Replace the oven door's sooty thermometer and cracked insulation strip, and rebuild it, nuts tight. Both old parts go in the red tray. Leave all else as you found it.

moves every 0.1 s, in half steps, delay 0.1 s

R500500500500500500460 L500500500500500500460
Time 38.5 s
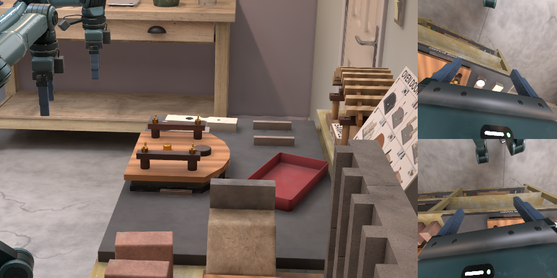C521 R405637650500600500488500599110e392594576 L421638733499600500488499599110e370595786

R502502496500510500460 L520508506499500492460
R507504491500528500460 L551522515498498478460
R514506481500554500500 L587534531498498462466
R519508474500578500500e480496480 L616540543499502446500e492532525
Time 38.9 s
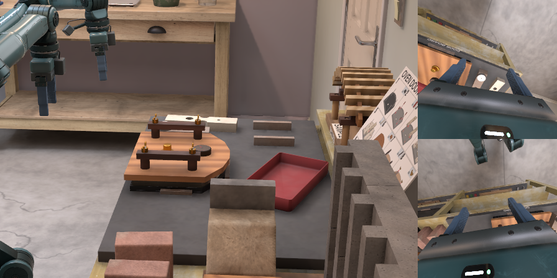C521 R406637649500600500503500600084e392594576 L429641735511599500488502599087e370597787

R523512468500594500500e476496478 L638532553505510430500e485536531
R525512466500600500500e478498478 L645516560510518419500e481544534
R526512464500602500500e478500478 L634496551514530415500e478548536
R523512466500602500500e480500480 L611472533522540414500e477548534
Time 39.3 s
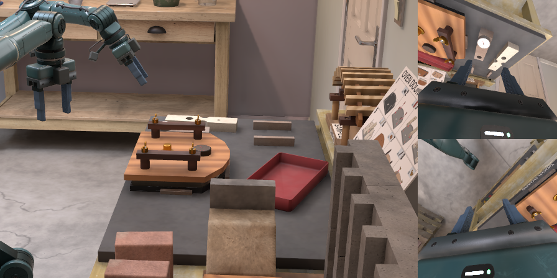C521 R411640642500600500569500573067e387594571 L459647747560580499499502600066e367605793

R523512466500602500500e482502482 L580456508528550416500e473546532
R525512466500602500500e481500484 L548448481532558421500e473544528
R526512464500602500500e481500486 L512450455535566427500
R525512466500600500500e483500486 L479458430540572436500
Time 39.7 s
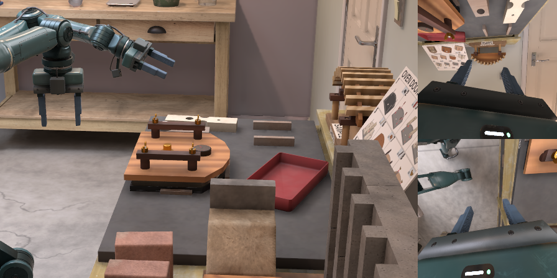C521 R417643634499600500600500503067e383594567 L474637746592534478532472590066e362615799

R523512466500600500500e487502489 L448474417542576444500
R524512464498602500500e487500489 L422490408545580450500
R525512466498602500500e487500491 L404510410548580458500
R525512466500600500500e489500493 L389530421551582467500e489452491
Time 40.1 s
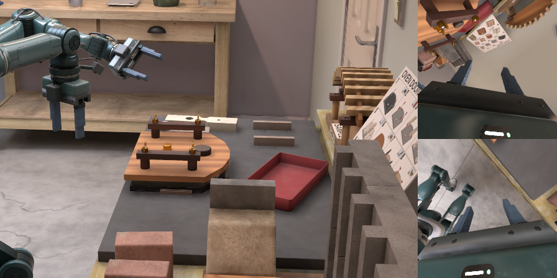C521 R422645626500600500573500432067e379594564 L461633728575513435553430547066e357616802

R523510470500590500500e495512489 L377548440555582475500e488468495
R516508477500570500500e501518490 L373564464560580484500e492486501
R511506485500548500500 L378574494567574488500e492494501
R507504491500528500500 L389574528575570491500e494498501
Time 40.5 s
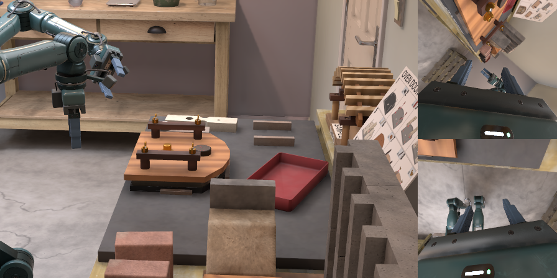C521 R427647620500600501520501402067e378596562 L434645717529538412547414479066e354609802

R502502496498512500500 L404562561585562496500e496492500
L427544591591552499500e499474492
R500500500500500500500 L449514612595538497500e497464488
L473480618591524495500e496456483
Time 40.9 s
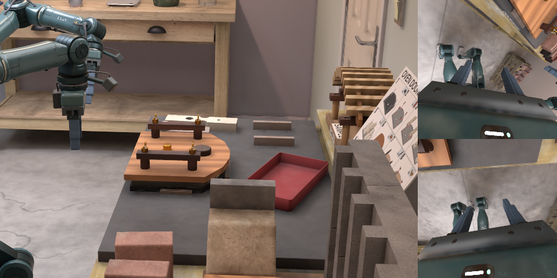C521 R427648619500600500511500401067e378596562 L413656736497590456518457412066e352605801

L488458603577512493500
L495454576557502493500
L498466542535498495500
L500482516
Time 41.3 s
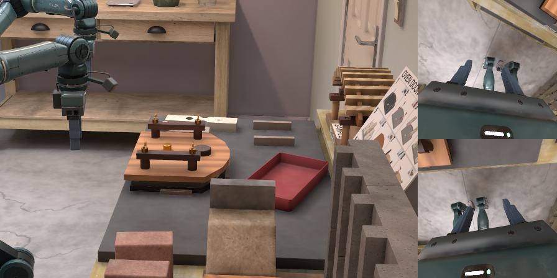C521 R427648619500600500511500401067e378596562 L411649752500600497512497401066e351598798

hold
L502500498500500500500
hold
B504500500
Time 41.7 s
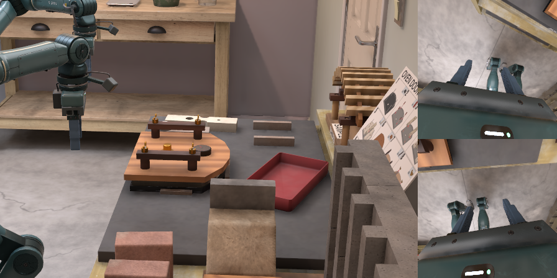C521 R427648619500600500512500401067e378596562 L411648753500600500512500401066e351596797

L500500500 B514502499
B527504498
B539505498
B549506497
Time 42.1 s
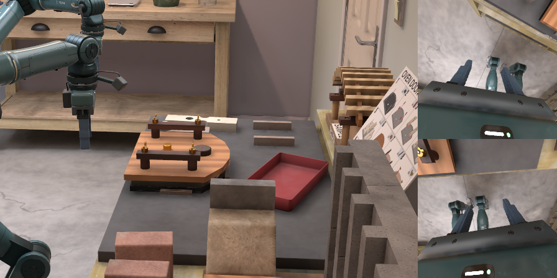C521 R435648621500600500511500401067e383596563 L419648755500600500512500401066e357596799

B556507496
B559508496
R500500500 B560508496
B558508497
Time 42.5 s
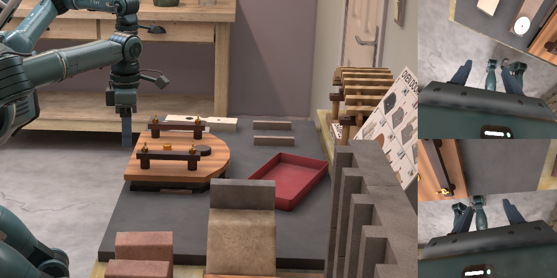C521 R459648626500600500510500401067e405596568 L445648760500600500511500401066e381596804

B552507497
B542505497
B530504498
B518503499
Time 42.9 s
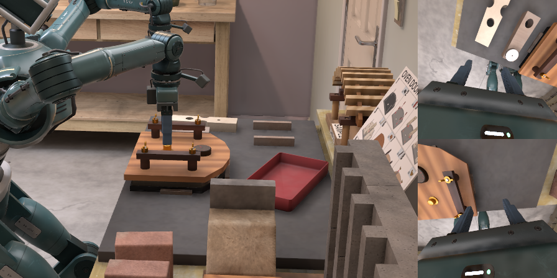C521 R480648629500600500509500400067e427596573 L467648764500600500510500400066e406596809

hold
hold
hold
hold
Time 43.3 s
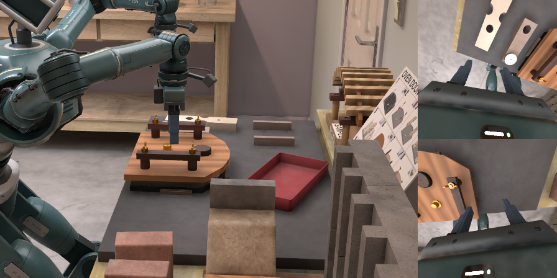C521 R482648630500600500509500400067e431596574 L469648764500600500510500400066e410596810

hold
hold
R505504516500502500500
R512508535
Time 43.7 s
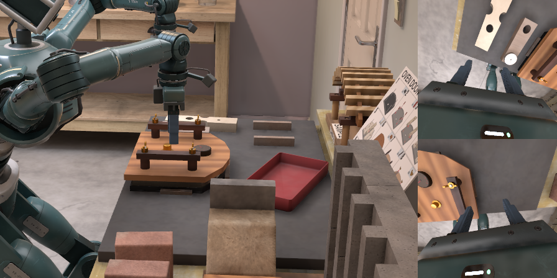C521 R482648631500600500508500400067e432596575 L470648764500600500510500400066e410596810

R522512562500504500500
R528516584500508500500
R531520594500508500500
R531520598500508500500e554478582
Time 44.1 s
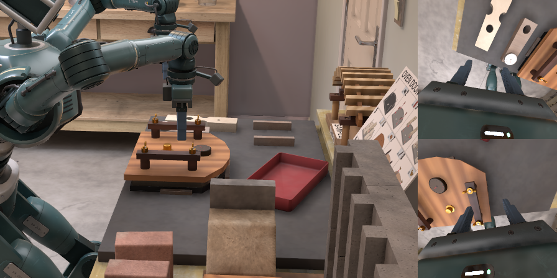C521 R487651646499600500505500400067e440592583 L470648765500600500510500400066e410596810

R531522600500508498500e552484588
R533526599500508498500e550494588
R532534592502508500500
R530540584502506500500
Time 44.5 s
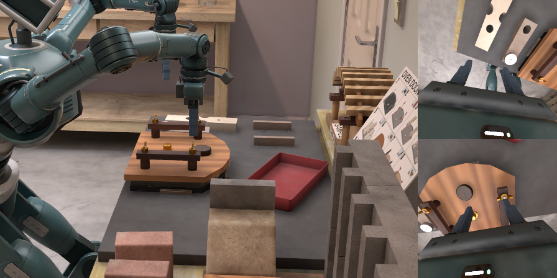C521 R494657668500600499499499400067e452589603 L470648765500600500510500400066e410596810

R524538564500504498500
R515534545500504498500
R508522525
R505512510
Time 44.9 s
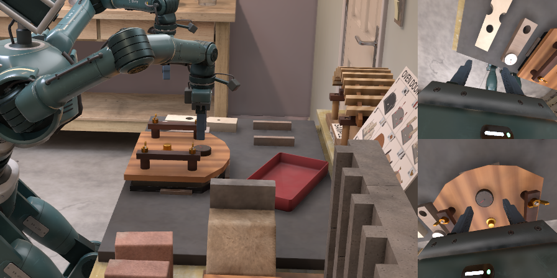C521 R498665681500600499495499400067e460593617 L470648765500600500510500400066e410596810

R502504502
hold
hold
hold
R500500500
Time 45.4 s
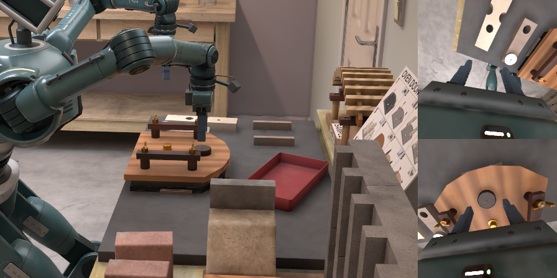C521 R499666682500600500495500400067e460594618 L470648765500600500510500400066e410596810

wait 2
R500518502
R500536504
R500546504
R498546502
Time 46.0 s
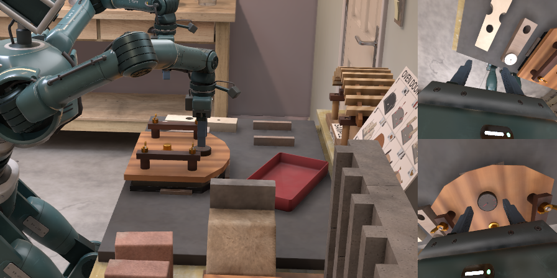C521 R499671682500600500495500400067e461595619 L470648765500600500510500400066e410596810

R498534500
R500518500500500498460
R502508500500500498460
R500504500500500500460
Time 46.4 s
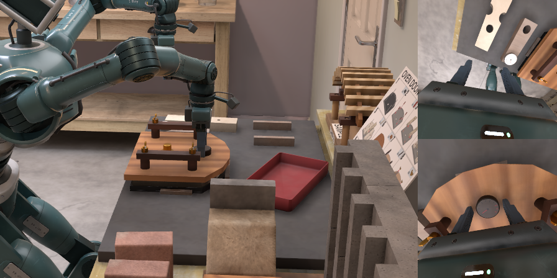C521 R498677682501600500495500400061e463598619 L470648765500600500510500400066e410596810

R500502500500500500460
R500500502500500500460
R500500502500500500490
R500500502502500500490
R500500502502500500490
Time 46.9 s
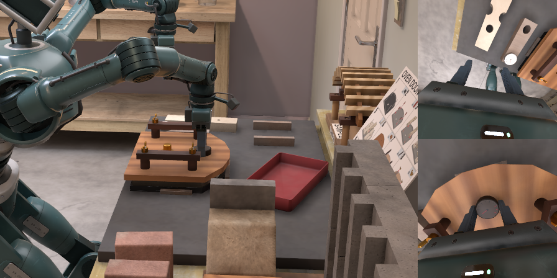C521 R498678682501600500495500400048e463598619 L470648764500600500510500400066e410596810

hold
R500500502500500500500
hold
hold
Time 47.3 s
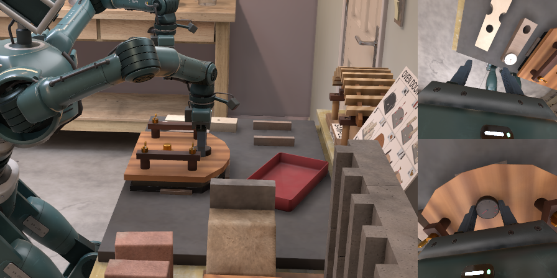C521 R498678682501600500495500400048e463598619 L470648765500600500510500400066e410596810

R500488502
R500476502
R500462502
R500452502 L498498498500500500472
R500452502 L499502482
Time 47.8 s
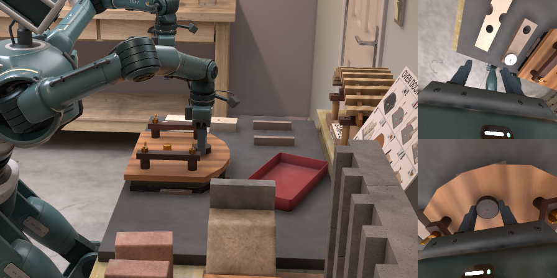C521 R498674682500600500495500400048e462596619 L470648765500600500510500400066e410596810

R500458500e488478499 L501506462500502500500
R498468498 L505510432500504500500
R502468496 L506512408500506500500
R517468491500498494500 L507516394500506500500
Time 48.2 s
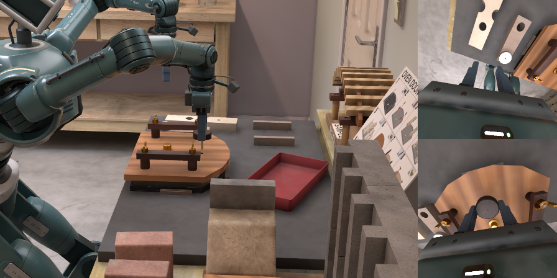C521 R498665682501600500495500400048e460593619 L470649756500600500508500400038e415593807

R535472482501498484500 L508516390500506500500e557468434
R562484468504496474500 L508516390498506500500e555470428
R583500456504492466500 L508514392498504500500
R594512450503492460500 L508516390498504500500
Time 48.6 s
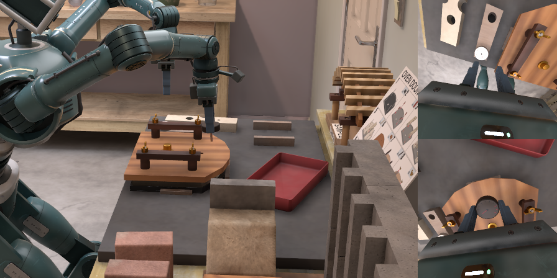C521 R506660678512599501497502400048e458591615 L472652733500600500504500400038e428587792

R596516449501492458500 L506516390500506500500
R596516451501492458500 L508518392500506498500
R596516451503494458500e505532464 L507524394498506498500
R596514451501494458500e509546461 L507532398498506500500
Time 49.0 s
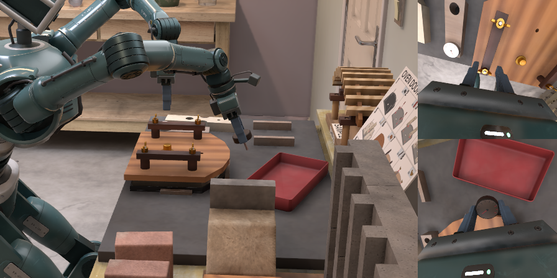C521 R527662667541591505505503400048e458594608 L473656708500600501500501400038e440585773

R594514450501494458500e509550465 L507536406498504500500
R590516452501494460500e508548472 L505532424498504500500
R579520457501494464500e510552477 L504524446
R558522470500496474500e509548483 L502516468
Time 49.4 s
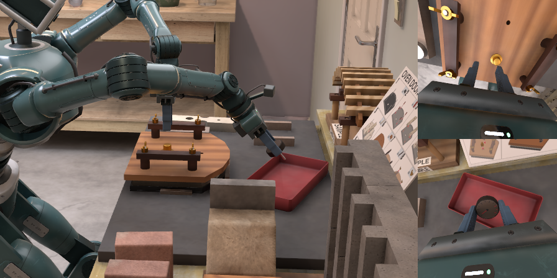C521 R548666657566574508510502401048e459604601 L475663688500600500496500400038e448588755

R535524480499500482500 L501510484500502500500
R517518491
R504512498
R500504500
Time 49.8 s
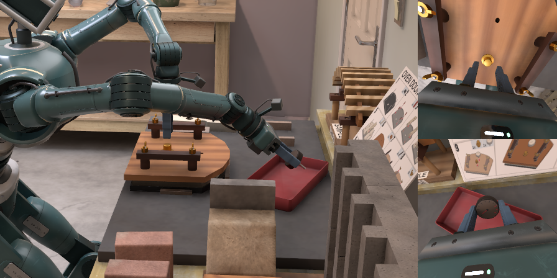C521 R557671652576564509512500401048e461612599 L475666683500600500495500400038e449590750

hold
hold
R500514500 L498516500
R500528500 L496532498
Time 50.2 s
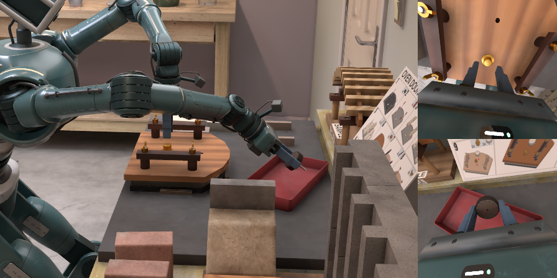C521 R557672652576564509512500401048e461613599 L475667683500600500495500400038e449590750

R500538500 L498542498
R500538500500498498500 L500540500
R500538502 L500530500
R500534500 L500516500500498498462
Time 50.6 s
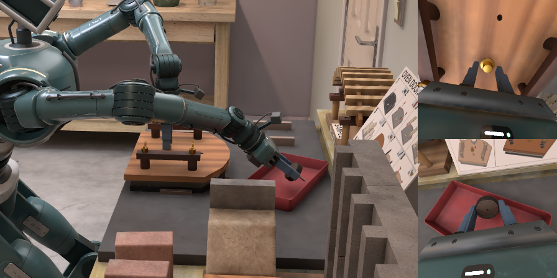C521 R557680652576564510513500401048e462617599 L475675683500600500495500400038e451593749

R500522500 L500506500
R500512500500500500510 L500502500500500500500
R500504500500500500508 L500502500
hold
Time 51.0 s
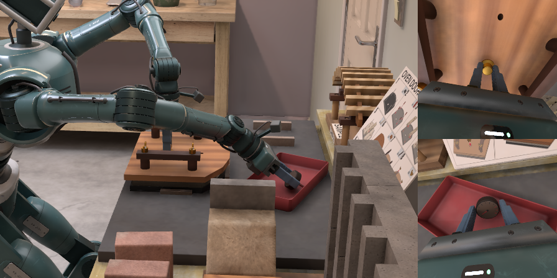C521 R557684652576564510513500401056e463620599 L475676683500600500496500400020e451594749

hold
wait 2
R494494500 L500486500
R488488499 L500470500
R480480499e491480489 L500448500
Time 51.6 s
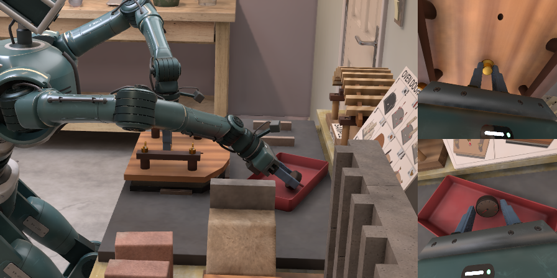C521 R556683652576564510513500401056e463620599 L475676683500600500495500400020e451594749

R474476498 L500440506
R472468496500500504500 L506444525e482474523
R470456498497500510478 L513446545e479474539
R458452501495498514500 L521454572
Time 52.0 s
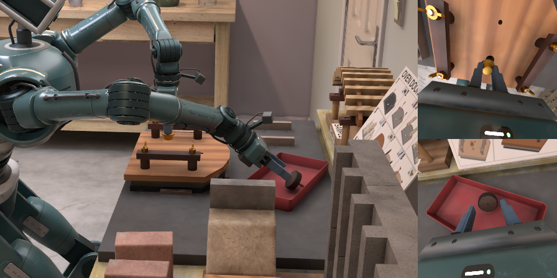C521 R551677651575565510513500401056e460615595 L476662686500600500495500400020e448589752

R442460504495498516500 L528466590
R421462504494496522500 L531472598
R405462507494496528500e467456480 L529476600
R395462509494496530500e467456482 L527482596
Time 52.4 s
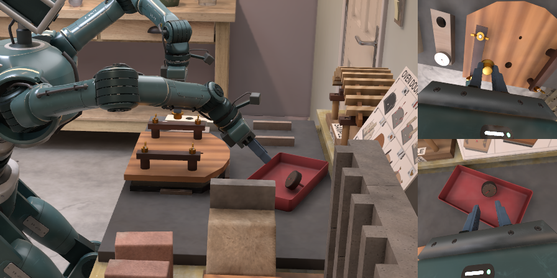C521 R536667652565576508515498401034e455607591 L482655706500600499495499400020e444587767

R393466508492494530500e469464484 L528492590
R393468506492494530500e471470486 L526520580
R395468507494496530500e473474488 L525550576502500500500
R413472506496496526500 L521570568
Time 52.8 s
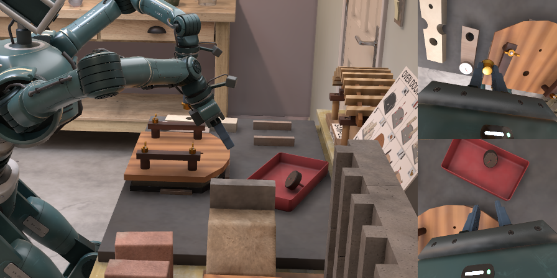C521 R510658653545589505520496402034e446597586 L488658728500600500495500400020e439592783

R432482503496496522500 L516574557
R440490504497496520500 L513562541
R437498506497496518500 L508542527
R419502506494496522500 L505522514
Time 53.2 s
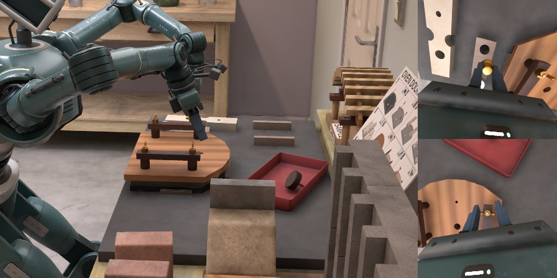C521 R497656654532595504523497403034e444595585 L491671737500600500495500400020e440598788

R399504507494496528500e488488497 L502510504
R389506506496494530500e488488497
R393504506496494530500e492492497
R414504504496496526500e496496500
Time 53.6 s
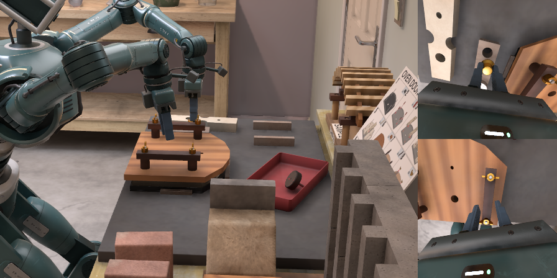C521 R475657655513599501527498404034e441593584 L491673738500600500495500400020e440599789

R438504504497498520500e498498500
R466504504499498510500
R486506501500498504500
hold
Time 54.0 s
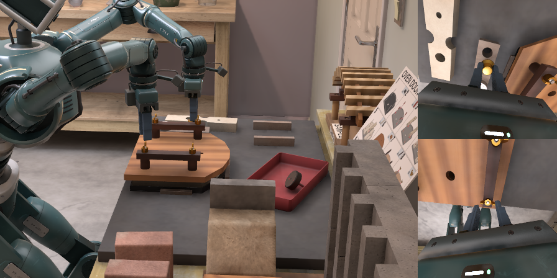C521 R463657656502600500530499404034e441593584 L491673738500600500495500400020e440599789

hold
R500500500
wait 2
L516500503
L528502506
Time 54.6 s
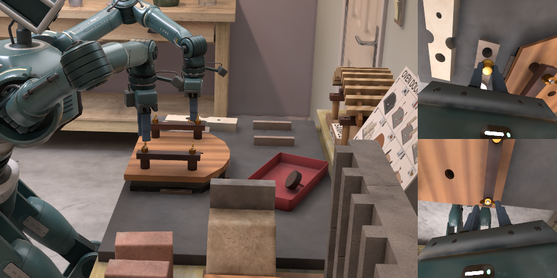C521 R463658656501600500530500405034e441593584 L491673738500600500495500400020e440599789

L528510506
L522514504
L512514501
L502510500
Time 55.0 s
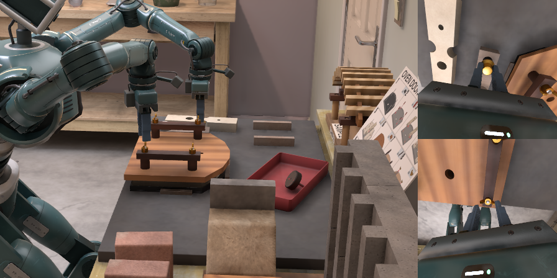C521 R463658656501600500530500405034e441593584 L497675739500600500495500400020e443602787

L500506500
hold
hold
hold
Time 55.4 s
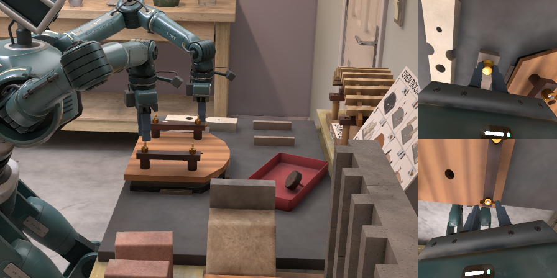C521 R463658656501600500530500405034e441593584 L497677739500600500495500400020e443602787

L500506500
L500512500e502498496
L500512500
L500508500500500500516
hold
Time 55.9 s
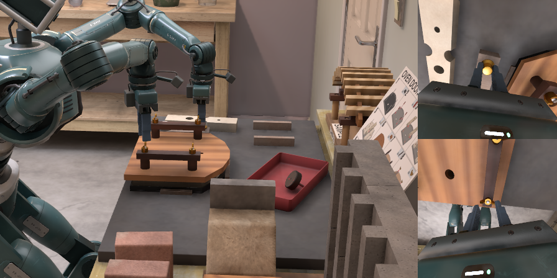C521 R463658656501600500530500405034e441593584 L497679739500600500495500400020e443602786

hold
hold
hold
hold
L500488500
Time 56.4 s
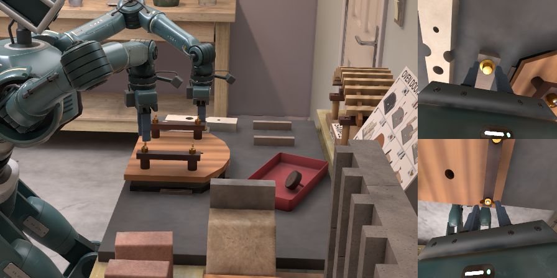C521 R463658656501600500530500405034e441593584 L497679739500600500495500400036e444602786

L500476500
L500466500
L498460498
L497444486500494500500
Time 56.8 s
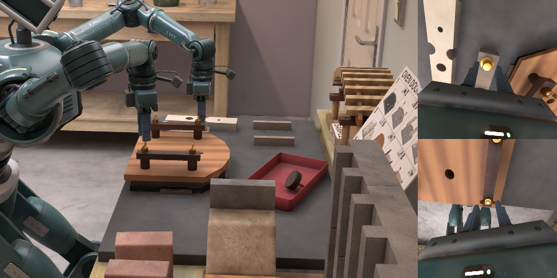C521 R463658656501600500530500405034e441593584 L497675739500600500495500400036e443601786

L498434468500486500500
R500500500 L496436442500480500500
L492448421500474500497
L492468411500470500500
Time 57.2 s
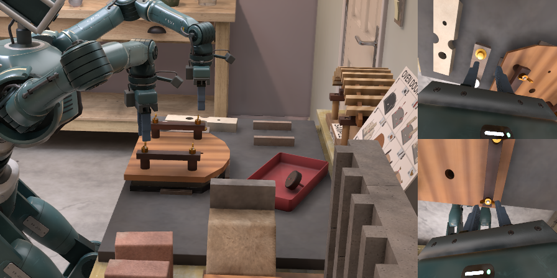C521 R463658656501600500530499405034e441593584 L497661732500600500505500400036e442595782

L492486411500470500500e517478435
L495498431500476500500e512484447
L495502454498484500500
L498504476498492500500
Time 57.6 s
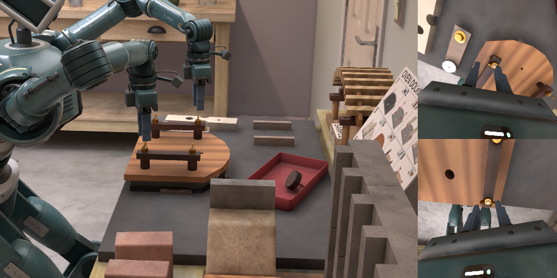C521 R463658656501600500530500405034e441593584 L495657714500600501526501403033e446590768

L499504490
L500502496
L500500500500500500500
L500500500
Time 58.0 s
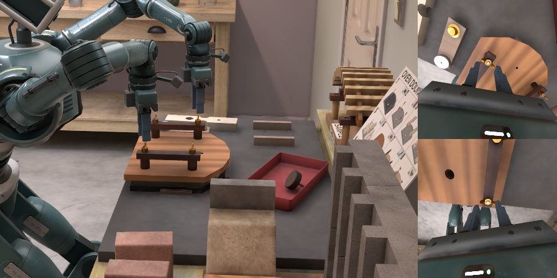C521 R463658656501600500530500405034e441593584 L495657710500600500530500404033e446590766

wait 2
R492502505 L492502505
R481504513 L481506513
R471508520 L471508520
R464510524 L464510524
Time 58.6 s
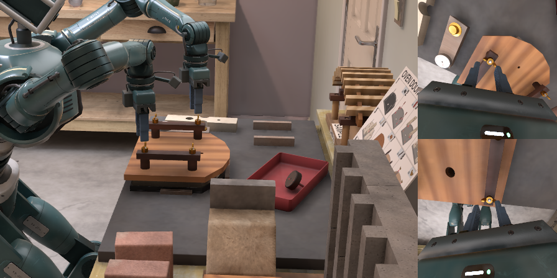C521 R461658657501600500530500404034e441592585 L493658711500600500530500405033e445589768

R475510516 L477512516
R494512506 L494512506
R500518500 L500518498
R500520498 L500520496
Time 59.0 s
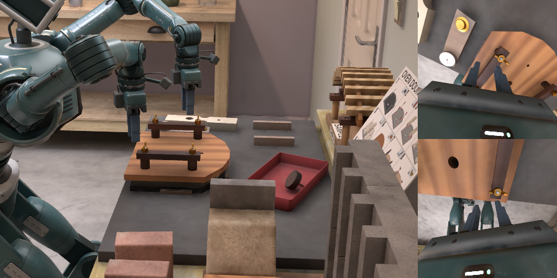C521 R456661661501600500530499404034e443591587 L488661715500600500530500404033e443589773

R503512488 L503514488
R508504476 L508504478
R518500479 L518500477
R527500488 L527500488
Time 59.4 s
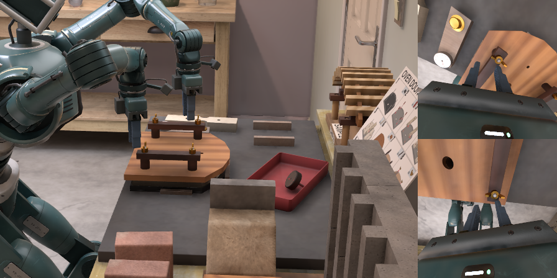C521 R456663658501600500530500405034e442593585 L489663712500600500530500405033e445590770

R534500502e506498506 L534500502
R541500511 L541500513
R538500523 L536500527
R526498532 L524500534
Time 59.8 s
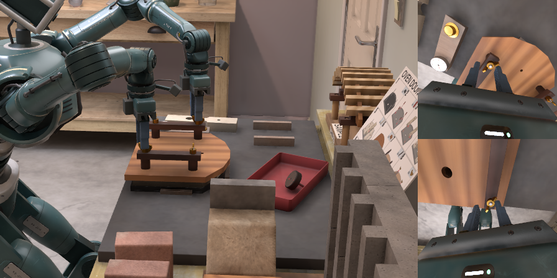C521 R463663658500600500529500404034e443594586 L495663711500600500529500404033e448593767

R510498535500500500500 L512498535
R498500532 L498500532
R484500525 L482500527
R471498514 L471500514
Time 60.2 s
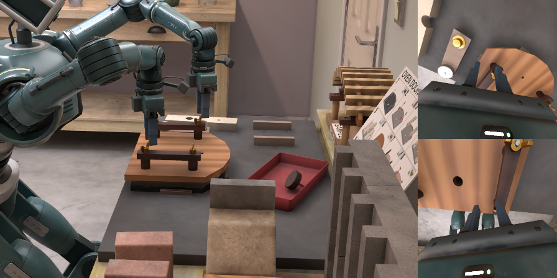C521 R466663664500600499529499404034e448592592 L498663718500600500530500404033e447594771

R464498499 L466498498e485482509
R463500487 L463500485
R468500478 L466498476
R474500470 L474498470
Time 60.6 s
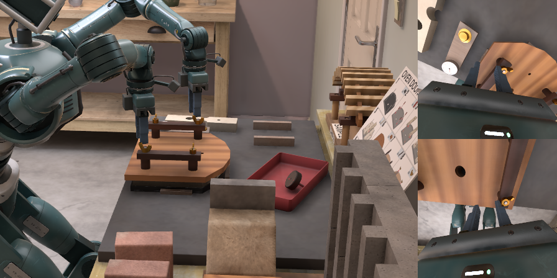C521 R459663665501600500530500404034e447591592 L491663719500600500530500405033e444591774

R488500467 L488500467
R502500468 L502500468
R516502475e487506483 L516500473
R527500484 L527500484
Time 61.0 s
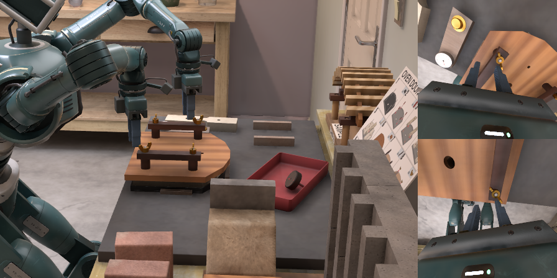C521 R457663658500600500530500404034e442593584 L489663712500600501530501405033e445590769

R534500500 L534500500
R537500513 L535500513
R536498525 L534500524
R528498532 L528502532
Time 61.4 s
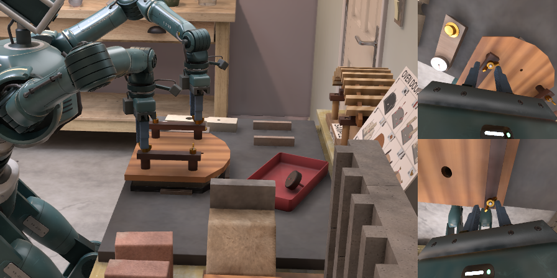C521 R463663658500600500529500404034e445593587 L495663712500600500529500404033e447593768

R512500533 L514500535
R498500532 L500500534
R484498527 L484500529
R473498516 L473498516
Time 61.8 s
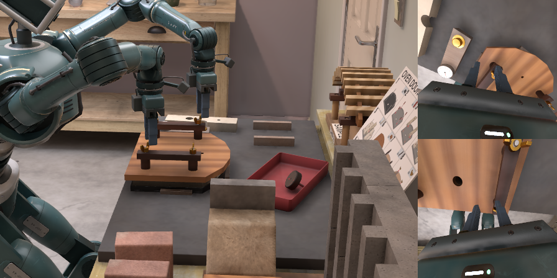C521 R466663664500600499529499404034e448592592 L498663718500600500530500404033e447593771

R466500502 L466498500
R463502487 L463500487
R468500478 L466500478
R474500470 L474500468
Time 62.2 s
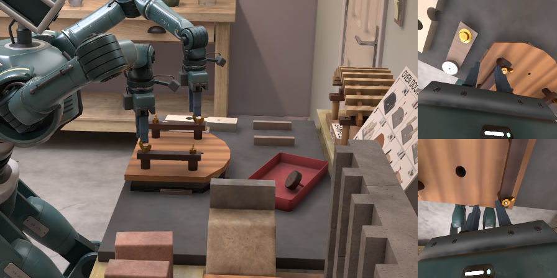C521 R459663665501600500530500404034e447591592 L492663719500600500530500405033e444591775

R488500467e476504468 L488500465
R502500468 L500500468
R514500475 L514498475
R525500484 L527498484
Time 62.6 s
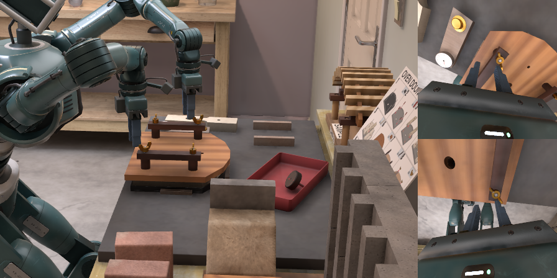C521 R456663659500600500530500404034e442592585 L488663713500600501530501405033e445590771

R534500498 L534500496
R537500511 L535500511
R537500523 L536500525
R528500532 L530502532e499504508
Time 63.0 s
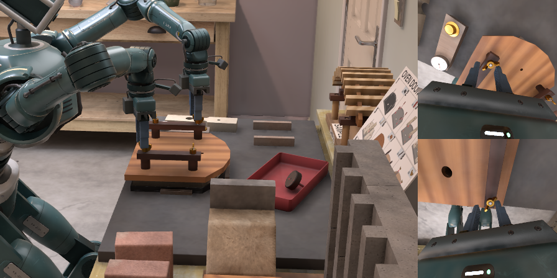C521 R462663657500600500529500404034e443594586 L494662711500600500529500404033e447592767

R514498535 L516500535e493498516
R500498532 L500498534
R484498527 L484500529
R475498516 L475500516
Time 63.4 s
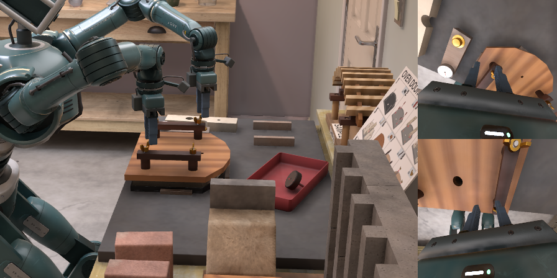C521 R466663664500600499529499404034e448592592 L498662718500600500530500404033e446593771

R468500502 L468500502
R463500489 L463498489
R465500479 L466498478
R472500470e476500470 L472500470
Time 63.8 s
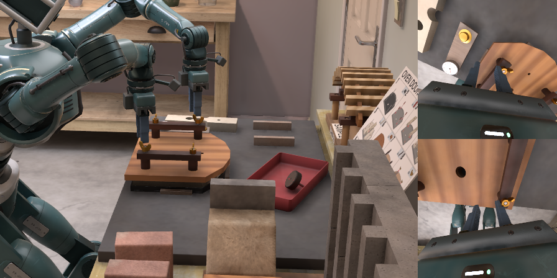C521 R460662665501600500530500404034e447591592 L492663719500600500530500405033e444591774

R486500467 L486500465
R500500470 L500498468
R514500475 L514500475
R523500482 L523500482
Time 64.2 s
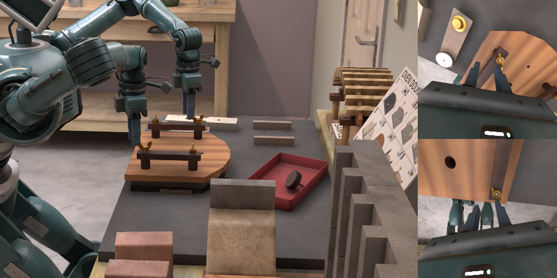C521 R456662659501600500530500404034e442592586 L488662713500600501530501405033e444590771

R519502489 L517500489
hold
hold
hold
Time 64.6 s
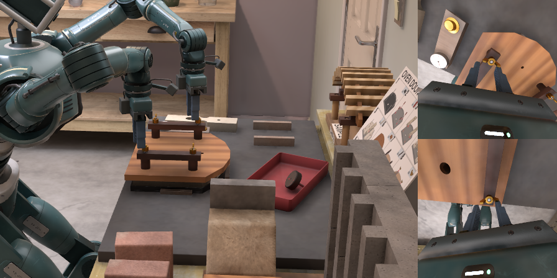C521 R459663656500600500529500404034e442594584 L491662710500600500530500404033e446591768

R516498507 L518500507
R531498514 L533500514
R536498525 L536500525
R528500530 L528500532
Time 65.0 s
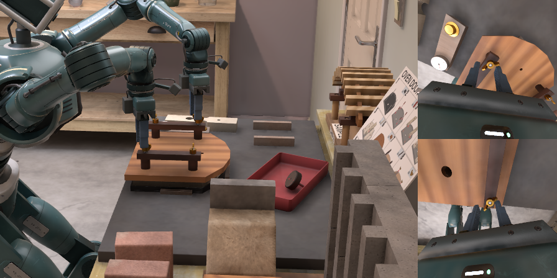C521 R462662657500600500529500404034e443594586 L494662711500600500529500404033e447592767

R516500533 L516500535
R502498532 L502500532
R484498529 L484500529
R473500518 L473500518
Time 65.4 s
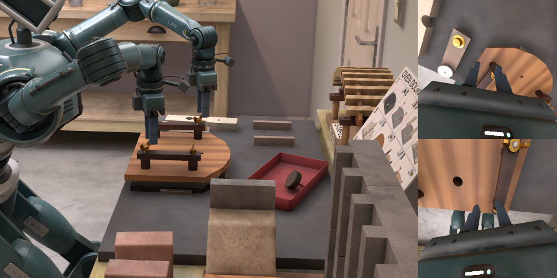C521 R466662664500600499529499404034e448592592 L498662718500600500530500404033e447593771

R468500502 L468500504
R465500489e483492487 L465500489
R465500479 L466498477e490484493
R470500472 L470498470
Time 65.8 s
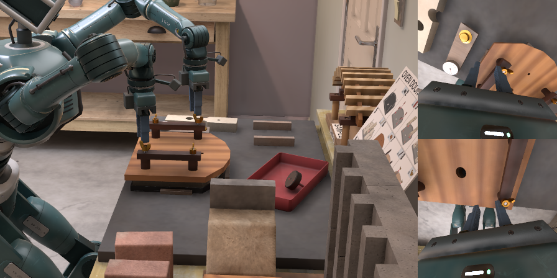C521 R460662665501600500530500404034e446590592 L492662719500600500530500405033e444591775

R484500467 L484500465
R500500468 L498500466
R512500473 L512500473
R523500482 L523500482
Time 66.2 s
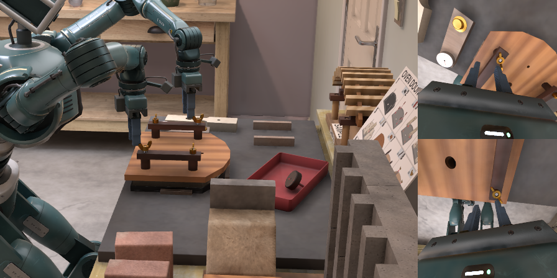C521 R456662659500600500530500404034e442592586 L488662713500600501530501405033e444589771

R534500496 L532500494
R537500509 L537500509
R533500520 L533502522
R524500526 L524500526
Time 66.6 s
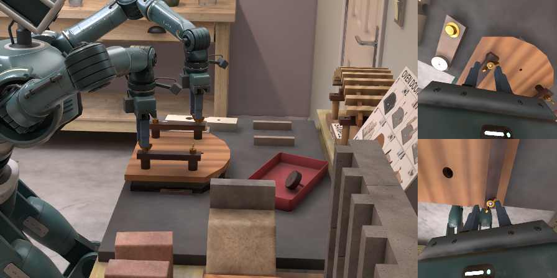C521 R463662657500600500529500404034e443594585 L495662711500600500530500404033e447592767

R509500513 L511500513
R496500494 L498502494
R487502479 L487502479
R486506475 L484504475
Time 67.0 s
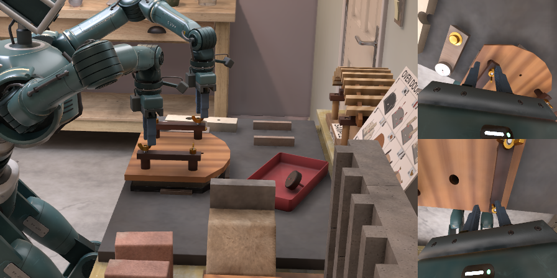C521 R465662659500600500529500404034e444594587 L497662713500600500530500404033e447593767

R489512483 L487512481
R493516491e495500492 L495516490
R496510496 L498512498
hold
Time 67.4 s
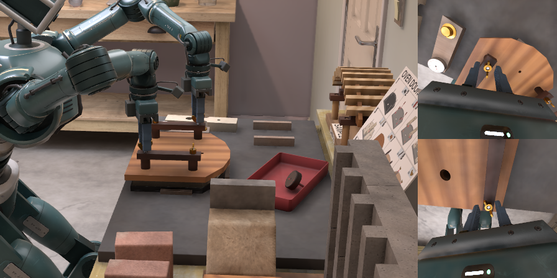C521 R463665656500600500529500404034e443595584 L495665710500600500530500405033e448593766

L500500500
R500500500500500500466 L500500500500500500467
L500500500
hold
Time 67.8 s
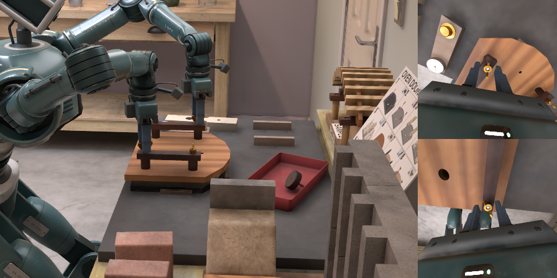C521 R463665656500600500529500404027e443595584 L495665710500600500530500405026e448593766

hold
hold
hold
hold
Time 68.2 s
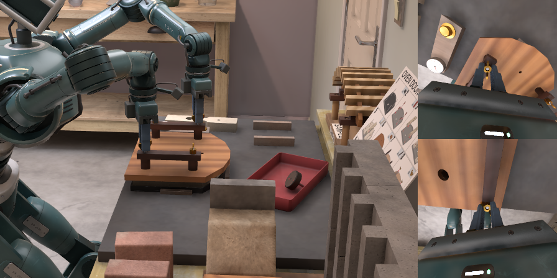C521 R463665655501600500529499404015e443595584 L495665710500600500530500405015e448593766

R500496502 L500496500
R500494502 L500492500
hold
R500498502
hold
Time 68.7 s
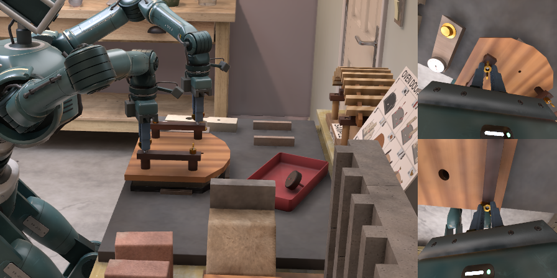C521 R463664656500600500529499404015e442595584 L495664710500600500530500405015e448593766

R500498502
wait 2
R500484502 L500484500
R500470500 L502466502
R506462494 L507458509
R515466481 L517464519
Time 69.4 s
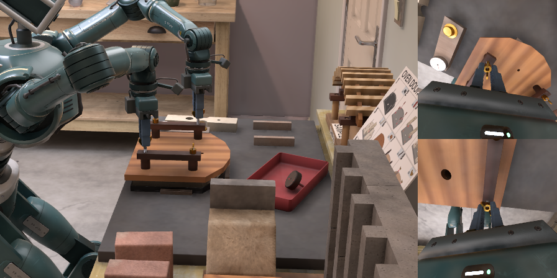C521 R463661656501600500530500404015e442594584 L495660710500600500530500404015e447591766

R537484459 L537490541
R554502440 L556518560
R561518432 L565540569
R563526426e486532471 L567550571
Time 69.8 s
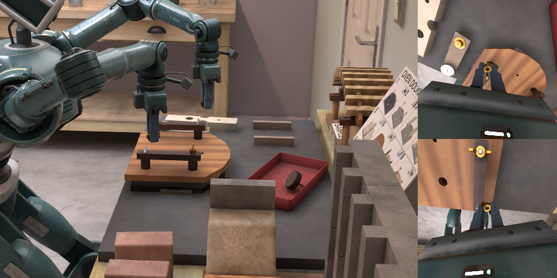C521 R470657647500600500529500404015e438597578 L503658718500600500530500404015e448594768

R563528426e488526477 L565552571
R565528426 L565554571
R565528428 L565556569
R563526428 L561558566
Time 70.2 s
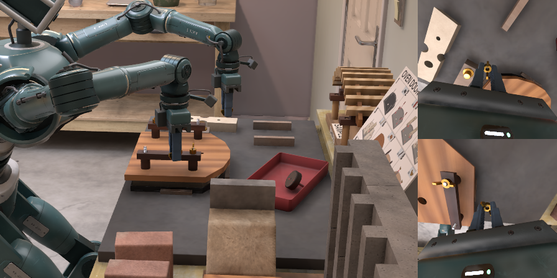C521 R485663631500600500530500404015e436604573 L518669734500600500530500404015e452604770

R565526426 L552562556
R565528426 L539564543
R563528428 L521556522
R563526428e517510509 L508542507
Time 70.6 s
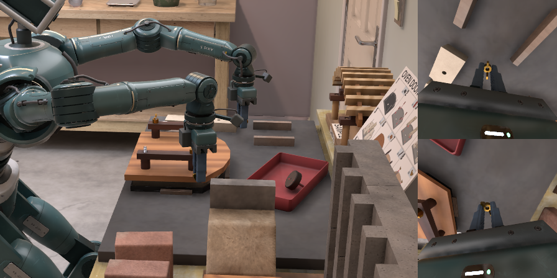C521 R499669614500600500530500404015e437609571 L529683747500600500529500404015e457618766

R565526428e523506516 L502526498
R565528428 L500516498500500500519
R565530430500500500500
R561534434
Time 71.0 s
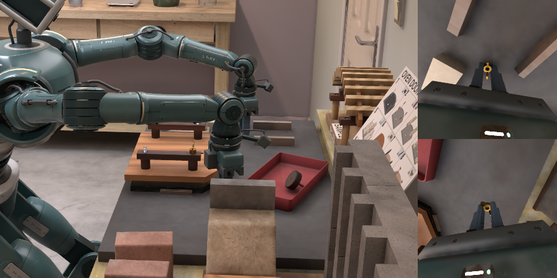C521 R514675598500600500530500404015e442612574 L530690747500600500529500404021e458622765

R548542447
R535548464 L500500500
R519542483
R506534498
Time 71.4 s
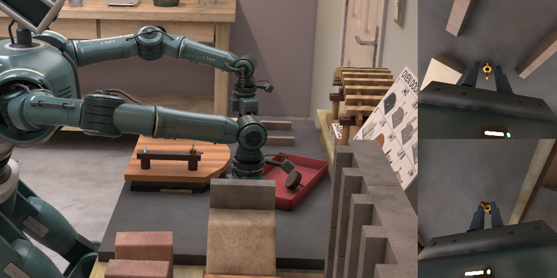C521 R525686585500600500530500405015e450619580 L530690747500600500529500404034e458622765

R502524502
R500514502500500500519
hold
hold
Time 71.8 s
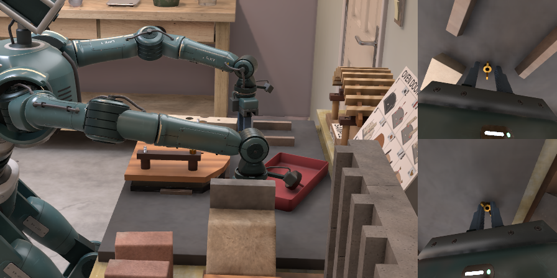C521 R525690586500600500530500405016e451620580 L530690747500600500529500404034e458622765

hold
R500500500
hold
hold
R500490500 L500490500
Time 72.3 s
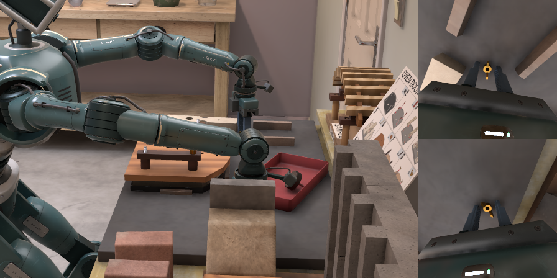C521 R525690586500600500530500405034e451621581 L530690747500600500529500404034e458622765

R500478500 L500478500
R500466500 L498466500
R498458504 L496458498
R491450519 L481448489
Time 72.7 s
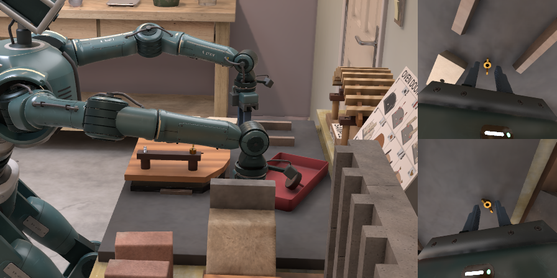C521 R525685586500600500530500405034e450619580 L530684747500600500529500404034e458620766

R481444541 L460444477e478440529
R470448562e479464490 L438450468
R462458578e480466493 L423458458
R460464585e482472495 L415464452
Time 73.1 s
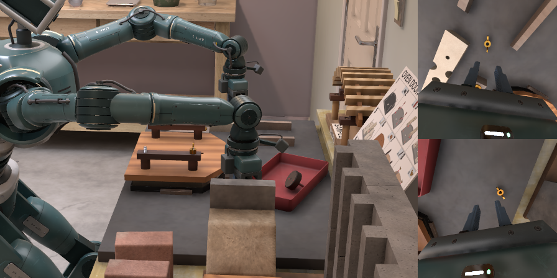C521 R520673596501600500530499404034e447613579 L519673741500600500529500404034e453608772

R460466587e490474501 L413468450
R460466589 L413468450
R460466587 L415468452
R460466589 L413468452
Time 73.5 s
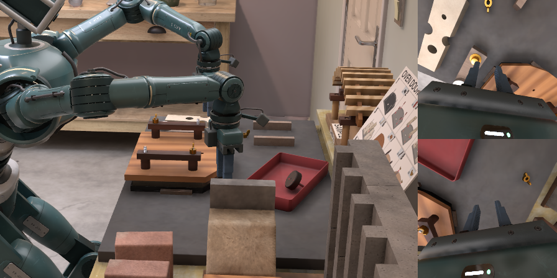C521 R510665618500600499530499404034e444605579 L498665729500600500530500404034e443594779

R460468585 L413468452
R462470580 L413470450
R465474572e506472525 L415472452
R474482554 L427480459e479468490
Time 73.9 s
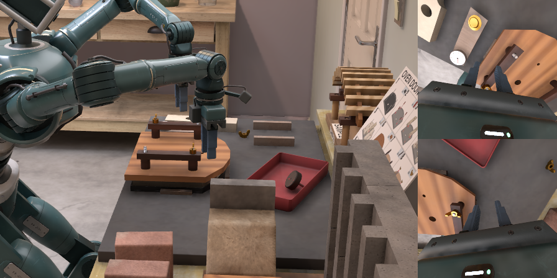C521 R502659635500600500530500404034e446602583 L480659720500600500530500405034e439588780

R481490543 L438488466
R478498551 L448496470
R474500560 L460500477
R474500556 L475502486
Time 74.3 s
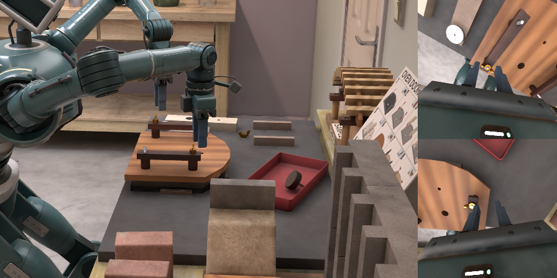C521 R496657646500600500529500404034e447597587 L467657713500600501530501405034e435582778

R481500543 L489504491
R488502525
R495504512
hold
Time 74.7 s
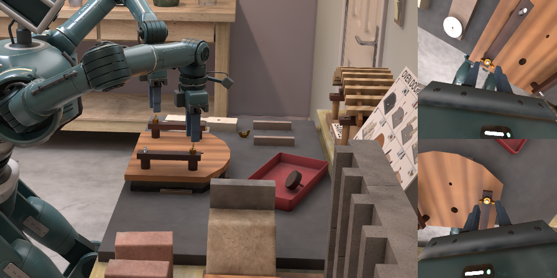C521 R493657654500600500529500404034e450596592 L465657711500600500530500405034e435581777

hold
hold
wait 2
R492504505 L491502507
R481506513 L481506513
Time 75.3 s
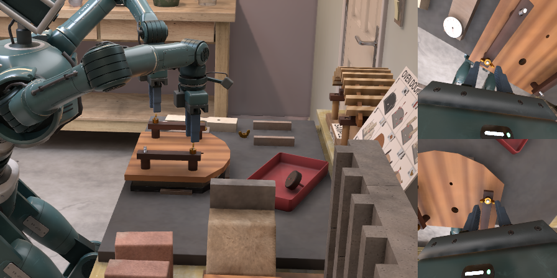C521 R492658655500600500529500404034e450596592 L465657711500600500530500405034e435582777

R471508520 L471510520
R468510524 L464512524
R479512517 L477512516
R494512506 L494512506
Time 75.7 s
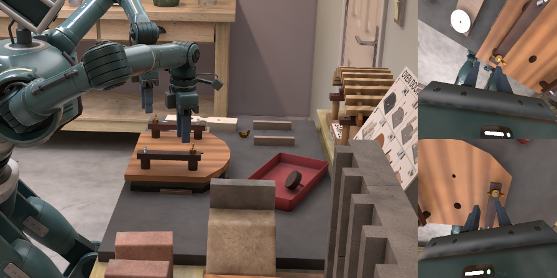C521 R486660659500600500530500404034e450595593 L458660716500600500530500405034e432581781

R500518500500500500500 L500518500
R500520498 L500520498
R503514488 L503512488
R508504476 L508504476
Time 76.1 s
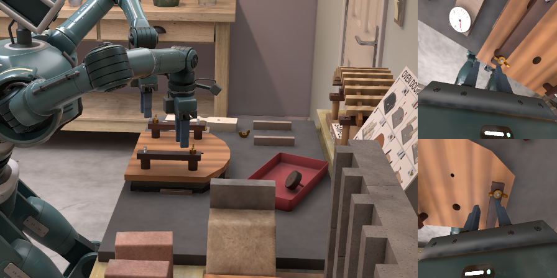C521 R486663659500600500530500404034e451596593 L458663716500600500530500405034e433582782

R518500477 L518500477
R527500488e502498504 L527500488
R534500502 L534500504
R541500511 L539500513
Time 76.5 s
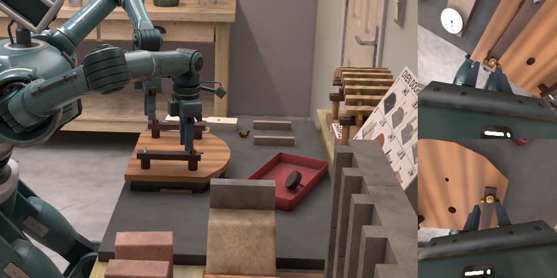C521 R490663655500600500529500404033e450597591 L462663712499600501530501404034e436583777

R536500525 L536500525
R524498534 L526500532
R510498535 L512500535e486500521
R498498530 L498500532
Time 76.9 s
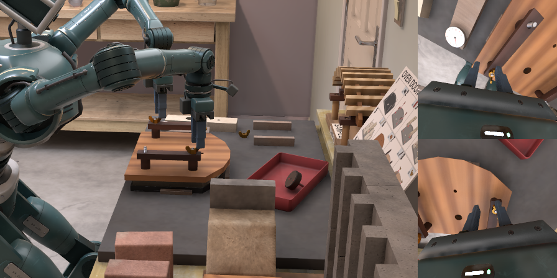C521 R497663660500600500529500404034e454597597 L469663717500600500530500405035e436585780

R482500525 L482500525
R473500514 L471500514
R466500500 L464498499
R463500487 L463498487
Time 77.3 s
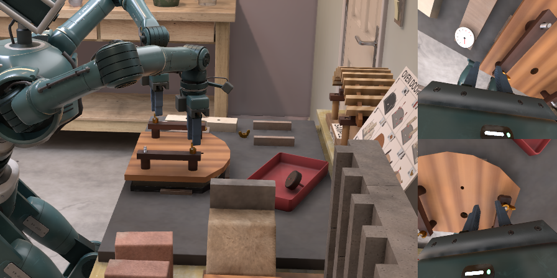C521 R492663664500600500530500405034e455596600 L464663722500600500530500405034e432585785

R468500478 L468500476
R474498470 L474500468
R488500465 L488498465
R502500468 L502498468
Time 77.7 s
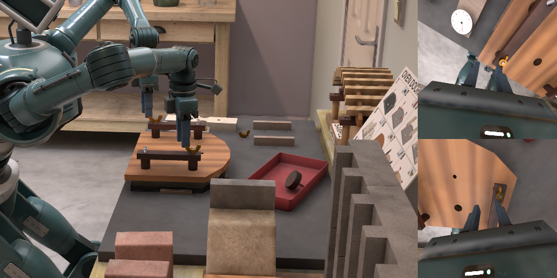C521 R486663659501600500530500405033e451596594 L458663716500600501530501405034e432582782

R516500475 L516500475
R527500484 L527500486
R534500498 L536500501
R537500511e516496527 L537500511
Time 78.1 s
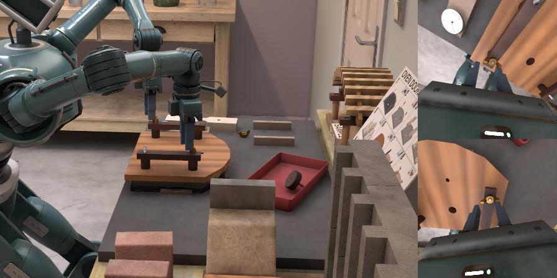C521 R490663655500600500530500404034e450598591 L462663712499600501530501405034e435582777

R536500525 L534500524
R528500532 L528500532
R512500533 L514500533
R498498532 L498500532
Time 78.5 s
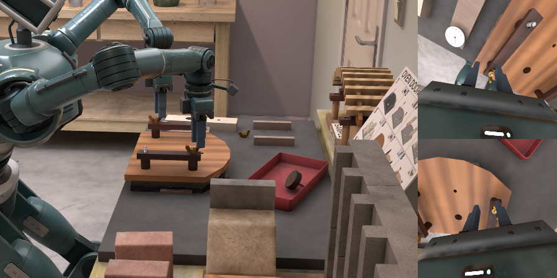C521 R497663660500600500529500404034e454597597 L468663717500600500530500405035e436585780

R484498527 L482500527
R473500516 L473500516
R466500502 L466500502
R463500487 L463500487e488484495
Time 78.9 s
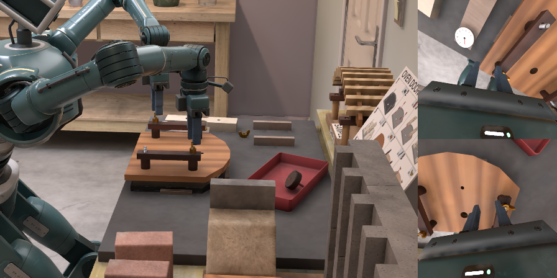C521 R493663664500600500530500405034e455596600 L465663721500600500530500405034e433585785

R468498478 L466500478
R474500470 L472498470
R488500467 L488498467
R500500468 L502500468
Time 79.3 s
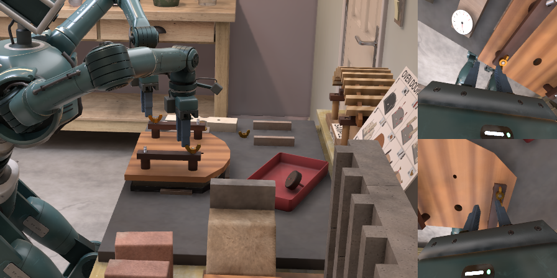C521 R486663660501600500530500405033e451596594 L458663717500600501530501405034e432582782

R514500473 L514500473
R527500484 L525500482
R534500498e509496515 L534500498
R537500511 L537500511
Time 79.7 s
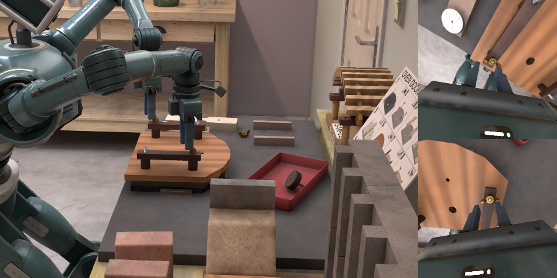C521 R490663655500600500530500404034e450598591 L462663712499600501530501405034e435582777

R537500523 L536500525
R530500530 L530500532
R514498533 L514500533
R498498532 L498500532
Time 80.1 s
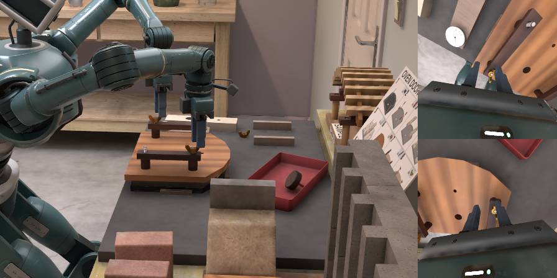C521 R496663660500600500529500404034e454597597 L469662717500600500530500405035e436585780

R484500527 L484500527
R475500518 L473500518
R466498504 L466500502
R463498489 L463500489
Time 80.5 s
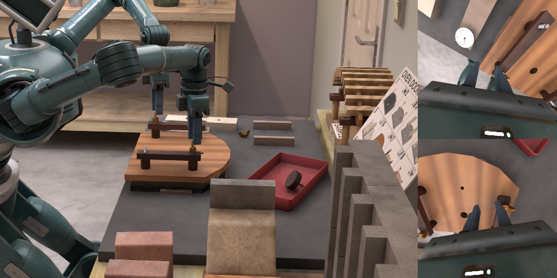C521 R492663664501600500530500405034e454596599 L464663721500600500530500405034e432585785

R468500478 L466500478
R472500472 L472500470
R486500467 L486500465
R500500468 L500498466
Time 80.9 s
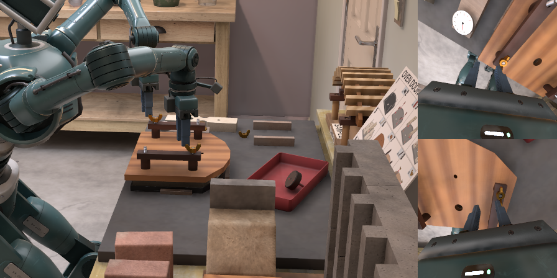C521 R486663660501600500530500405033e451596594 L458663717500600501530501405034e432583783

R514500473 L514498473
R523500482 L523500482e511498481
R519502489 L519500491
hold
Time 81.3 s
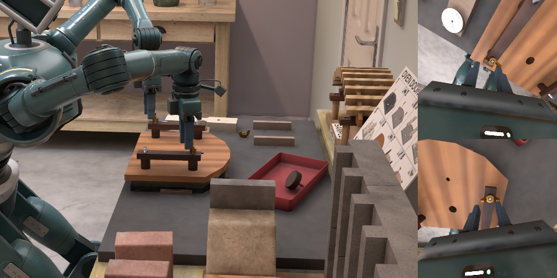C521 R489662655500600500530500404033e450597591 L461662712499600501530501405034e435582777

hold
hold
R518500507 L518500507
R531498514 L533500514
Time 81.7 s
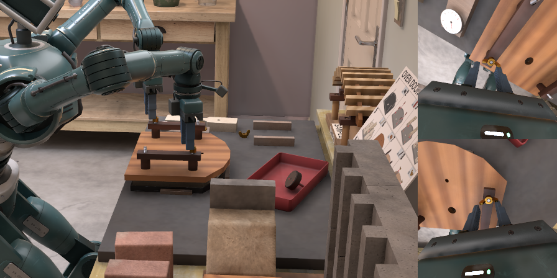C521 R490663655500600500529500404034e450597591 L462662712499600500529500404034e435582777

R536498525 L536500525
R530500530e518492535 L528500530
R516500533 L514500533
R500498532 L502500532
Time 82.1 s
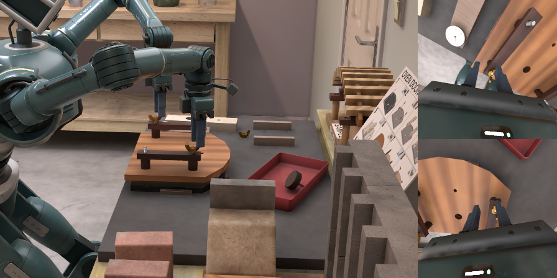C521 R496663660500600500529500404034e454597597 L468662717500600500530500405035e436584780

R486498527 L486500527
R475500518 L475500518
R466500504 L466500504
R463500489 L463500489
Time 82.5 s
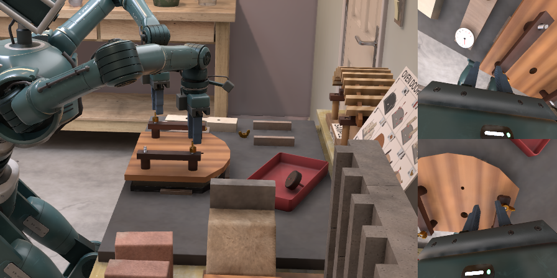C521 R493662665500600500530500405034e455596600 L465662722500600500530500405034e432585785

R468500478 L466500478
R472500472 L470498470
R484498467 L484498467
R498500468 L500500468
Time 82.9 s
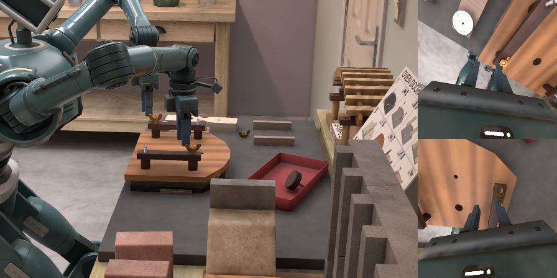C521 R486662660501600500530500405033e451595594 L458662717500600501530501405034e432583783

R514502473 L514500473
R525500482 L525500482
R532500496 L534500496
R537500509 L535500509
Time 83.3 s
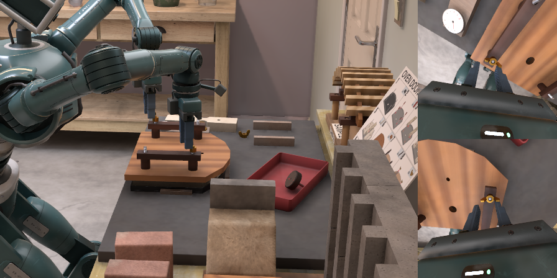C521 R490662655500600500530500404034e450597591 L462662712500600500530501405034e435582778

R533500520 L531500522
R524500526 L524500526e495504514
R509500513 L511502511
R497502492 L496502494
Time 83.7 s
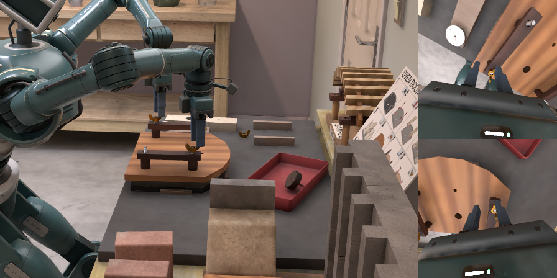C521 R496662659500600500530500404034e454597596 L468662716500600500530500405034e436584779

R487504479 L487502481
R486504477 L484504475
R489510481 L487510481
R493516489e495500492 L495516490
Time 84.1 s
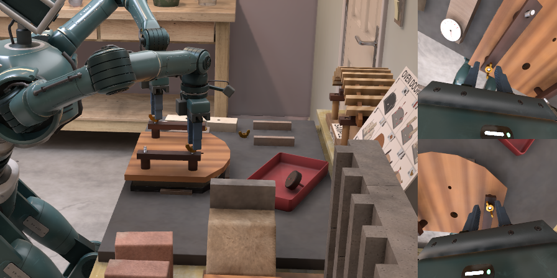C521 R494663655500600500530500404034e452598593 L465663712500600501530501405034e436584777

R496512496 L498512496
hold
hold
R500500500500500500466 L500500500500500500466
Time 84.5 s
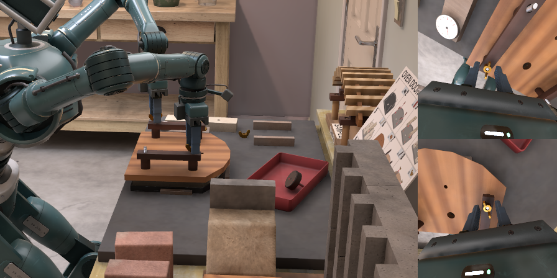C521 R493665654500600500530500404034e451598592 L465665711500600500530500405034e437584776

hold
hold
hold
hold
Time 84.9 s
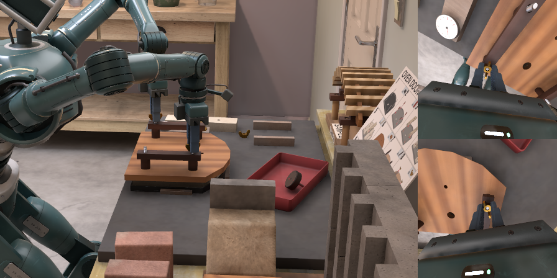C521 R493665654500600500530500404016e451598592 L465665711500600500530500405016e437584776

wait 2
R500496500 L500496500
R500494500 L500492500
R500494500
hold
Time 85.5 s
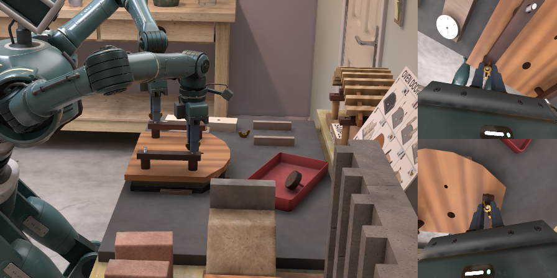C521 R493664654500600500530500404015e451598592 L465664711500600500530500405015e437584776

hold
hold
hold
R500486500 L500484500
R502472502 L502468502
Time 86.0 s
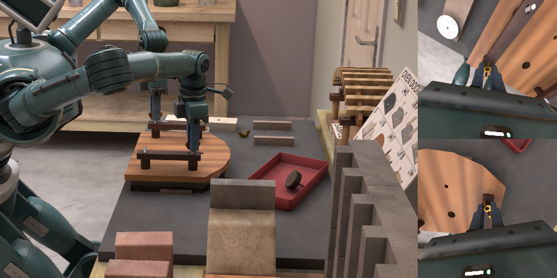C521 R493664654500600500530500404015e451598592 L465664711500600500530501405015e437583776

R504460504 L512464507
R511460509 L527468516
R531484522 L552488532
R549510538 L575510545
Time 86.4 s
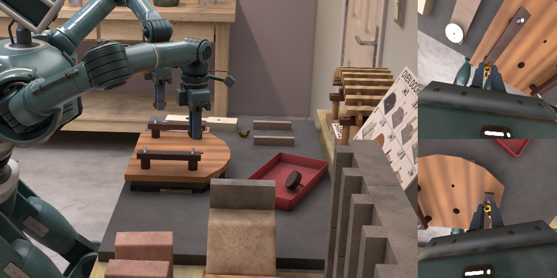C521 R495656656501600500529500404015e450595593 L469656714500600500530500404015e435582777

R563528549 L586528554
R570536553 L588532554
R574542555 L586532554e522532502
R574544555 L586534554
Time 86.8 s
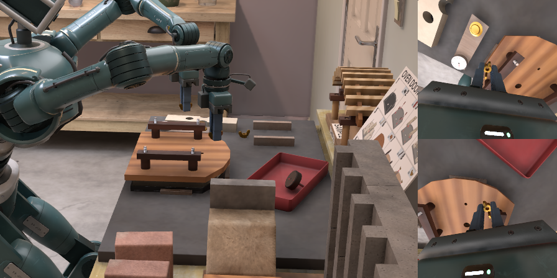C521 R509662667500600500530500404015e459599607 L488662725499600500530500405015e440590781

R574546555 L589536552
R570548553 L587538552
R559552544 L579546548
R548556535 L571554541
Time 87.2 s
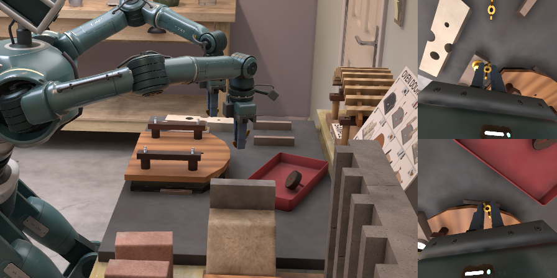C521 R525673679500600500530500405015e468609626 L507670737499600500530500405015e446599779

R533562522 L552566530
R517564509 L531570518
R506552502 L514558507
R502538500 L504542500
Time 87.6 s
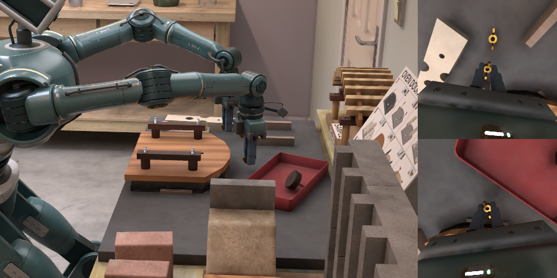C521 R530686683500600500530500405015e471619637 L517685743500600500530500404015e452610776

R500522500 L500526498
R500512500500502500518 L500514498500500500518
R500506500 L500506500
L500502500
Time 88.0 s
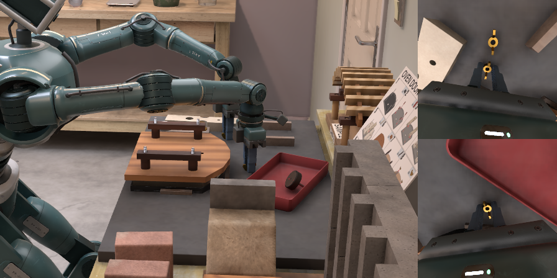C521 R530691683501600500529500404029e471623638 L517690743500600500530500404030e453614776

hold
hold
hold
R500490498 L500490500
R500478498 L500478500
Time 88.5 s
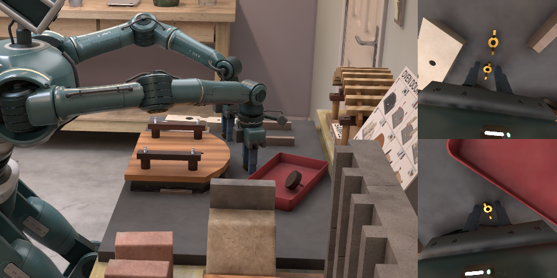C521 R530691683501600500529500404033e471623638 L517690743500600500530500404033e453614776

R500466500 L500466500
R498458500 L496458498
R492446497e494462494 L485444487500504500500e488462501
R482436493500502500500 L470434474500508500500e482452503
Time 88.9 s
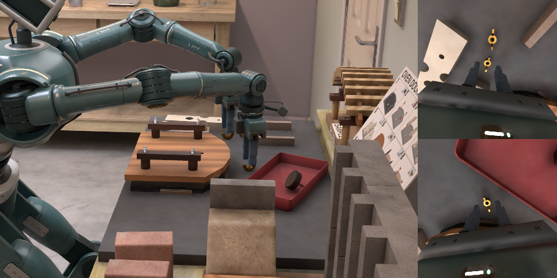C521 R530683683501600500529500404033e471619637 L517682742500600500529500404033e452610776

R465442482500508500500 L453430459500512500500
R446452472500512500510 L442436448500516500510
R428456463500512500500 L436440443500518500500
R421456458500514500500 L438446445500518500500
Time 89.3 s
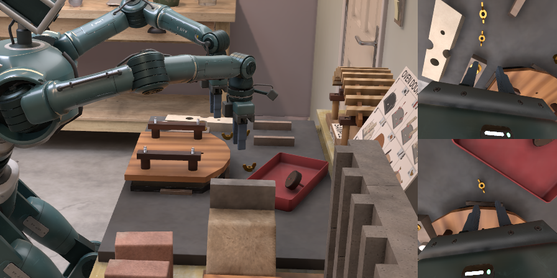C521 R519669677501600500522500402043e466604622 L504665731501600500517500401043e446597777

R419456458500516502500 L449458456500514502500
R419458458500516502500 L460472467500510502500
R425466461500514502500 L466486472500508500500
R434476465500512502500e462472447 L464496467500510500500
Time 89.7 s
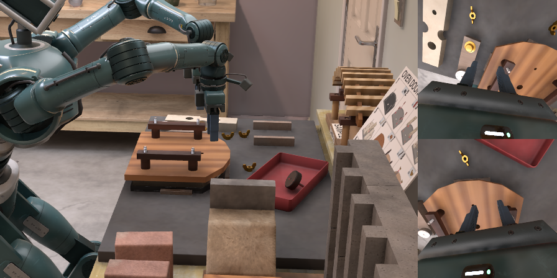C521 R503661669501600500511500401043e460597609 L495659724500600501509501400043e443593777

R438488468500512502500 L451502454500514502500
R436498467500512502500 L438510445500516502500e497484486
R428504463500512500500 L447526452498514500500e501490486
R427510461500512500500 L464540467498510500500
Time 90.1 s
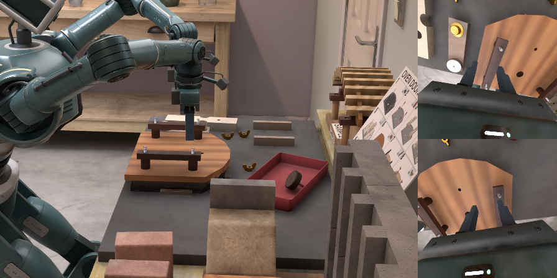C521 R489659661501600500502500400043e451592598 L483660714500600501499501400043e443590775

R444526470500510502500 L481546485500506500500
R467542484500508502500 L494540496
R486546493 L500528500
R496540498 L502516500500500500460
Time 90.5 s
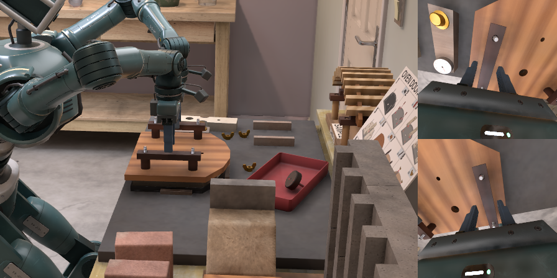C521 R478665655501600500495500400043e446594588 L480669710500600500495500400043e444591773

R500526500 L502508500500500500460
R500514500500500500460 L500504500500500500460
R500506500500500500460 L500502500500500500466
R500504500500500500460
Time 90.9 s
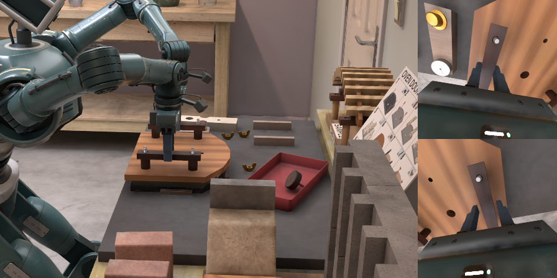C521 R478670655500600500495500400036e447596588 L480671710500600500495500400025e445592773

hold
hold
hold
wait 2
R500490500 L500488500
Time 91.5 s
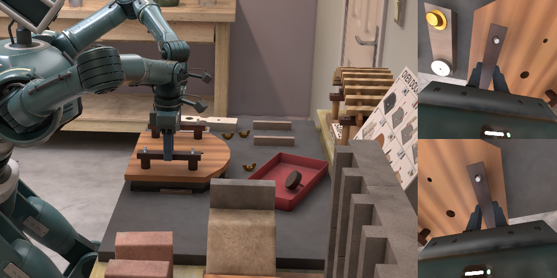C521 R478671655500600500495500400025e447596588 L480671710500600500495500400025e445592773

R500476500 L500474500
R500462500 L500462500
R500456500 L500458502
R500456500e486478503 L500456502
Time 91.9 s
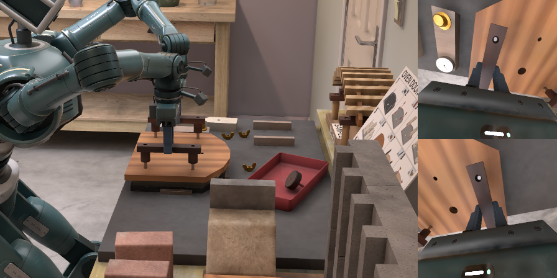C521 R478665655501600500495500400025e446595588 L480665710500600501495501400025e444591773

R500454500e486478503 L500452500
R500454500 L500454500
R502456498 L502456500
R511460491500506500500 L520460503500506500500
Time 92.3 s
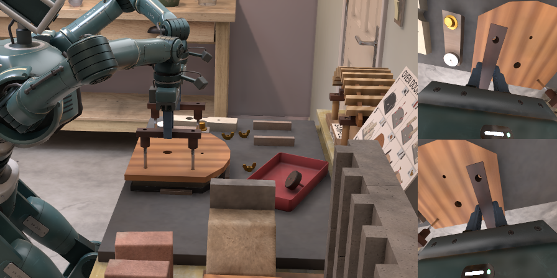C521 R478655655501600500495500400025e443591588 L480654711500600500495500400025e441587774

R524468478500514500500 L544466507500516502500
R545494459500524500500 L573486511500524502500
R562518446500532500500 L595506515500530500500
R573532437500538500500 L603524517500534498500
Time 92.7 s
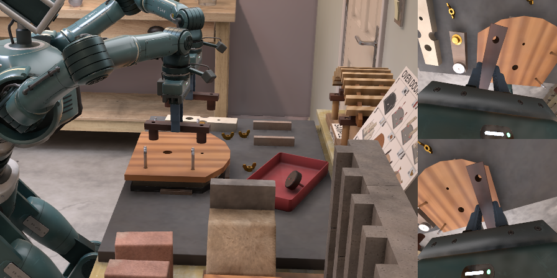C521 R485650648500600500481500402025e442591586 L492649713499600500481500402025e444589771

R575536433500540500500 L601536517500534498500
R575534435500538500500 L593550517500530498500
R575534433498540500500e518534495 L585564514500528498500
R575536433498540500500e520534499 L569572511500524498500
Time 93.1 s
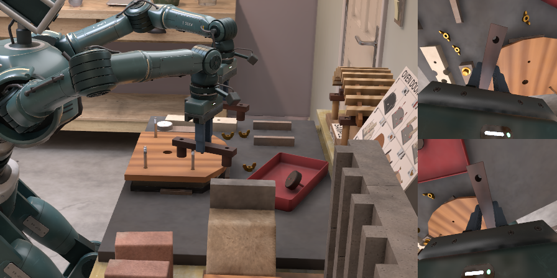C521 R504659632500600500449500414025e445599584 L516660717499600500455499411025e455604760

R575536433500540498500e522526508 L554576508502518498500
R575532435500540498500e525530510 L532576506502512498500
R575534433500538500500e531540514 L514574503500508498500
R573536435500538500500 L504558500
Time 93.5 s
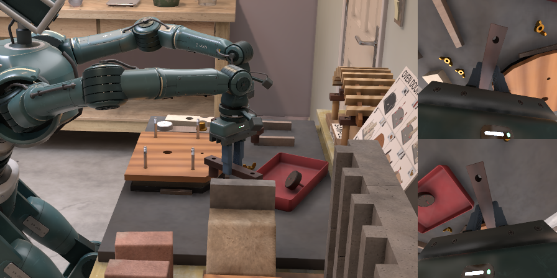C521 R519666619500600500428500431025e449604585 L523675718500600501447500416025e458613755

R570540439498538498500 L500544500500500500500
R558546450498532498500 L500526500
R543552465500524500500 L500516500500500500519
R525548482500512498500
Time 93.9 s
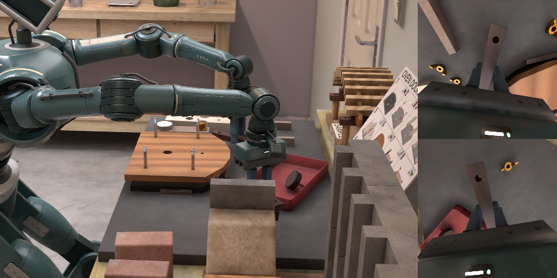C521 R532676606500600500412500452025e457612592 L524683718500600500446500416025e459618756

R508538497
R500524502
R500514500500500500519
hold
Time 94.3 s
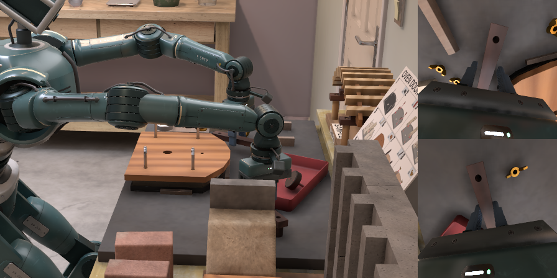C521 R534683605501600500411501454025e460617594 L524684718500600500446500416044e459618756

hold
R500500502
hold
hold
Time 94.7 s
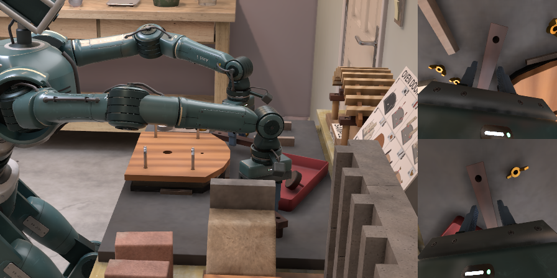C521 R534684605501600500411501455044e460618594 L524684718500600500446500416044e459618756

hold
R500488500 L500490500
R500476500 L500478500
R500466500 L500466500
R496460504500496500500 L498460504
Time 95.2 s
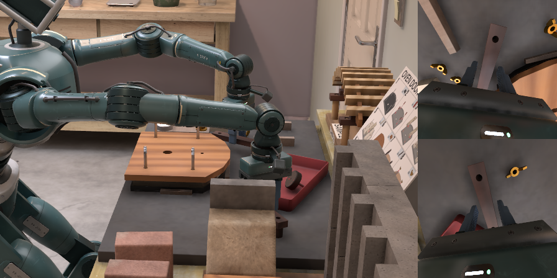C521 R534680605501600500411501455044e460616594 L523680718500600500446500416044e459616756

R483452519500482500500 L491456517500494500500
R467448536500464500540 L481460539500488500500e483460541
R448454556500446500540 L469474564500484500500
R435464572500432500540 L458488581500480500490
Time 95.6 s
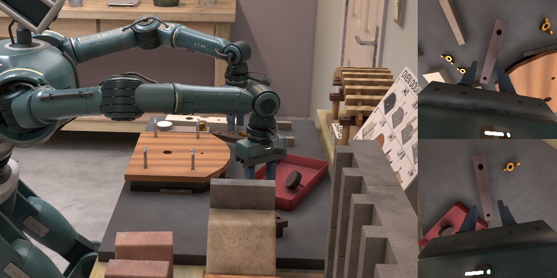C521 R531671609501600500418501442049e457611591 L521672722500600500450500414044e457611760

R430470579498426500500 L455496591500476500500
R428474581500424500500e479476486 L455500591500476500500
R426476579500424500500 L453504591500476502500
R426476579500424502500 L453508591500476502500
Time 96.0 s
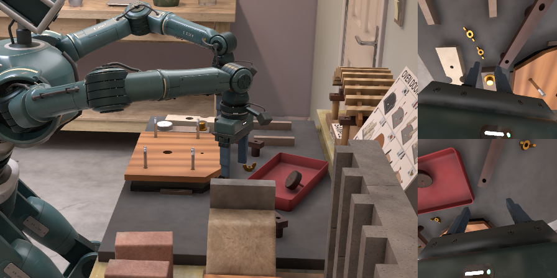C521 R516664626501600500460500408085e450605586 L512671741501600500465501406034e448605780

R428478581500424502500 L458514589500478500500
R428484581500424502500 L460520581500480500500
R428490581500424500500 L470518562500484500500
R426494581500424500500e509484521 L479516545500488500500e474500526
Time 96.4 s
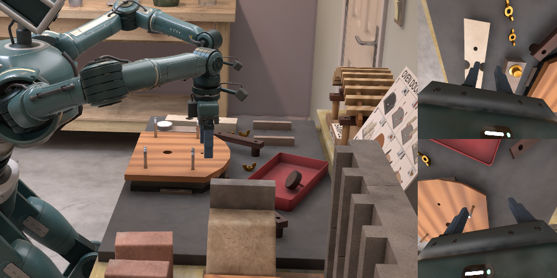C521 R497659646501600499525499403089e450602587 L501674762500600500483500401034e435606799

R428502581500424502500e514484527 L488510525502492500500e485498513
R428508581500424502500e520492533 L493504514e496498506
R428520579500426502500e525498538 L498504506500500502500e498502502
R430528577500428500500e529502544
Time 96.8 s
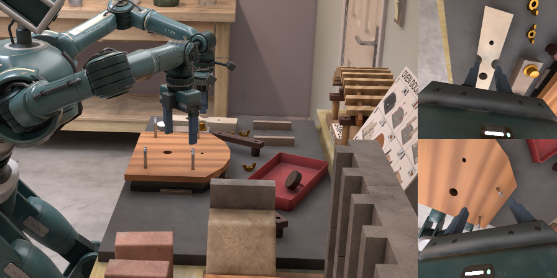C521 R483659661501600499570499428089e452599592 L499676767501600500488501401034e433606800

R435538576500430500500e533506550
R441544568500434502500e532510554
R452540555502448502500
R465530540502462500500
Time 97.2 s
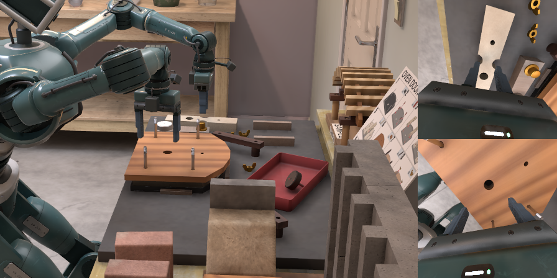C521 R467669679501600499598499480089e460601606 L499677767500600500488500401034e433606800

R478518523500478500500
R489508511500490500500
hold
R500500502
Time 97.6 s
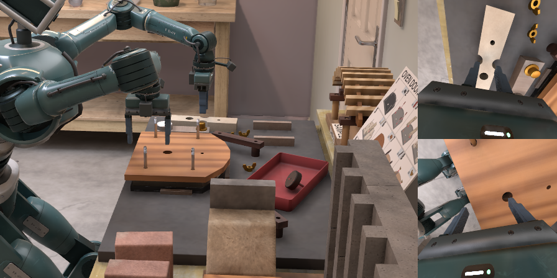C521 R462672684501600500600499495089e462602610 L499676767500600500488500401034e433606800

hold
R500500500
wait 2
R500512500
R500524500500498500500
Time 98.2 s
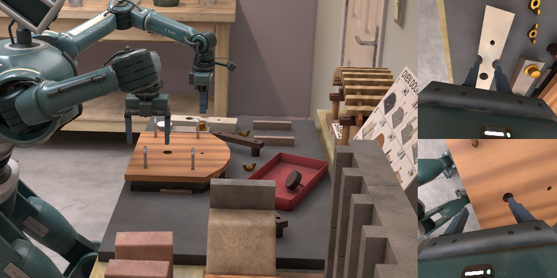C521 R462672684501600500600499495089e462602610 L499676767500600500488500401034e433606800

R500530500
R502530498
R500526500
R498520500
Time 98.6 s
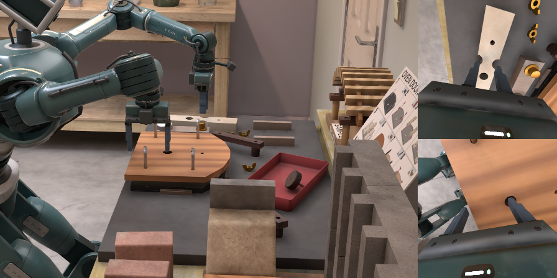C521 R462678684501600500600499496089e464605610 L499676767500600500488500401034e433606800

R498514500
R498510500500500500460
R500506500500500500460
R500502500500500500460
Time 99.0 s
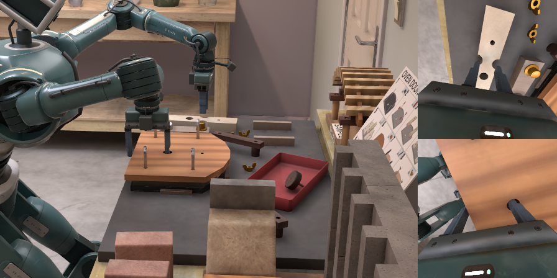C521 R462682684501600500600499496086e464607611 L499676767500600500488500401034e433606800

R500500500500500500460
R500500500500500500490
R500500500500500500490
R500500500500500500490
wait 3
R500496500
R500492500500500498500
R500480500
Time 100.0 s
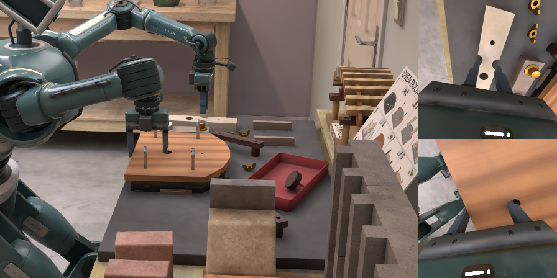C521 R462682684500600500600500496079e464607611 L499677767500600500488500401034e433606800

R502468500
R502458502
R502448502
R502446500e486468497
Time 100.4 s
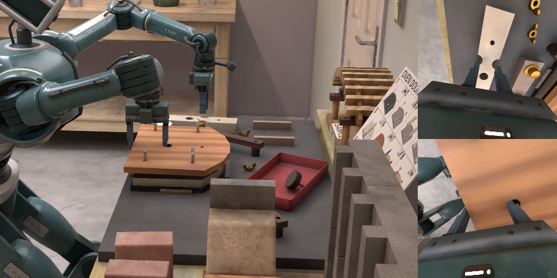C521 R462674684499600500600501496079e463604610 L499676767500600500488500401034e433606800

R502450500e486470497
R500456500e488476497
R500454500e488478497
R502454500e488478497
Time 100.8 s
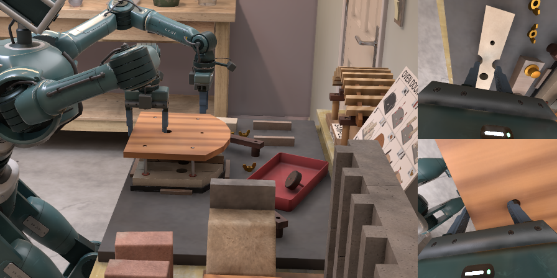C521 R462666684499600500600501496079e461600609 L499677767500600500488500401034e433606800

R502460500e490482497
R502472500e492486499
R500482500e494488500
R500490500e496492500
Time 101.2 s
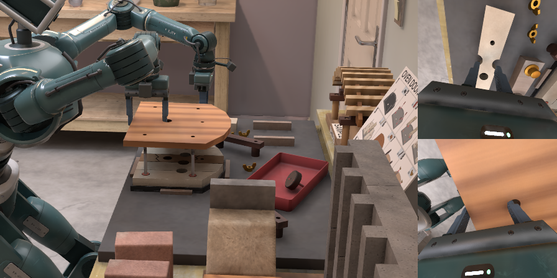C521 R462659684499600500600501496079e459597608 L499677767500600500488500401034e433606800

R502494500500500494500e496494500
Re498496500
R500494500499500492500
hold
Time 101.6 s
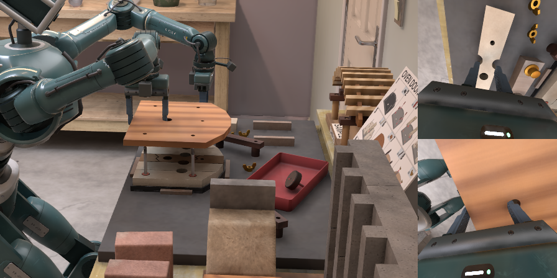C521 R462658684500600500600500496079e459597608 L499676767500600500488500401034e433606800

hold
R503496490500508496500
R506494478500516496500
R509494465500526494500
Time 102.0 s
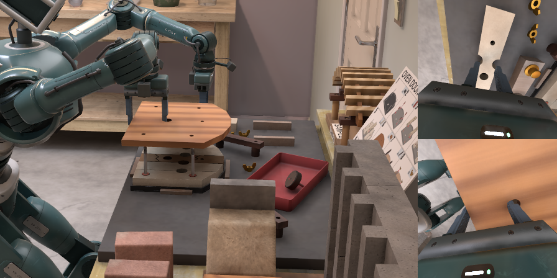C521 R462659682501600500600499491079e459597608 L499677767500600500488500401034e433606800

R511494455500534494500
R514496449500536496500e475498454
R514496447500536496500e473500454
R512494449498538496500e473500456
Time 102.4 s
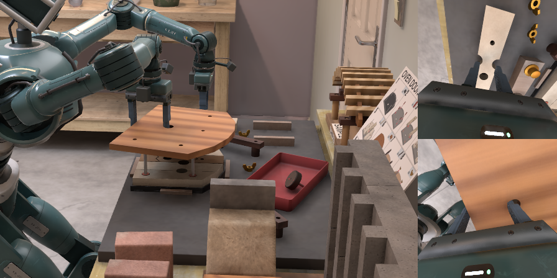C521 R465659671501600501592499462079e453598595 L499677767500600500488500401034e433606800

R512494449498538496500e473502460
R512494447498538496500e471502460
R514494447498538496500e471504462
R514494447498538496500e470506464
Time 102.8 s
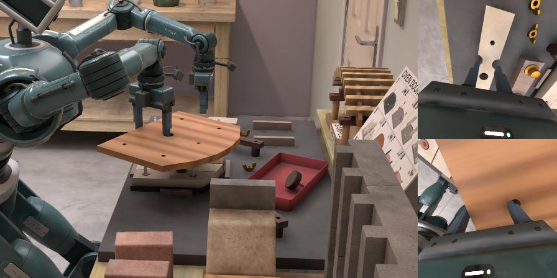C521 R468658660501600501579499438079e449599588 L499676767500600500488500401034e433606800

R512496447498538496500e468506466
R512496447496538498500e470506468
R512496447496538498500e474510472
R514498447496538498500e474512472
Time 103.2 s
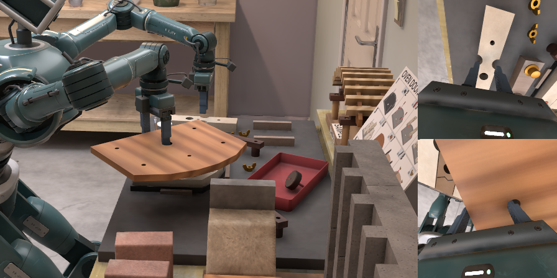C521 R471659647501600501553500415079e440603577 L499676767500600500488500401034e433606800

R512502447496538498500e474514474
R512510447496538498500e474514476
R512518449496538498500e475516478
R512532449496538498500e479522480
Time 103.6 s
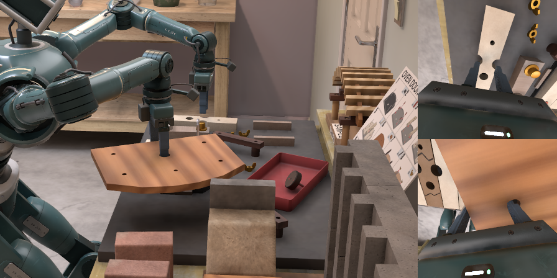C521 R474662635502600501525500403079e433607570 L499677767500600500488500401034e433606800

R512546451496536498500e481526481
R509566461496532500500e491528487
R506576470496528500500e498526494
R503566482496518500500
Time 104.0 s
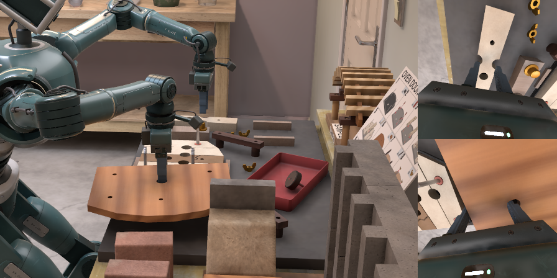C521 R476675627502600501501501400079e430613566 L499677767500600500488500401034e433606800

R501550492494508500500
R500538498
R500530500
R500516500496500502500
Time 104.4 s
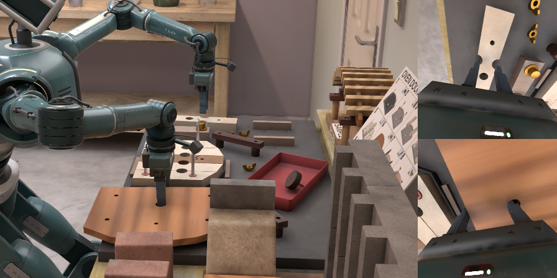C521 R476687625503600501495501400079e430617565 L499676767500600500488500401034e433606800

R500508500
R498502500
R498506500500500504510
R498504500500502502507
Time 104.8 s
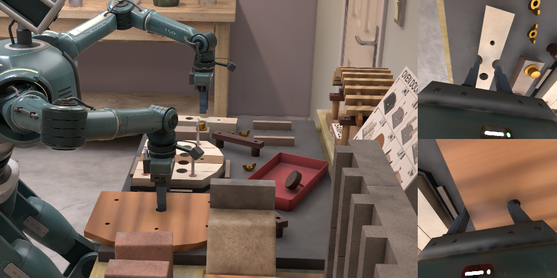C521 R476690625501600500496500400081e432618566 L499676767500600500488500401034e433606800

R500500500
hold
hold
hold
R498490500 L500518500
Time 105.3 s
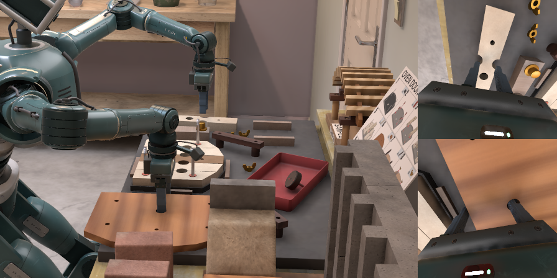C521 R476690625501600500495500400086e432618566 L499677767500600500488500401034e433606800

R498480500 L500538500
R500470500 L500546500
R502462500 L500544500
R502456506 L502532500
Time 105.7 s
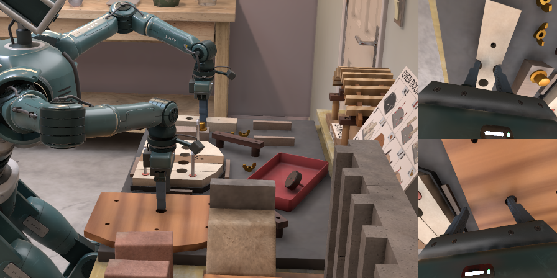C521 R476685626501600500495500400086e431617566 L499685767500600500488500401034e434609801

R503456516e507474511 L500518500500500500496
R506472534 L500508500
R510488553500500502496 L500504500500500500496
R515498575
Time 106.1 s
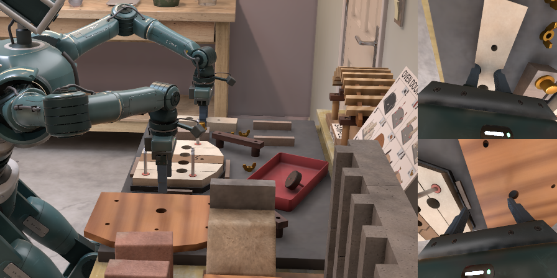C521 R477677631501600500495500400086e433613568 L499688767500600500488500401026e435611800

R518498591500500500496 L500500500500500500496
R517498597500500498496
R519498598500500500496 L500500500500500500496
R519498598500500500496e558478584
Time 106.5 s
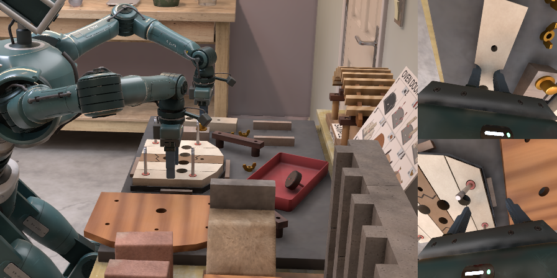C521 R481677651501600499495499400077e447607582 L499688767500600500488500401025e435611800

R519498598502500500496e550480588
R517498595502498500496
R516498587500498498496
R513498571500500498496
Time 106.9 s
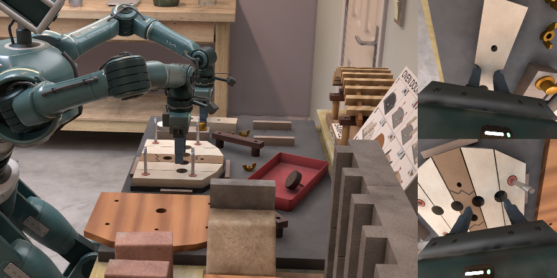C521 R485676673500600500495500400069e459603601 L499688767500600500488500401024e436611800

R511498549502500500496
R506498526502500500496
R503500512500500500496
R502500504500500500496
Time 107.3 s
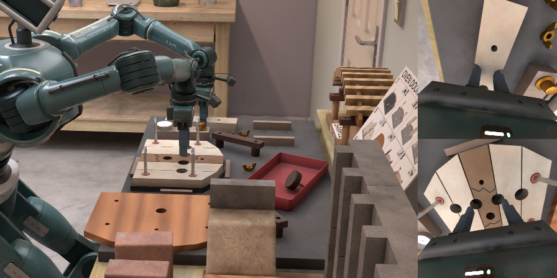C521 R486676682500600500495500400061e463603612 L499688767500600500488500401024e436611800

R500500500500500500496
R500500500500500500496
R500500500500500500496
R500500500500500500496
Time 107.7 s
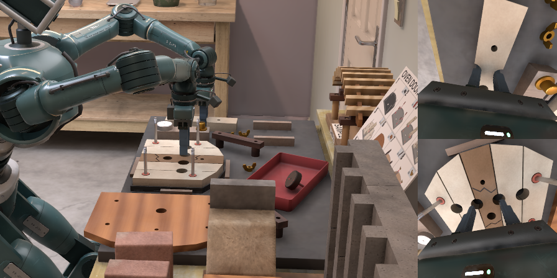C521 R487676683500600500495500400053e464603613 L499688767500600500488500401024e436611800

R500500500500500500496
R500500500500500500496
R500500500500500500496
R500500500500500500496
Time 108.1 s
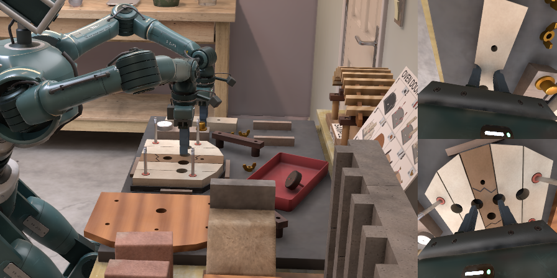C521 R487676683500600500495500400045e464603613 L499688767500600500488500401024e436611800

R500502498500500496495
R502518498499500482500
R502534500498500468500
R502542502500500476500
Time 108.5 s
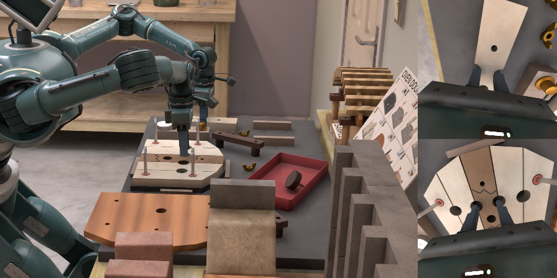C521 R487679683509600499495500400040e463603612 L499688767500600500488500401024e436611800

R502542500501500490500
R502532498
R500518500500500498496
R498508502
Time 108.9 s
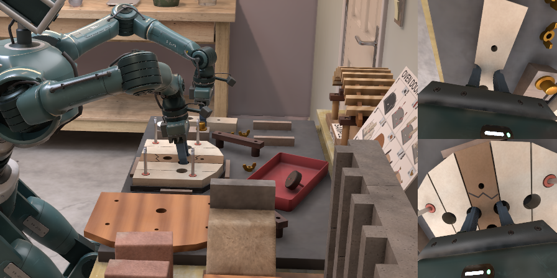C521 R487687683518598499495500400040e464604614 L499688767500600500488500401024e435611800

R500504500500500500496
hold
R500500500500500500496
R500500500
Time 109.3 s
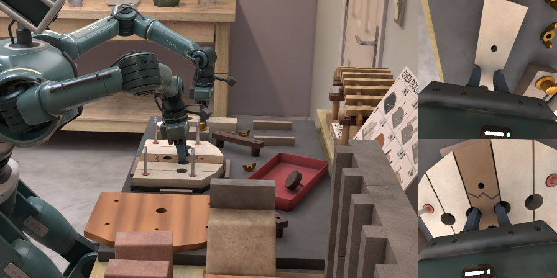C521 R487688683518598499495500400029e465605614 L499688767500600500488500401024e436611800

R500500500500500500496
hold
R500500500500500500496
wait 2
R500482500 L500482500
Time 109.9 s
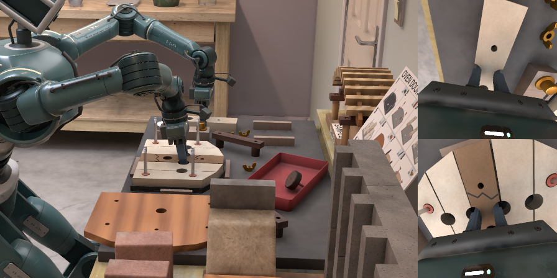C521 R487688683518598499495500400025e465605614 L499688767500600500488500401024e436611800

R500464500 L500464500
R498450500 L500450500
R502444498500498500500e486472493 L498444496
R519438493500490502500e485474489 L496438478
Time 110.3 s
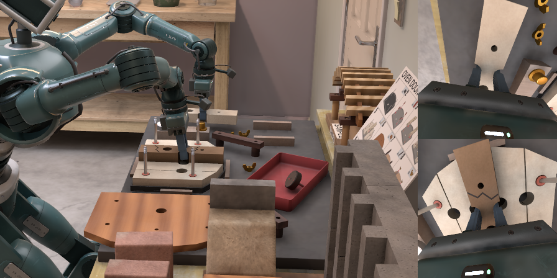C521 R487680683518598499496500400025e463602613 L499681767500600500488500401024e434609801

R537434487498478502500 L493438451
R558440478498466502500 L491446425500498500500
R574444473500458502500 L487456407500496500500e519464459
R578452471500456502500 L485462401e521464453
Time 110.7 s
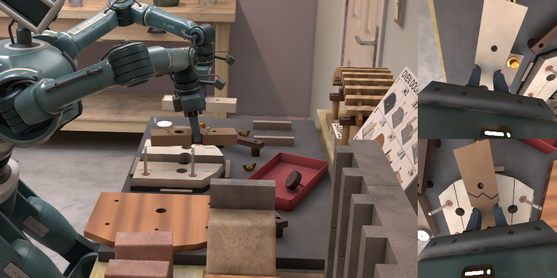C521 R497666679516599502516499401025e460599609 L497668754500600500489500401024e435603797

R578458471500458502500 L485464399500498500500e524470450
R568474475500464500500 L485466399e524474446
R558488480500468500500 L485468399498498500500e524474442
R566498477500462500500 L485470397
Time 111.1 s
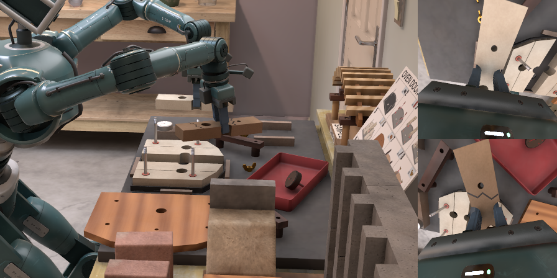C521 R513659673514599507544500410025e461602608 L494660732500600501491501400024e440596786

R578508473500456498500 L485476397500498500500
R584526470500454498500 L485486395500496500500
R582540470502454498500 L485496395
R578548471502458496500 L487520401498498500500
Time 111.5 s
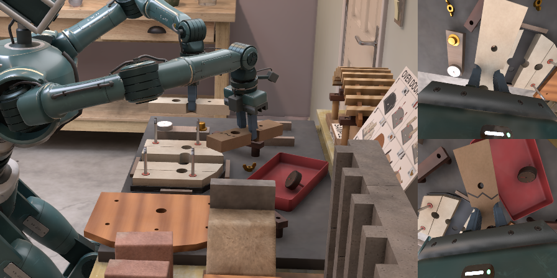C521 R533664666510599512574501433025e467612614 L490656706500600501493501400024e447591766

R570546475500462496500 L486544409
R553534484500470496500 L488562421500498500500
R535524490500480498500 L491570433e520526441
R519512493500490498500 L492562449e515524453
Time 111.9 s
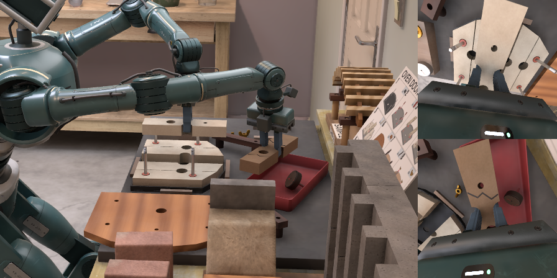C521 R545672662508599515587500451025e470620625 L488669688500600501495501400024e453596751

R508504499500496498500 L494544466498498500500e510518469
L497526480
L499512490
hold
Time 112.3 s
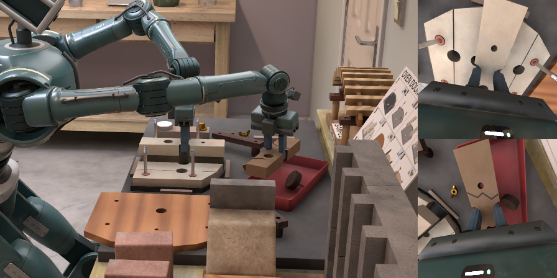C521 R546672662509598515588500453025e471621626 L487676683500600500496500400024e454599747

L500500500
hold
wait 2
R500516500 L498500500500500496500
R500534500 L498500498501502492500
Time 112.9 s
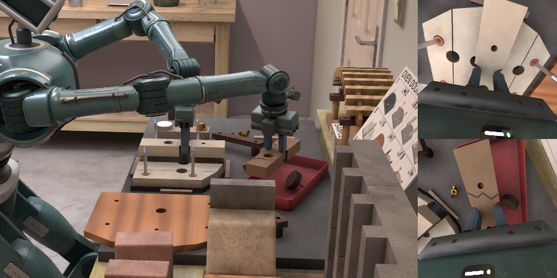C521 R546673662509598515588499453025e471621626 L487676682500600500496500400024e454599746

R500544500 L500504498501502492500
R500542500 L500508500499500492500
R500542500 L500516500
R500540500 L500520500500500498500
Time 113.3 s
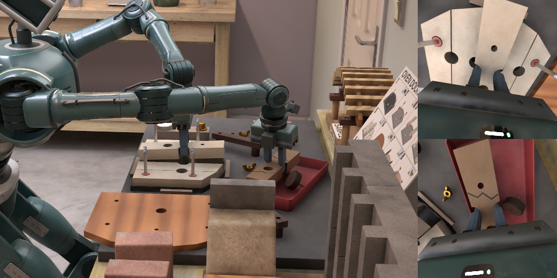C521 R546682662509598515588500453025e471625625 L487678682507600500495500400024e454598747

R500528500 L500524500
R500516500500500500510 L500522500
L498518500
L496514500
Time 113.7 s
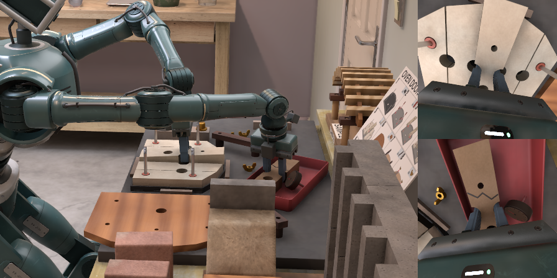C521 R546688662509598515588500453032e471628625 L487683682507600500495500400024e454600746

L496510500
L496506500500500502500
L498508500500500506500
L500510500499500508500
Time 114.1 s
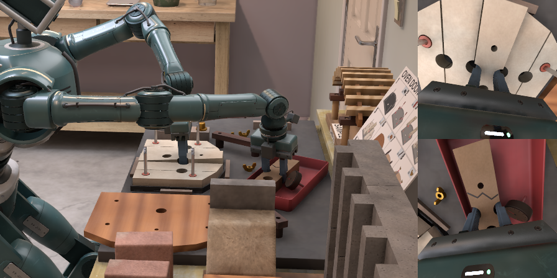C521 R546688662509598515588500453035e471628625 L486685682506600500495500400024e455601746

L500510500501500508500
L500510500502500506500
hold
hold
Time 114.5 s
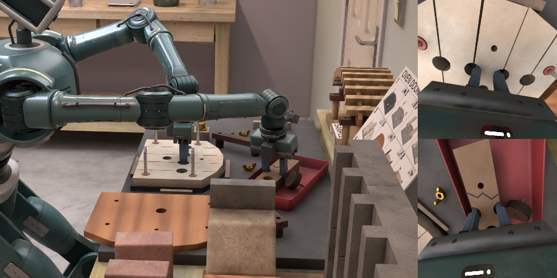C521 R546688662509598515588500453035e471628625 L486687682500600500495500400024e456604745

hold
R498480498 L500504500500500500511
R496460494 L500502500
R497446492500502500500 L500490500
R492444493500506502500 L502472500
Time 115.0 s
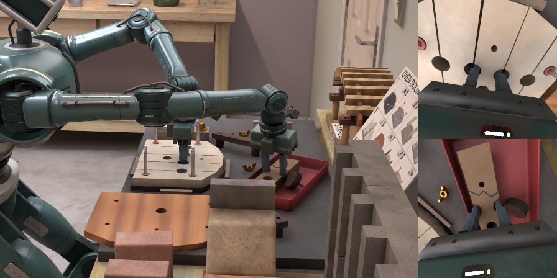C521 R546683661509598515588499453035e471626624 L486688682500600501495501400035e456605745

R477448488500512504500 L500460500
R458456477500520504540 L500454502
R434460463498530506540 L501442514
R417464458497536508540e461456405 L502432528
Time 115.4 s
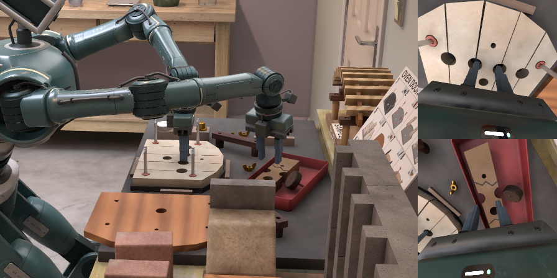C521 R540672658508599514583501444041e469619615 L486680682500600500495500400035e455601746

R409468455497540508540e454458411 L502432550
R409470455497542510500 L501436566
R409470455497540510500 L502444578
R413472456497538508500 L504454586
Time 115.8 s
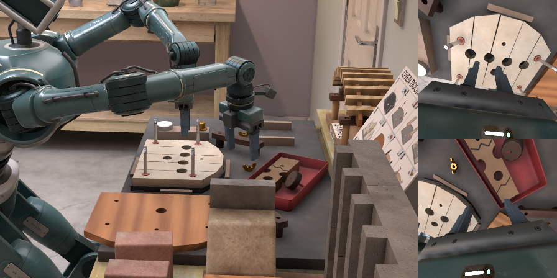C521 R521664648507599510563504422077e459610595 L487665693500600500495500400035e451594756

R428478463498532506500 L504466590
R444484472498526506500 L505476595e467490572
R450492474498524506500 L505482599e465494570
R450500474496524504500 L505486599e465502570
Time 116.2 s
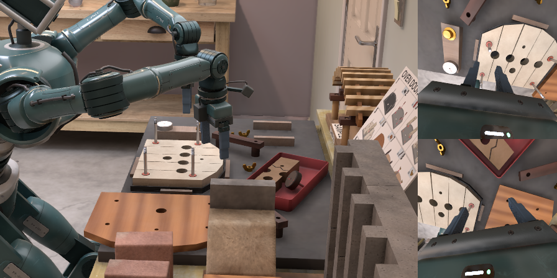C521 R505659640505600507542504409090e449607583 L487657713500600500495500400035e444591773

R456506477498520504500 L505488597e465506564
R459516479498518504500 L505488599
R452536475498522504500 L505488595
R442554472498526504500 L504488586
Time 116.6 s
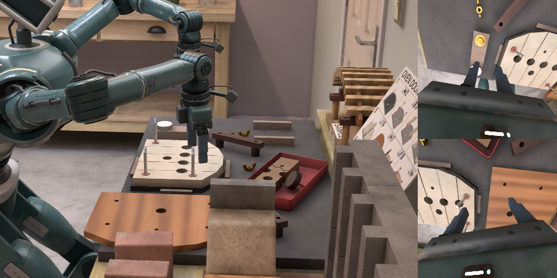C521 R495661635503600504526503403090e442608576 L489654735500600500495500400035e436592788

R438566468496530504500e461524463 L503490568
R440568470496530504500 L503494548
R452554477498524502500 L502496526
R465540482498516502500 L501498514
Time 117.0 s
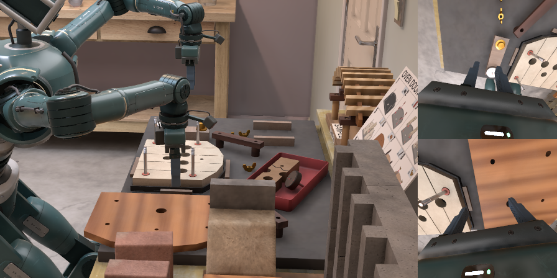C521 R482674628502600501504501400090e434614568 L489652750500600500494500400035e430594796

R479522488498510502500
R488512495
hold
hold
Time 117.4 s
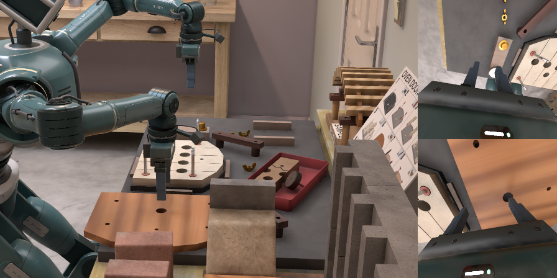C521 R476680625501600500495500400090e430618565 L489651752500600500495500400035e429595797

R500500500500500500500
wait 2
R502512500
R502524500
R500530500
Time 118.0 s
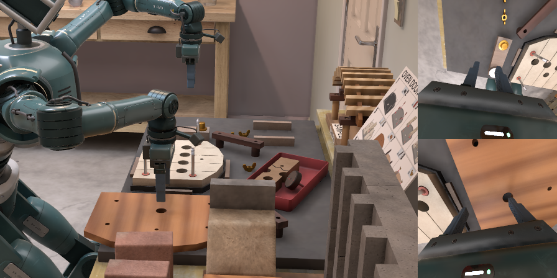C521 R476681625501600500495500400090e430618565 L489651752500600500495500400035e429595797

R500530502
R500526502
R500520502
R500514502
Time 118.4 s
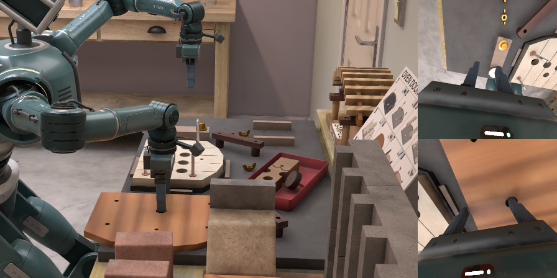C521 R476688625501600500495500400090e431620565 L489651752500600500495500400035e429595797

R500510502500500500460
R500506500500500500460
R500502500500500500460
R500500500500500500460
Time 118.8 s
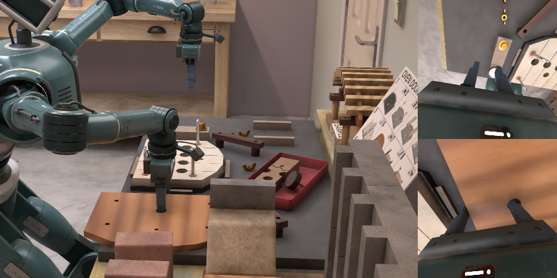C521 R476690626500600500495500400079e432620566 L489651752500600500495500400035e430595797

R500500500500500500490
R500500500500500500490
R500500500500500500490
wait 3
R500496500
R500492500
R500480500498500500500
R500468500
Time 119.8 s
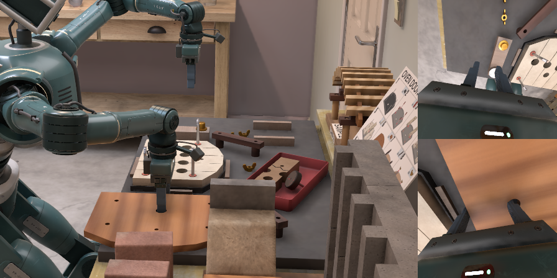C521 R476690626500600500495500400079e432620566 L489652752500600500495500400035e429595797

R500454500e498478502
R500440500
R500438498
R500440500496498500500
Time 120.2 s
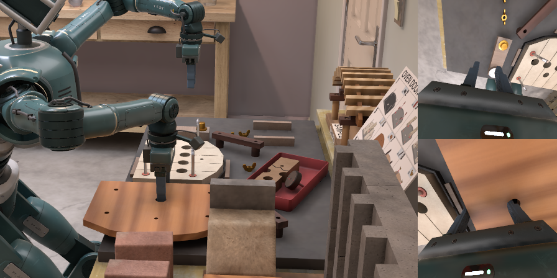C521 R476681626500600501495501400079e430618565 L489651752500600500495500400035e429595797

R497430510496488500500
R494420524496478500500
R491428535496470500500
R489442545496462500500e524460526
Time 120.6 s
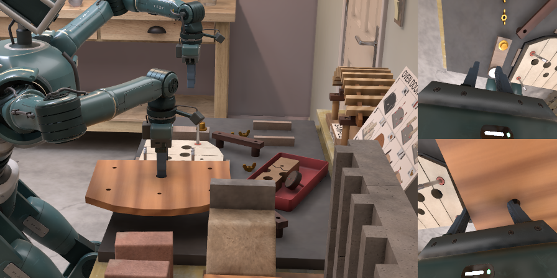C521 R475667628500600501504501400079e431613566 L489651752500600500495500400035e429595797

R488460549496460498500e528464530
R488474551496462498500e530470532
R486486551496462500500e532474534
R488490551496462498500e532476534
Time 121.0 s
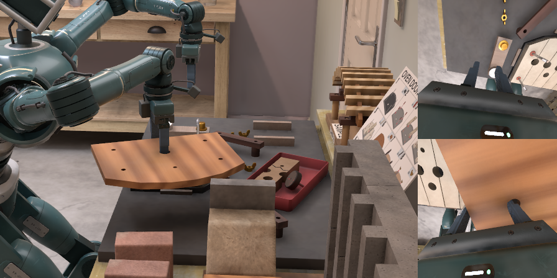C521 R473658639500600501533501406079e436607572 L489652752500600500495500400035e430595797

R488492551496462498500e533478538
R488494551496462498500e533480540
R488496551496462498500e531482540
R488496551496460496500e531482542
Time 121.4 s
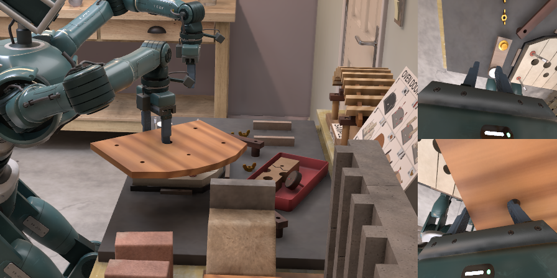C521 R470657651499600501560501420079e443603579 L489651752500600500495500400035e430594797

R490496549496462496500e529484542
R488494551496462496500e529484544
R488496551496462496500e529486548
R488496551498462496500e527488546
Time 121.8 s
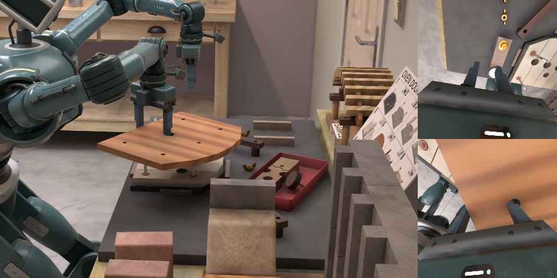C521 R467658663499600500582501443079e450601588 L489652752500600500495500400035e430595797

R488496551498462496500e525490548
R490494551498462496500e523490550
R490494551498462496500e521490550
R491494547498466496500e519490545
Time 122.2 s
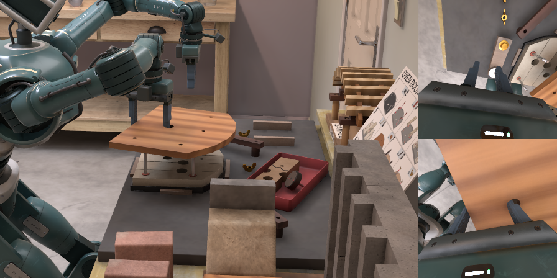C521 R464658674499600500596501471079e456599599 L489652752500600500495500400035e430595797

R491496537498474494500e513492537
R494496526500482494500e506494525
R497496516500488496500e503496514
Re499494508
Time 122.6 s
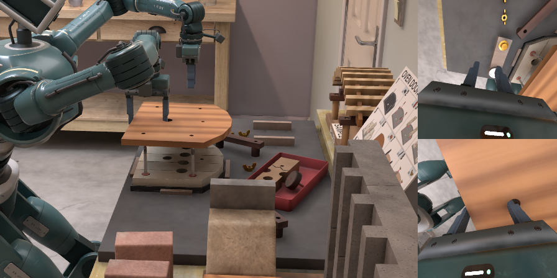C521 R462658683500600500600500493079e460599607 L489652752500600500495500400035e430595797

R500496502500500494500
R502494500501500492500
hold
hold
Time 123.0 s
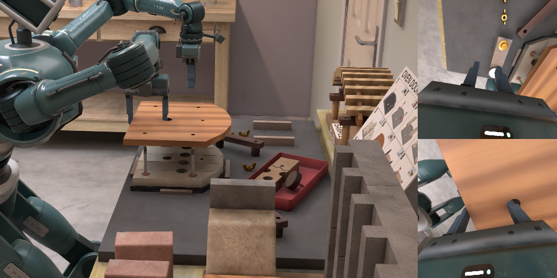C521 R462658684500600500600500495079e460599608 L489651752500600500495500400035e429595797

hold
R500506500
R498518500
R500522500
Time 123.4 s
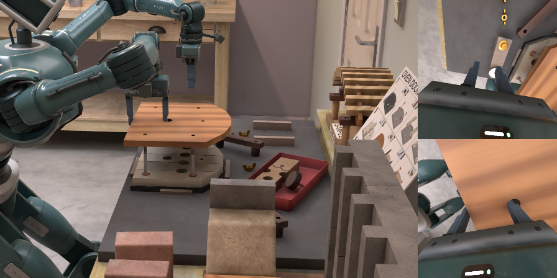C521 R462660684501600500600499495079e460599608 L489651752500600500495500400035e429595797

R500518500
R500516500
R500514500
R502514500
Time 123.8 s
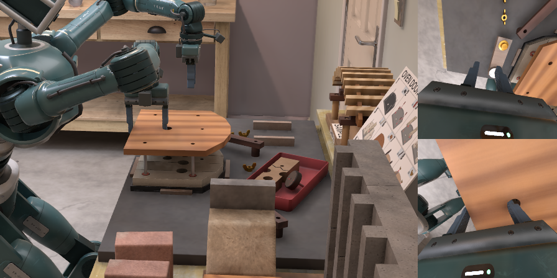C521 R462665684500600500600500495079e461601608 L489651752500600500495500400035e429595797

R502514500
R500508500
R500504500
hold
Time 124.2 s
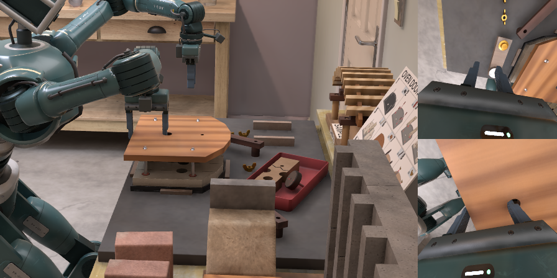C521 R462669684500600500600500495079e462603608 L489652752500600500495500400035e429595797

hold
hold
hold
R502506500
R502518500
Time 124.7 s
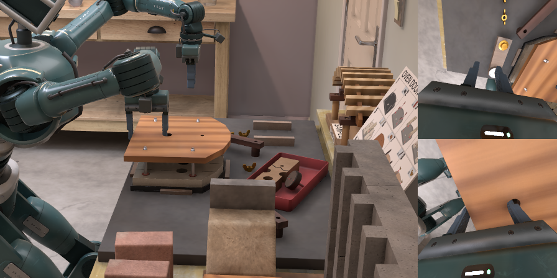C521 R462669684501600500600499495079e462604609 L489651752500600500495500400035e429595797

R500528500
R500530500
R500530500
R502526500e504506504
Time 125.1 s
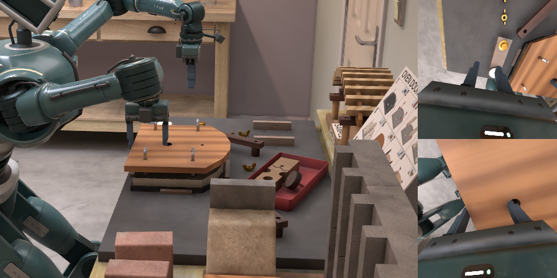C521 R462677684500600500600500495079e464607609 L489652752500600500495500400035e429595797

R502518500e502502504
R502506500e502502502
R502500500e500498502
R500504500500500500510e500496502
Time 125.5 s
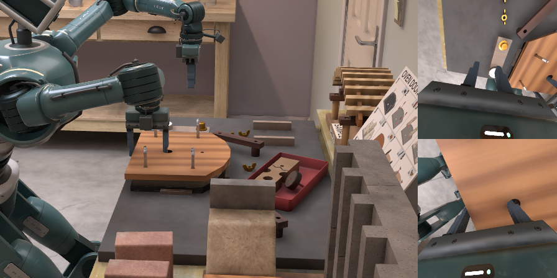C521 R462681684500600500600500495079e465609610 L489651752500600500495500400035e429595797

R500504500500500500507
hold
hold
hold
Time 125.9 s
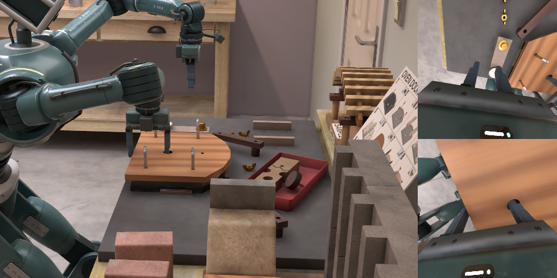C521 R462682684500600500600500495086e465609610 L489652752500600500495500400035e430594797

hold
hold
R500490500 L511506491500504500508
R500478500 L522512477500508500500
R500468498 L539522461500516500500
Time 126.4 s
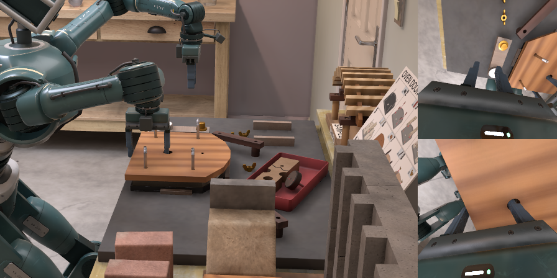C521 R462681684500600500600500495086e465609610 L490652751500600500493500400039e430595796

R502462496 L554530446500524500500
R515450483500496500500 L561536438500526500500
R533440464500492500460 L565540436500528498500
R548444445500490500460 L565540434500530498500
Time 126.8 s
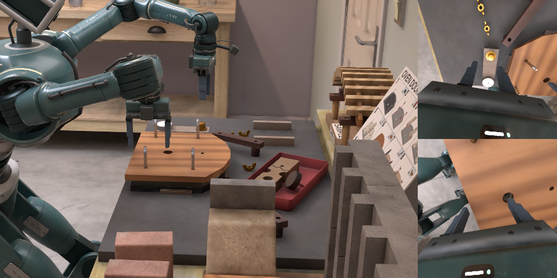C521 R464672682501600500600499497086e463605607 L501658740499600500478500403043e442598785

R559454432500488500463 L563538436500528500500
R567464425498486500500 L563536436500528500500
R570472423498486500500e473506452 L560534440500526498500
R570482423500486500500e475508458 L545528455500520498500
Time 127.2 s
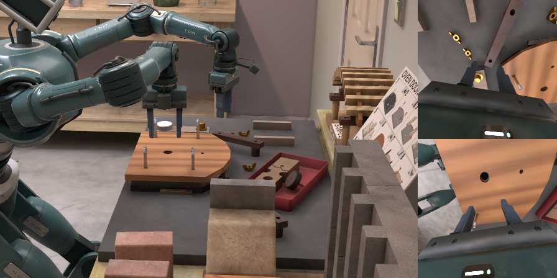C521 R477661668501600500600499506054e457605595 L515667726499600500457500410043e454606768

R572490421500484500500 L532520470500514500500
R572500421498484500500 L519510483500508500500
R572510421498484500500 L511504491498504498500
R570516423500484500500 L504500496
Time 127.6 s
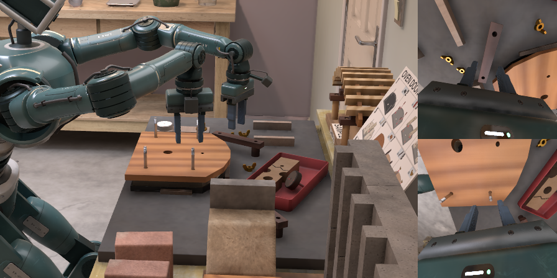C521 R493659650500600500599500517044e452609586 L523672718499600501446500416043e458613755

R572520423500486500500 L500500500500500500500
R572522423498486498500
R570524423498484498500
R572524423500484500500e508510507 L500500500
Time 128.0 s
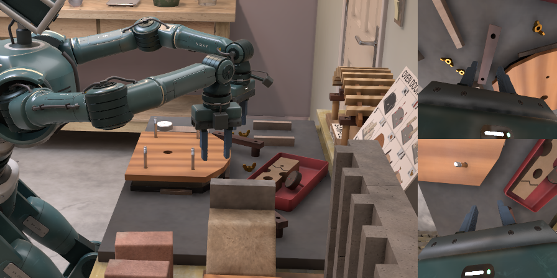C521 R509663633500600500596500528044e451614583 L523672718500600500446500416043e458613755

R572524423500486500500
R571522425500486498500
R567522429498486498500
R554518442498488498500
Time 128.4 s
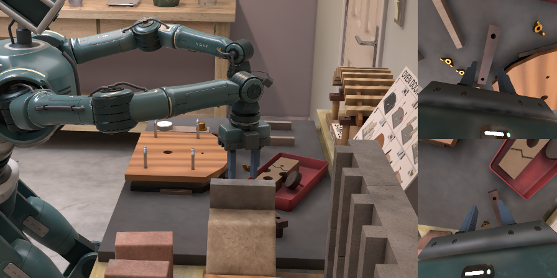C521 R525668615500600501592500539044e455617586 L523672718500600500446500416043e458613755

R541512459500490498500
R526506478500494498500
R513504491
hold
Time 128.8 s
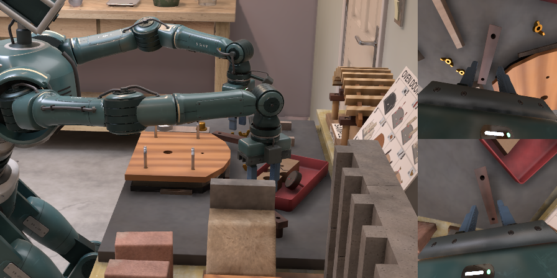C521 R534672605500600500589500545044e459620592 L523672718500600500446500416043e458613755

R502500500
hold
hold
hold
R500518498 L500520500
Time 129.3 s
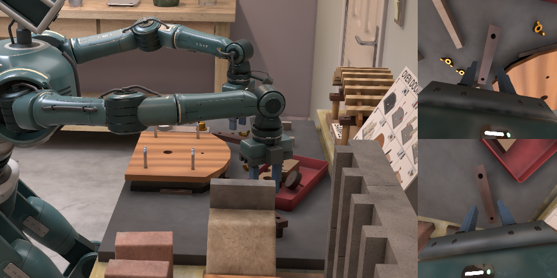C521 R534672605501600500589499545044e459620592 L523672718500600500446500416043e458613755

R500538498500498500500 L502538500
R500550498 L502548502
R500548500 L500546500
R500534500 L500534500
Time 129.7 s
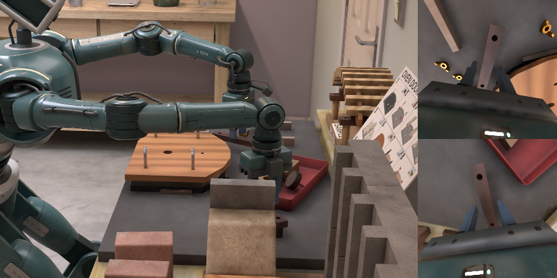C521 R534681605501600500589499546044e459624591 L523681718500600500446500416043e459617756

R500518500500500500460 L500518500500500500460
R500510500500500500460 L500508500500500500460
R500504500500500500460 L500504500500500500460
R500500500500500500466 L500500500500500500466
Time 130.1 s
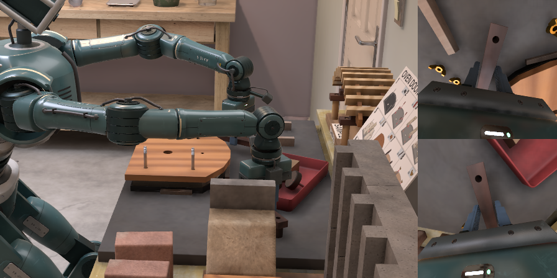C521 R534684605501600500589500546029e460625591 L524684718500600500446500416029e460619756

R500500500
hold
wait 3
R500482500500502500500 L500482500
R498464502500506500500 L500462500500498500500e494474498
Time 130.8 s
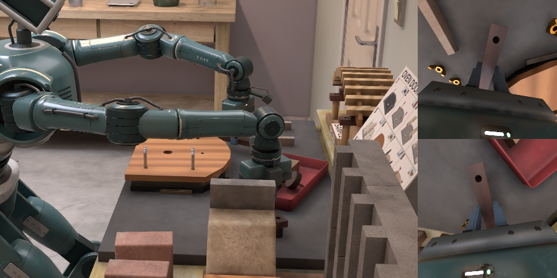C521 R534684605501600500589500546025e460625591 L523684718500600500446500416025e460619756

R485450511500518500500 L498438500500496498500
R469446520500534500500 L494424502500496500500
R447450536500556500500 L484434501500492500500
R428460551500574500500 L470458502500488500500
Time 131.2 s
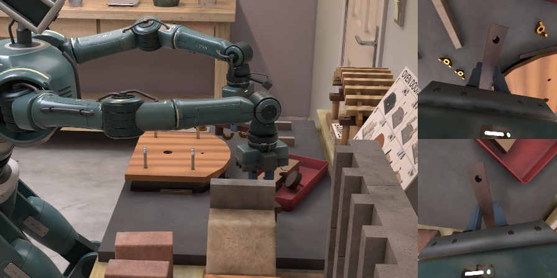C521 R531674607501600500595499533025e457620588 L523671718500600500448500415025e458612756

R418466558502584502500e461472461 L446464502500482500500
R413466562502592502500 L423458505500474500500
R411468562502592500500 L409454506500470500500
R413470562502592500500 L403458507500468502500
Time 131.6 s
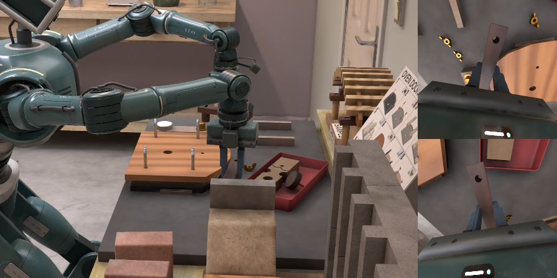C521 R514666619501600500596499471025e449615580 L511662718501600500461501408025e453602765

R413468562502592502500 L401466507500466502500e450450551
R413468562502592502500 L401474505500468502500e451454545
R413468562502592502500 L417482506500474502500e459468535
R418470560502588502500e490468503 L440490504500480502500
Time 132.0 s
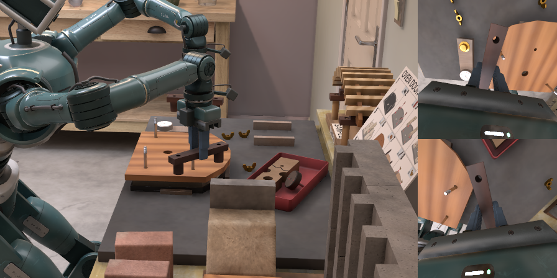C521 R492658634501600500547499412025e443609576 L487654720501600500487501401025e440589779

R432476549500572502500e493468508 L464498501500486502500
R449482537500552502500 L482498501
R470490522500532502500 L494500500500498500500
R487494511500516500500
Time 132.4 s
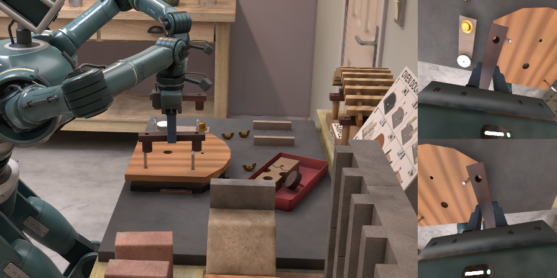C521 R479654643501600500503499400025e442605577 L480653721500600500495500400025e438588781

R496498504502506500500
R498500502
hold
hold
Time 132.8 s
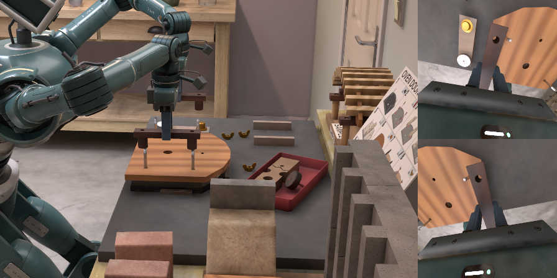C521 R477653645500600500496500400025e442604578 L480653721500600500495500400025e437588781

hold
R501500516 L499500484
R502502532 L498502468
R503506544 L497506456
R503512546500502500500 L497512454
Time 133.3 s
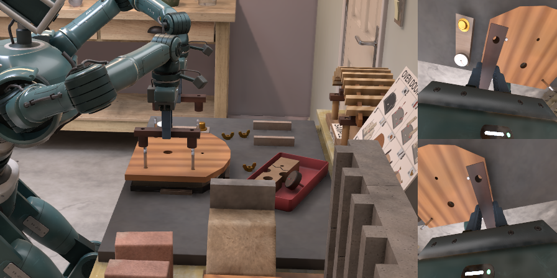C521 R478653649500600500496500400025e445602582 L480653716500600501495501400025e440587777

R502518530 L498520470
R501524512 L501524488
R498526502 L500524498
R498524500 L500524500
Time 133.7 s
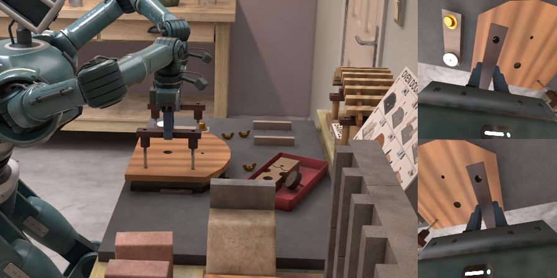C521 R478658655500600500495500400025e448603585 L480658710500600500495500400025e442589773

R500518500 L500520500
R500512498 L500512500
L500504500
R500500500
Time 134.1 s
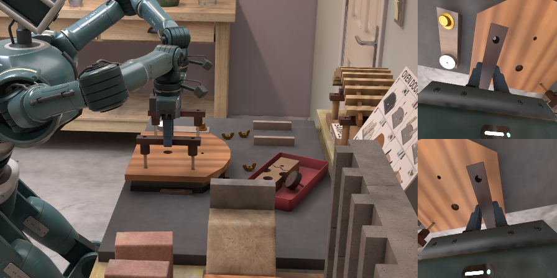C521 R478661655500600500495500400025e449604584 L480661710500600500495500400025e443590773

hold
hold
R500514500 L500514500
R500528500 L500528500
R502538500e504508500 L500538500
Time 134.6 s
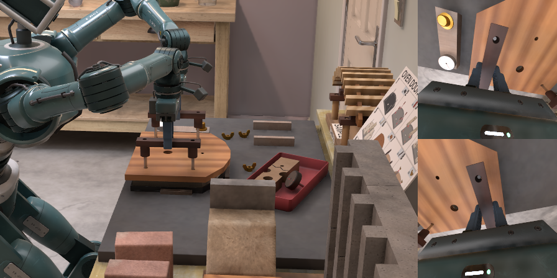C521 R478664655500600500495500400025e449605584 L480664710500600501495501400025e444590773

R502536500 L500538500
R500526500 L500526500
R498518500500500500519 L500516500500500500519
L500508500
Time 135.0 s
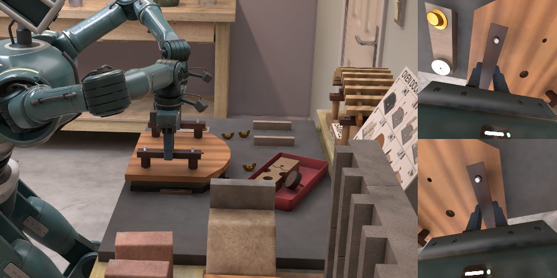C521 R478671655500600500495500400027e450607585 L480671710500600501495501400028e446593773

hold
hold
hold
hold
R500490500 L500488500
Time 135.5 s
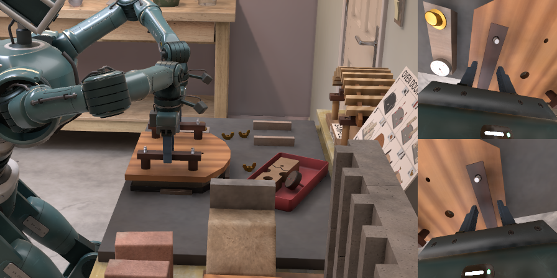C521 R478671655500600500495500400044e450607584 L480671710500600501495501400044e446594773

R500478500 L500476500
R500466500 L500466500
R504460502 L502460502
R517458509500496500500 L513458513500496500500e486482505
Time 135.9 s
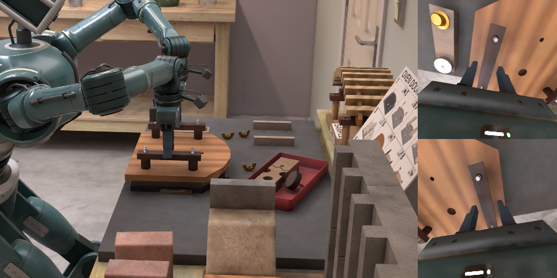C521 R478667655500600500495500400044e449606584 L480667710500600501495501400044e445592773

R535462518500492500500 L530460528500492500500
R560474532500488500500 L551476546500486500500
R579492542500486500490 L568496559500482500490
R589508546500484500500 L576516565500480500500
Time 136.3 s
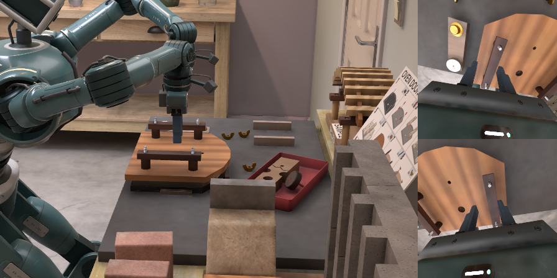C521 R488658660500600500502500400044e455603594 L488659718500600500503500400044e443591776

R589518546500484500500e543508573 L574532565500480500500
R587528546500484498500 L570546561500482500500
R585536544500484498500 L564554557500484500500
R583542542500484498500 L560558552500484500500
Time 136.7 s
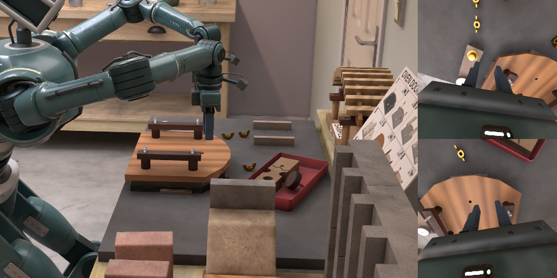C521 R505662669500600500513500401034e462605606 L503665730500600500516500401034e446597778

R581544542500486498500 L555556548500484498500
R575550539500486498500 L543546539500488498500
R568554535500486498500 L532534526500492498500
R550546524500490498500 L519520513
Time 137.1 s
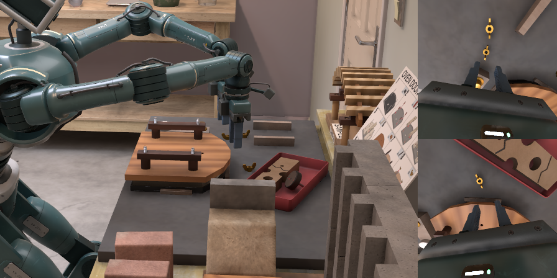C521 R524673680500600500526500403034e470616629 L515678741500600500528500404034e451608777

R533536514 L508508507502498500500
R518524507500498498500 L502502504
R508512505
R504504502 L500500500
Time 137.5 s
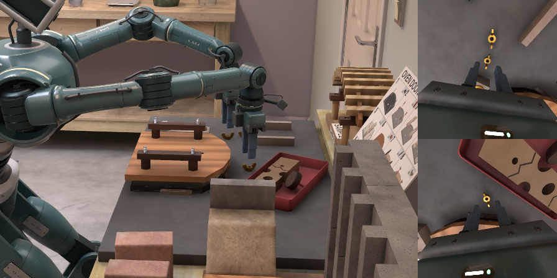C521 R530680683500600500529500404034e471621635 L517680743500600501529501404034e452609776

hold
hold
hold
hold
R500516500500488500500 L502516500
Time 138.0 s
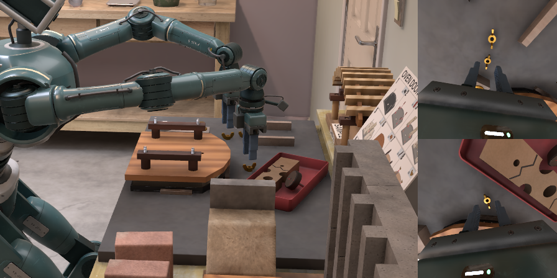C521 R530680683501600500529500404034e471621636 L517680743500600501529501404034e452609776

R500532500500480500500 L502532500
R502540500500484500500 L502542500
R502538500 L500540500
R500528500498498500500 L500528500
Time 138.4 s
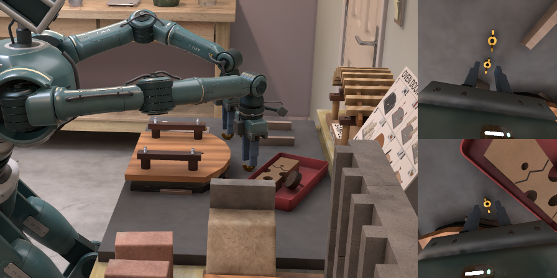C521 R530687683501600500539500408034e471625636 L517687743500600501529501404034e453613776

R500516502500500500466 L500516500500500500466
R500506502500500500500 L500508500
R500502500
R500502500
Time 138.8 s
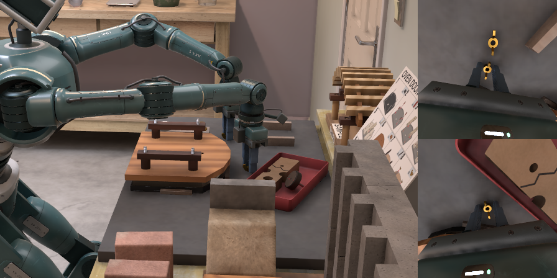C521 R531690683501600500540500408022e471626637 L517690743500600501529501404019e453614776

hold
hold
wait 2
R500486500 L500484498
R498466498 L498464498
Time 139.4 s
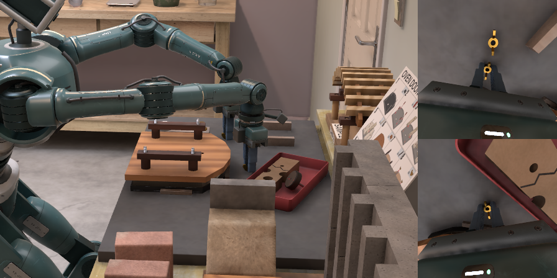C521 R530690683500600500540499408016e471626637 L517690743500600501529501404015e453614776

R488442493500496500500 L485438491e486460505
R477428484500494500500 L469424482e475446510
R460428469500490500500 L448426468e471444516
R443438458500486500500 L431440457e467446518
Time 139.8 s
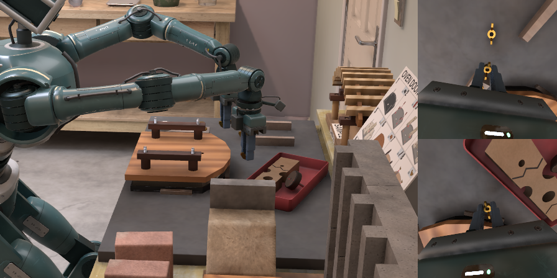C521 R527677681501600500543499410016e470617627 L513676740500600500529500404015e449603778

R431448449500484500500 L421454450
R424454444500484502500 L415464448
R420458442500484502500e464466411 L412468446
R422462442500482502500 L412470446498500500500
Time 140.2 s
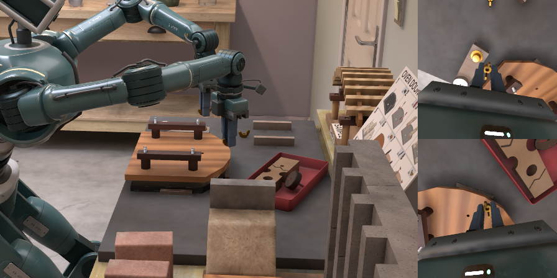C521 R514667671501600500552499415016e466610611 L497667730500600501529501404015e443595780

R422470442500482502500 L413474448
R424480444500482502500 L413476448
R439490456500486502500 L416482446e481464481
R456496469500490502500 L421490450
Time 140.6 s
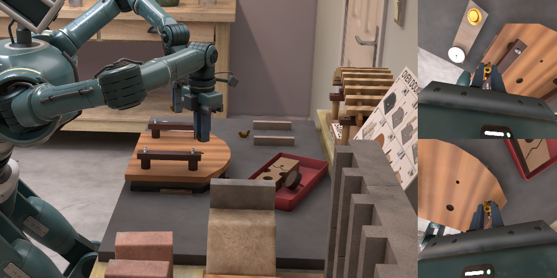C521 R497660658501600500563499423016e456606593 L477661719501600500530500404015e438587780

R475500480 L439496462
R489500491500498500500 L460498475
R496500496500498500500 L477500486
L490500493
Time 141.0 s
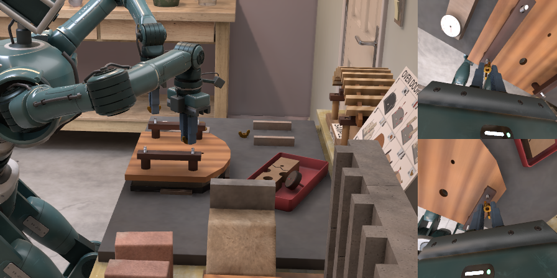C521 R490659653501600500567499426016e452607587 L463659710500600500530500404015e436582776

hold
L500500500
hold
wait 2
R510504507 L510504507
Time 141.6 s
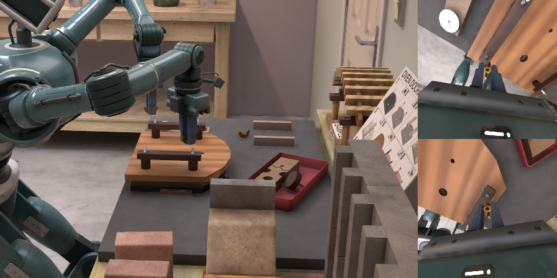C521 R490659653501600500567499426016e452607587 L462659709500600500530500404015e435582776

R519510511 L519510513
R517516509 L515518511
R508518505 L508520505
R502516500 L502514500
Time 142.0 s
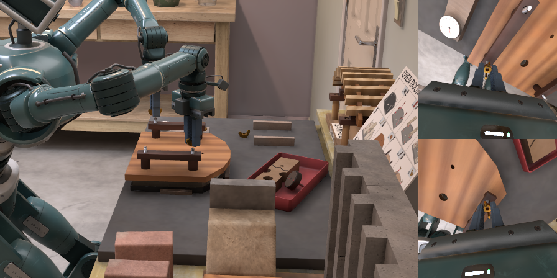C521 R493662655500600500567500426016e454608589 L465662711500600500530500404015e436583777

R500512500 L500510500
hold
hold
L500500500
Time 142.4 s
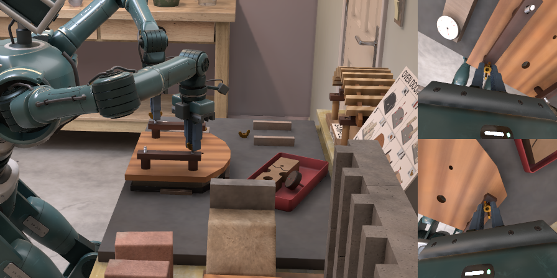C521 R493664655501600500567499426016e454609589 L465664711500600500530500404015e437584777

hold
R500500500
R500504500500502500500 L500504500500502500500
R500508500500510500500 L500508500500510500500
R500508500500534500500e498492502 L498508500500534500500
R500504500500562500500 L500504500500560500500
R500502500500580500500 L500502500500580500500
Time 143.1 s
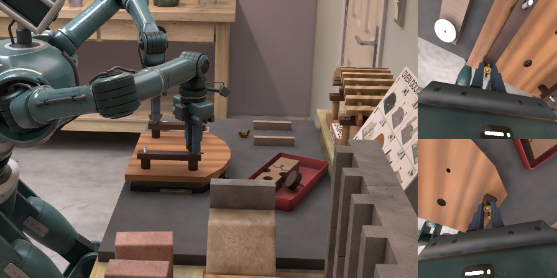C521 R493665654501600500552499415016e454608589 L465665711500600500511500401015e439587778

R500502500500590500500 L500502500502590500500e511522511
R500502502500596500500 L500502502502596500500
R498502502502592500518 L500502502500592500518
R498502502502556500500 L500502502500558500500
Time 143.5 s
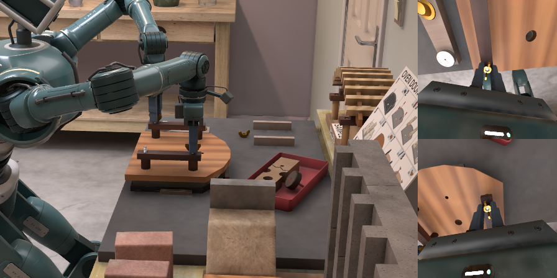C521 R493665654500600499494499400016e454607590 L465665711500600500453500412015e441591780

R498502502500520500500
hold
hold
hold
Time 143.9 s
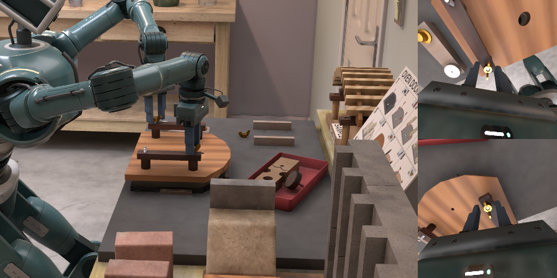C521 R493666655500600500469500405034e454606590 L465665711500600500432500427033e442594781

R502498500
R502496500e498490502 L502496500
R502492502 L504492500
R504486504 L504486502
R506484506 L506484502
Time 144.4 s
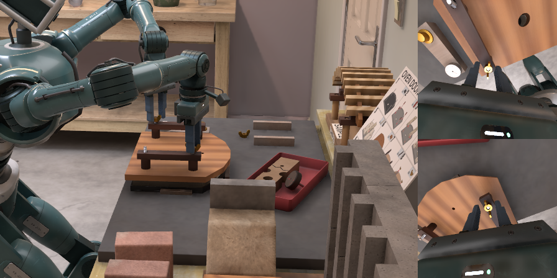C521 R493664655500600500469500405034e453605590 L465664711500600500432500426033e442593781

R504490504 L506488502
hold
hold
hold
R485500511500496500500 L491502517500496500500
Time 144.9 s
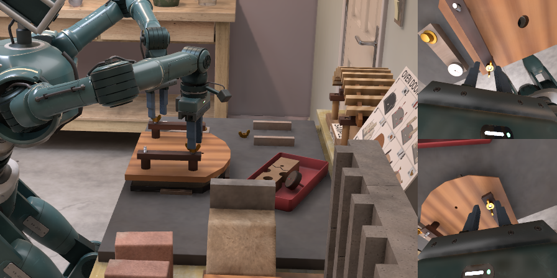C521 R494662656500600500469500405034e454604591 L466662712500600500432500426033e441593781

R472500524500490500500 L484502533500492500500
R474498532500488500500 L489500539500490500500
R486500531500490500500 L502500534500488500500e480498525
R502500530500490500500 L514500527502488500500
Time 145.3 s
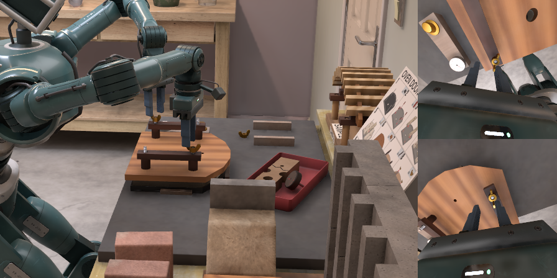C521 R489662660500600499475499403034e454603593 L464662717500600500436500423034e438593787

R514500525500488500500 L525500518502490500500
R527500514502488500500 L530500502500490500500
R534502500502490500500 L531500488500490500500
R537502489500490500500 L528500474500490500500
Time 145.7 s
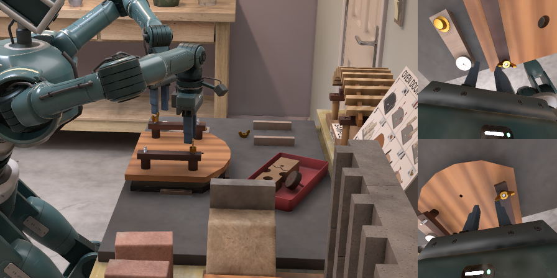C521 R492662665500600500483500401034e457603597 L468662721500600500443500418033e437593788

R534502478500490498500 L522502467500488498500
R524500472500490498500 L511502465500488498500
R510500469500490500500 L496500468500490500500
R496500472500488500500 L484498475498490500500
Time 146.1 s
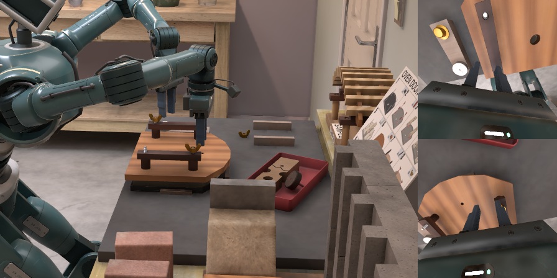C521 R498663661500600500491500400033e458605596 L473663715500600501450501414033e441593781

R482500477500488500500 L473500484498488500500
R469500486498490500500 L466500500500488500500
R460500495498490500500 L463500513500490500500
R457500509500490500500 L464500526500490500500
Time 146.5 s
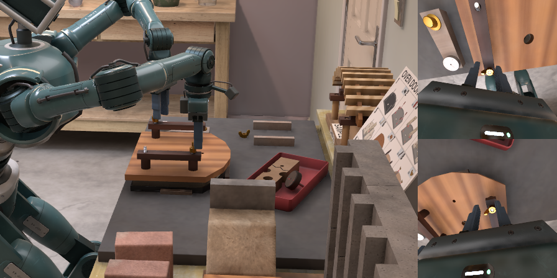C521 R495663656501600500499500400034e455606591 L468663712500600500457500410033e441591780

R459500519500490500500 L472500534500490500500e474492530
R470500526500490502500 L486500535500490500500
R486500529500490502500 L498500532500490502500
R502500530500488500500 L514502527502490502500
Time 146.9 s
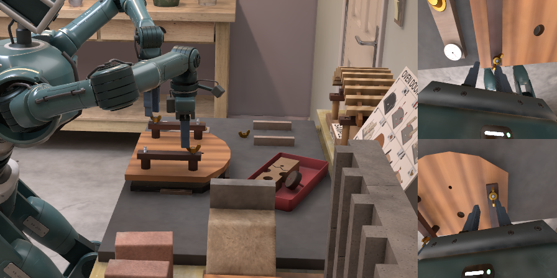C521 R487663659501600500507500400034e454605591 L462662718501600500464500407034e436589786

R516500525500488500500 L525502518502490500500
R529500514500490500500e512496523 L532500502500488500500
R536502505500490500500e509498517 L535500488500488500500
R538500495502490500500 L534500478500490498500
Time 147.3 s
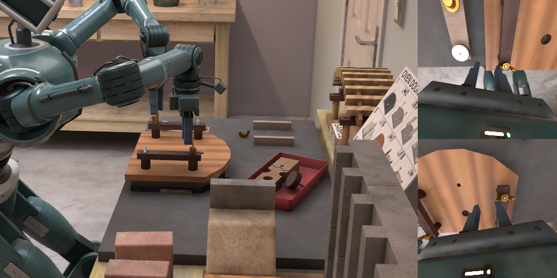C521 R491663664500600499516499401034e458605597 L467663721499600500473500404034e437591786

R535502484500490500500 L526500472500490498500
R524500476500488498500 L510500469500490500500
R510500471500488498500 L496500470500490500500
R494500470500490500500 L484500475500488500500
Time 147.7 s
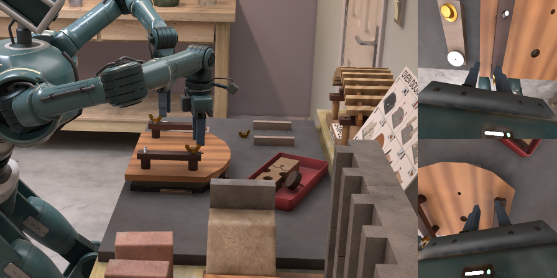C521 R497663662500600500524500403033e458606596 L471663716500600501480501402033e439590781

R480502473500490500500 L471502484498488500500
R467502482498490500500 L462500497498490500500
R459500491498490500500 L459500509500490500500
R456500503500490500500 L461500519500490500500
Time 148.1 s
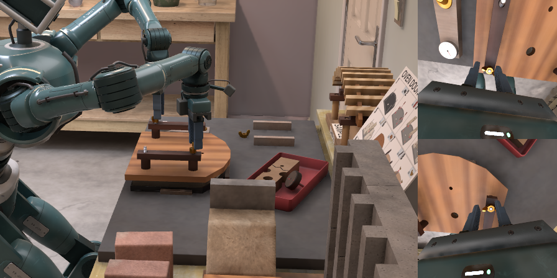C521 R494663656501600500531500405034e455607591 L466663713500600500488500401033e439588780

R459500513500490500500 L468500528500490500500e474490524
R473500520500490502500 L486500531500490500500
R486500527500488502500 L500502532502490502500
R502500530500488502500 L514502527502490502500
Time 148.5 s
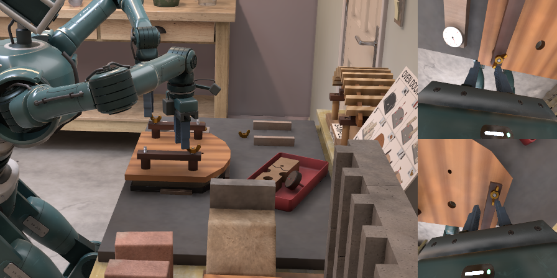C521 R485663658501600500539499408034e454606590 L460663718500600500497500400034e433587786

R516500527500490500500 L527500518500488500500
R531500518500490500500 L534500502500488500500
R537500509502490500500 L537500493500490500500
R538500499502488500500 L535500482500490498500
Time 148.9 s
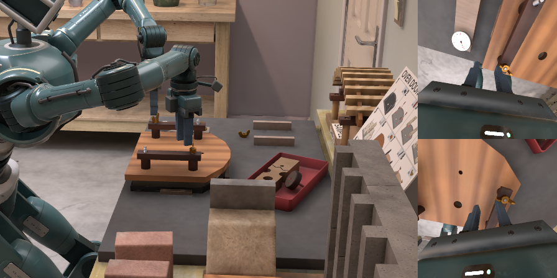C521 R488663663500600499546499411034e457606594 L464663721500600500505500400033e434588786

R533502488500488500500 L526502476500490500500
R522500479500490498500 L510500471500490500500
R512500473500490498500 L498500470500488498500
R494500470500490498500e484498475 L482500475500488498500
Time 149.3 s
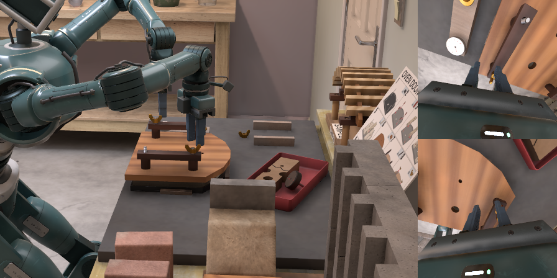C521 R495663661500600500554500416033e457608594 L470663716500600501513501401033e438587780

R480502471500490500500e480498471 L469500482498490500500
R468502476498490500500e480500471 L461500491498490500500
R457502483498490500500e482500475 L456500501500490500500
R456500495500488500500 L459500513500490502500
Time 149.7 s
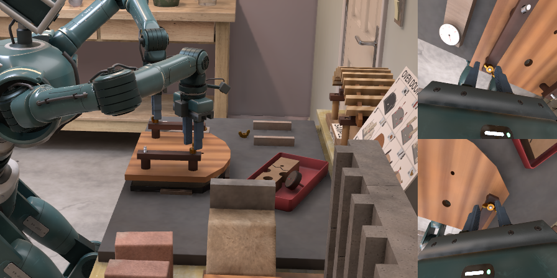C521 R491663655501600500561499421034e453608588 L463663713501600500522500402034e436584779

R463500507500488500500 L468500522500490502500
R477500518500490502500 L484500527500490500500
R486500527500490502500 L500500530500490500500
R504500530500490500500 L516502527500490502500
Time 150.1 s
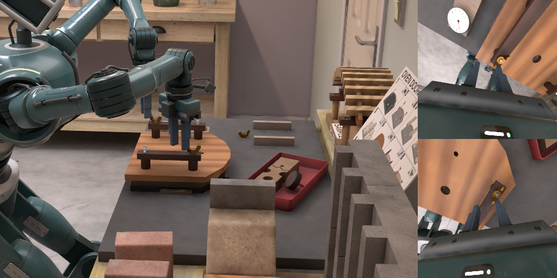C521 R484663656501600500566499425034e453608587 L458663716501600500529500404034e433584783

R518500529500490500500 L529502520502488502500
R531500522500490500500 L535500509502490500500e505498492
R535500515500488500500 L540500499500490498500
R536500503500488500500 L535500488500488498500
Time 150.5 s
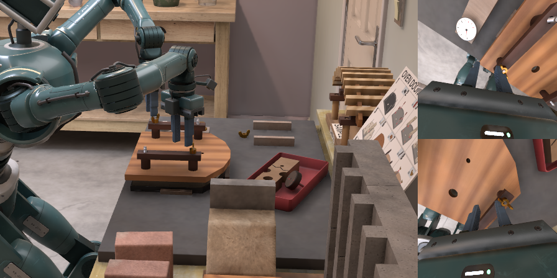C521 R488663662500600500573499431034e457608594 L464663721500600500537500407033e433585784

R531500490500490500500 L523502480500488500500
R522500479500490498500 L510500473500490500500
R512502473500490500500 L498500470500490500500
R503502480500494500500 L495500480
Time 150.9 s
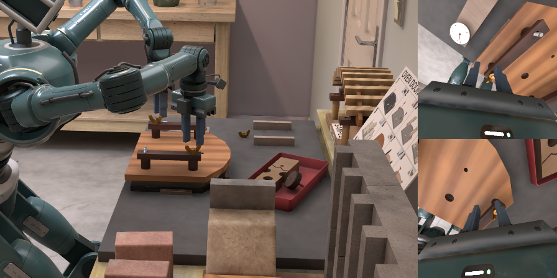C521 R493663661500600500578499437033e457609594 L468663717499600500544501410033e436584780

hold
hold
hold
hold
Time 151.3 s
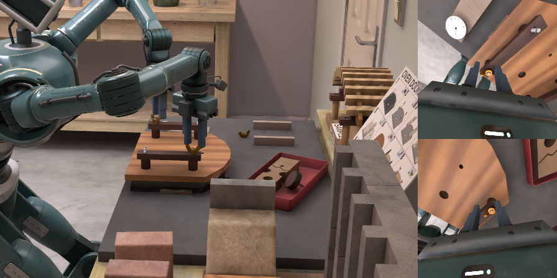C521 R494664658501600500579499439034e457609592 L467663714500600500546500411033e436584778

hold
R498500498 L498500500
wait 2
R487500485500496500500 L483500491500496500500
R476500472500492500500 L467500484500492500500
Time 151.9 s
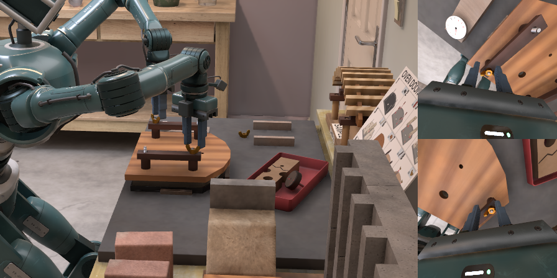C521 R494664658501600500579499439034e456609592 L467663715500600500546500411034e436584778

R466500472500490500500 L457500487500490500500
R466500478500490502500 L458500493500490500500
R485500491500494502500 L480500499
R508500503 L506502498500498502500
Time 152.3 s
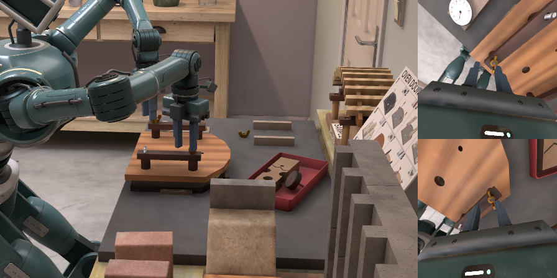C521 R488664653501600500584500445034e452610586 L460663712501600500553500415034e434581777

R522502508 L522504498
R528506508e511494517 L528506496500500500500
R520512505 L522510498
R510514503 L512514499
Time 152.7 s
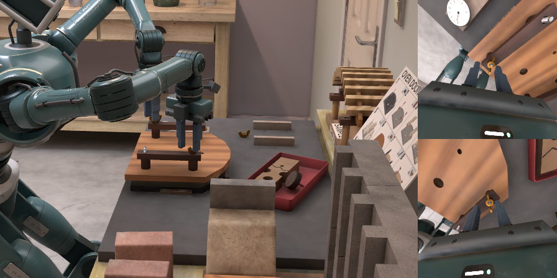C521 R491664654500600500584500446034e454610588 L463664711500600500553500415033e436582776

R506510502 L504510498
hold
R500500500 L500500500
R498500500500500500466 L500500500500500500466
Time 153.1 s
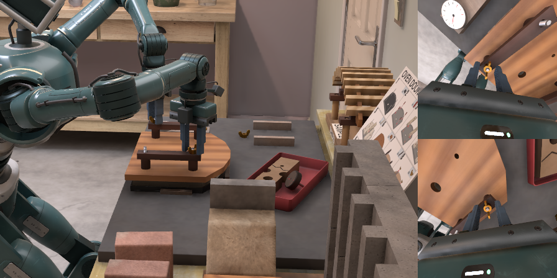C521 R493666654500600500584500446034e455610589 L465666711500600500553500415033e437583775

R500500500
hold
R500500500
hold
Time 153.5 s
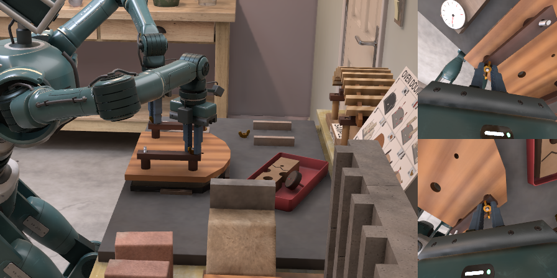C521 R493666654500600500584500446016e455610589 L465666711500600500553500415016e437583775

hold
R498500500500504500500 L500500502500504500500
R500500500500522500500 L500500502500522500500
R500500500500544500500 L500500502500544500500
R500500500500570500500 L500500502500572500500
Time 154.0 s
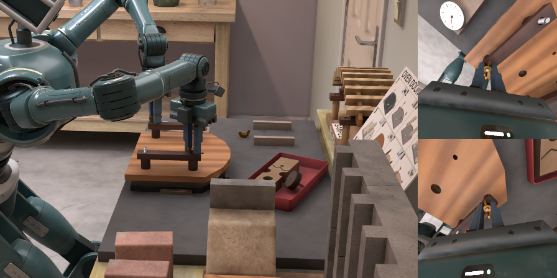C521 R493666654500600500580500440016e455610589 L465666711500600500547500412015e438584776

R498500500500592500500 L500500502500592500500e511522513
R498500502500600498500 L500500502500600500500
R498500502500604500500 L500500502500604500500
R500500502500604500500e496484504 L500500502502604500500
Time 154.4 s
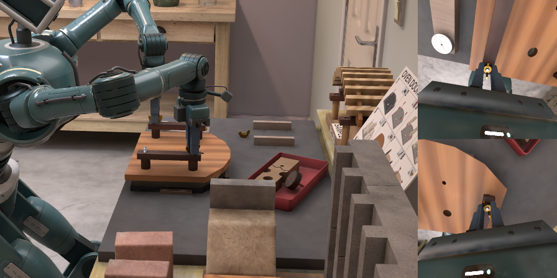C521 R493666654501600500529500404016e454609589 L465666711500600500485500401015e440589779

R500500502500604500500 L502500500500604498500
R500500502502606500500 L500500500500606500500
R500500502502602500500 L500500500500602500500e510520507
R500500502500566500500 L500500500500566500500
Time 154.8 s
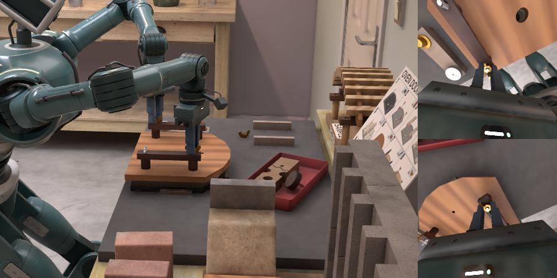C521 R493666654501600500445500416015e453606589 L465666711500600500415500447015e443596782

R500500502500528500500 L500500500500526500500
L498500500
hold
R500500500500508500518 L498500500500508500518
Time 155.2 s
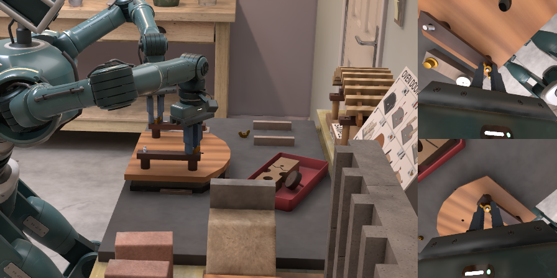C521 R493666654501600500432500427016e453605590 L465666711500600500407500462015e443597782

hold
R500500500500506500500
hold
R502498500 L500498500
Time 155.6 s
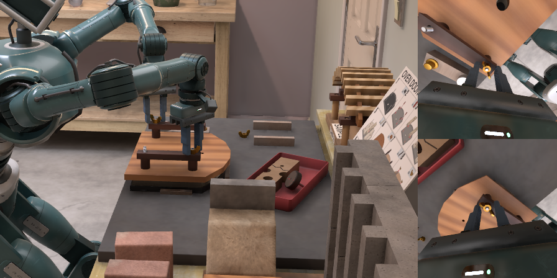C521 R493666654500600500430500429034e453605590 L465666711500600500406500465033e443597782

R500488500 L500490500
R500478500 L500478500
R500468500 L500466500
R500462498500498500500 L502460500
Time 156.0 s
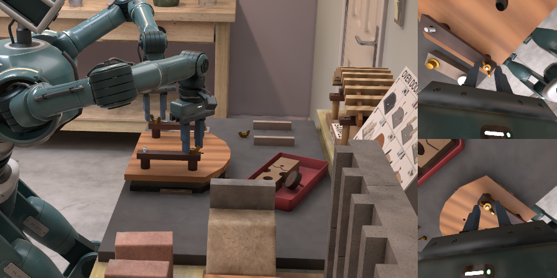C521 R493664654500600500429500429034e453604590 L465664711500600500406500465033e443596782

R505460486500492500500 L512462507500492500500
R514466469500486500500 L529466516500480500500
R526490446500476500500e484506477 L552488530500464500500
R538514422500466500500e482520467 L573514541500450500500
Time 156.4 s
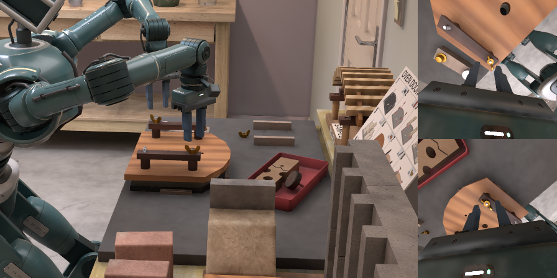C521 R494656651501600500434500425034e451602588 L468655713500600500409500459033e441593783

R542530413500460500500e482528465 L583530546500444500500
R545536409500458500500 L587534546500442500500
R543536409500458500500 L587536548500442500500
R543536409498460500500 L587536548500442500500e517518487
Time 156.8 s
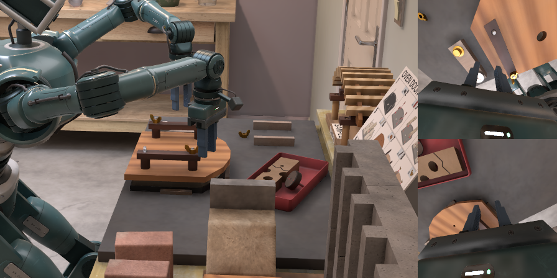C521 R503661633500600500458500409034e447608581 L485660723500600500433500426033e442597784

R542536411498460500500 L585536546500444500500
R542536411500458500500 L585536546500444498500
R542536411500460500500 L583538546502444498500
R543534409500460498500 L585538546500444500500
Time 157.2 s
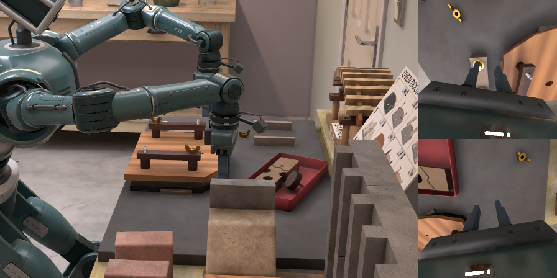C521 R513669612500600500488500401034e446614577 L504668733499600500472500404033e447603780

R542534413500458498500 L583538546500444500500
R540532417498460498500 L577536544500448498500
R533526434498470500500 L562526532500460498500
R521518453500478500500 L544518523500470498500
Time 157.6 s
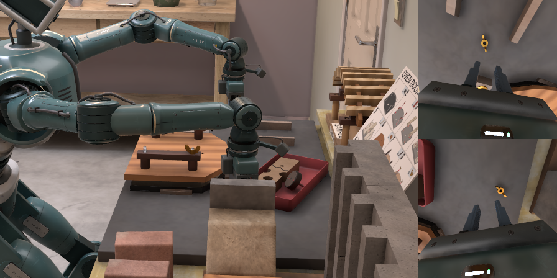C521 R522676593500600500518500402034e447620577 L523677744499600500514500401033e454612772

R514510473500486498500 L527512514500482498500
R507506486498492498500 L512506505502492500500
L504502502
hold
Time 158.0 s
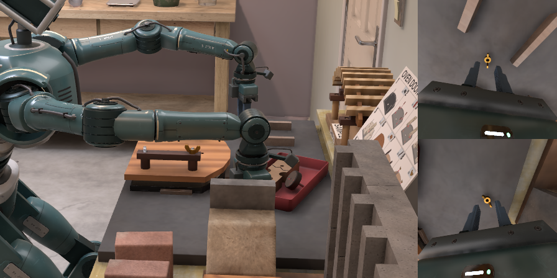C521 R525679585501600500529500404034e450622579 L529679747500600500529500404033e457617766

hold
hold
hold
R500506502500482500500e504494502 L502516500500482500500
R500512502500464500500 L504532502500466500500
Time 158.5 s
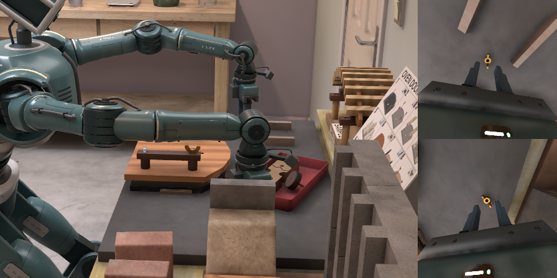C521 R525680585501600499530499405034e450622579 L530679747500600501529501404033e457617766

R500524502500450500500 L504542500500472500500
R498536502500446500500 L502540500500486500500
R498538502500466500500 L500528500
R500530500500490500500 L500516500500500498466
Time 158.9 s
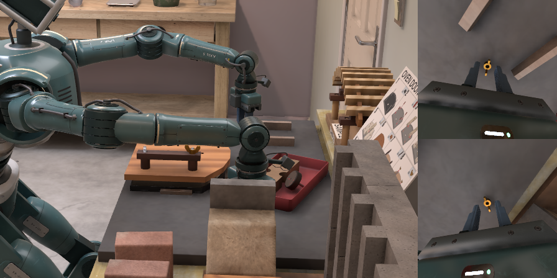C521 R525685586501600500561499420034e450623579 L530687748500600501547501412033e458622765

R500520500 L500508500
R500510500500500500466
R500506500 L500502500
R500504500
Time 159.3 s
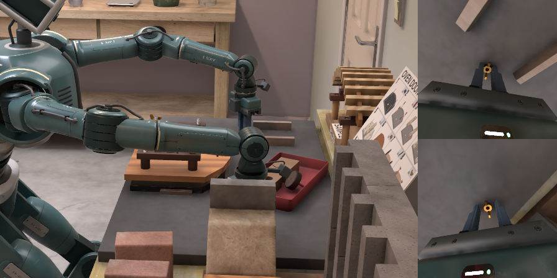C521 R525690586501600500564499424030e450625579 L530690748500600501547500412016e458622766

hold
hold
hold
hold
R500484500 L500484498
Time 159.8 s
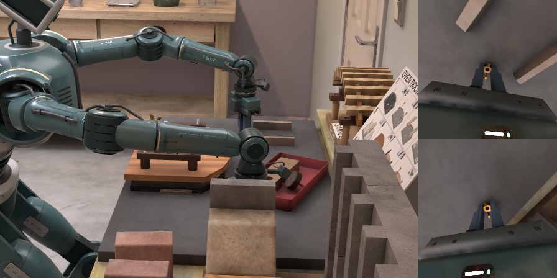C521 R525690586501600500564499423016e450625579 L530690748500600501547500412015e458622766

R494468506 L494466494
R474454526 L477444478498504500500
R454450549 L461434459498506500500
R439456564 L448434446500506500500
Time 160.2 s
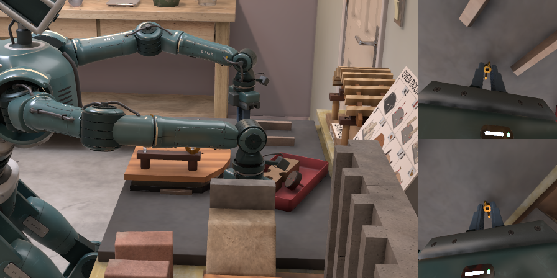C521 R523684589501600500564499423016e448622577 L528683745500600500545500411015e457617768

R433468569 L440440438500508502500e477438510
R429472575502498502500 L437444433500510502500
R426472577 L435446431500510500500
R426472577500498502500e479482488 L435450431500510500500
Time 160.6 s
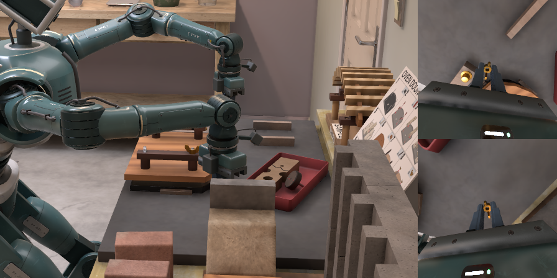C521 R508676603501600500565499424016e439619571 L515669732500600500540500408015e452604771

R428472577 L435454431500508502500
R428472577 L433468429500508502500
R426474577502498500500 L437482431500510500500
R426474577 L450494446
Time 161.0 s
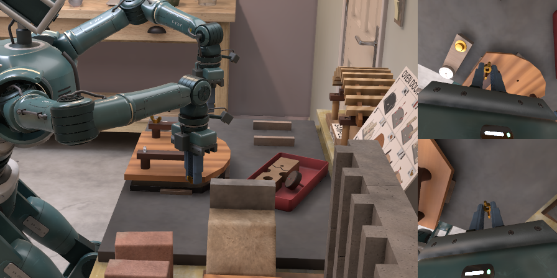C521 R492670620501600499565499424016e436616569 L501660717500600501534500406015e448595769

R429472575 L466500466498504502500
R428472577500498502500 L481502481
R430474577e522468526 L493500489500502500500
R437476570e522464530
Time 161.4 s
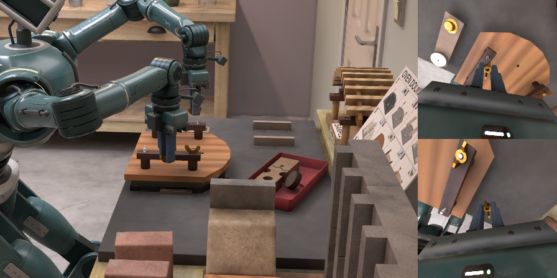C521 R476663637501600500566499425016e438612571 L492659708500600500530500405015e447593767

R444480560e520468529 L500500500
R452488551
R461494541
R476498526500498500500
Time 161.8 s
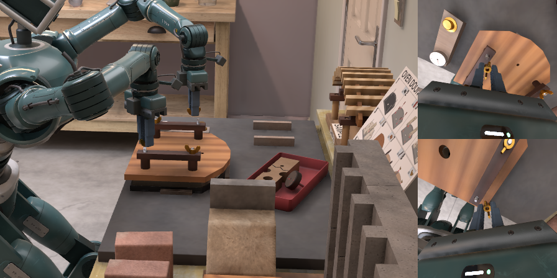C521 R463659650501600499567499425016e442606578 L492659708500600500530500404015e447592767

R489500515
R496500506
hold
hold
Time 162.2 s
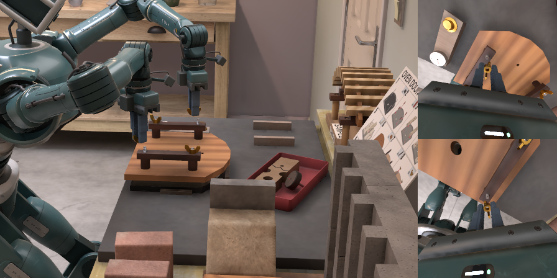C521 R459659654501600499567499426016e444604580 L492659708500600500530500404015e447592767

hold
hold
R512504507 L510504507
R519510511 L519508513
R515516509 L515516511
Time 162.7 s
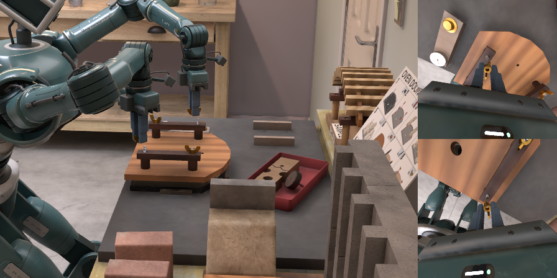C521 R460659655501600500567499426016e445604581 L493659708500600500530500404015e448593767

R508518503 L508520505
R502516500 L502516500
R500510500 L500512500
R500504500 L500506500
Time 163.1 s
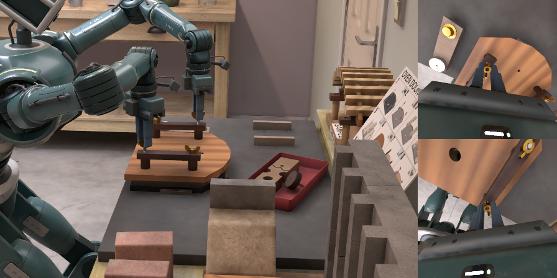C521 R463663656501600499567499426016e447605582 L495663710500600500530500404015e449595767

hold
hold
R500504500502502500500 L500504500500502500500
R500508500502510500500 L500506500500510500500
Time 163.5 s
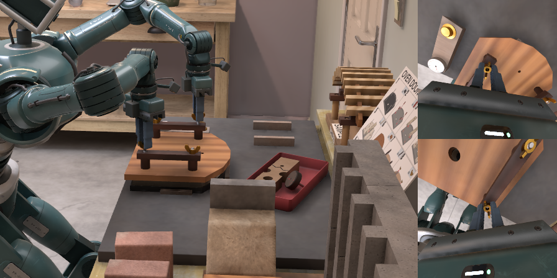C521 R463664656501600500567500426016e447606582 L495664710500600500529500404015e449595767

R500508500500534500500 L500506500500534500500
R500504500500562500500e498488504 L500506500500562500500
R500502500500580500500 L500504500500580500500
R500502500500590500500 L498502500500590500500
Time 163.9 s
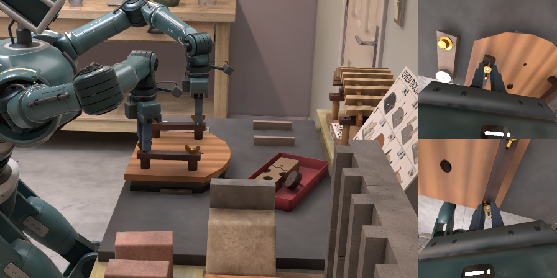C521 R463665656501600500539500408016e447605582 L495665710500600500496500400015e450597768

R500502500502596500500e494486504 L498502500500596500500
R500502502502592500518 L498502500500592500518
R500502502500558500500 L498502500502556500500
L500502500500518500500
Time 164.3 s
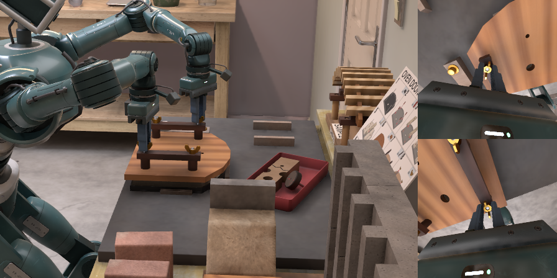C521 R463665656500600500473500404023e446602582 L495665710500600500435500424021e451602770

L500500500
L500498500500500500500
R500496500 L502496500
R502492502 L504492502
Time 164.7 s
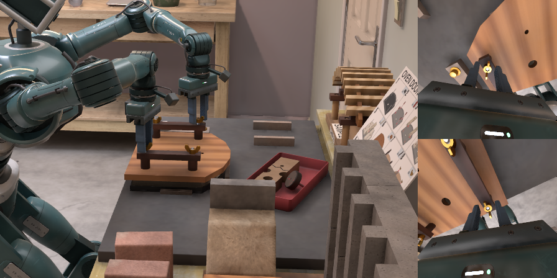C521 R463665656501600499470500405034e446601583 L495665710500600500432500427033e451602770

R504486504 L506486502
R504484504 L506484502e496488496
R504490504 L504490500
R502496502 L502496500
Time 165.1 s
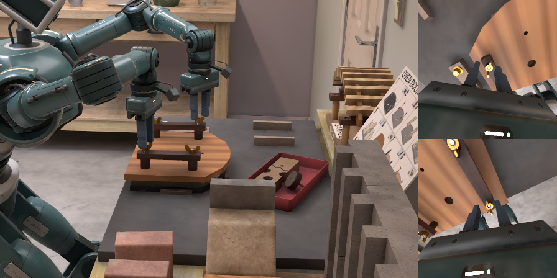C521 R463662657501600499470500405034e446600583 L496662710500600500432500427033e451601770

hold
hold
R485500511500496500500 L491500517500496500500
R472500524500492500500 L484500533500492500500
R476500532500490500500 L489500539500488500500
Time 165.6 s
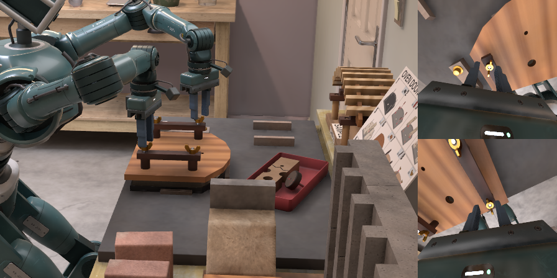C521 R462662658500600500471500404034e446600584 L496662711500600500433500426033e450600771

R486502531500490500500 L501502536500488500500
R502500528502490500500 L514502527500490500500
R514500525502488500500 L525500520500490500500
R525500514500488500500 L530500502502490500500
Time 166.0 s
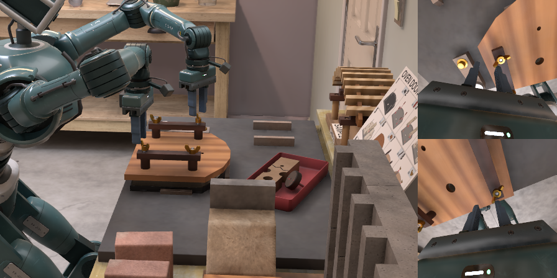C521 R459662664500600500478500402034e450598590 L495662718500600500439500421034e448600777

R534500500500490500500e504502506 L531502486502490500500
R537502487500490500500e498504494 L528502474500488500500
R533502480500488500500 L522502468500488500500
R524502474500490500500 L511500465500490500500
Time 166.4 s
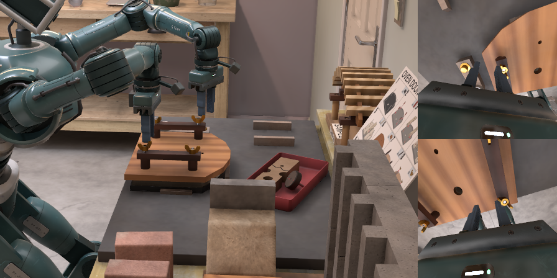C521 R465662665500600500487500401034e451599591 L501662717500600500446500416033e451601772

R510500469500490500500 L496500466500490500500
R496500470500490498500 L484500475498488498500
R482500475500488498500 L473500484498488498500
R469500486500488500500 L466500500500490500500
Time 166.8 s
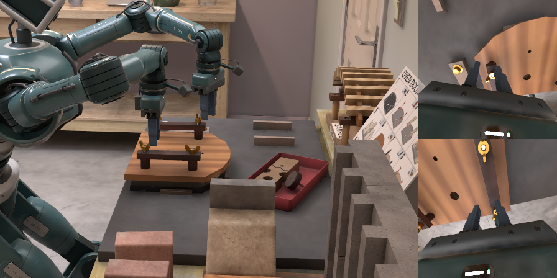C521 R468662659500600500494500400033e449601586 L501663711500600501453500412033e452601767

R462500497498490500500 L463500513500490502500
R457502509498490500500 L464500526500490502500
R459500519500490500500 L472500534500490500500
R472500526500490502500 L486500535500490500500
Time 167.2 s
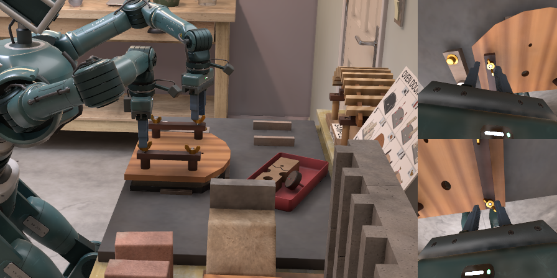C521 R459663659501600500504500400034e447601585 L493663713500600500462500408034e448598774

R486500529500490502500 L500500532500490500500e486494521
R502500530500490500500 L514500529500488500500
R516500525500488500500 L525500518500488500500
R529500514502488500500 L532502502502490502500
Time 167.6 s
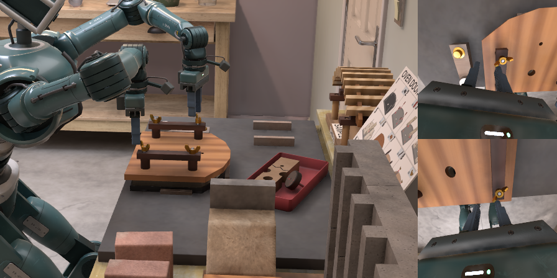C521 R457663664501600499511499401034e450599589 L493662719500600500468500405034e446598777

R536500503502490500500 L535502488502490500500
R537500493500490500500e500504498 L532502478500490500500
R535500484500490500500e495504492 L526502472498490500500
R524500478500490500500 L512500469500490500500
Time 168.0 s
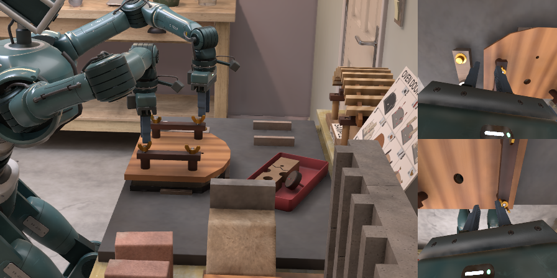C521 R463663665500600500519500402034e452601590 L500663718500600500476500403033e449599772

R510500473500490500500 L496498470500488498500
R494502472500488498500 L482500475500488498500
R480502475500488498500 L471500484500490500500
R467502482500490500500 L462500495500490500500
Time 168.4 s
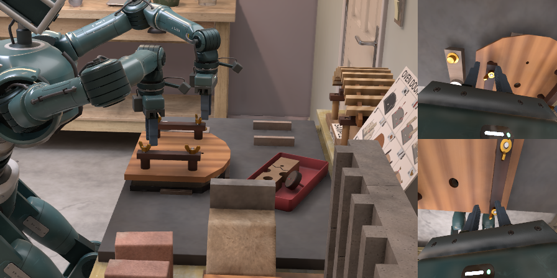C521 R466663660500600500527500404033e449603586 L500663712500600500484500401033e451599768

R459500491498490502500 L459500507500490500500
R454500501498490502500 L460500521500490500500
R461500511500490500500 L470500528500490502500
R475500520500490500500 L486500531500490502500
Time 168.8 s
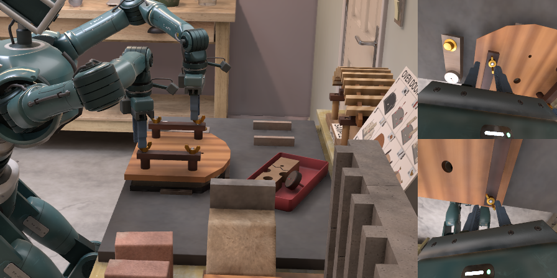C521 R458663658500600500535500406034e447603583 L492663713501600500492500400034e448596773

R486500529500490500500 L500500532500490500500
R502500530500488502500 L514500527500488500500
R518500525500488502500 L527500518500488500500
R531500518502490500500 L536502505502490500500
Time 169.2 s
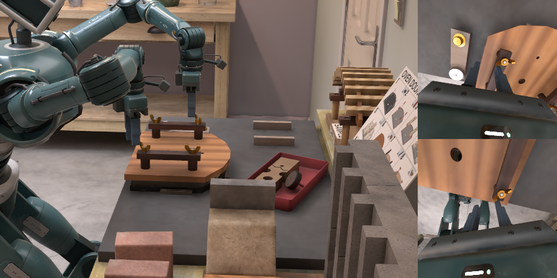C521 R456663663500600499544499410034e451601589 L492663719500600500502500400033e446597777

R537500511502490500500 L539502493502490500500e514500471
R538500499500490500500 L535502484500488500500
R533502488500490498500 L526500476500488500500
R522502479500490498500 L510500471500490498500
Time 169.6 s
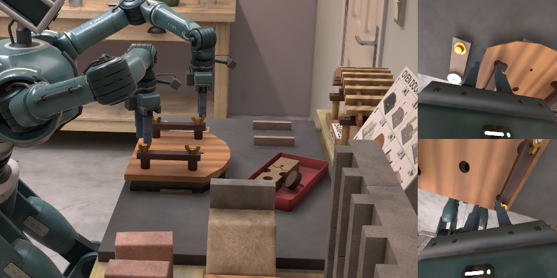C521 R462663665500600500550500413033e452602590 L498663718499600500509500400033e448597772

R510500471500488500500 L498500470498490498500
R494500468500488500500e478504472 L482500473498490500500
R478500470500490500500 L469500480500490500500
R466500478500490500500 L461498491500490500500
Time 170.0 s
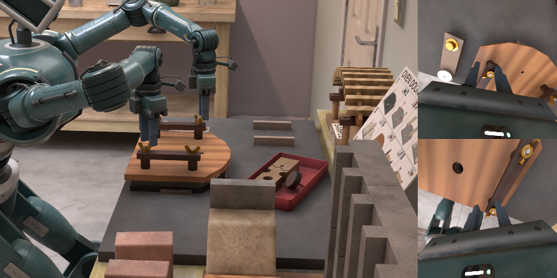C521 R464663659500600500558500418033e448605583 L497663712500600500518500402033e449596768

R457502485498490500500 L454500501500490500500
R458500497498490500500 L459500513500490500500
R465500508500490500500 L472500524500490500500
R477500518500488500500 L486500529500490502500
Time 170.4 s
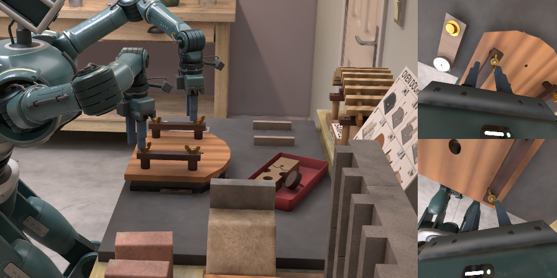C521 R456663656501600500564499423034e446605581 L489663713501600500526500403034e445593774

R488500527500488502500 L500500530500490502500
R504500530500490502500 L516500525500488500500
R518500527500490500500 L529502518500488500500
R531500522500490500500 L535502509500490500500
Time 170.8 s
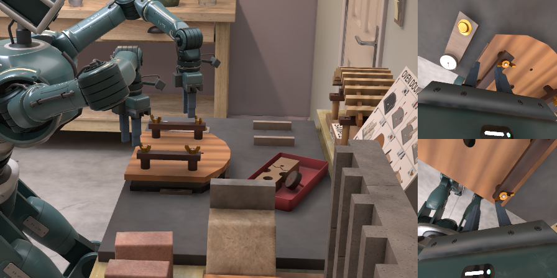C521 R454663661500600499569499428034e449603586 L489663718500600500533500405034e444594776

R537500515502490500500 L538502501502490500500
R536500503502490500500e502502502 L535500488502490500500
R531500490500488500500 L524500478500490500500
R522500479500488498500 L510500473498488498500
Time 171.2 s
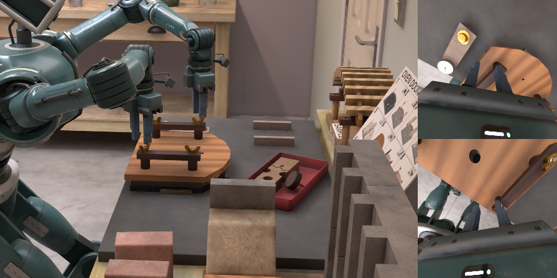C521 R460663664500600500575500434033e452604589 L497663718499600501540501408033e447595772

R512502473500490498500 L500500470500488498500
R503502480 L495500480500494500500
hold
R498500500
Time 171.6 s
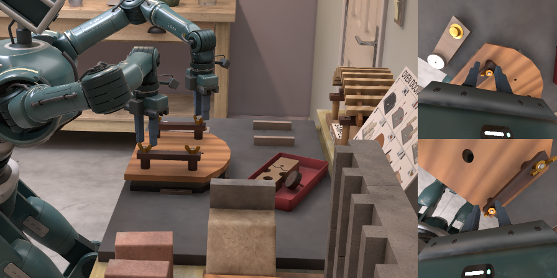C521 R464663660501600500579500439034e450606585 L497663713500600501546501411033e449595768

hold
R498500498500498500500 L496500498
R489500485500496500500 L485500491500496500500
R478500472500492500500 L469500484500492500500e490482497
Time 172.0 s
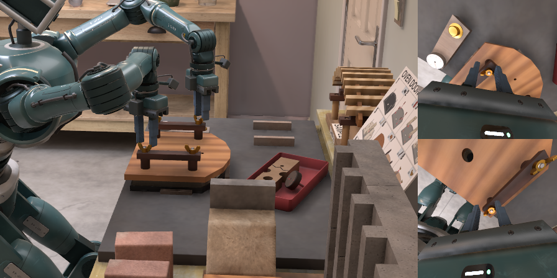C521 R463663659501600500580499440034e449606584 L497663713500600500547500412034e448595768

R468500472500490500500 L457500485500490500500
R466500478498490500500 L456500493500490500500
R483500491498494502500 L480500501
R506502502 L506502500
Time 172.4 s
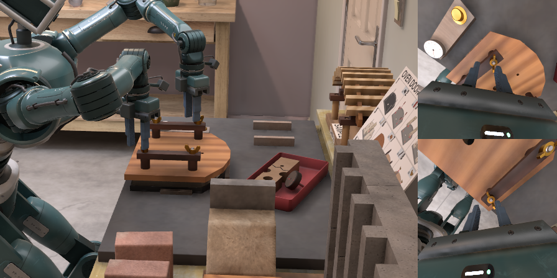C521 R458663654501600500584499445034e445607579 L490663710501600500553500415034e446591769

R522504508 L524504498
R528504508 L528504494
R522510506 L520510495
R512516503 L510516499
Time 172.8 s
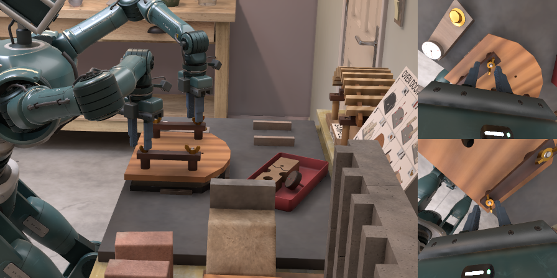C521 R461664656500600500584500446034e447608581 L494664710500600500553500415033e448593767

L506512500
R502502500
hold
R500500500500500500466 L500498500500500500466
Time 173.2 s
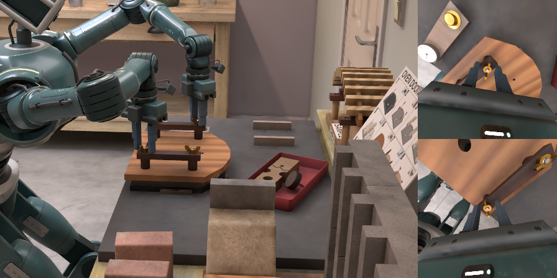C521 R463666656500600500584500446034e448609582 L495666710500600500553500415033e449594766

hold
L500500500
hold
hold
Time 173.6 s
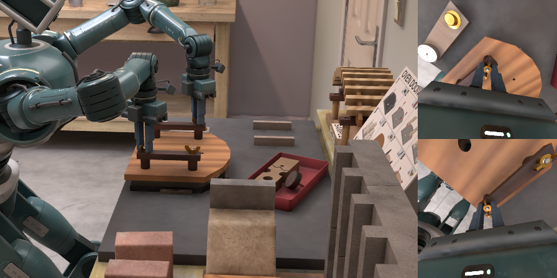C521 R462666656500600500584500446016e448609582 L495666710500600500553500415016e449594766

hold
R500500500500504500500 L500500500500504500500
R500500500500522500500 L500500500500522500500
R500500500500544500500e496488500 L500500500500544500500
R500500500502570498500 L500500500500570500500
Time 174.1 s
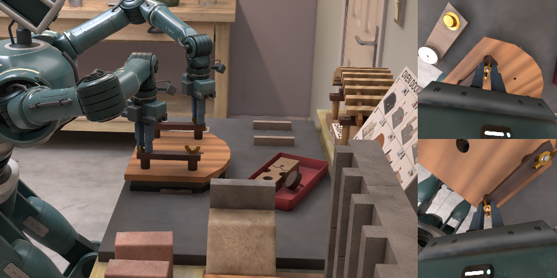C521 R462666656500600499580500440016e448608582 L495666710500600500547500412015e449595767

R500500500502592498500 L500500500500590500500
R500500500500600500500 L500500500500600500500
R500500500500600500500e496482504 L500500500502602500500
R500500500500602500500 L500500500500602500500
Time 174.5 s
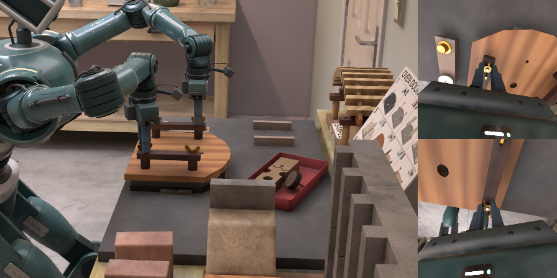C521 R462666656500600500528500404016e447606582 L495666710500600500485500401016e450599769

R500500500502602500500 L500500500500602500500
R500500502502606500500e492482503 L500500500500606500500e504514504
R500500502500602500500 L500500500500602500500
R500500502500566500500 L500500500500564500500
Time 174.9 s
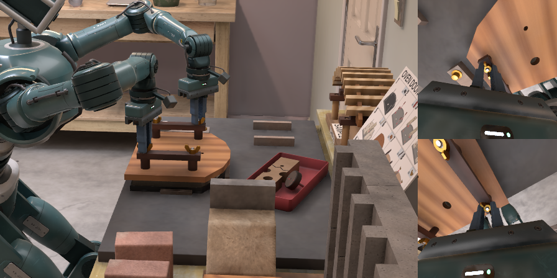C521 R463666656501600500446500416015e446601583 L495666710500600500415500447015e452604771

L500500500500528500500
R500500500
hold
R500500500500508500518 L498500500500506500519
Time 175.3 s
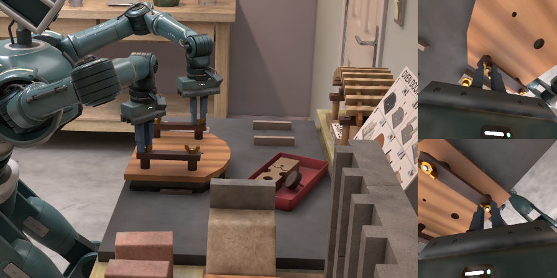C521 R462666656501600500432500426015e445601583 L495666710500600500407500463015e452604771

hold
hold
hold
R500498500 L500500500500502500500
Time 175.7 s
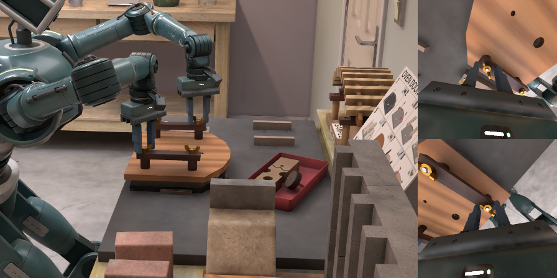C521 R462666656500600500430500428033e445601583 L495666710500600500406500465034e452604771

R500490500 L500490500
R500478500 L500478500
R500468500 L500466500
R500460496 L500460504500496500500
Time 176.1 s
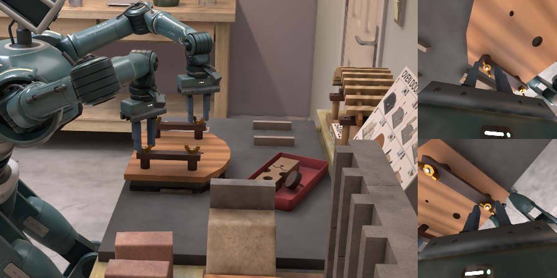C521 R463664656501600500430500429033e445600583 L495664710500600500406500465034e452603771

R505458480500496500500 L501460518500478500500
R513460461500492500500 L503466538500456500503
R521470435500486500500 L506488563500430500500
R526482416500484500500e454530447 L504514581500410500500e472490550
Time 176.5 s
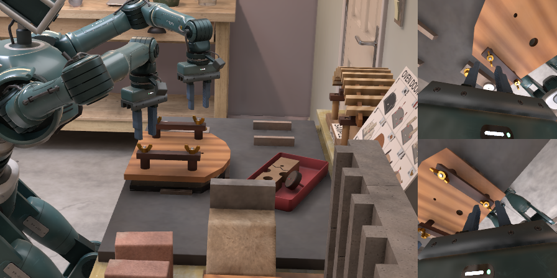C521 R465654650501600500433500426033e438601576 L496655716500600500417500444034e448599776

R528490410500484500500e451534450 L506536587500402500500e472498552
R526494416498482500500 L506550583500406500500e477510548
R521498433498486500500 L505552567500424500500e483514537
R515498455500492500500 L503540544500448500500
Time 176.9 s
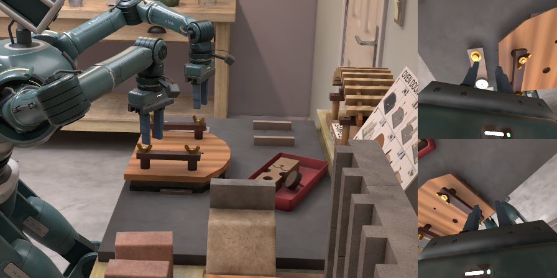C521 R470652633501600500442501419033e430607568 L497662732500600500468500405037e443600785

R510498473500494500500 L500526524500470500500
R505500486 L501514512500484500500
hold
hold
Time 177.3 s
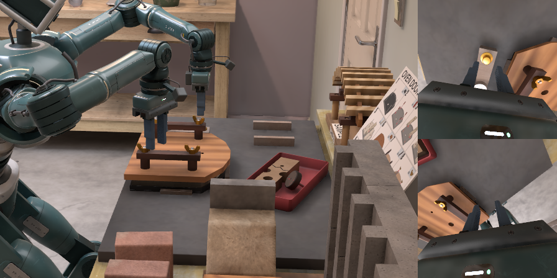C521 R472651626500600501446501416033e427610566 L497669739500600500495500400037e442602788

L500500500
R500500500
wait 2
L500518500
L502536500
L502544502
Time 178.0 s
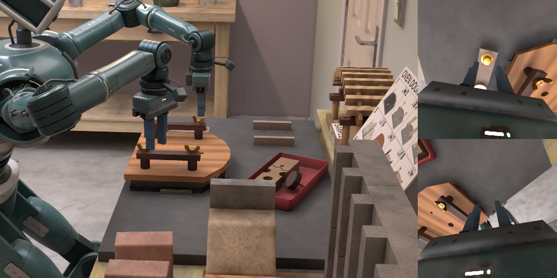C521 R472651626501600500446501416033e427610566 L497670739500600500495500400037e442602788

L500542500
L500532500
L500518500500500500463
L500508500
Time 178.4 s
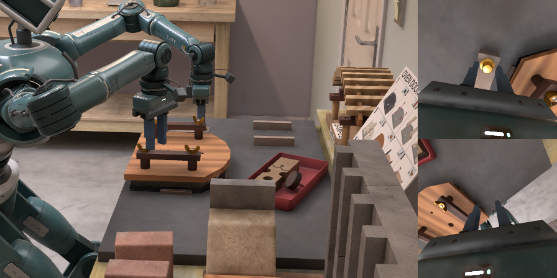C521 R472651626501600500446500416033e427610566 L497679739500600500495500400037e444606789

L500504500
hold
hold
hold
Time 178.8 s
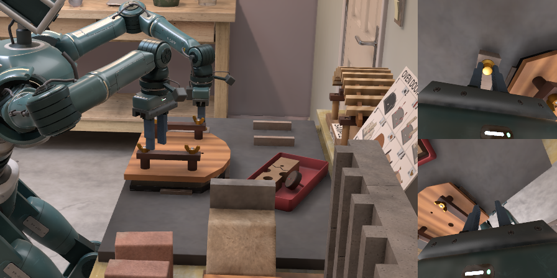C521 R472651626501600500446501416033e427610566 L497680739500600500495500400020e444607789

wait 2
L500492500
L500482500
L500470498
L498462498
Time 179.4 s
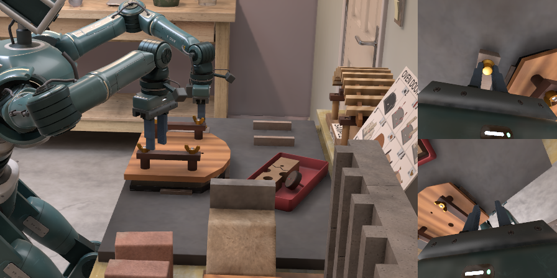C521 R472651626501600500446500416033e427610566 L497677739500600500495500400020e443606789

L495446490
L488432477e493462485
L481426457
L472428442
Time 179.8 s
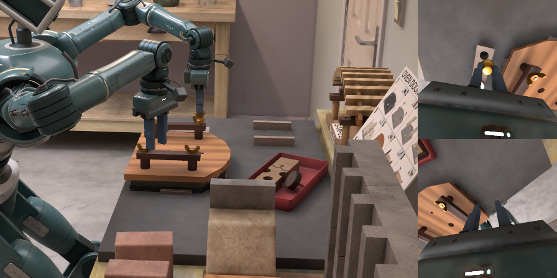C521 R472651626501600500446500416033e427610566 L495665735500600500495500400020e442600787

L465440431
L461454423
L460478417
L458498411
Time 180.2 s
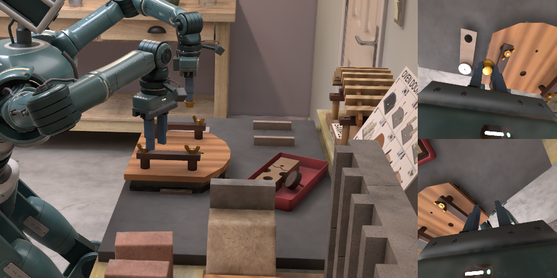C521 R472651626501600500446500416033e427610566 L488653720500600500495500400020e442593780

L458516411
L460530417e516492443
L460540417
L461544421
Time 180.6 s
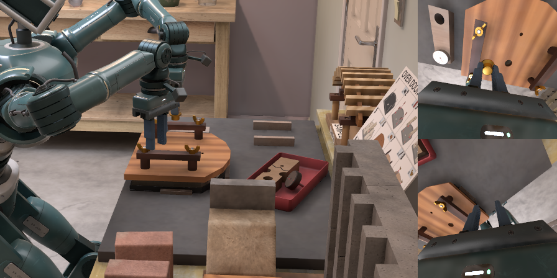C521 R472651626500600500446500416033e427610566 L478657700500600501495501400020e445590768

L463546425
L469542434
L477532450
L486522469
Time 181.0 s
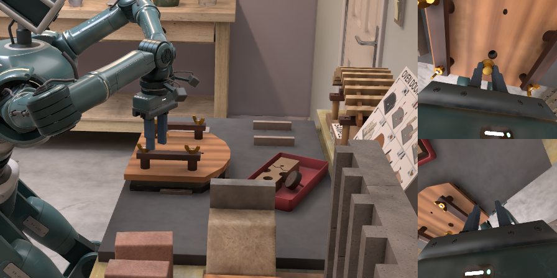C521 R472651626501600500446500416033e427610566 L471667685500600501495501400020e449591755

L493512483
L496506494
L498502498
hold
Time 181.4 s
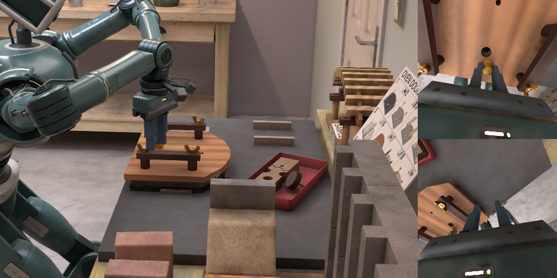C521 R472651626501600500446500416033e427610566 L469670681500600500495500400020e451593751

L500500500
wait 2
L516500505
L529504510
L529512510
L522516508
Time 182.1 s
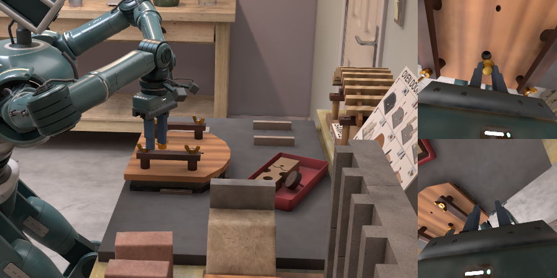C521 R472651626501600500446501416033e427610566 L472670682500600500495500400020e451594751

L510516503
L502512500
L500506500
hold
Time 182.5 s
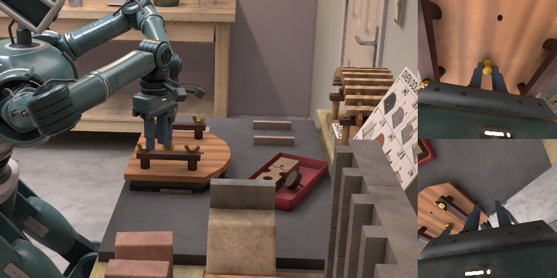C521 R472651626501600500446501416033e427610566 L475673683500600500495500400020e452596751

hold
L500508500
L500518500
L500524500
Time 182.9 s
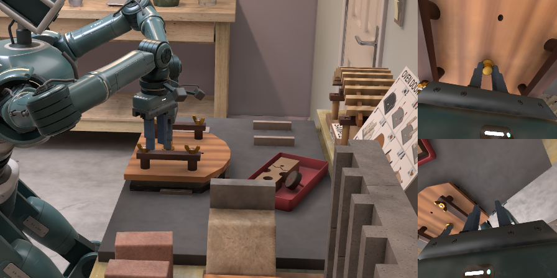C521 R472651626501600500446501416033e427610566 L475675683500600500495500400020e453596751

L500524500
L500526500
L500528500
hold
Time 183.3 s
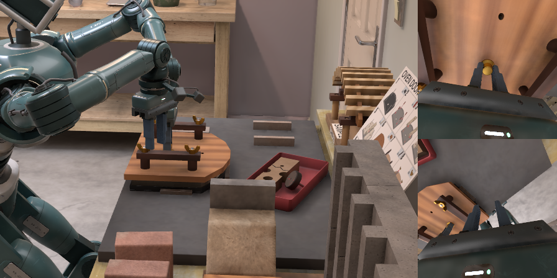C521 R472651626501600500446501416033e427610566 L475676683501600500495500400020e453597751

hold
L502516500
L500506500
L500502500
L502498500
L502496500
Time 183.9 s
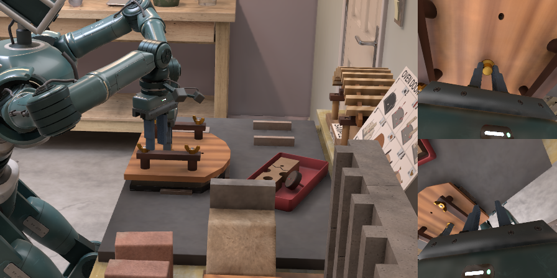C521 R472651626501600500446501416033e427610566 L475676683500600500495500400020e453597751

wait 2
L502496500500500500518
hold
L500498500
hold
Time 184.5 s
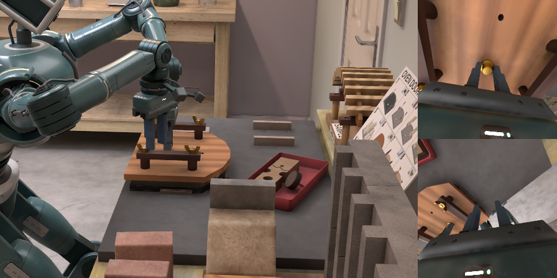C521 R472651626501600500446501416033e427610566 L475676683500600500495500400032e453597751

hold
hold
L500494500
L500484500
L500472500
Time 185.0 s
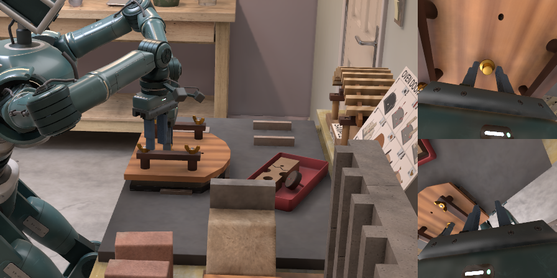C521 R472651626501600500446500416033e427610566 L475675683500600500495500400038e453597751

L500464500
L499452510500496500500
L498438528500488500500
L494440556500478500528e470462550
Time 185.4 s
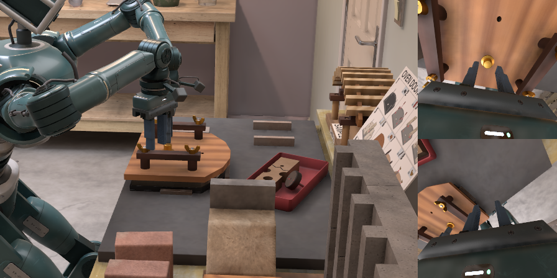C521 R472651626501600500446501416033e427610566 L475667684500600500497500400038e451594753

L490456584500468500500e463464572
L489474603500462502500e458474587
L490490608500460502500
L490504608500458500500
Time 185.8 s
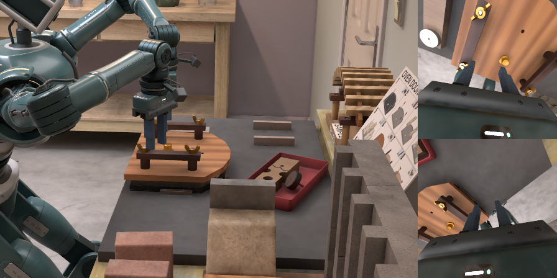C521 R472651626501600500446501416033e427610566 L473657701500600500519500402058e443586768

L490516608502460500500
L491530604502462500500
L491544598502462500500
L492546582500468500500
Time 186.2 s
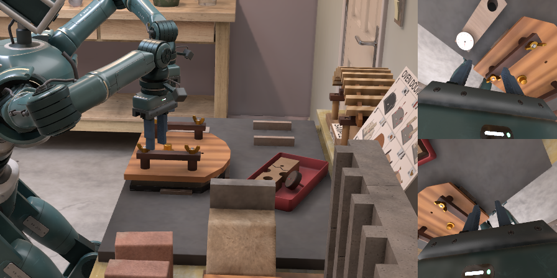C521 R472651626501600500446501416033e427610566 L471661725500600500549500413066e433588787

L496540562500476500500
L497528542502484500500
L498516522502492500500e491500507
L499506510
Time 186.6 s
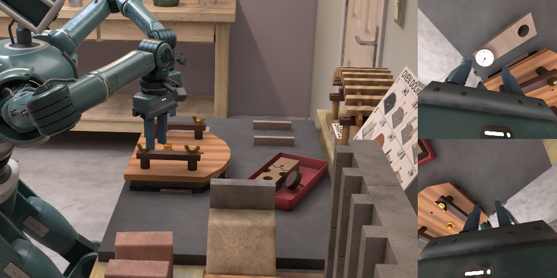C521 R472651626501600500446501416033e427610566 L470669739500600500565500424066e427592797

hold
hold
hold
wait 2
L500518500e508518507
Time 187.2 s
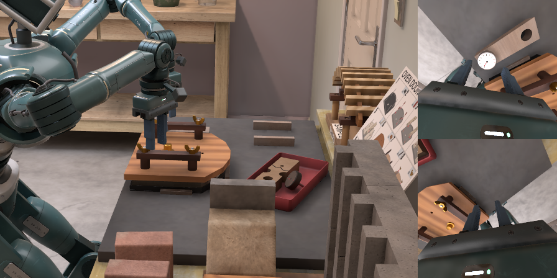C521 R472651626501600500446501416033e427610566 L469670740500600500565500424066e427592797

L500534502e515532509
L500542502e516530507
L500540500
L498530500
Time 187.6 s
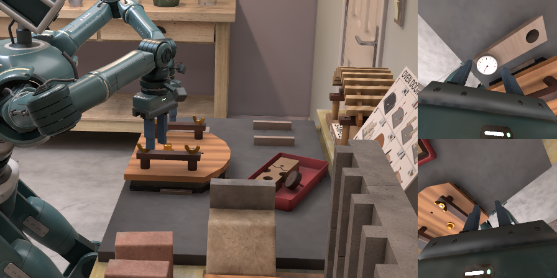C521 R472651626501600500446501416033e427610566 L469677740500600500565500424066e429597799

L500518500500498500460
L500508500500498500460
L500502500500500500460
L500500500500500500460
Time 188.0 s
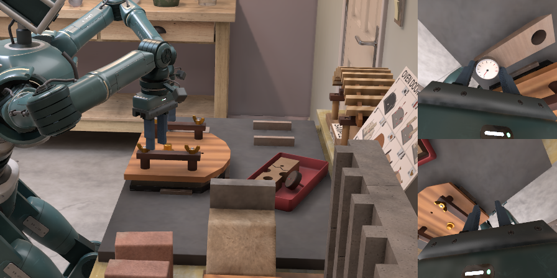C521 R472651626501600500446501416033e427610566 L469681740500600500566500425050e431599799

L500500500500500500490
L500500500500500500490
L500500500500500500490
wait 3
L500490500
L500478500
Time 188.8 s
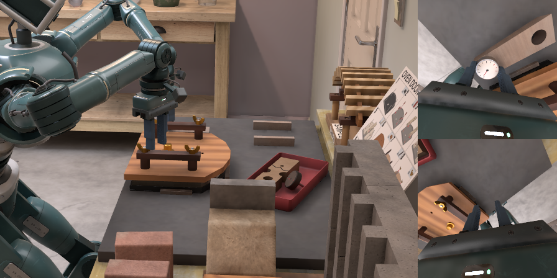C521 R472651626501600500446500416033e427610566 L469680740500600500566500425047e431599799

L500468500
L500460500
L500458500
L502456496500504500500
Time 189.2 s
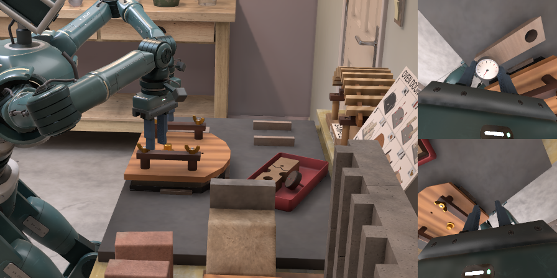C521 R472651626501600500446500416033e427610566 L469672740500600500566500425047e428596799

L507444482500516502500
L515432463500530500500
L524434440500548500500
L534442420500560500500e545476433
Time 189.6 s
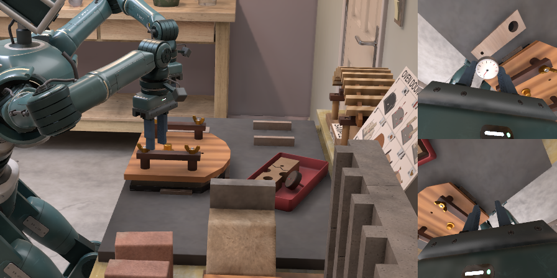C521 R472651626501600500446500416033e427610566 L472660735500600500552500415047e429593796

L540452411500568500500e552482421
L541460407500570500500
L541474405500572500500
L543490401500574500500
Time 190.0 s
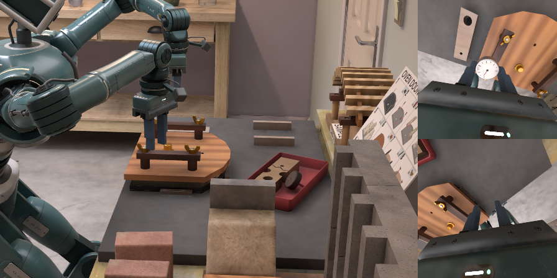C521 R472651626501600500446500416033e427610566 L481649715499600501502501400047e439589780

L543508401498574500500
L543524405498574500500
L536548420498564498500
L529566436500552498500
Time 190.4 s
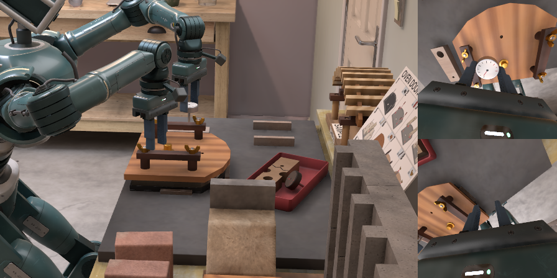C521 R472651626501600500446500416033e427610566 L490652693499600500448500414047e451595760

L521564455500538498500
L514548473498524498500
L507528486498512498500
L504512496500504500500
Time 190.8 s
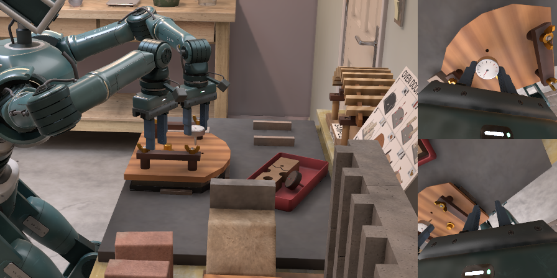C521 R472651626501600500446500416033e427610566 L494665684500600500428500430047e456604749

L502504500
L500502500
hold
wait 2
L510502495
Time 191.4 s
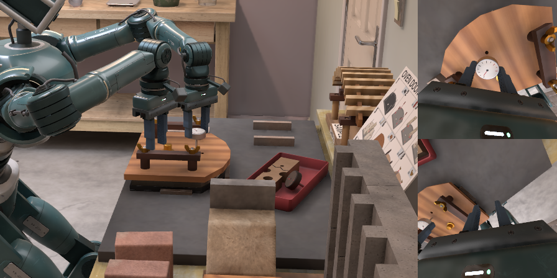C521 R472651626501600500446501416033e427610566 L494666684500600500428500431047e457605748

L521504487
L519514489
L513520493
L506516496
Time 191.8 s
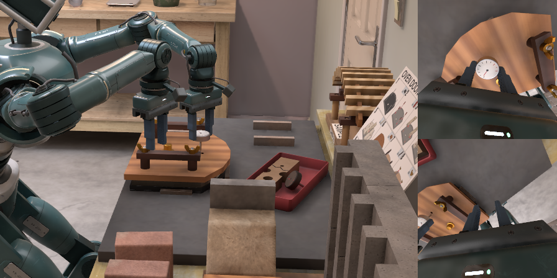C521 R472651625501600500446501416033e427610566 L497667682499600500428500431047e457607745

L502510500
L500506500
L500502500
hold
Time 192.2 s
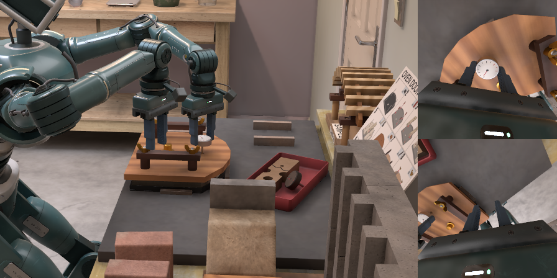C521 R472651626501600500446500416033e427610566 L498670682500600500428500431047e458609744

hold
L500510500
L500524500
L500532500
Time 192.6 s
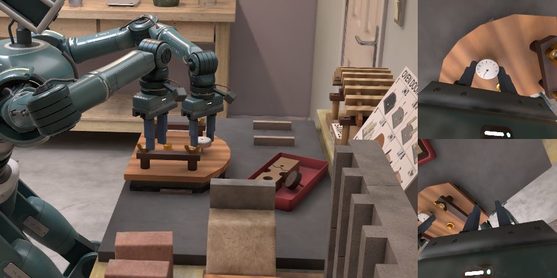C521 R472651626501600500446501416033e427610566 L498672681500600500428500431047e458609744

L498538500
L498540500
L500550500
L500550500
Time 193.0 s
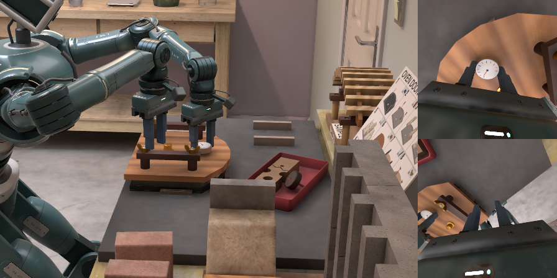C521 R472651626501600500446501416033e427610566 L498676682501600500428500431047e458611745

L498538500
L498540500
hold
L498540500502502502500
hold
L498536500
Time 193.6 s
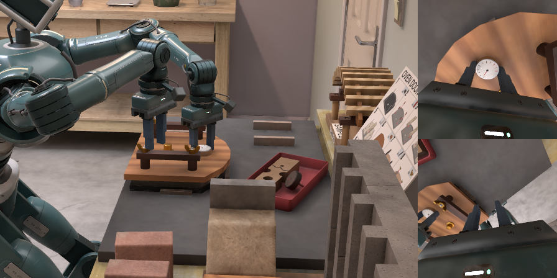C521 R472651626501600500446501416033e427610566 L498677682501600500428501431047e459612745

L498524500e500502496
L498512500
L498504500
L498498500
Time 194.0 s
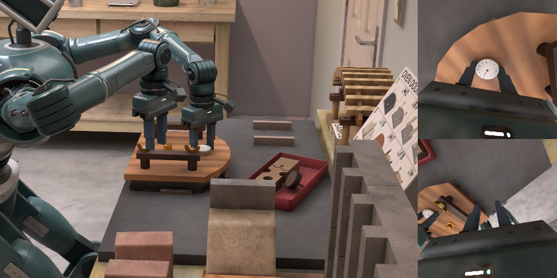C521 R472651626501600500446501416033e427610566 L498677682501600500428500431047e458611744

hold
hold
L498498500500500502516
hold
hold
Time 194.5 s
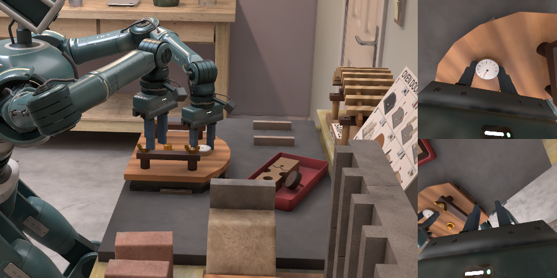C521 R472651626501600500446501416033e427610566 L498677682500600500428500431054e458611744

hold
L500498500
L500490500
L500478500
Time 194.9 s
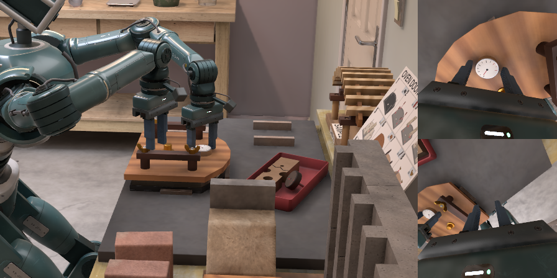C521 R472651626501600500446500416033e427610566 L498677682500600500428500431063e458611744

L500468500
L502460504
L503448520500498500500
L501440540500494500500
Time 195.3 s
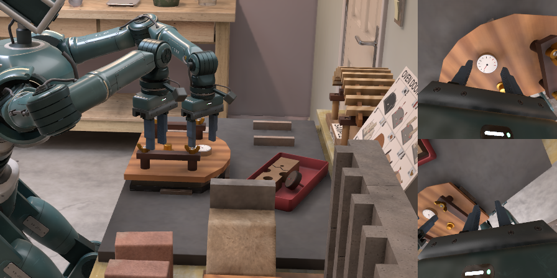C521 R472651626501600500446500416033e427610566 L498670682500600500428500431063e458608744

L503446568500492500500
L504458590500490500500
L505472601500488500500
L505478603500488500500
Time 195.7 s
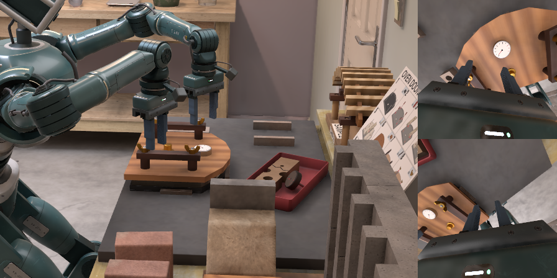C521 R472651626501600500446501416033e427610566 L499658696500600500432500427063e455602757

L505484603502488500500
L505486605502486500500e469490570
L505486605500488500500
L505488599500488500500
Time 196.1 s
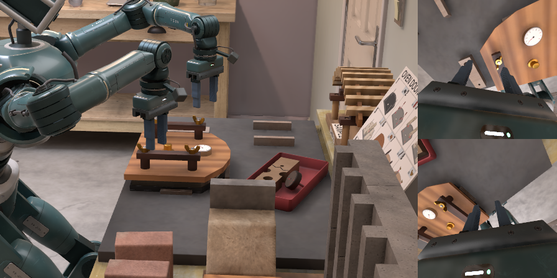C521 R472651626500600500446501416033e427610566 L500654719500600500439500420063e449600774

L504490579502490500500
L502494556502494502500
L502496532
L501498516500498500500
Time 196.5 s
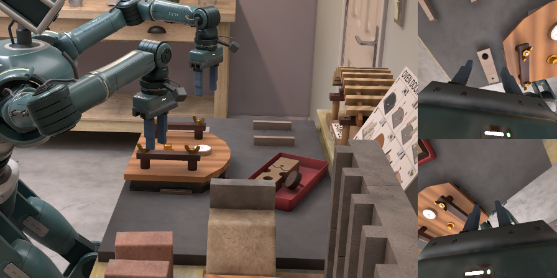C521 R472651626501600500446501416033e427610566 L500652736500600500445500417063e443600785

L500500506
hold
hold
hold
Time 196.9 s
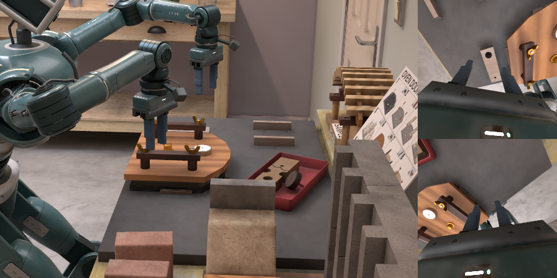C521 R472651626501600500446501416033e427610566 L501652739500600500446500416063e443600786

hold
hold
hold
hold
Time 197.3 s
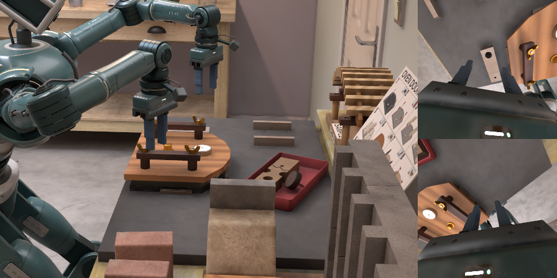C521 R472651626501600500446500416033e427610566 L501652739500600500446500416063e443600786

hold
hold
hold
hold
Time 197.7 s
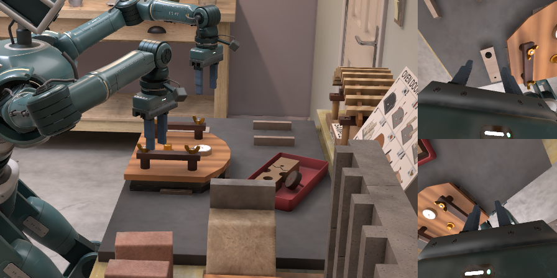C521 R472651626501600500446500416033e427610566 L501652739500600500446500416063e443600786

done
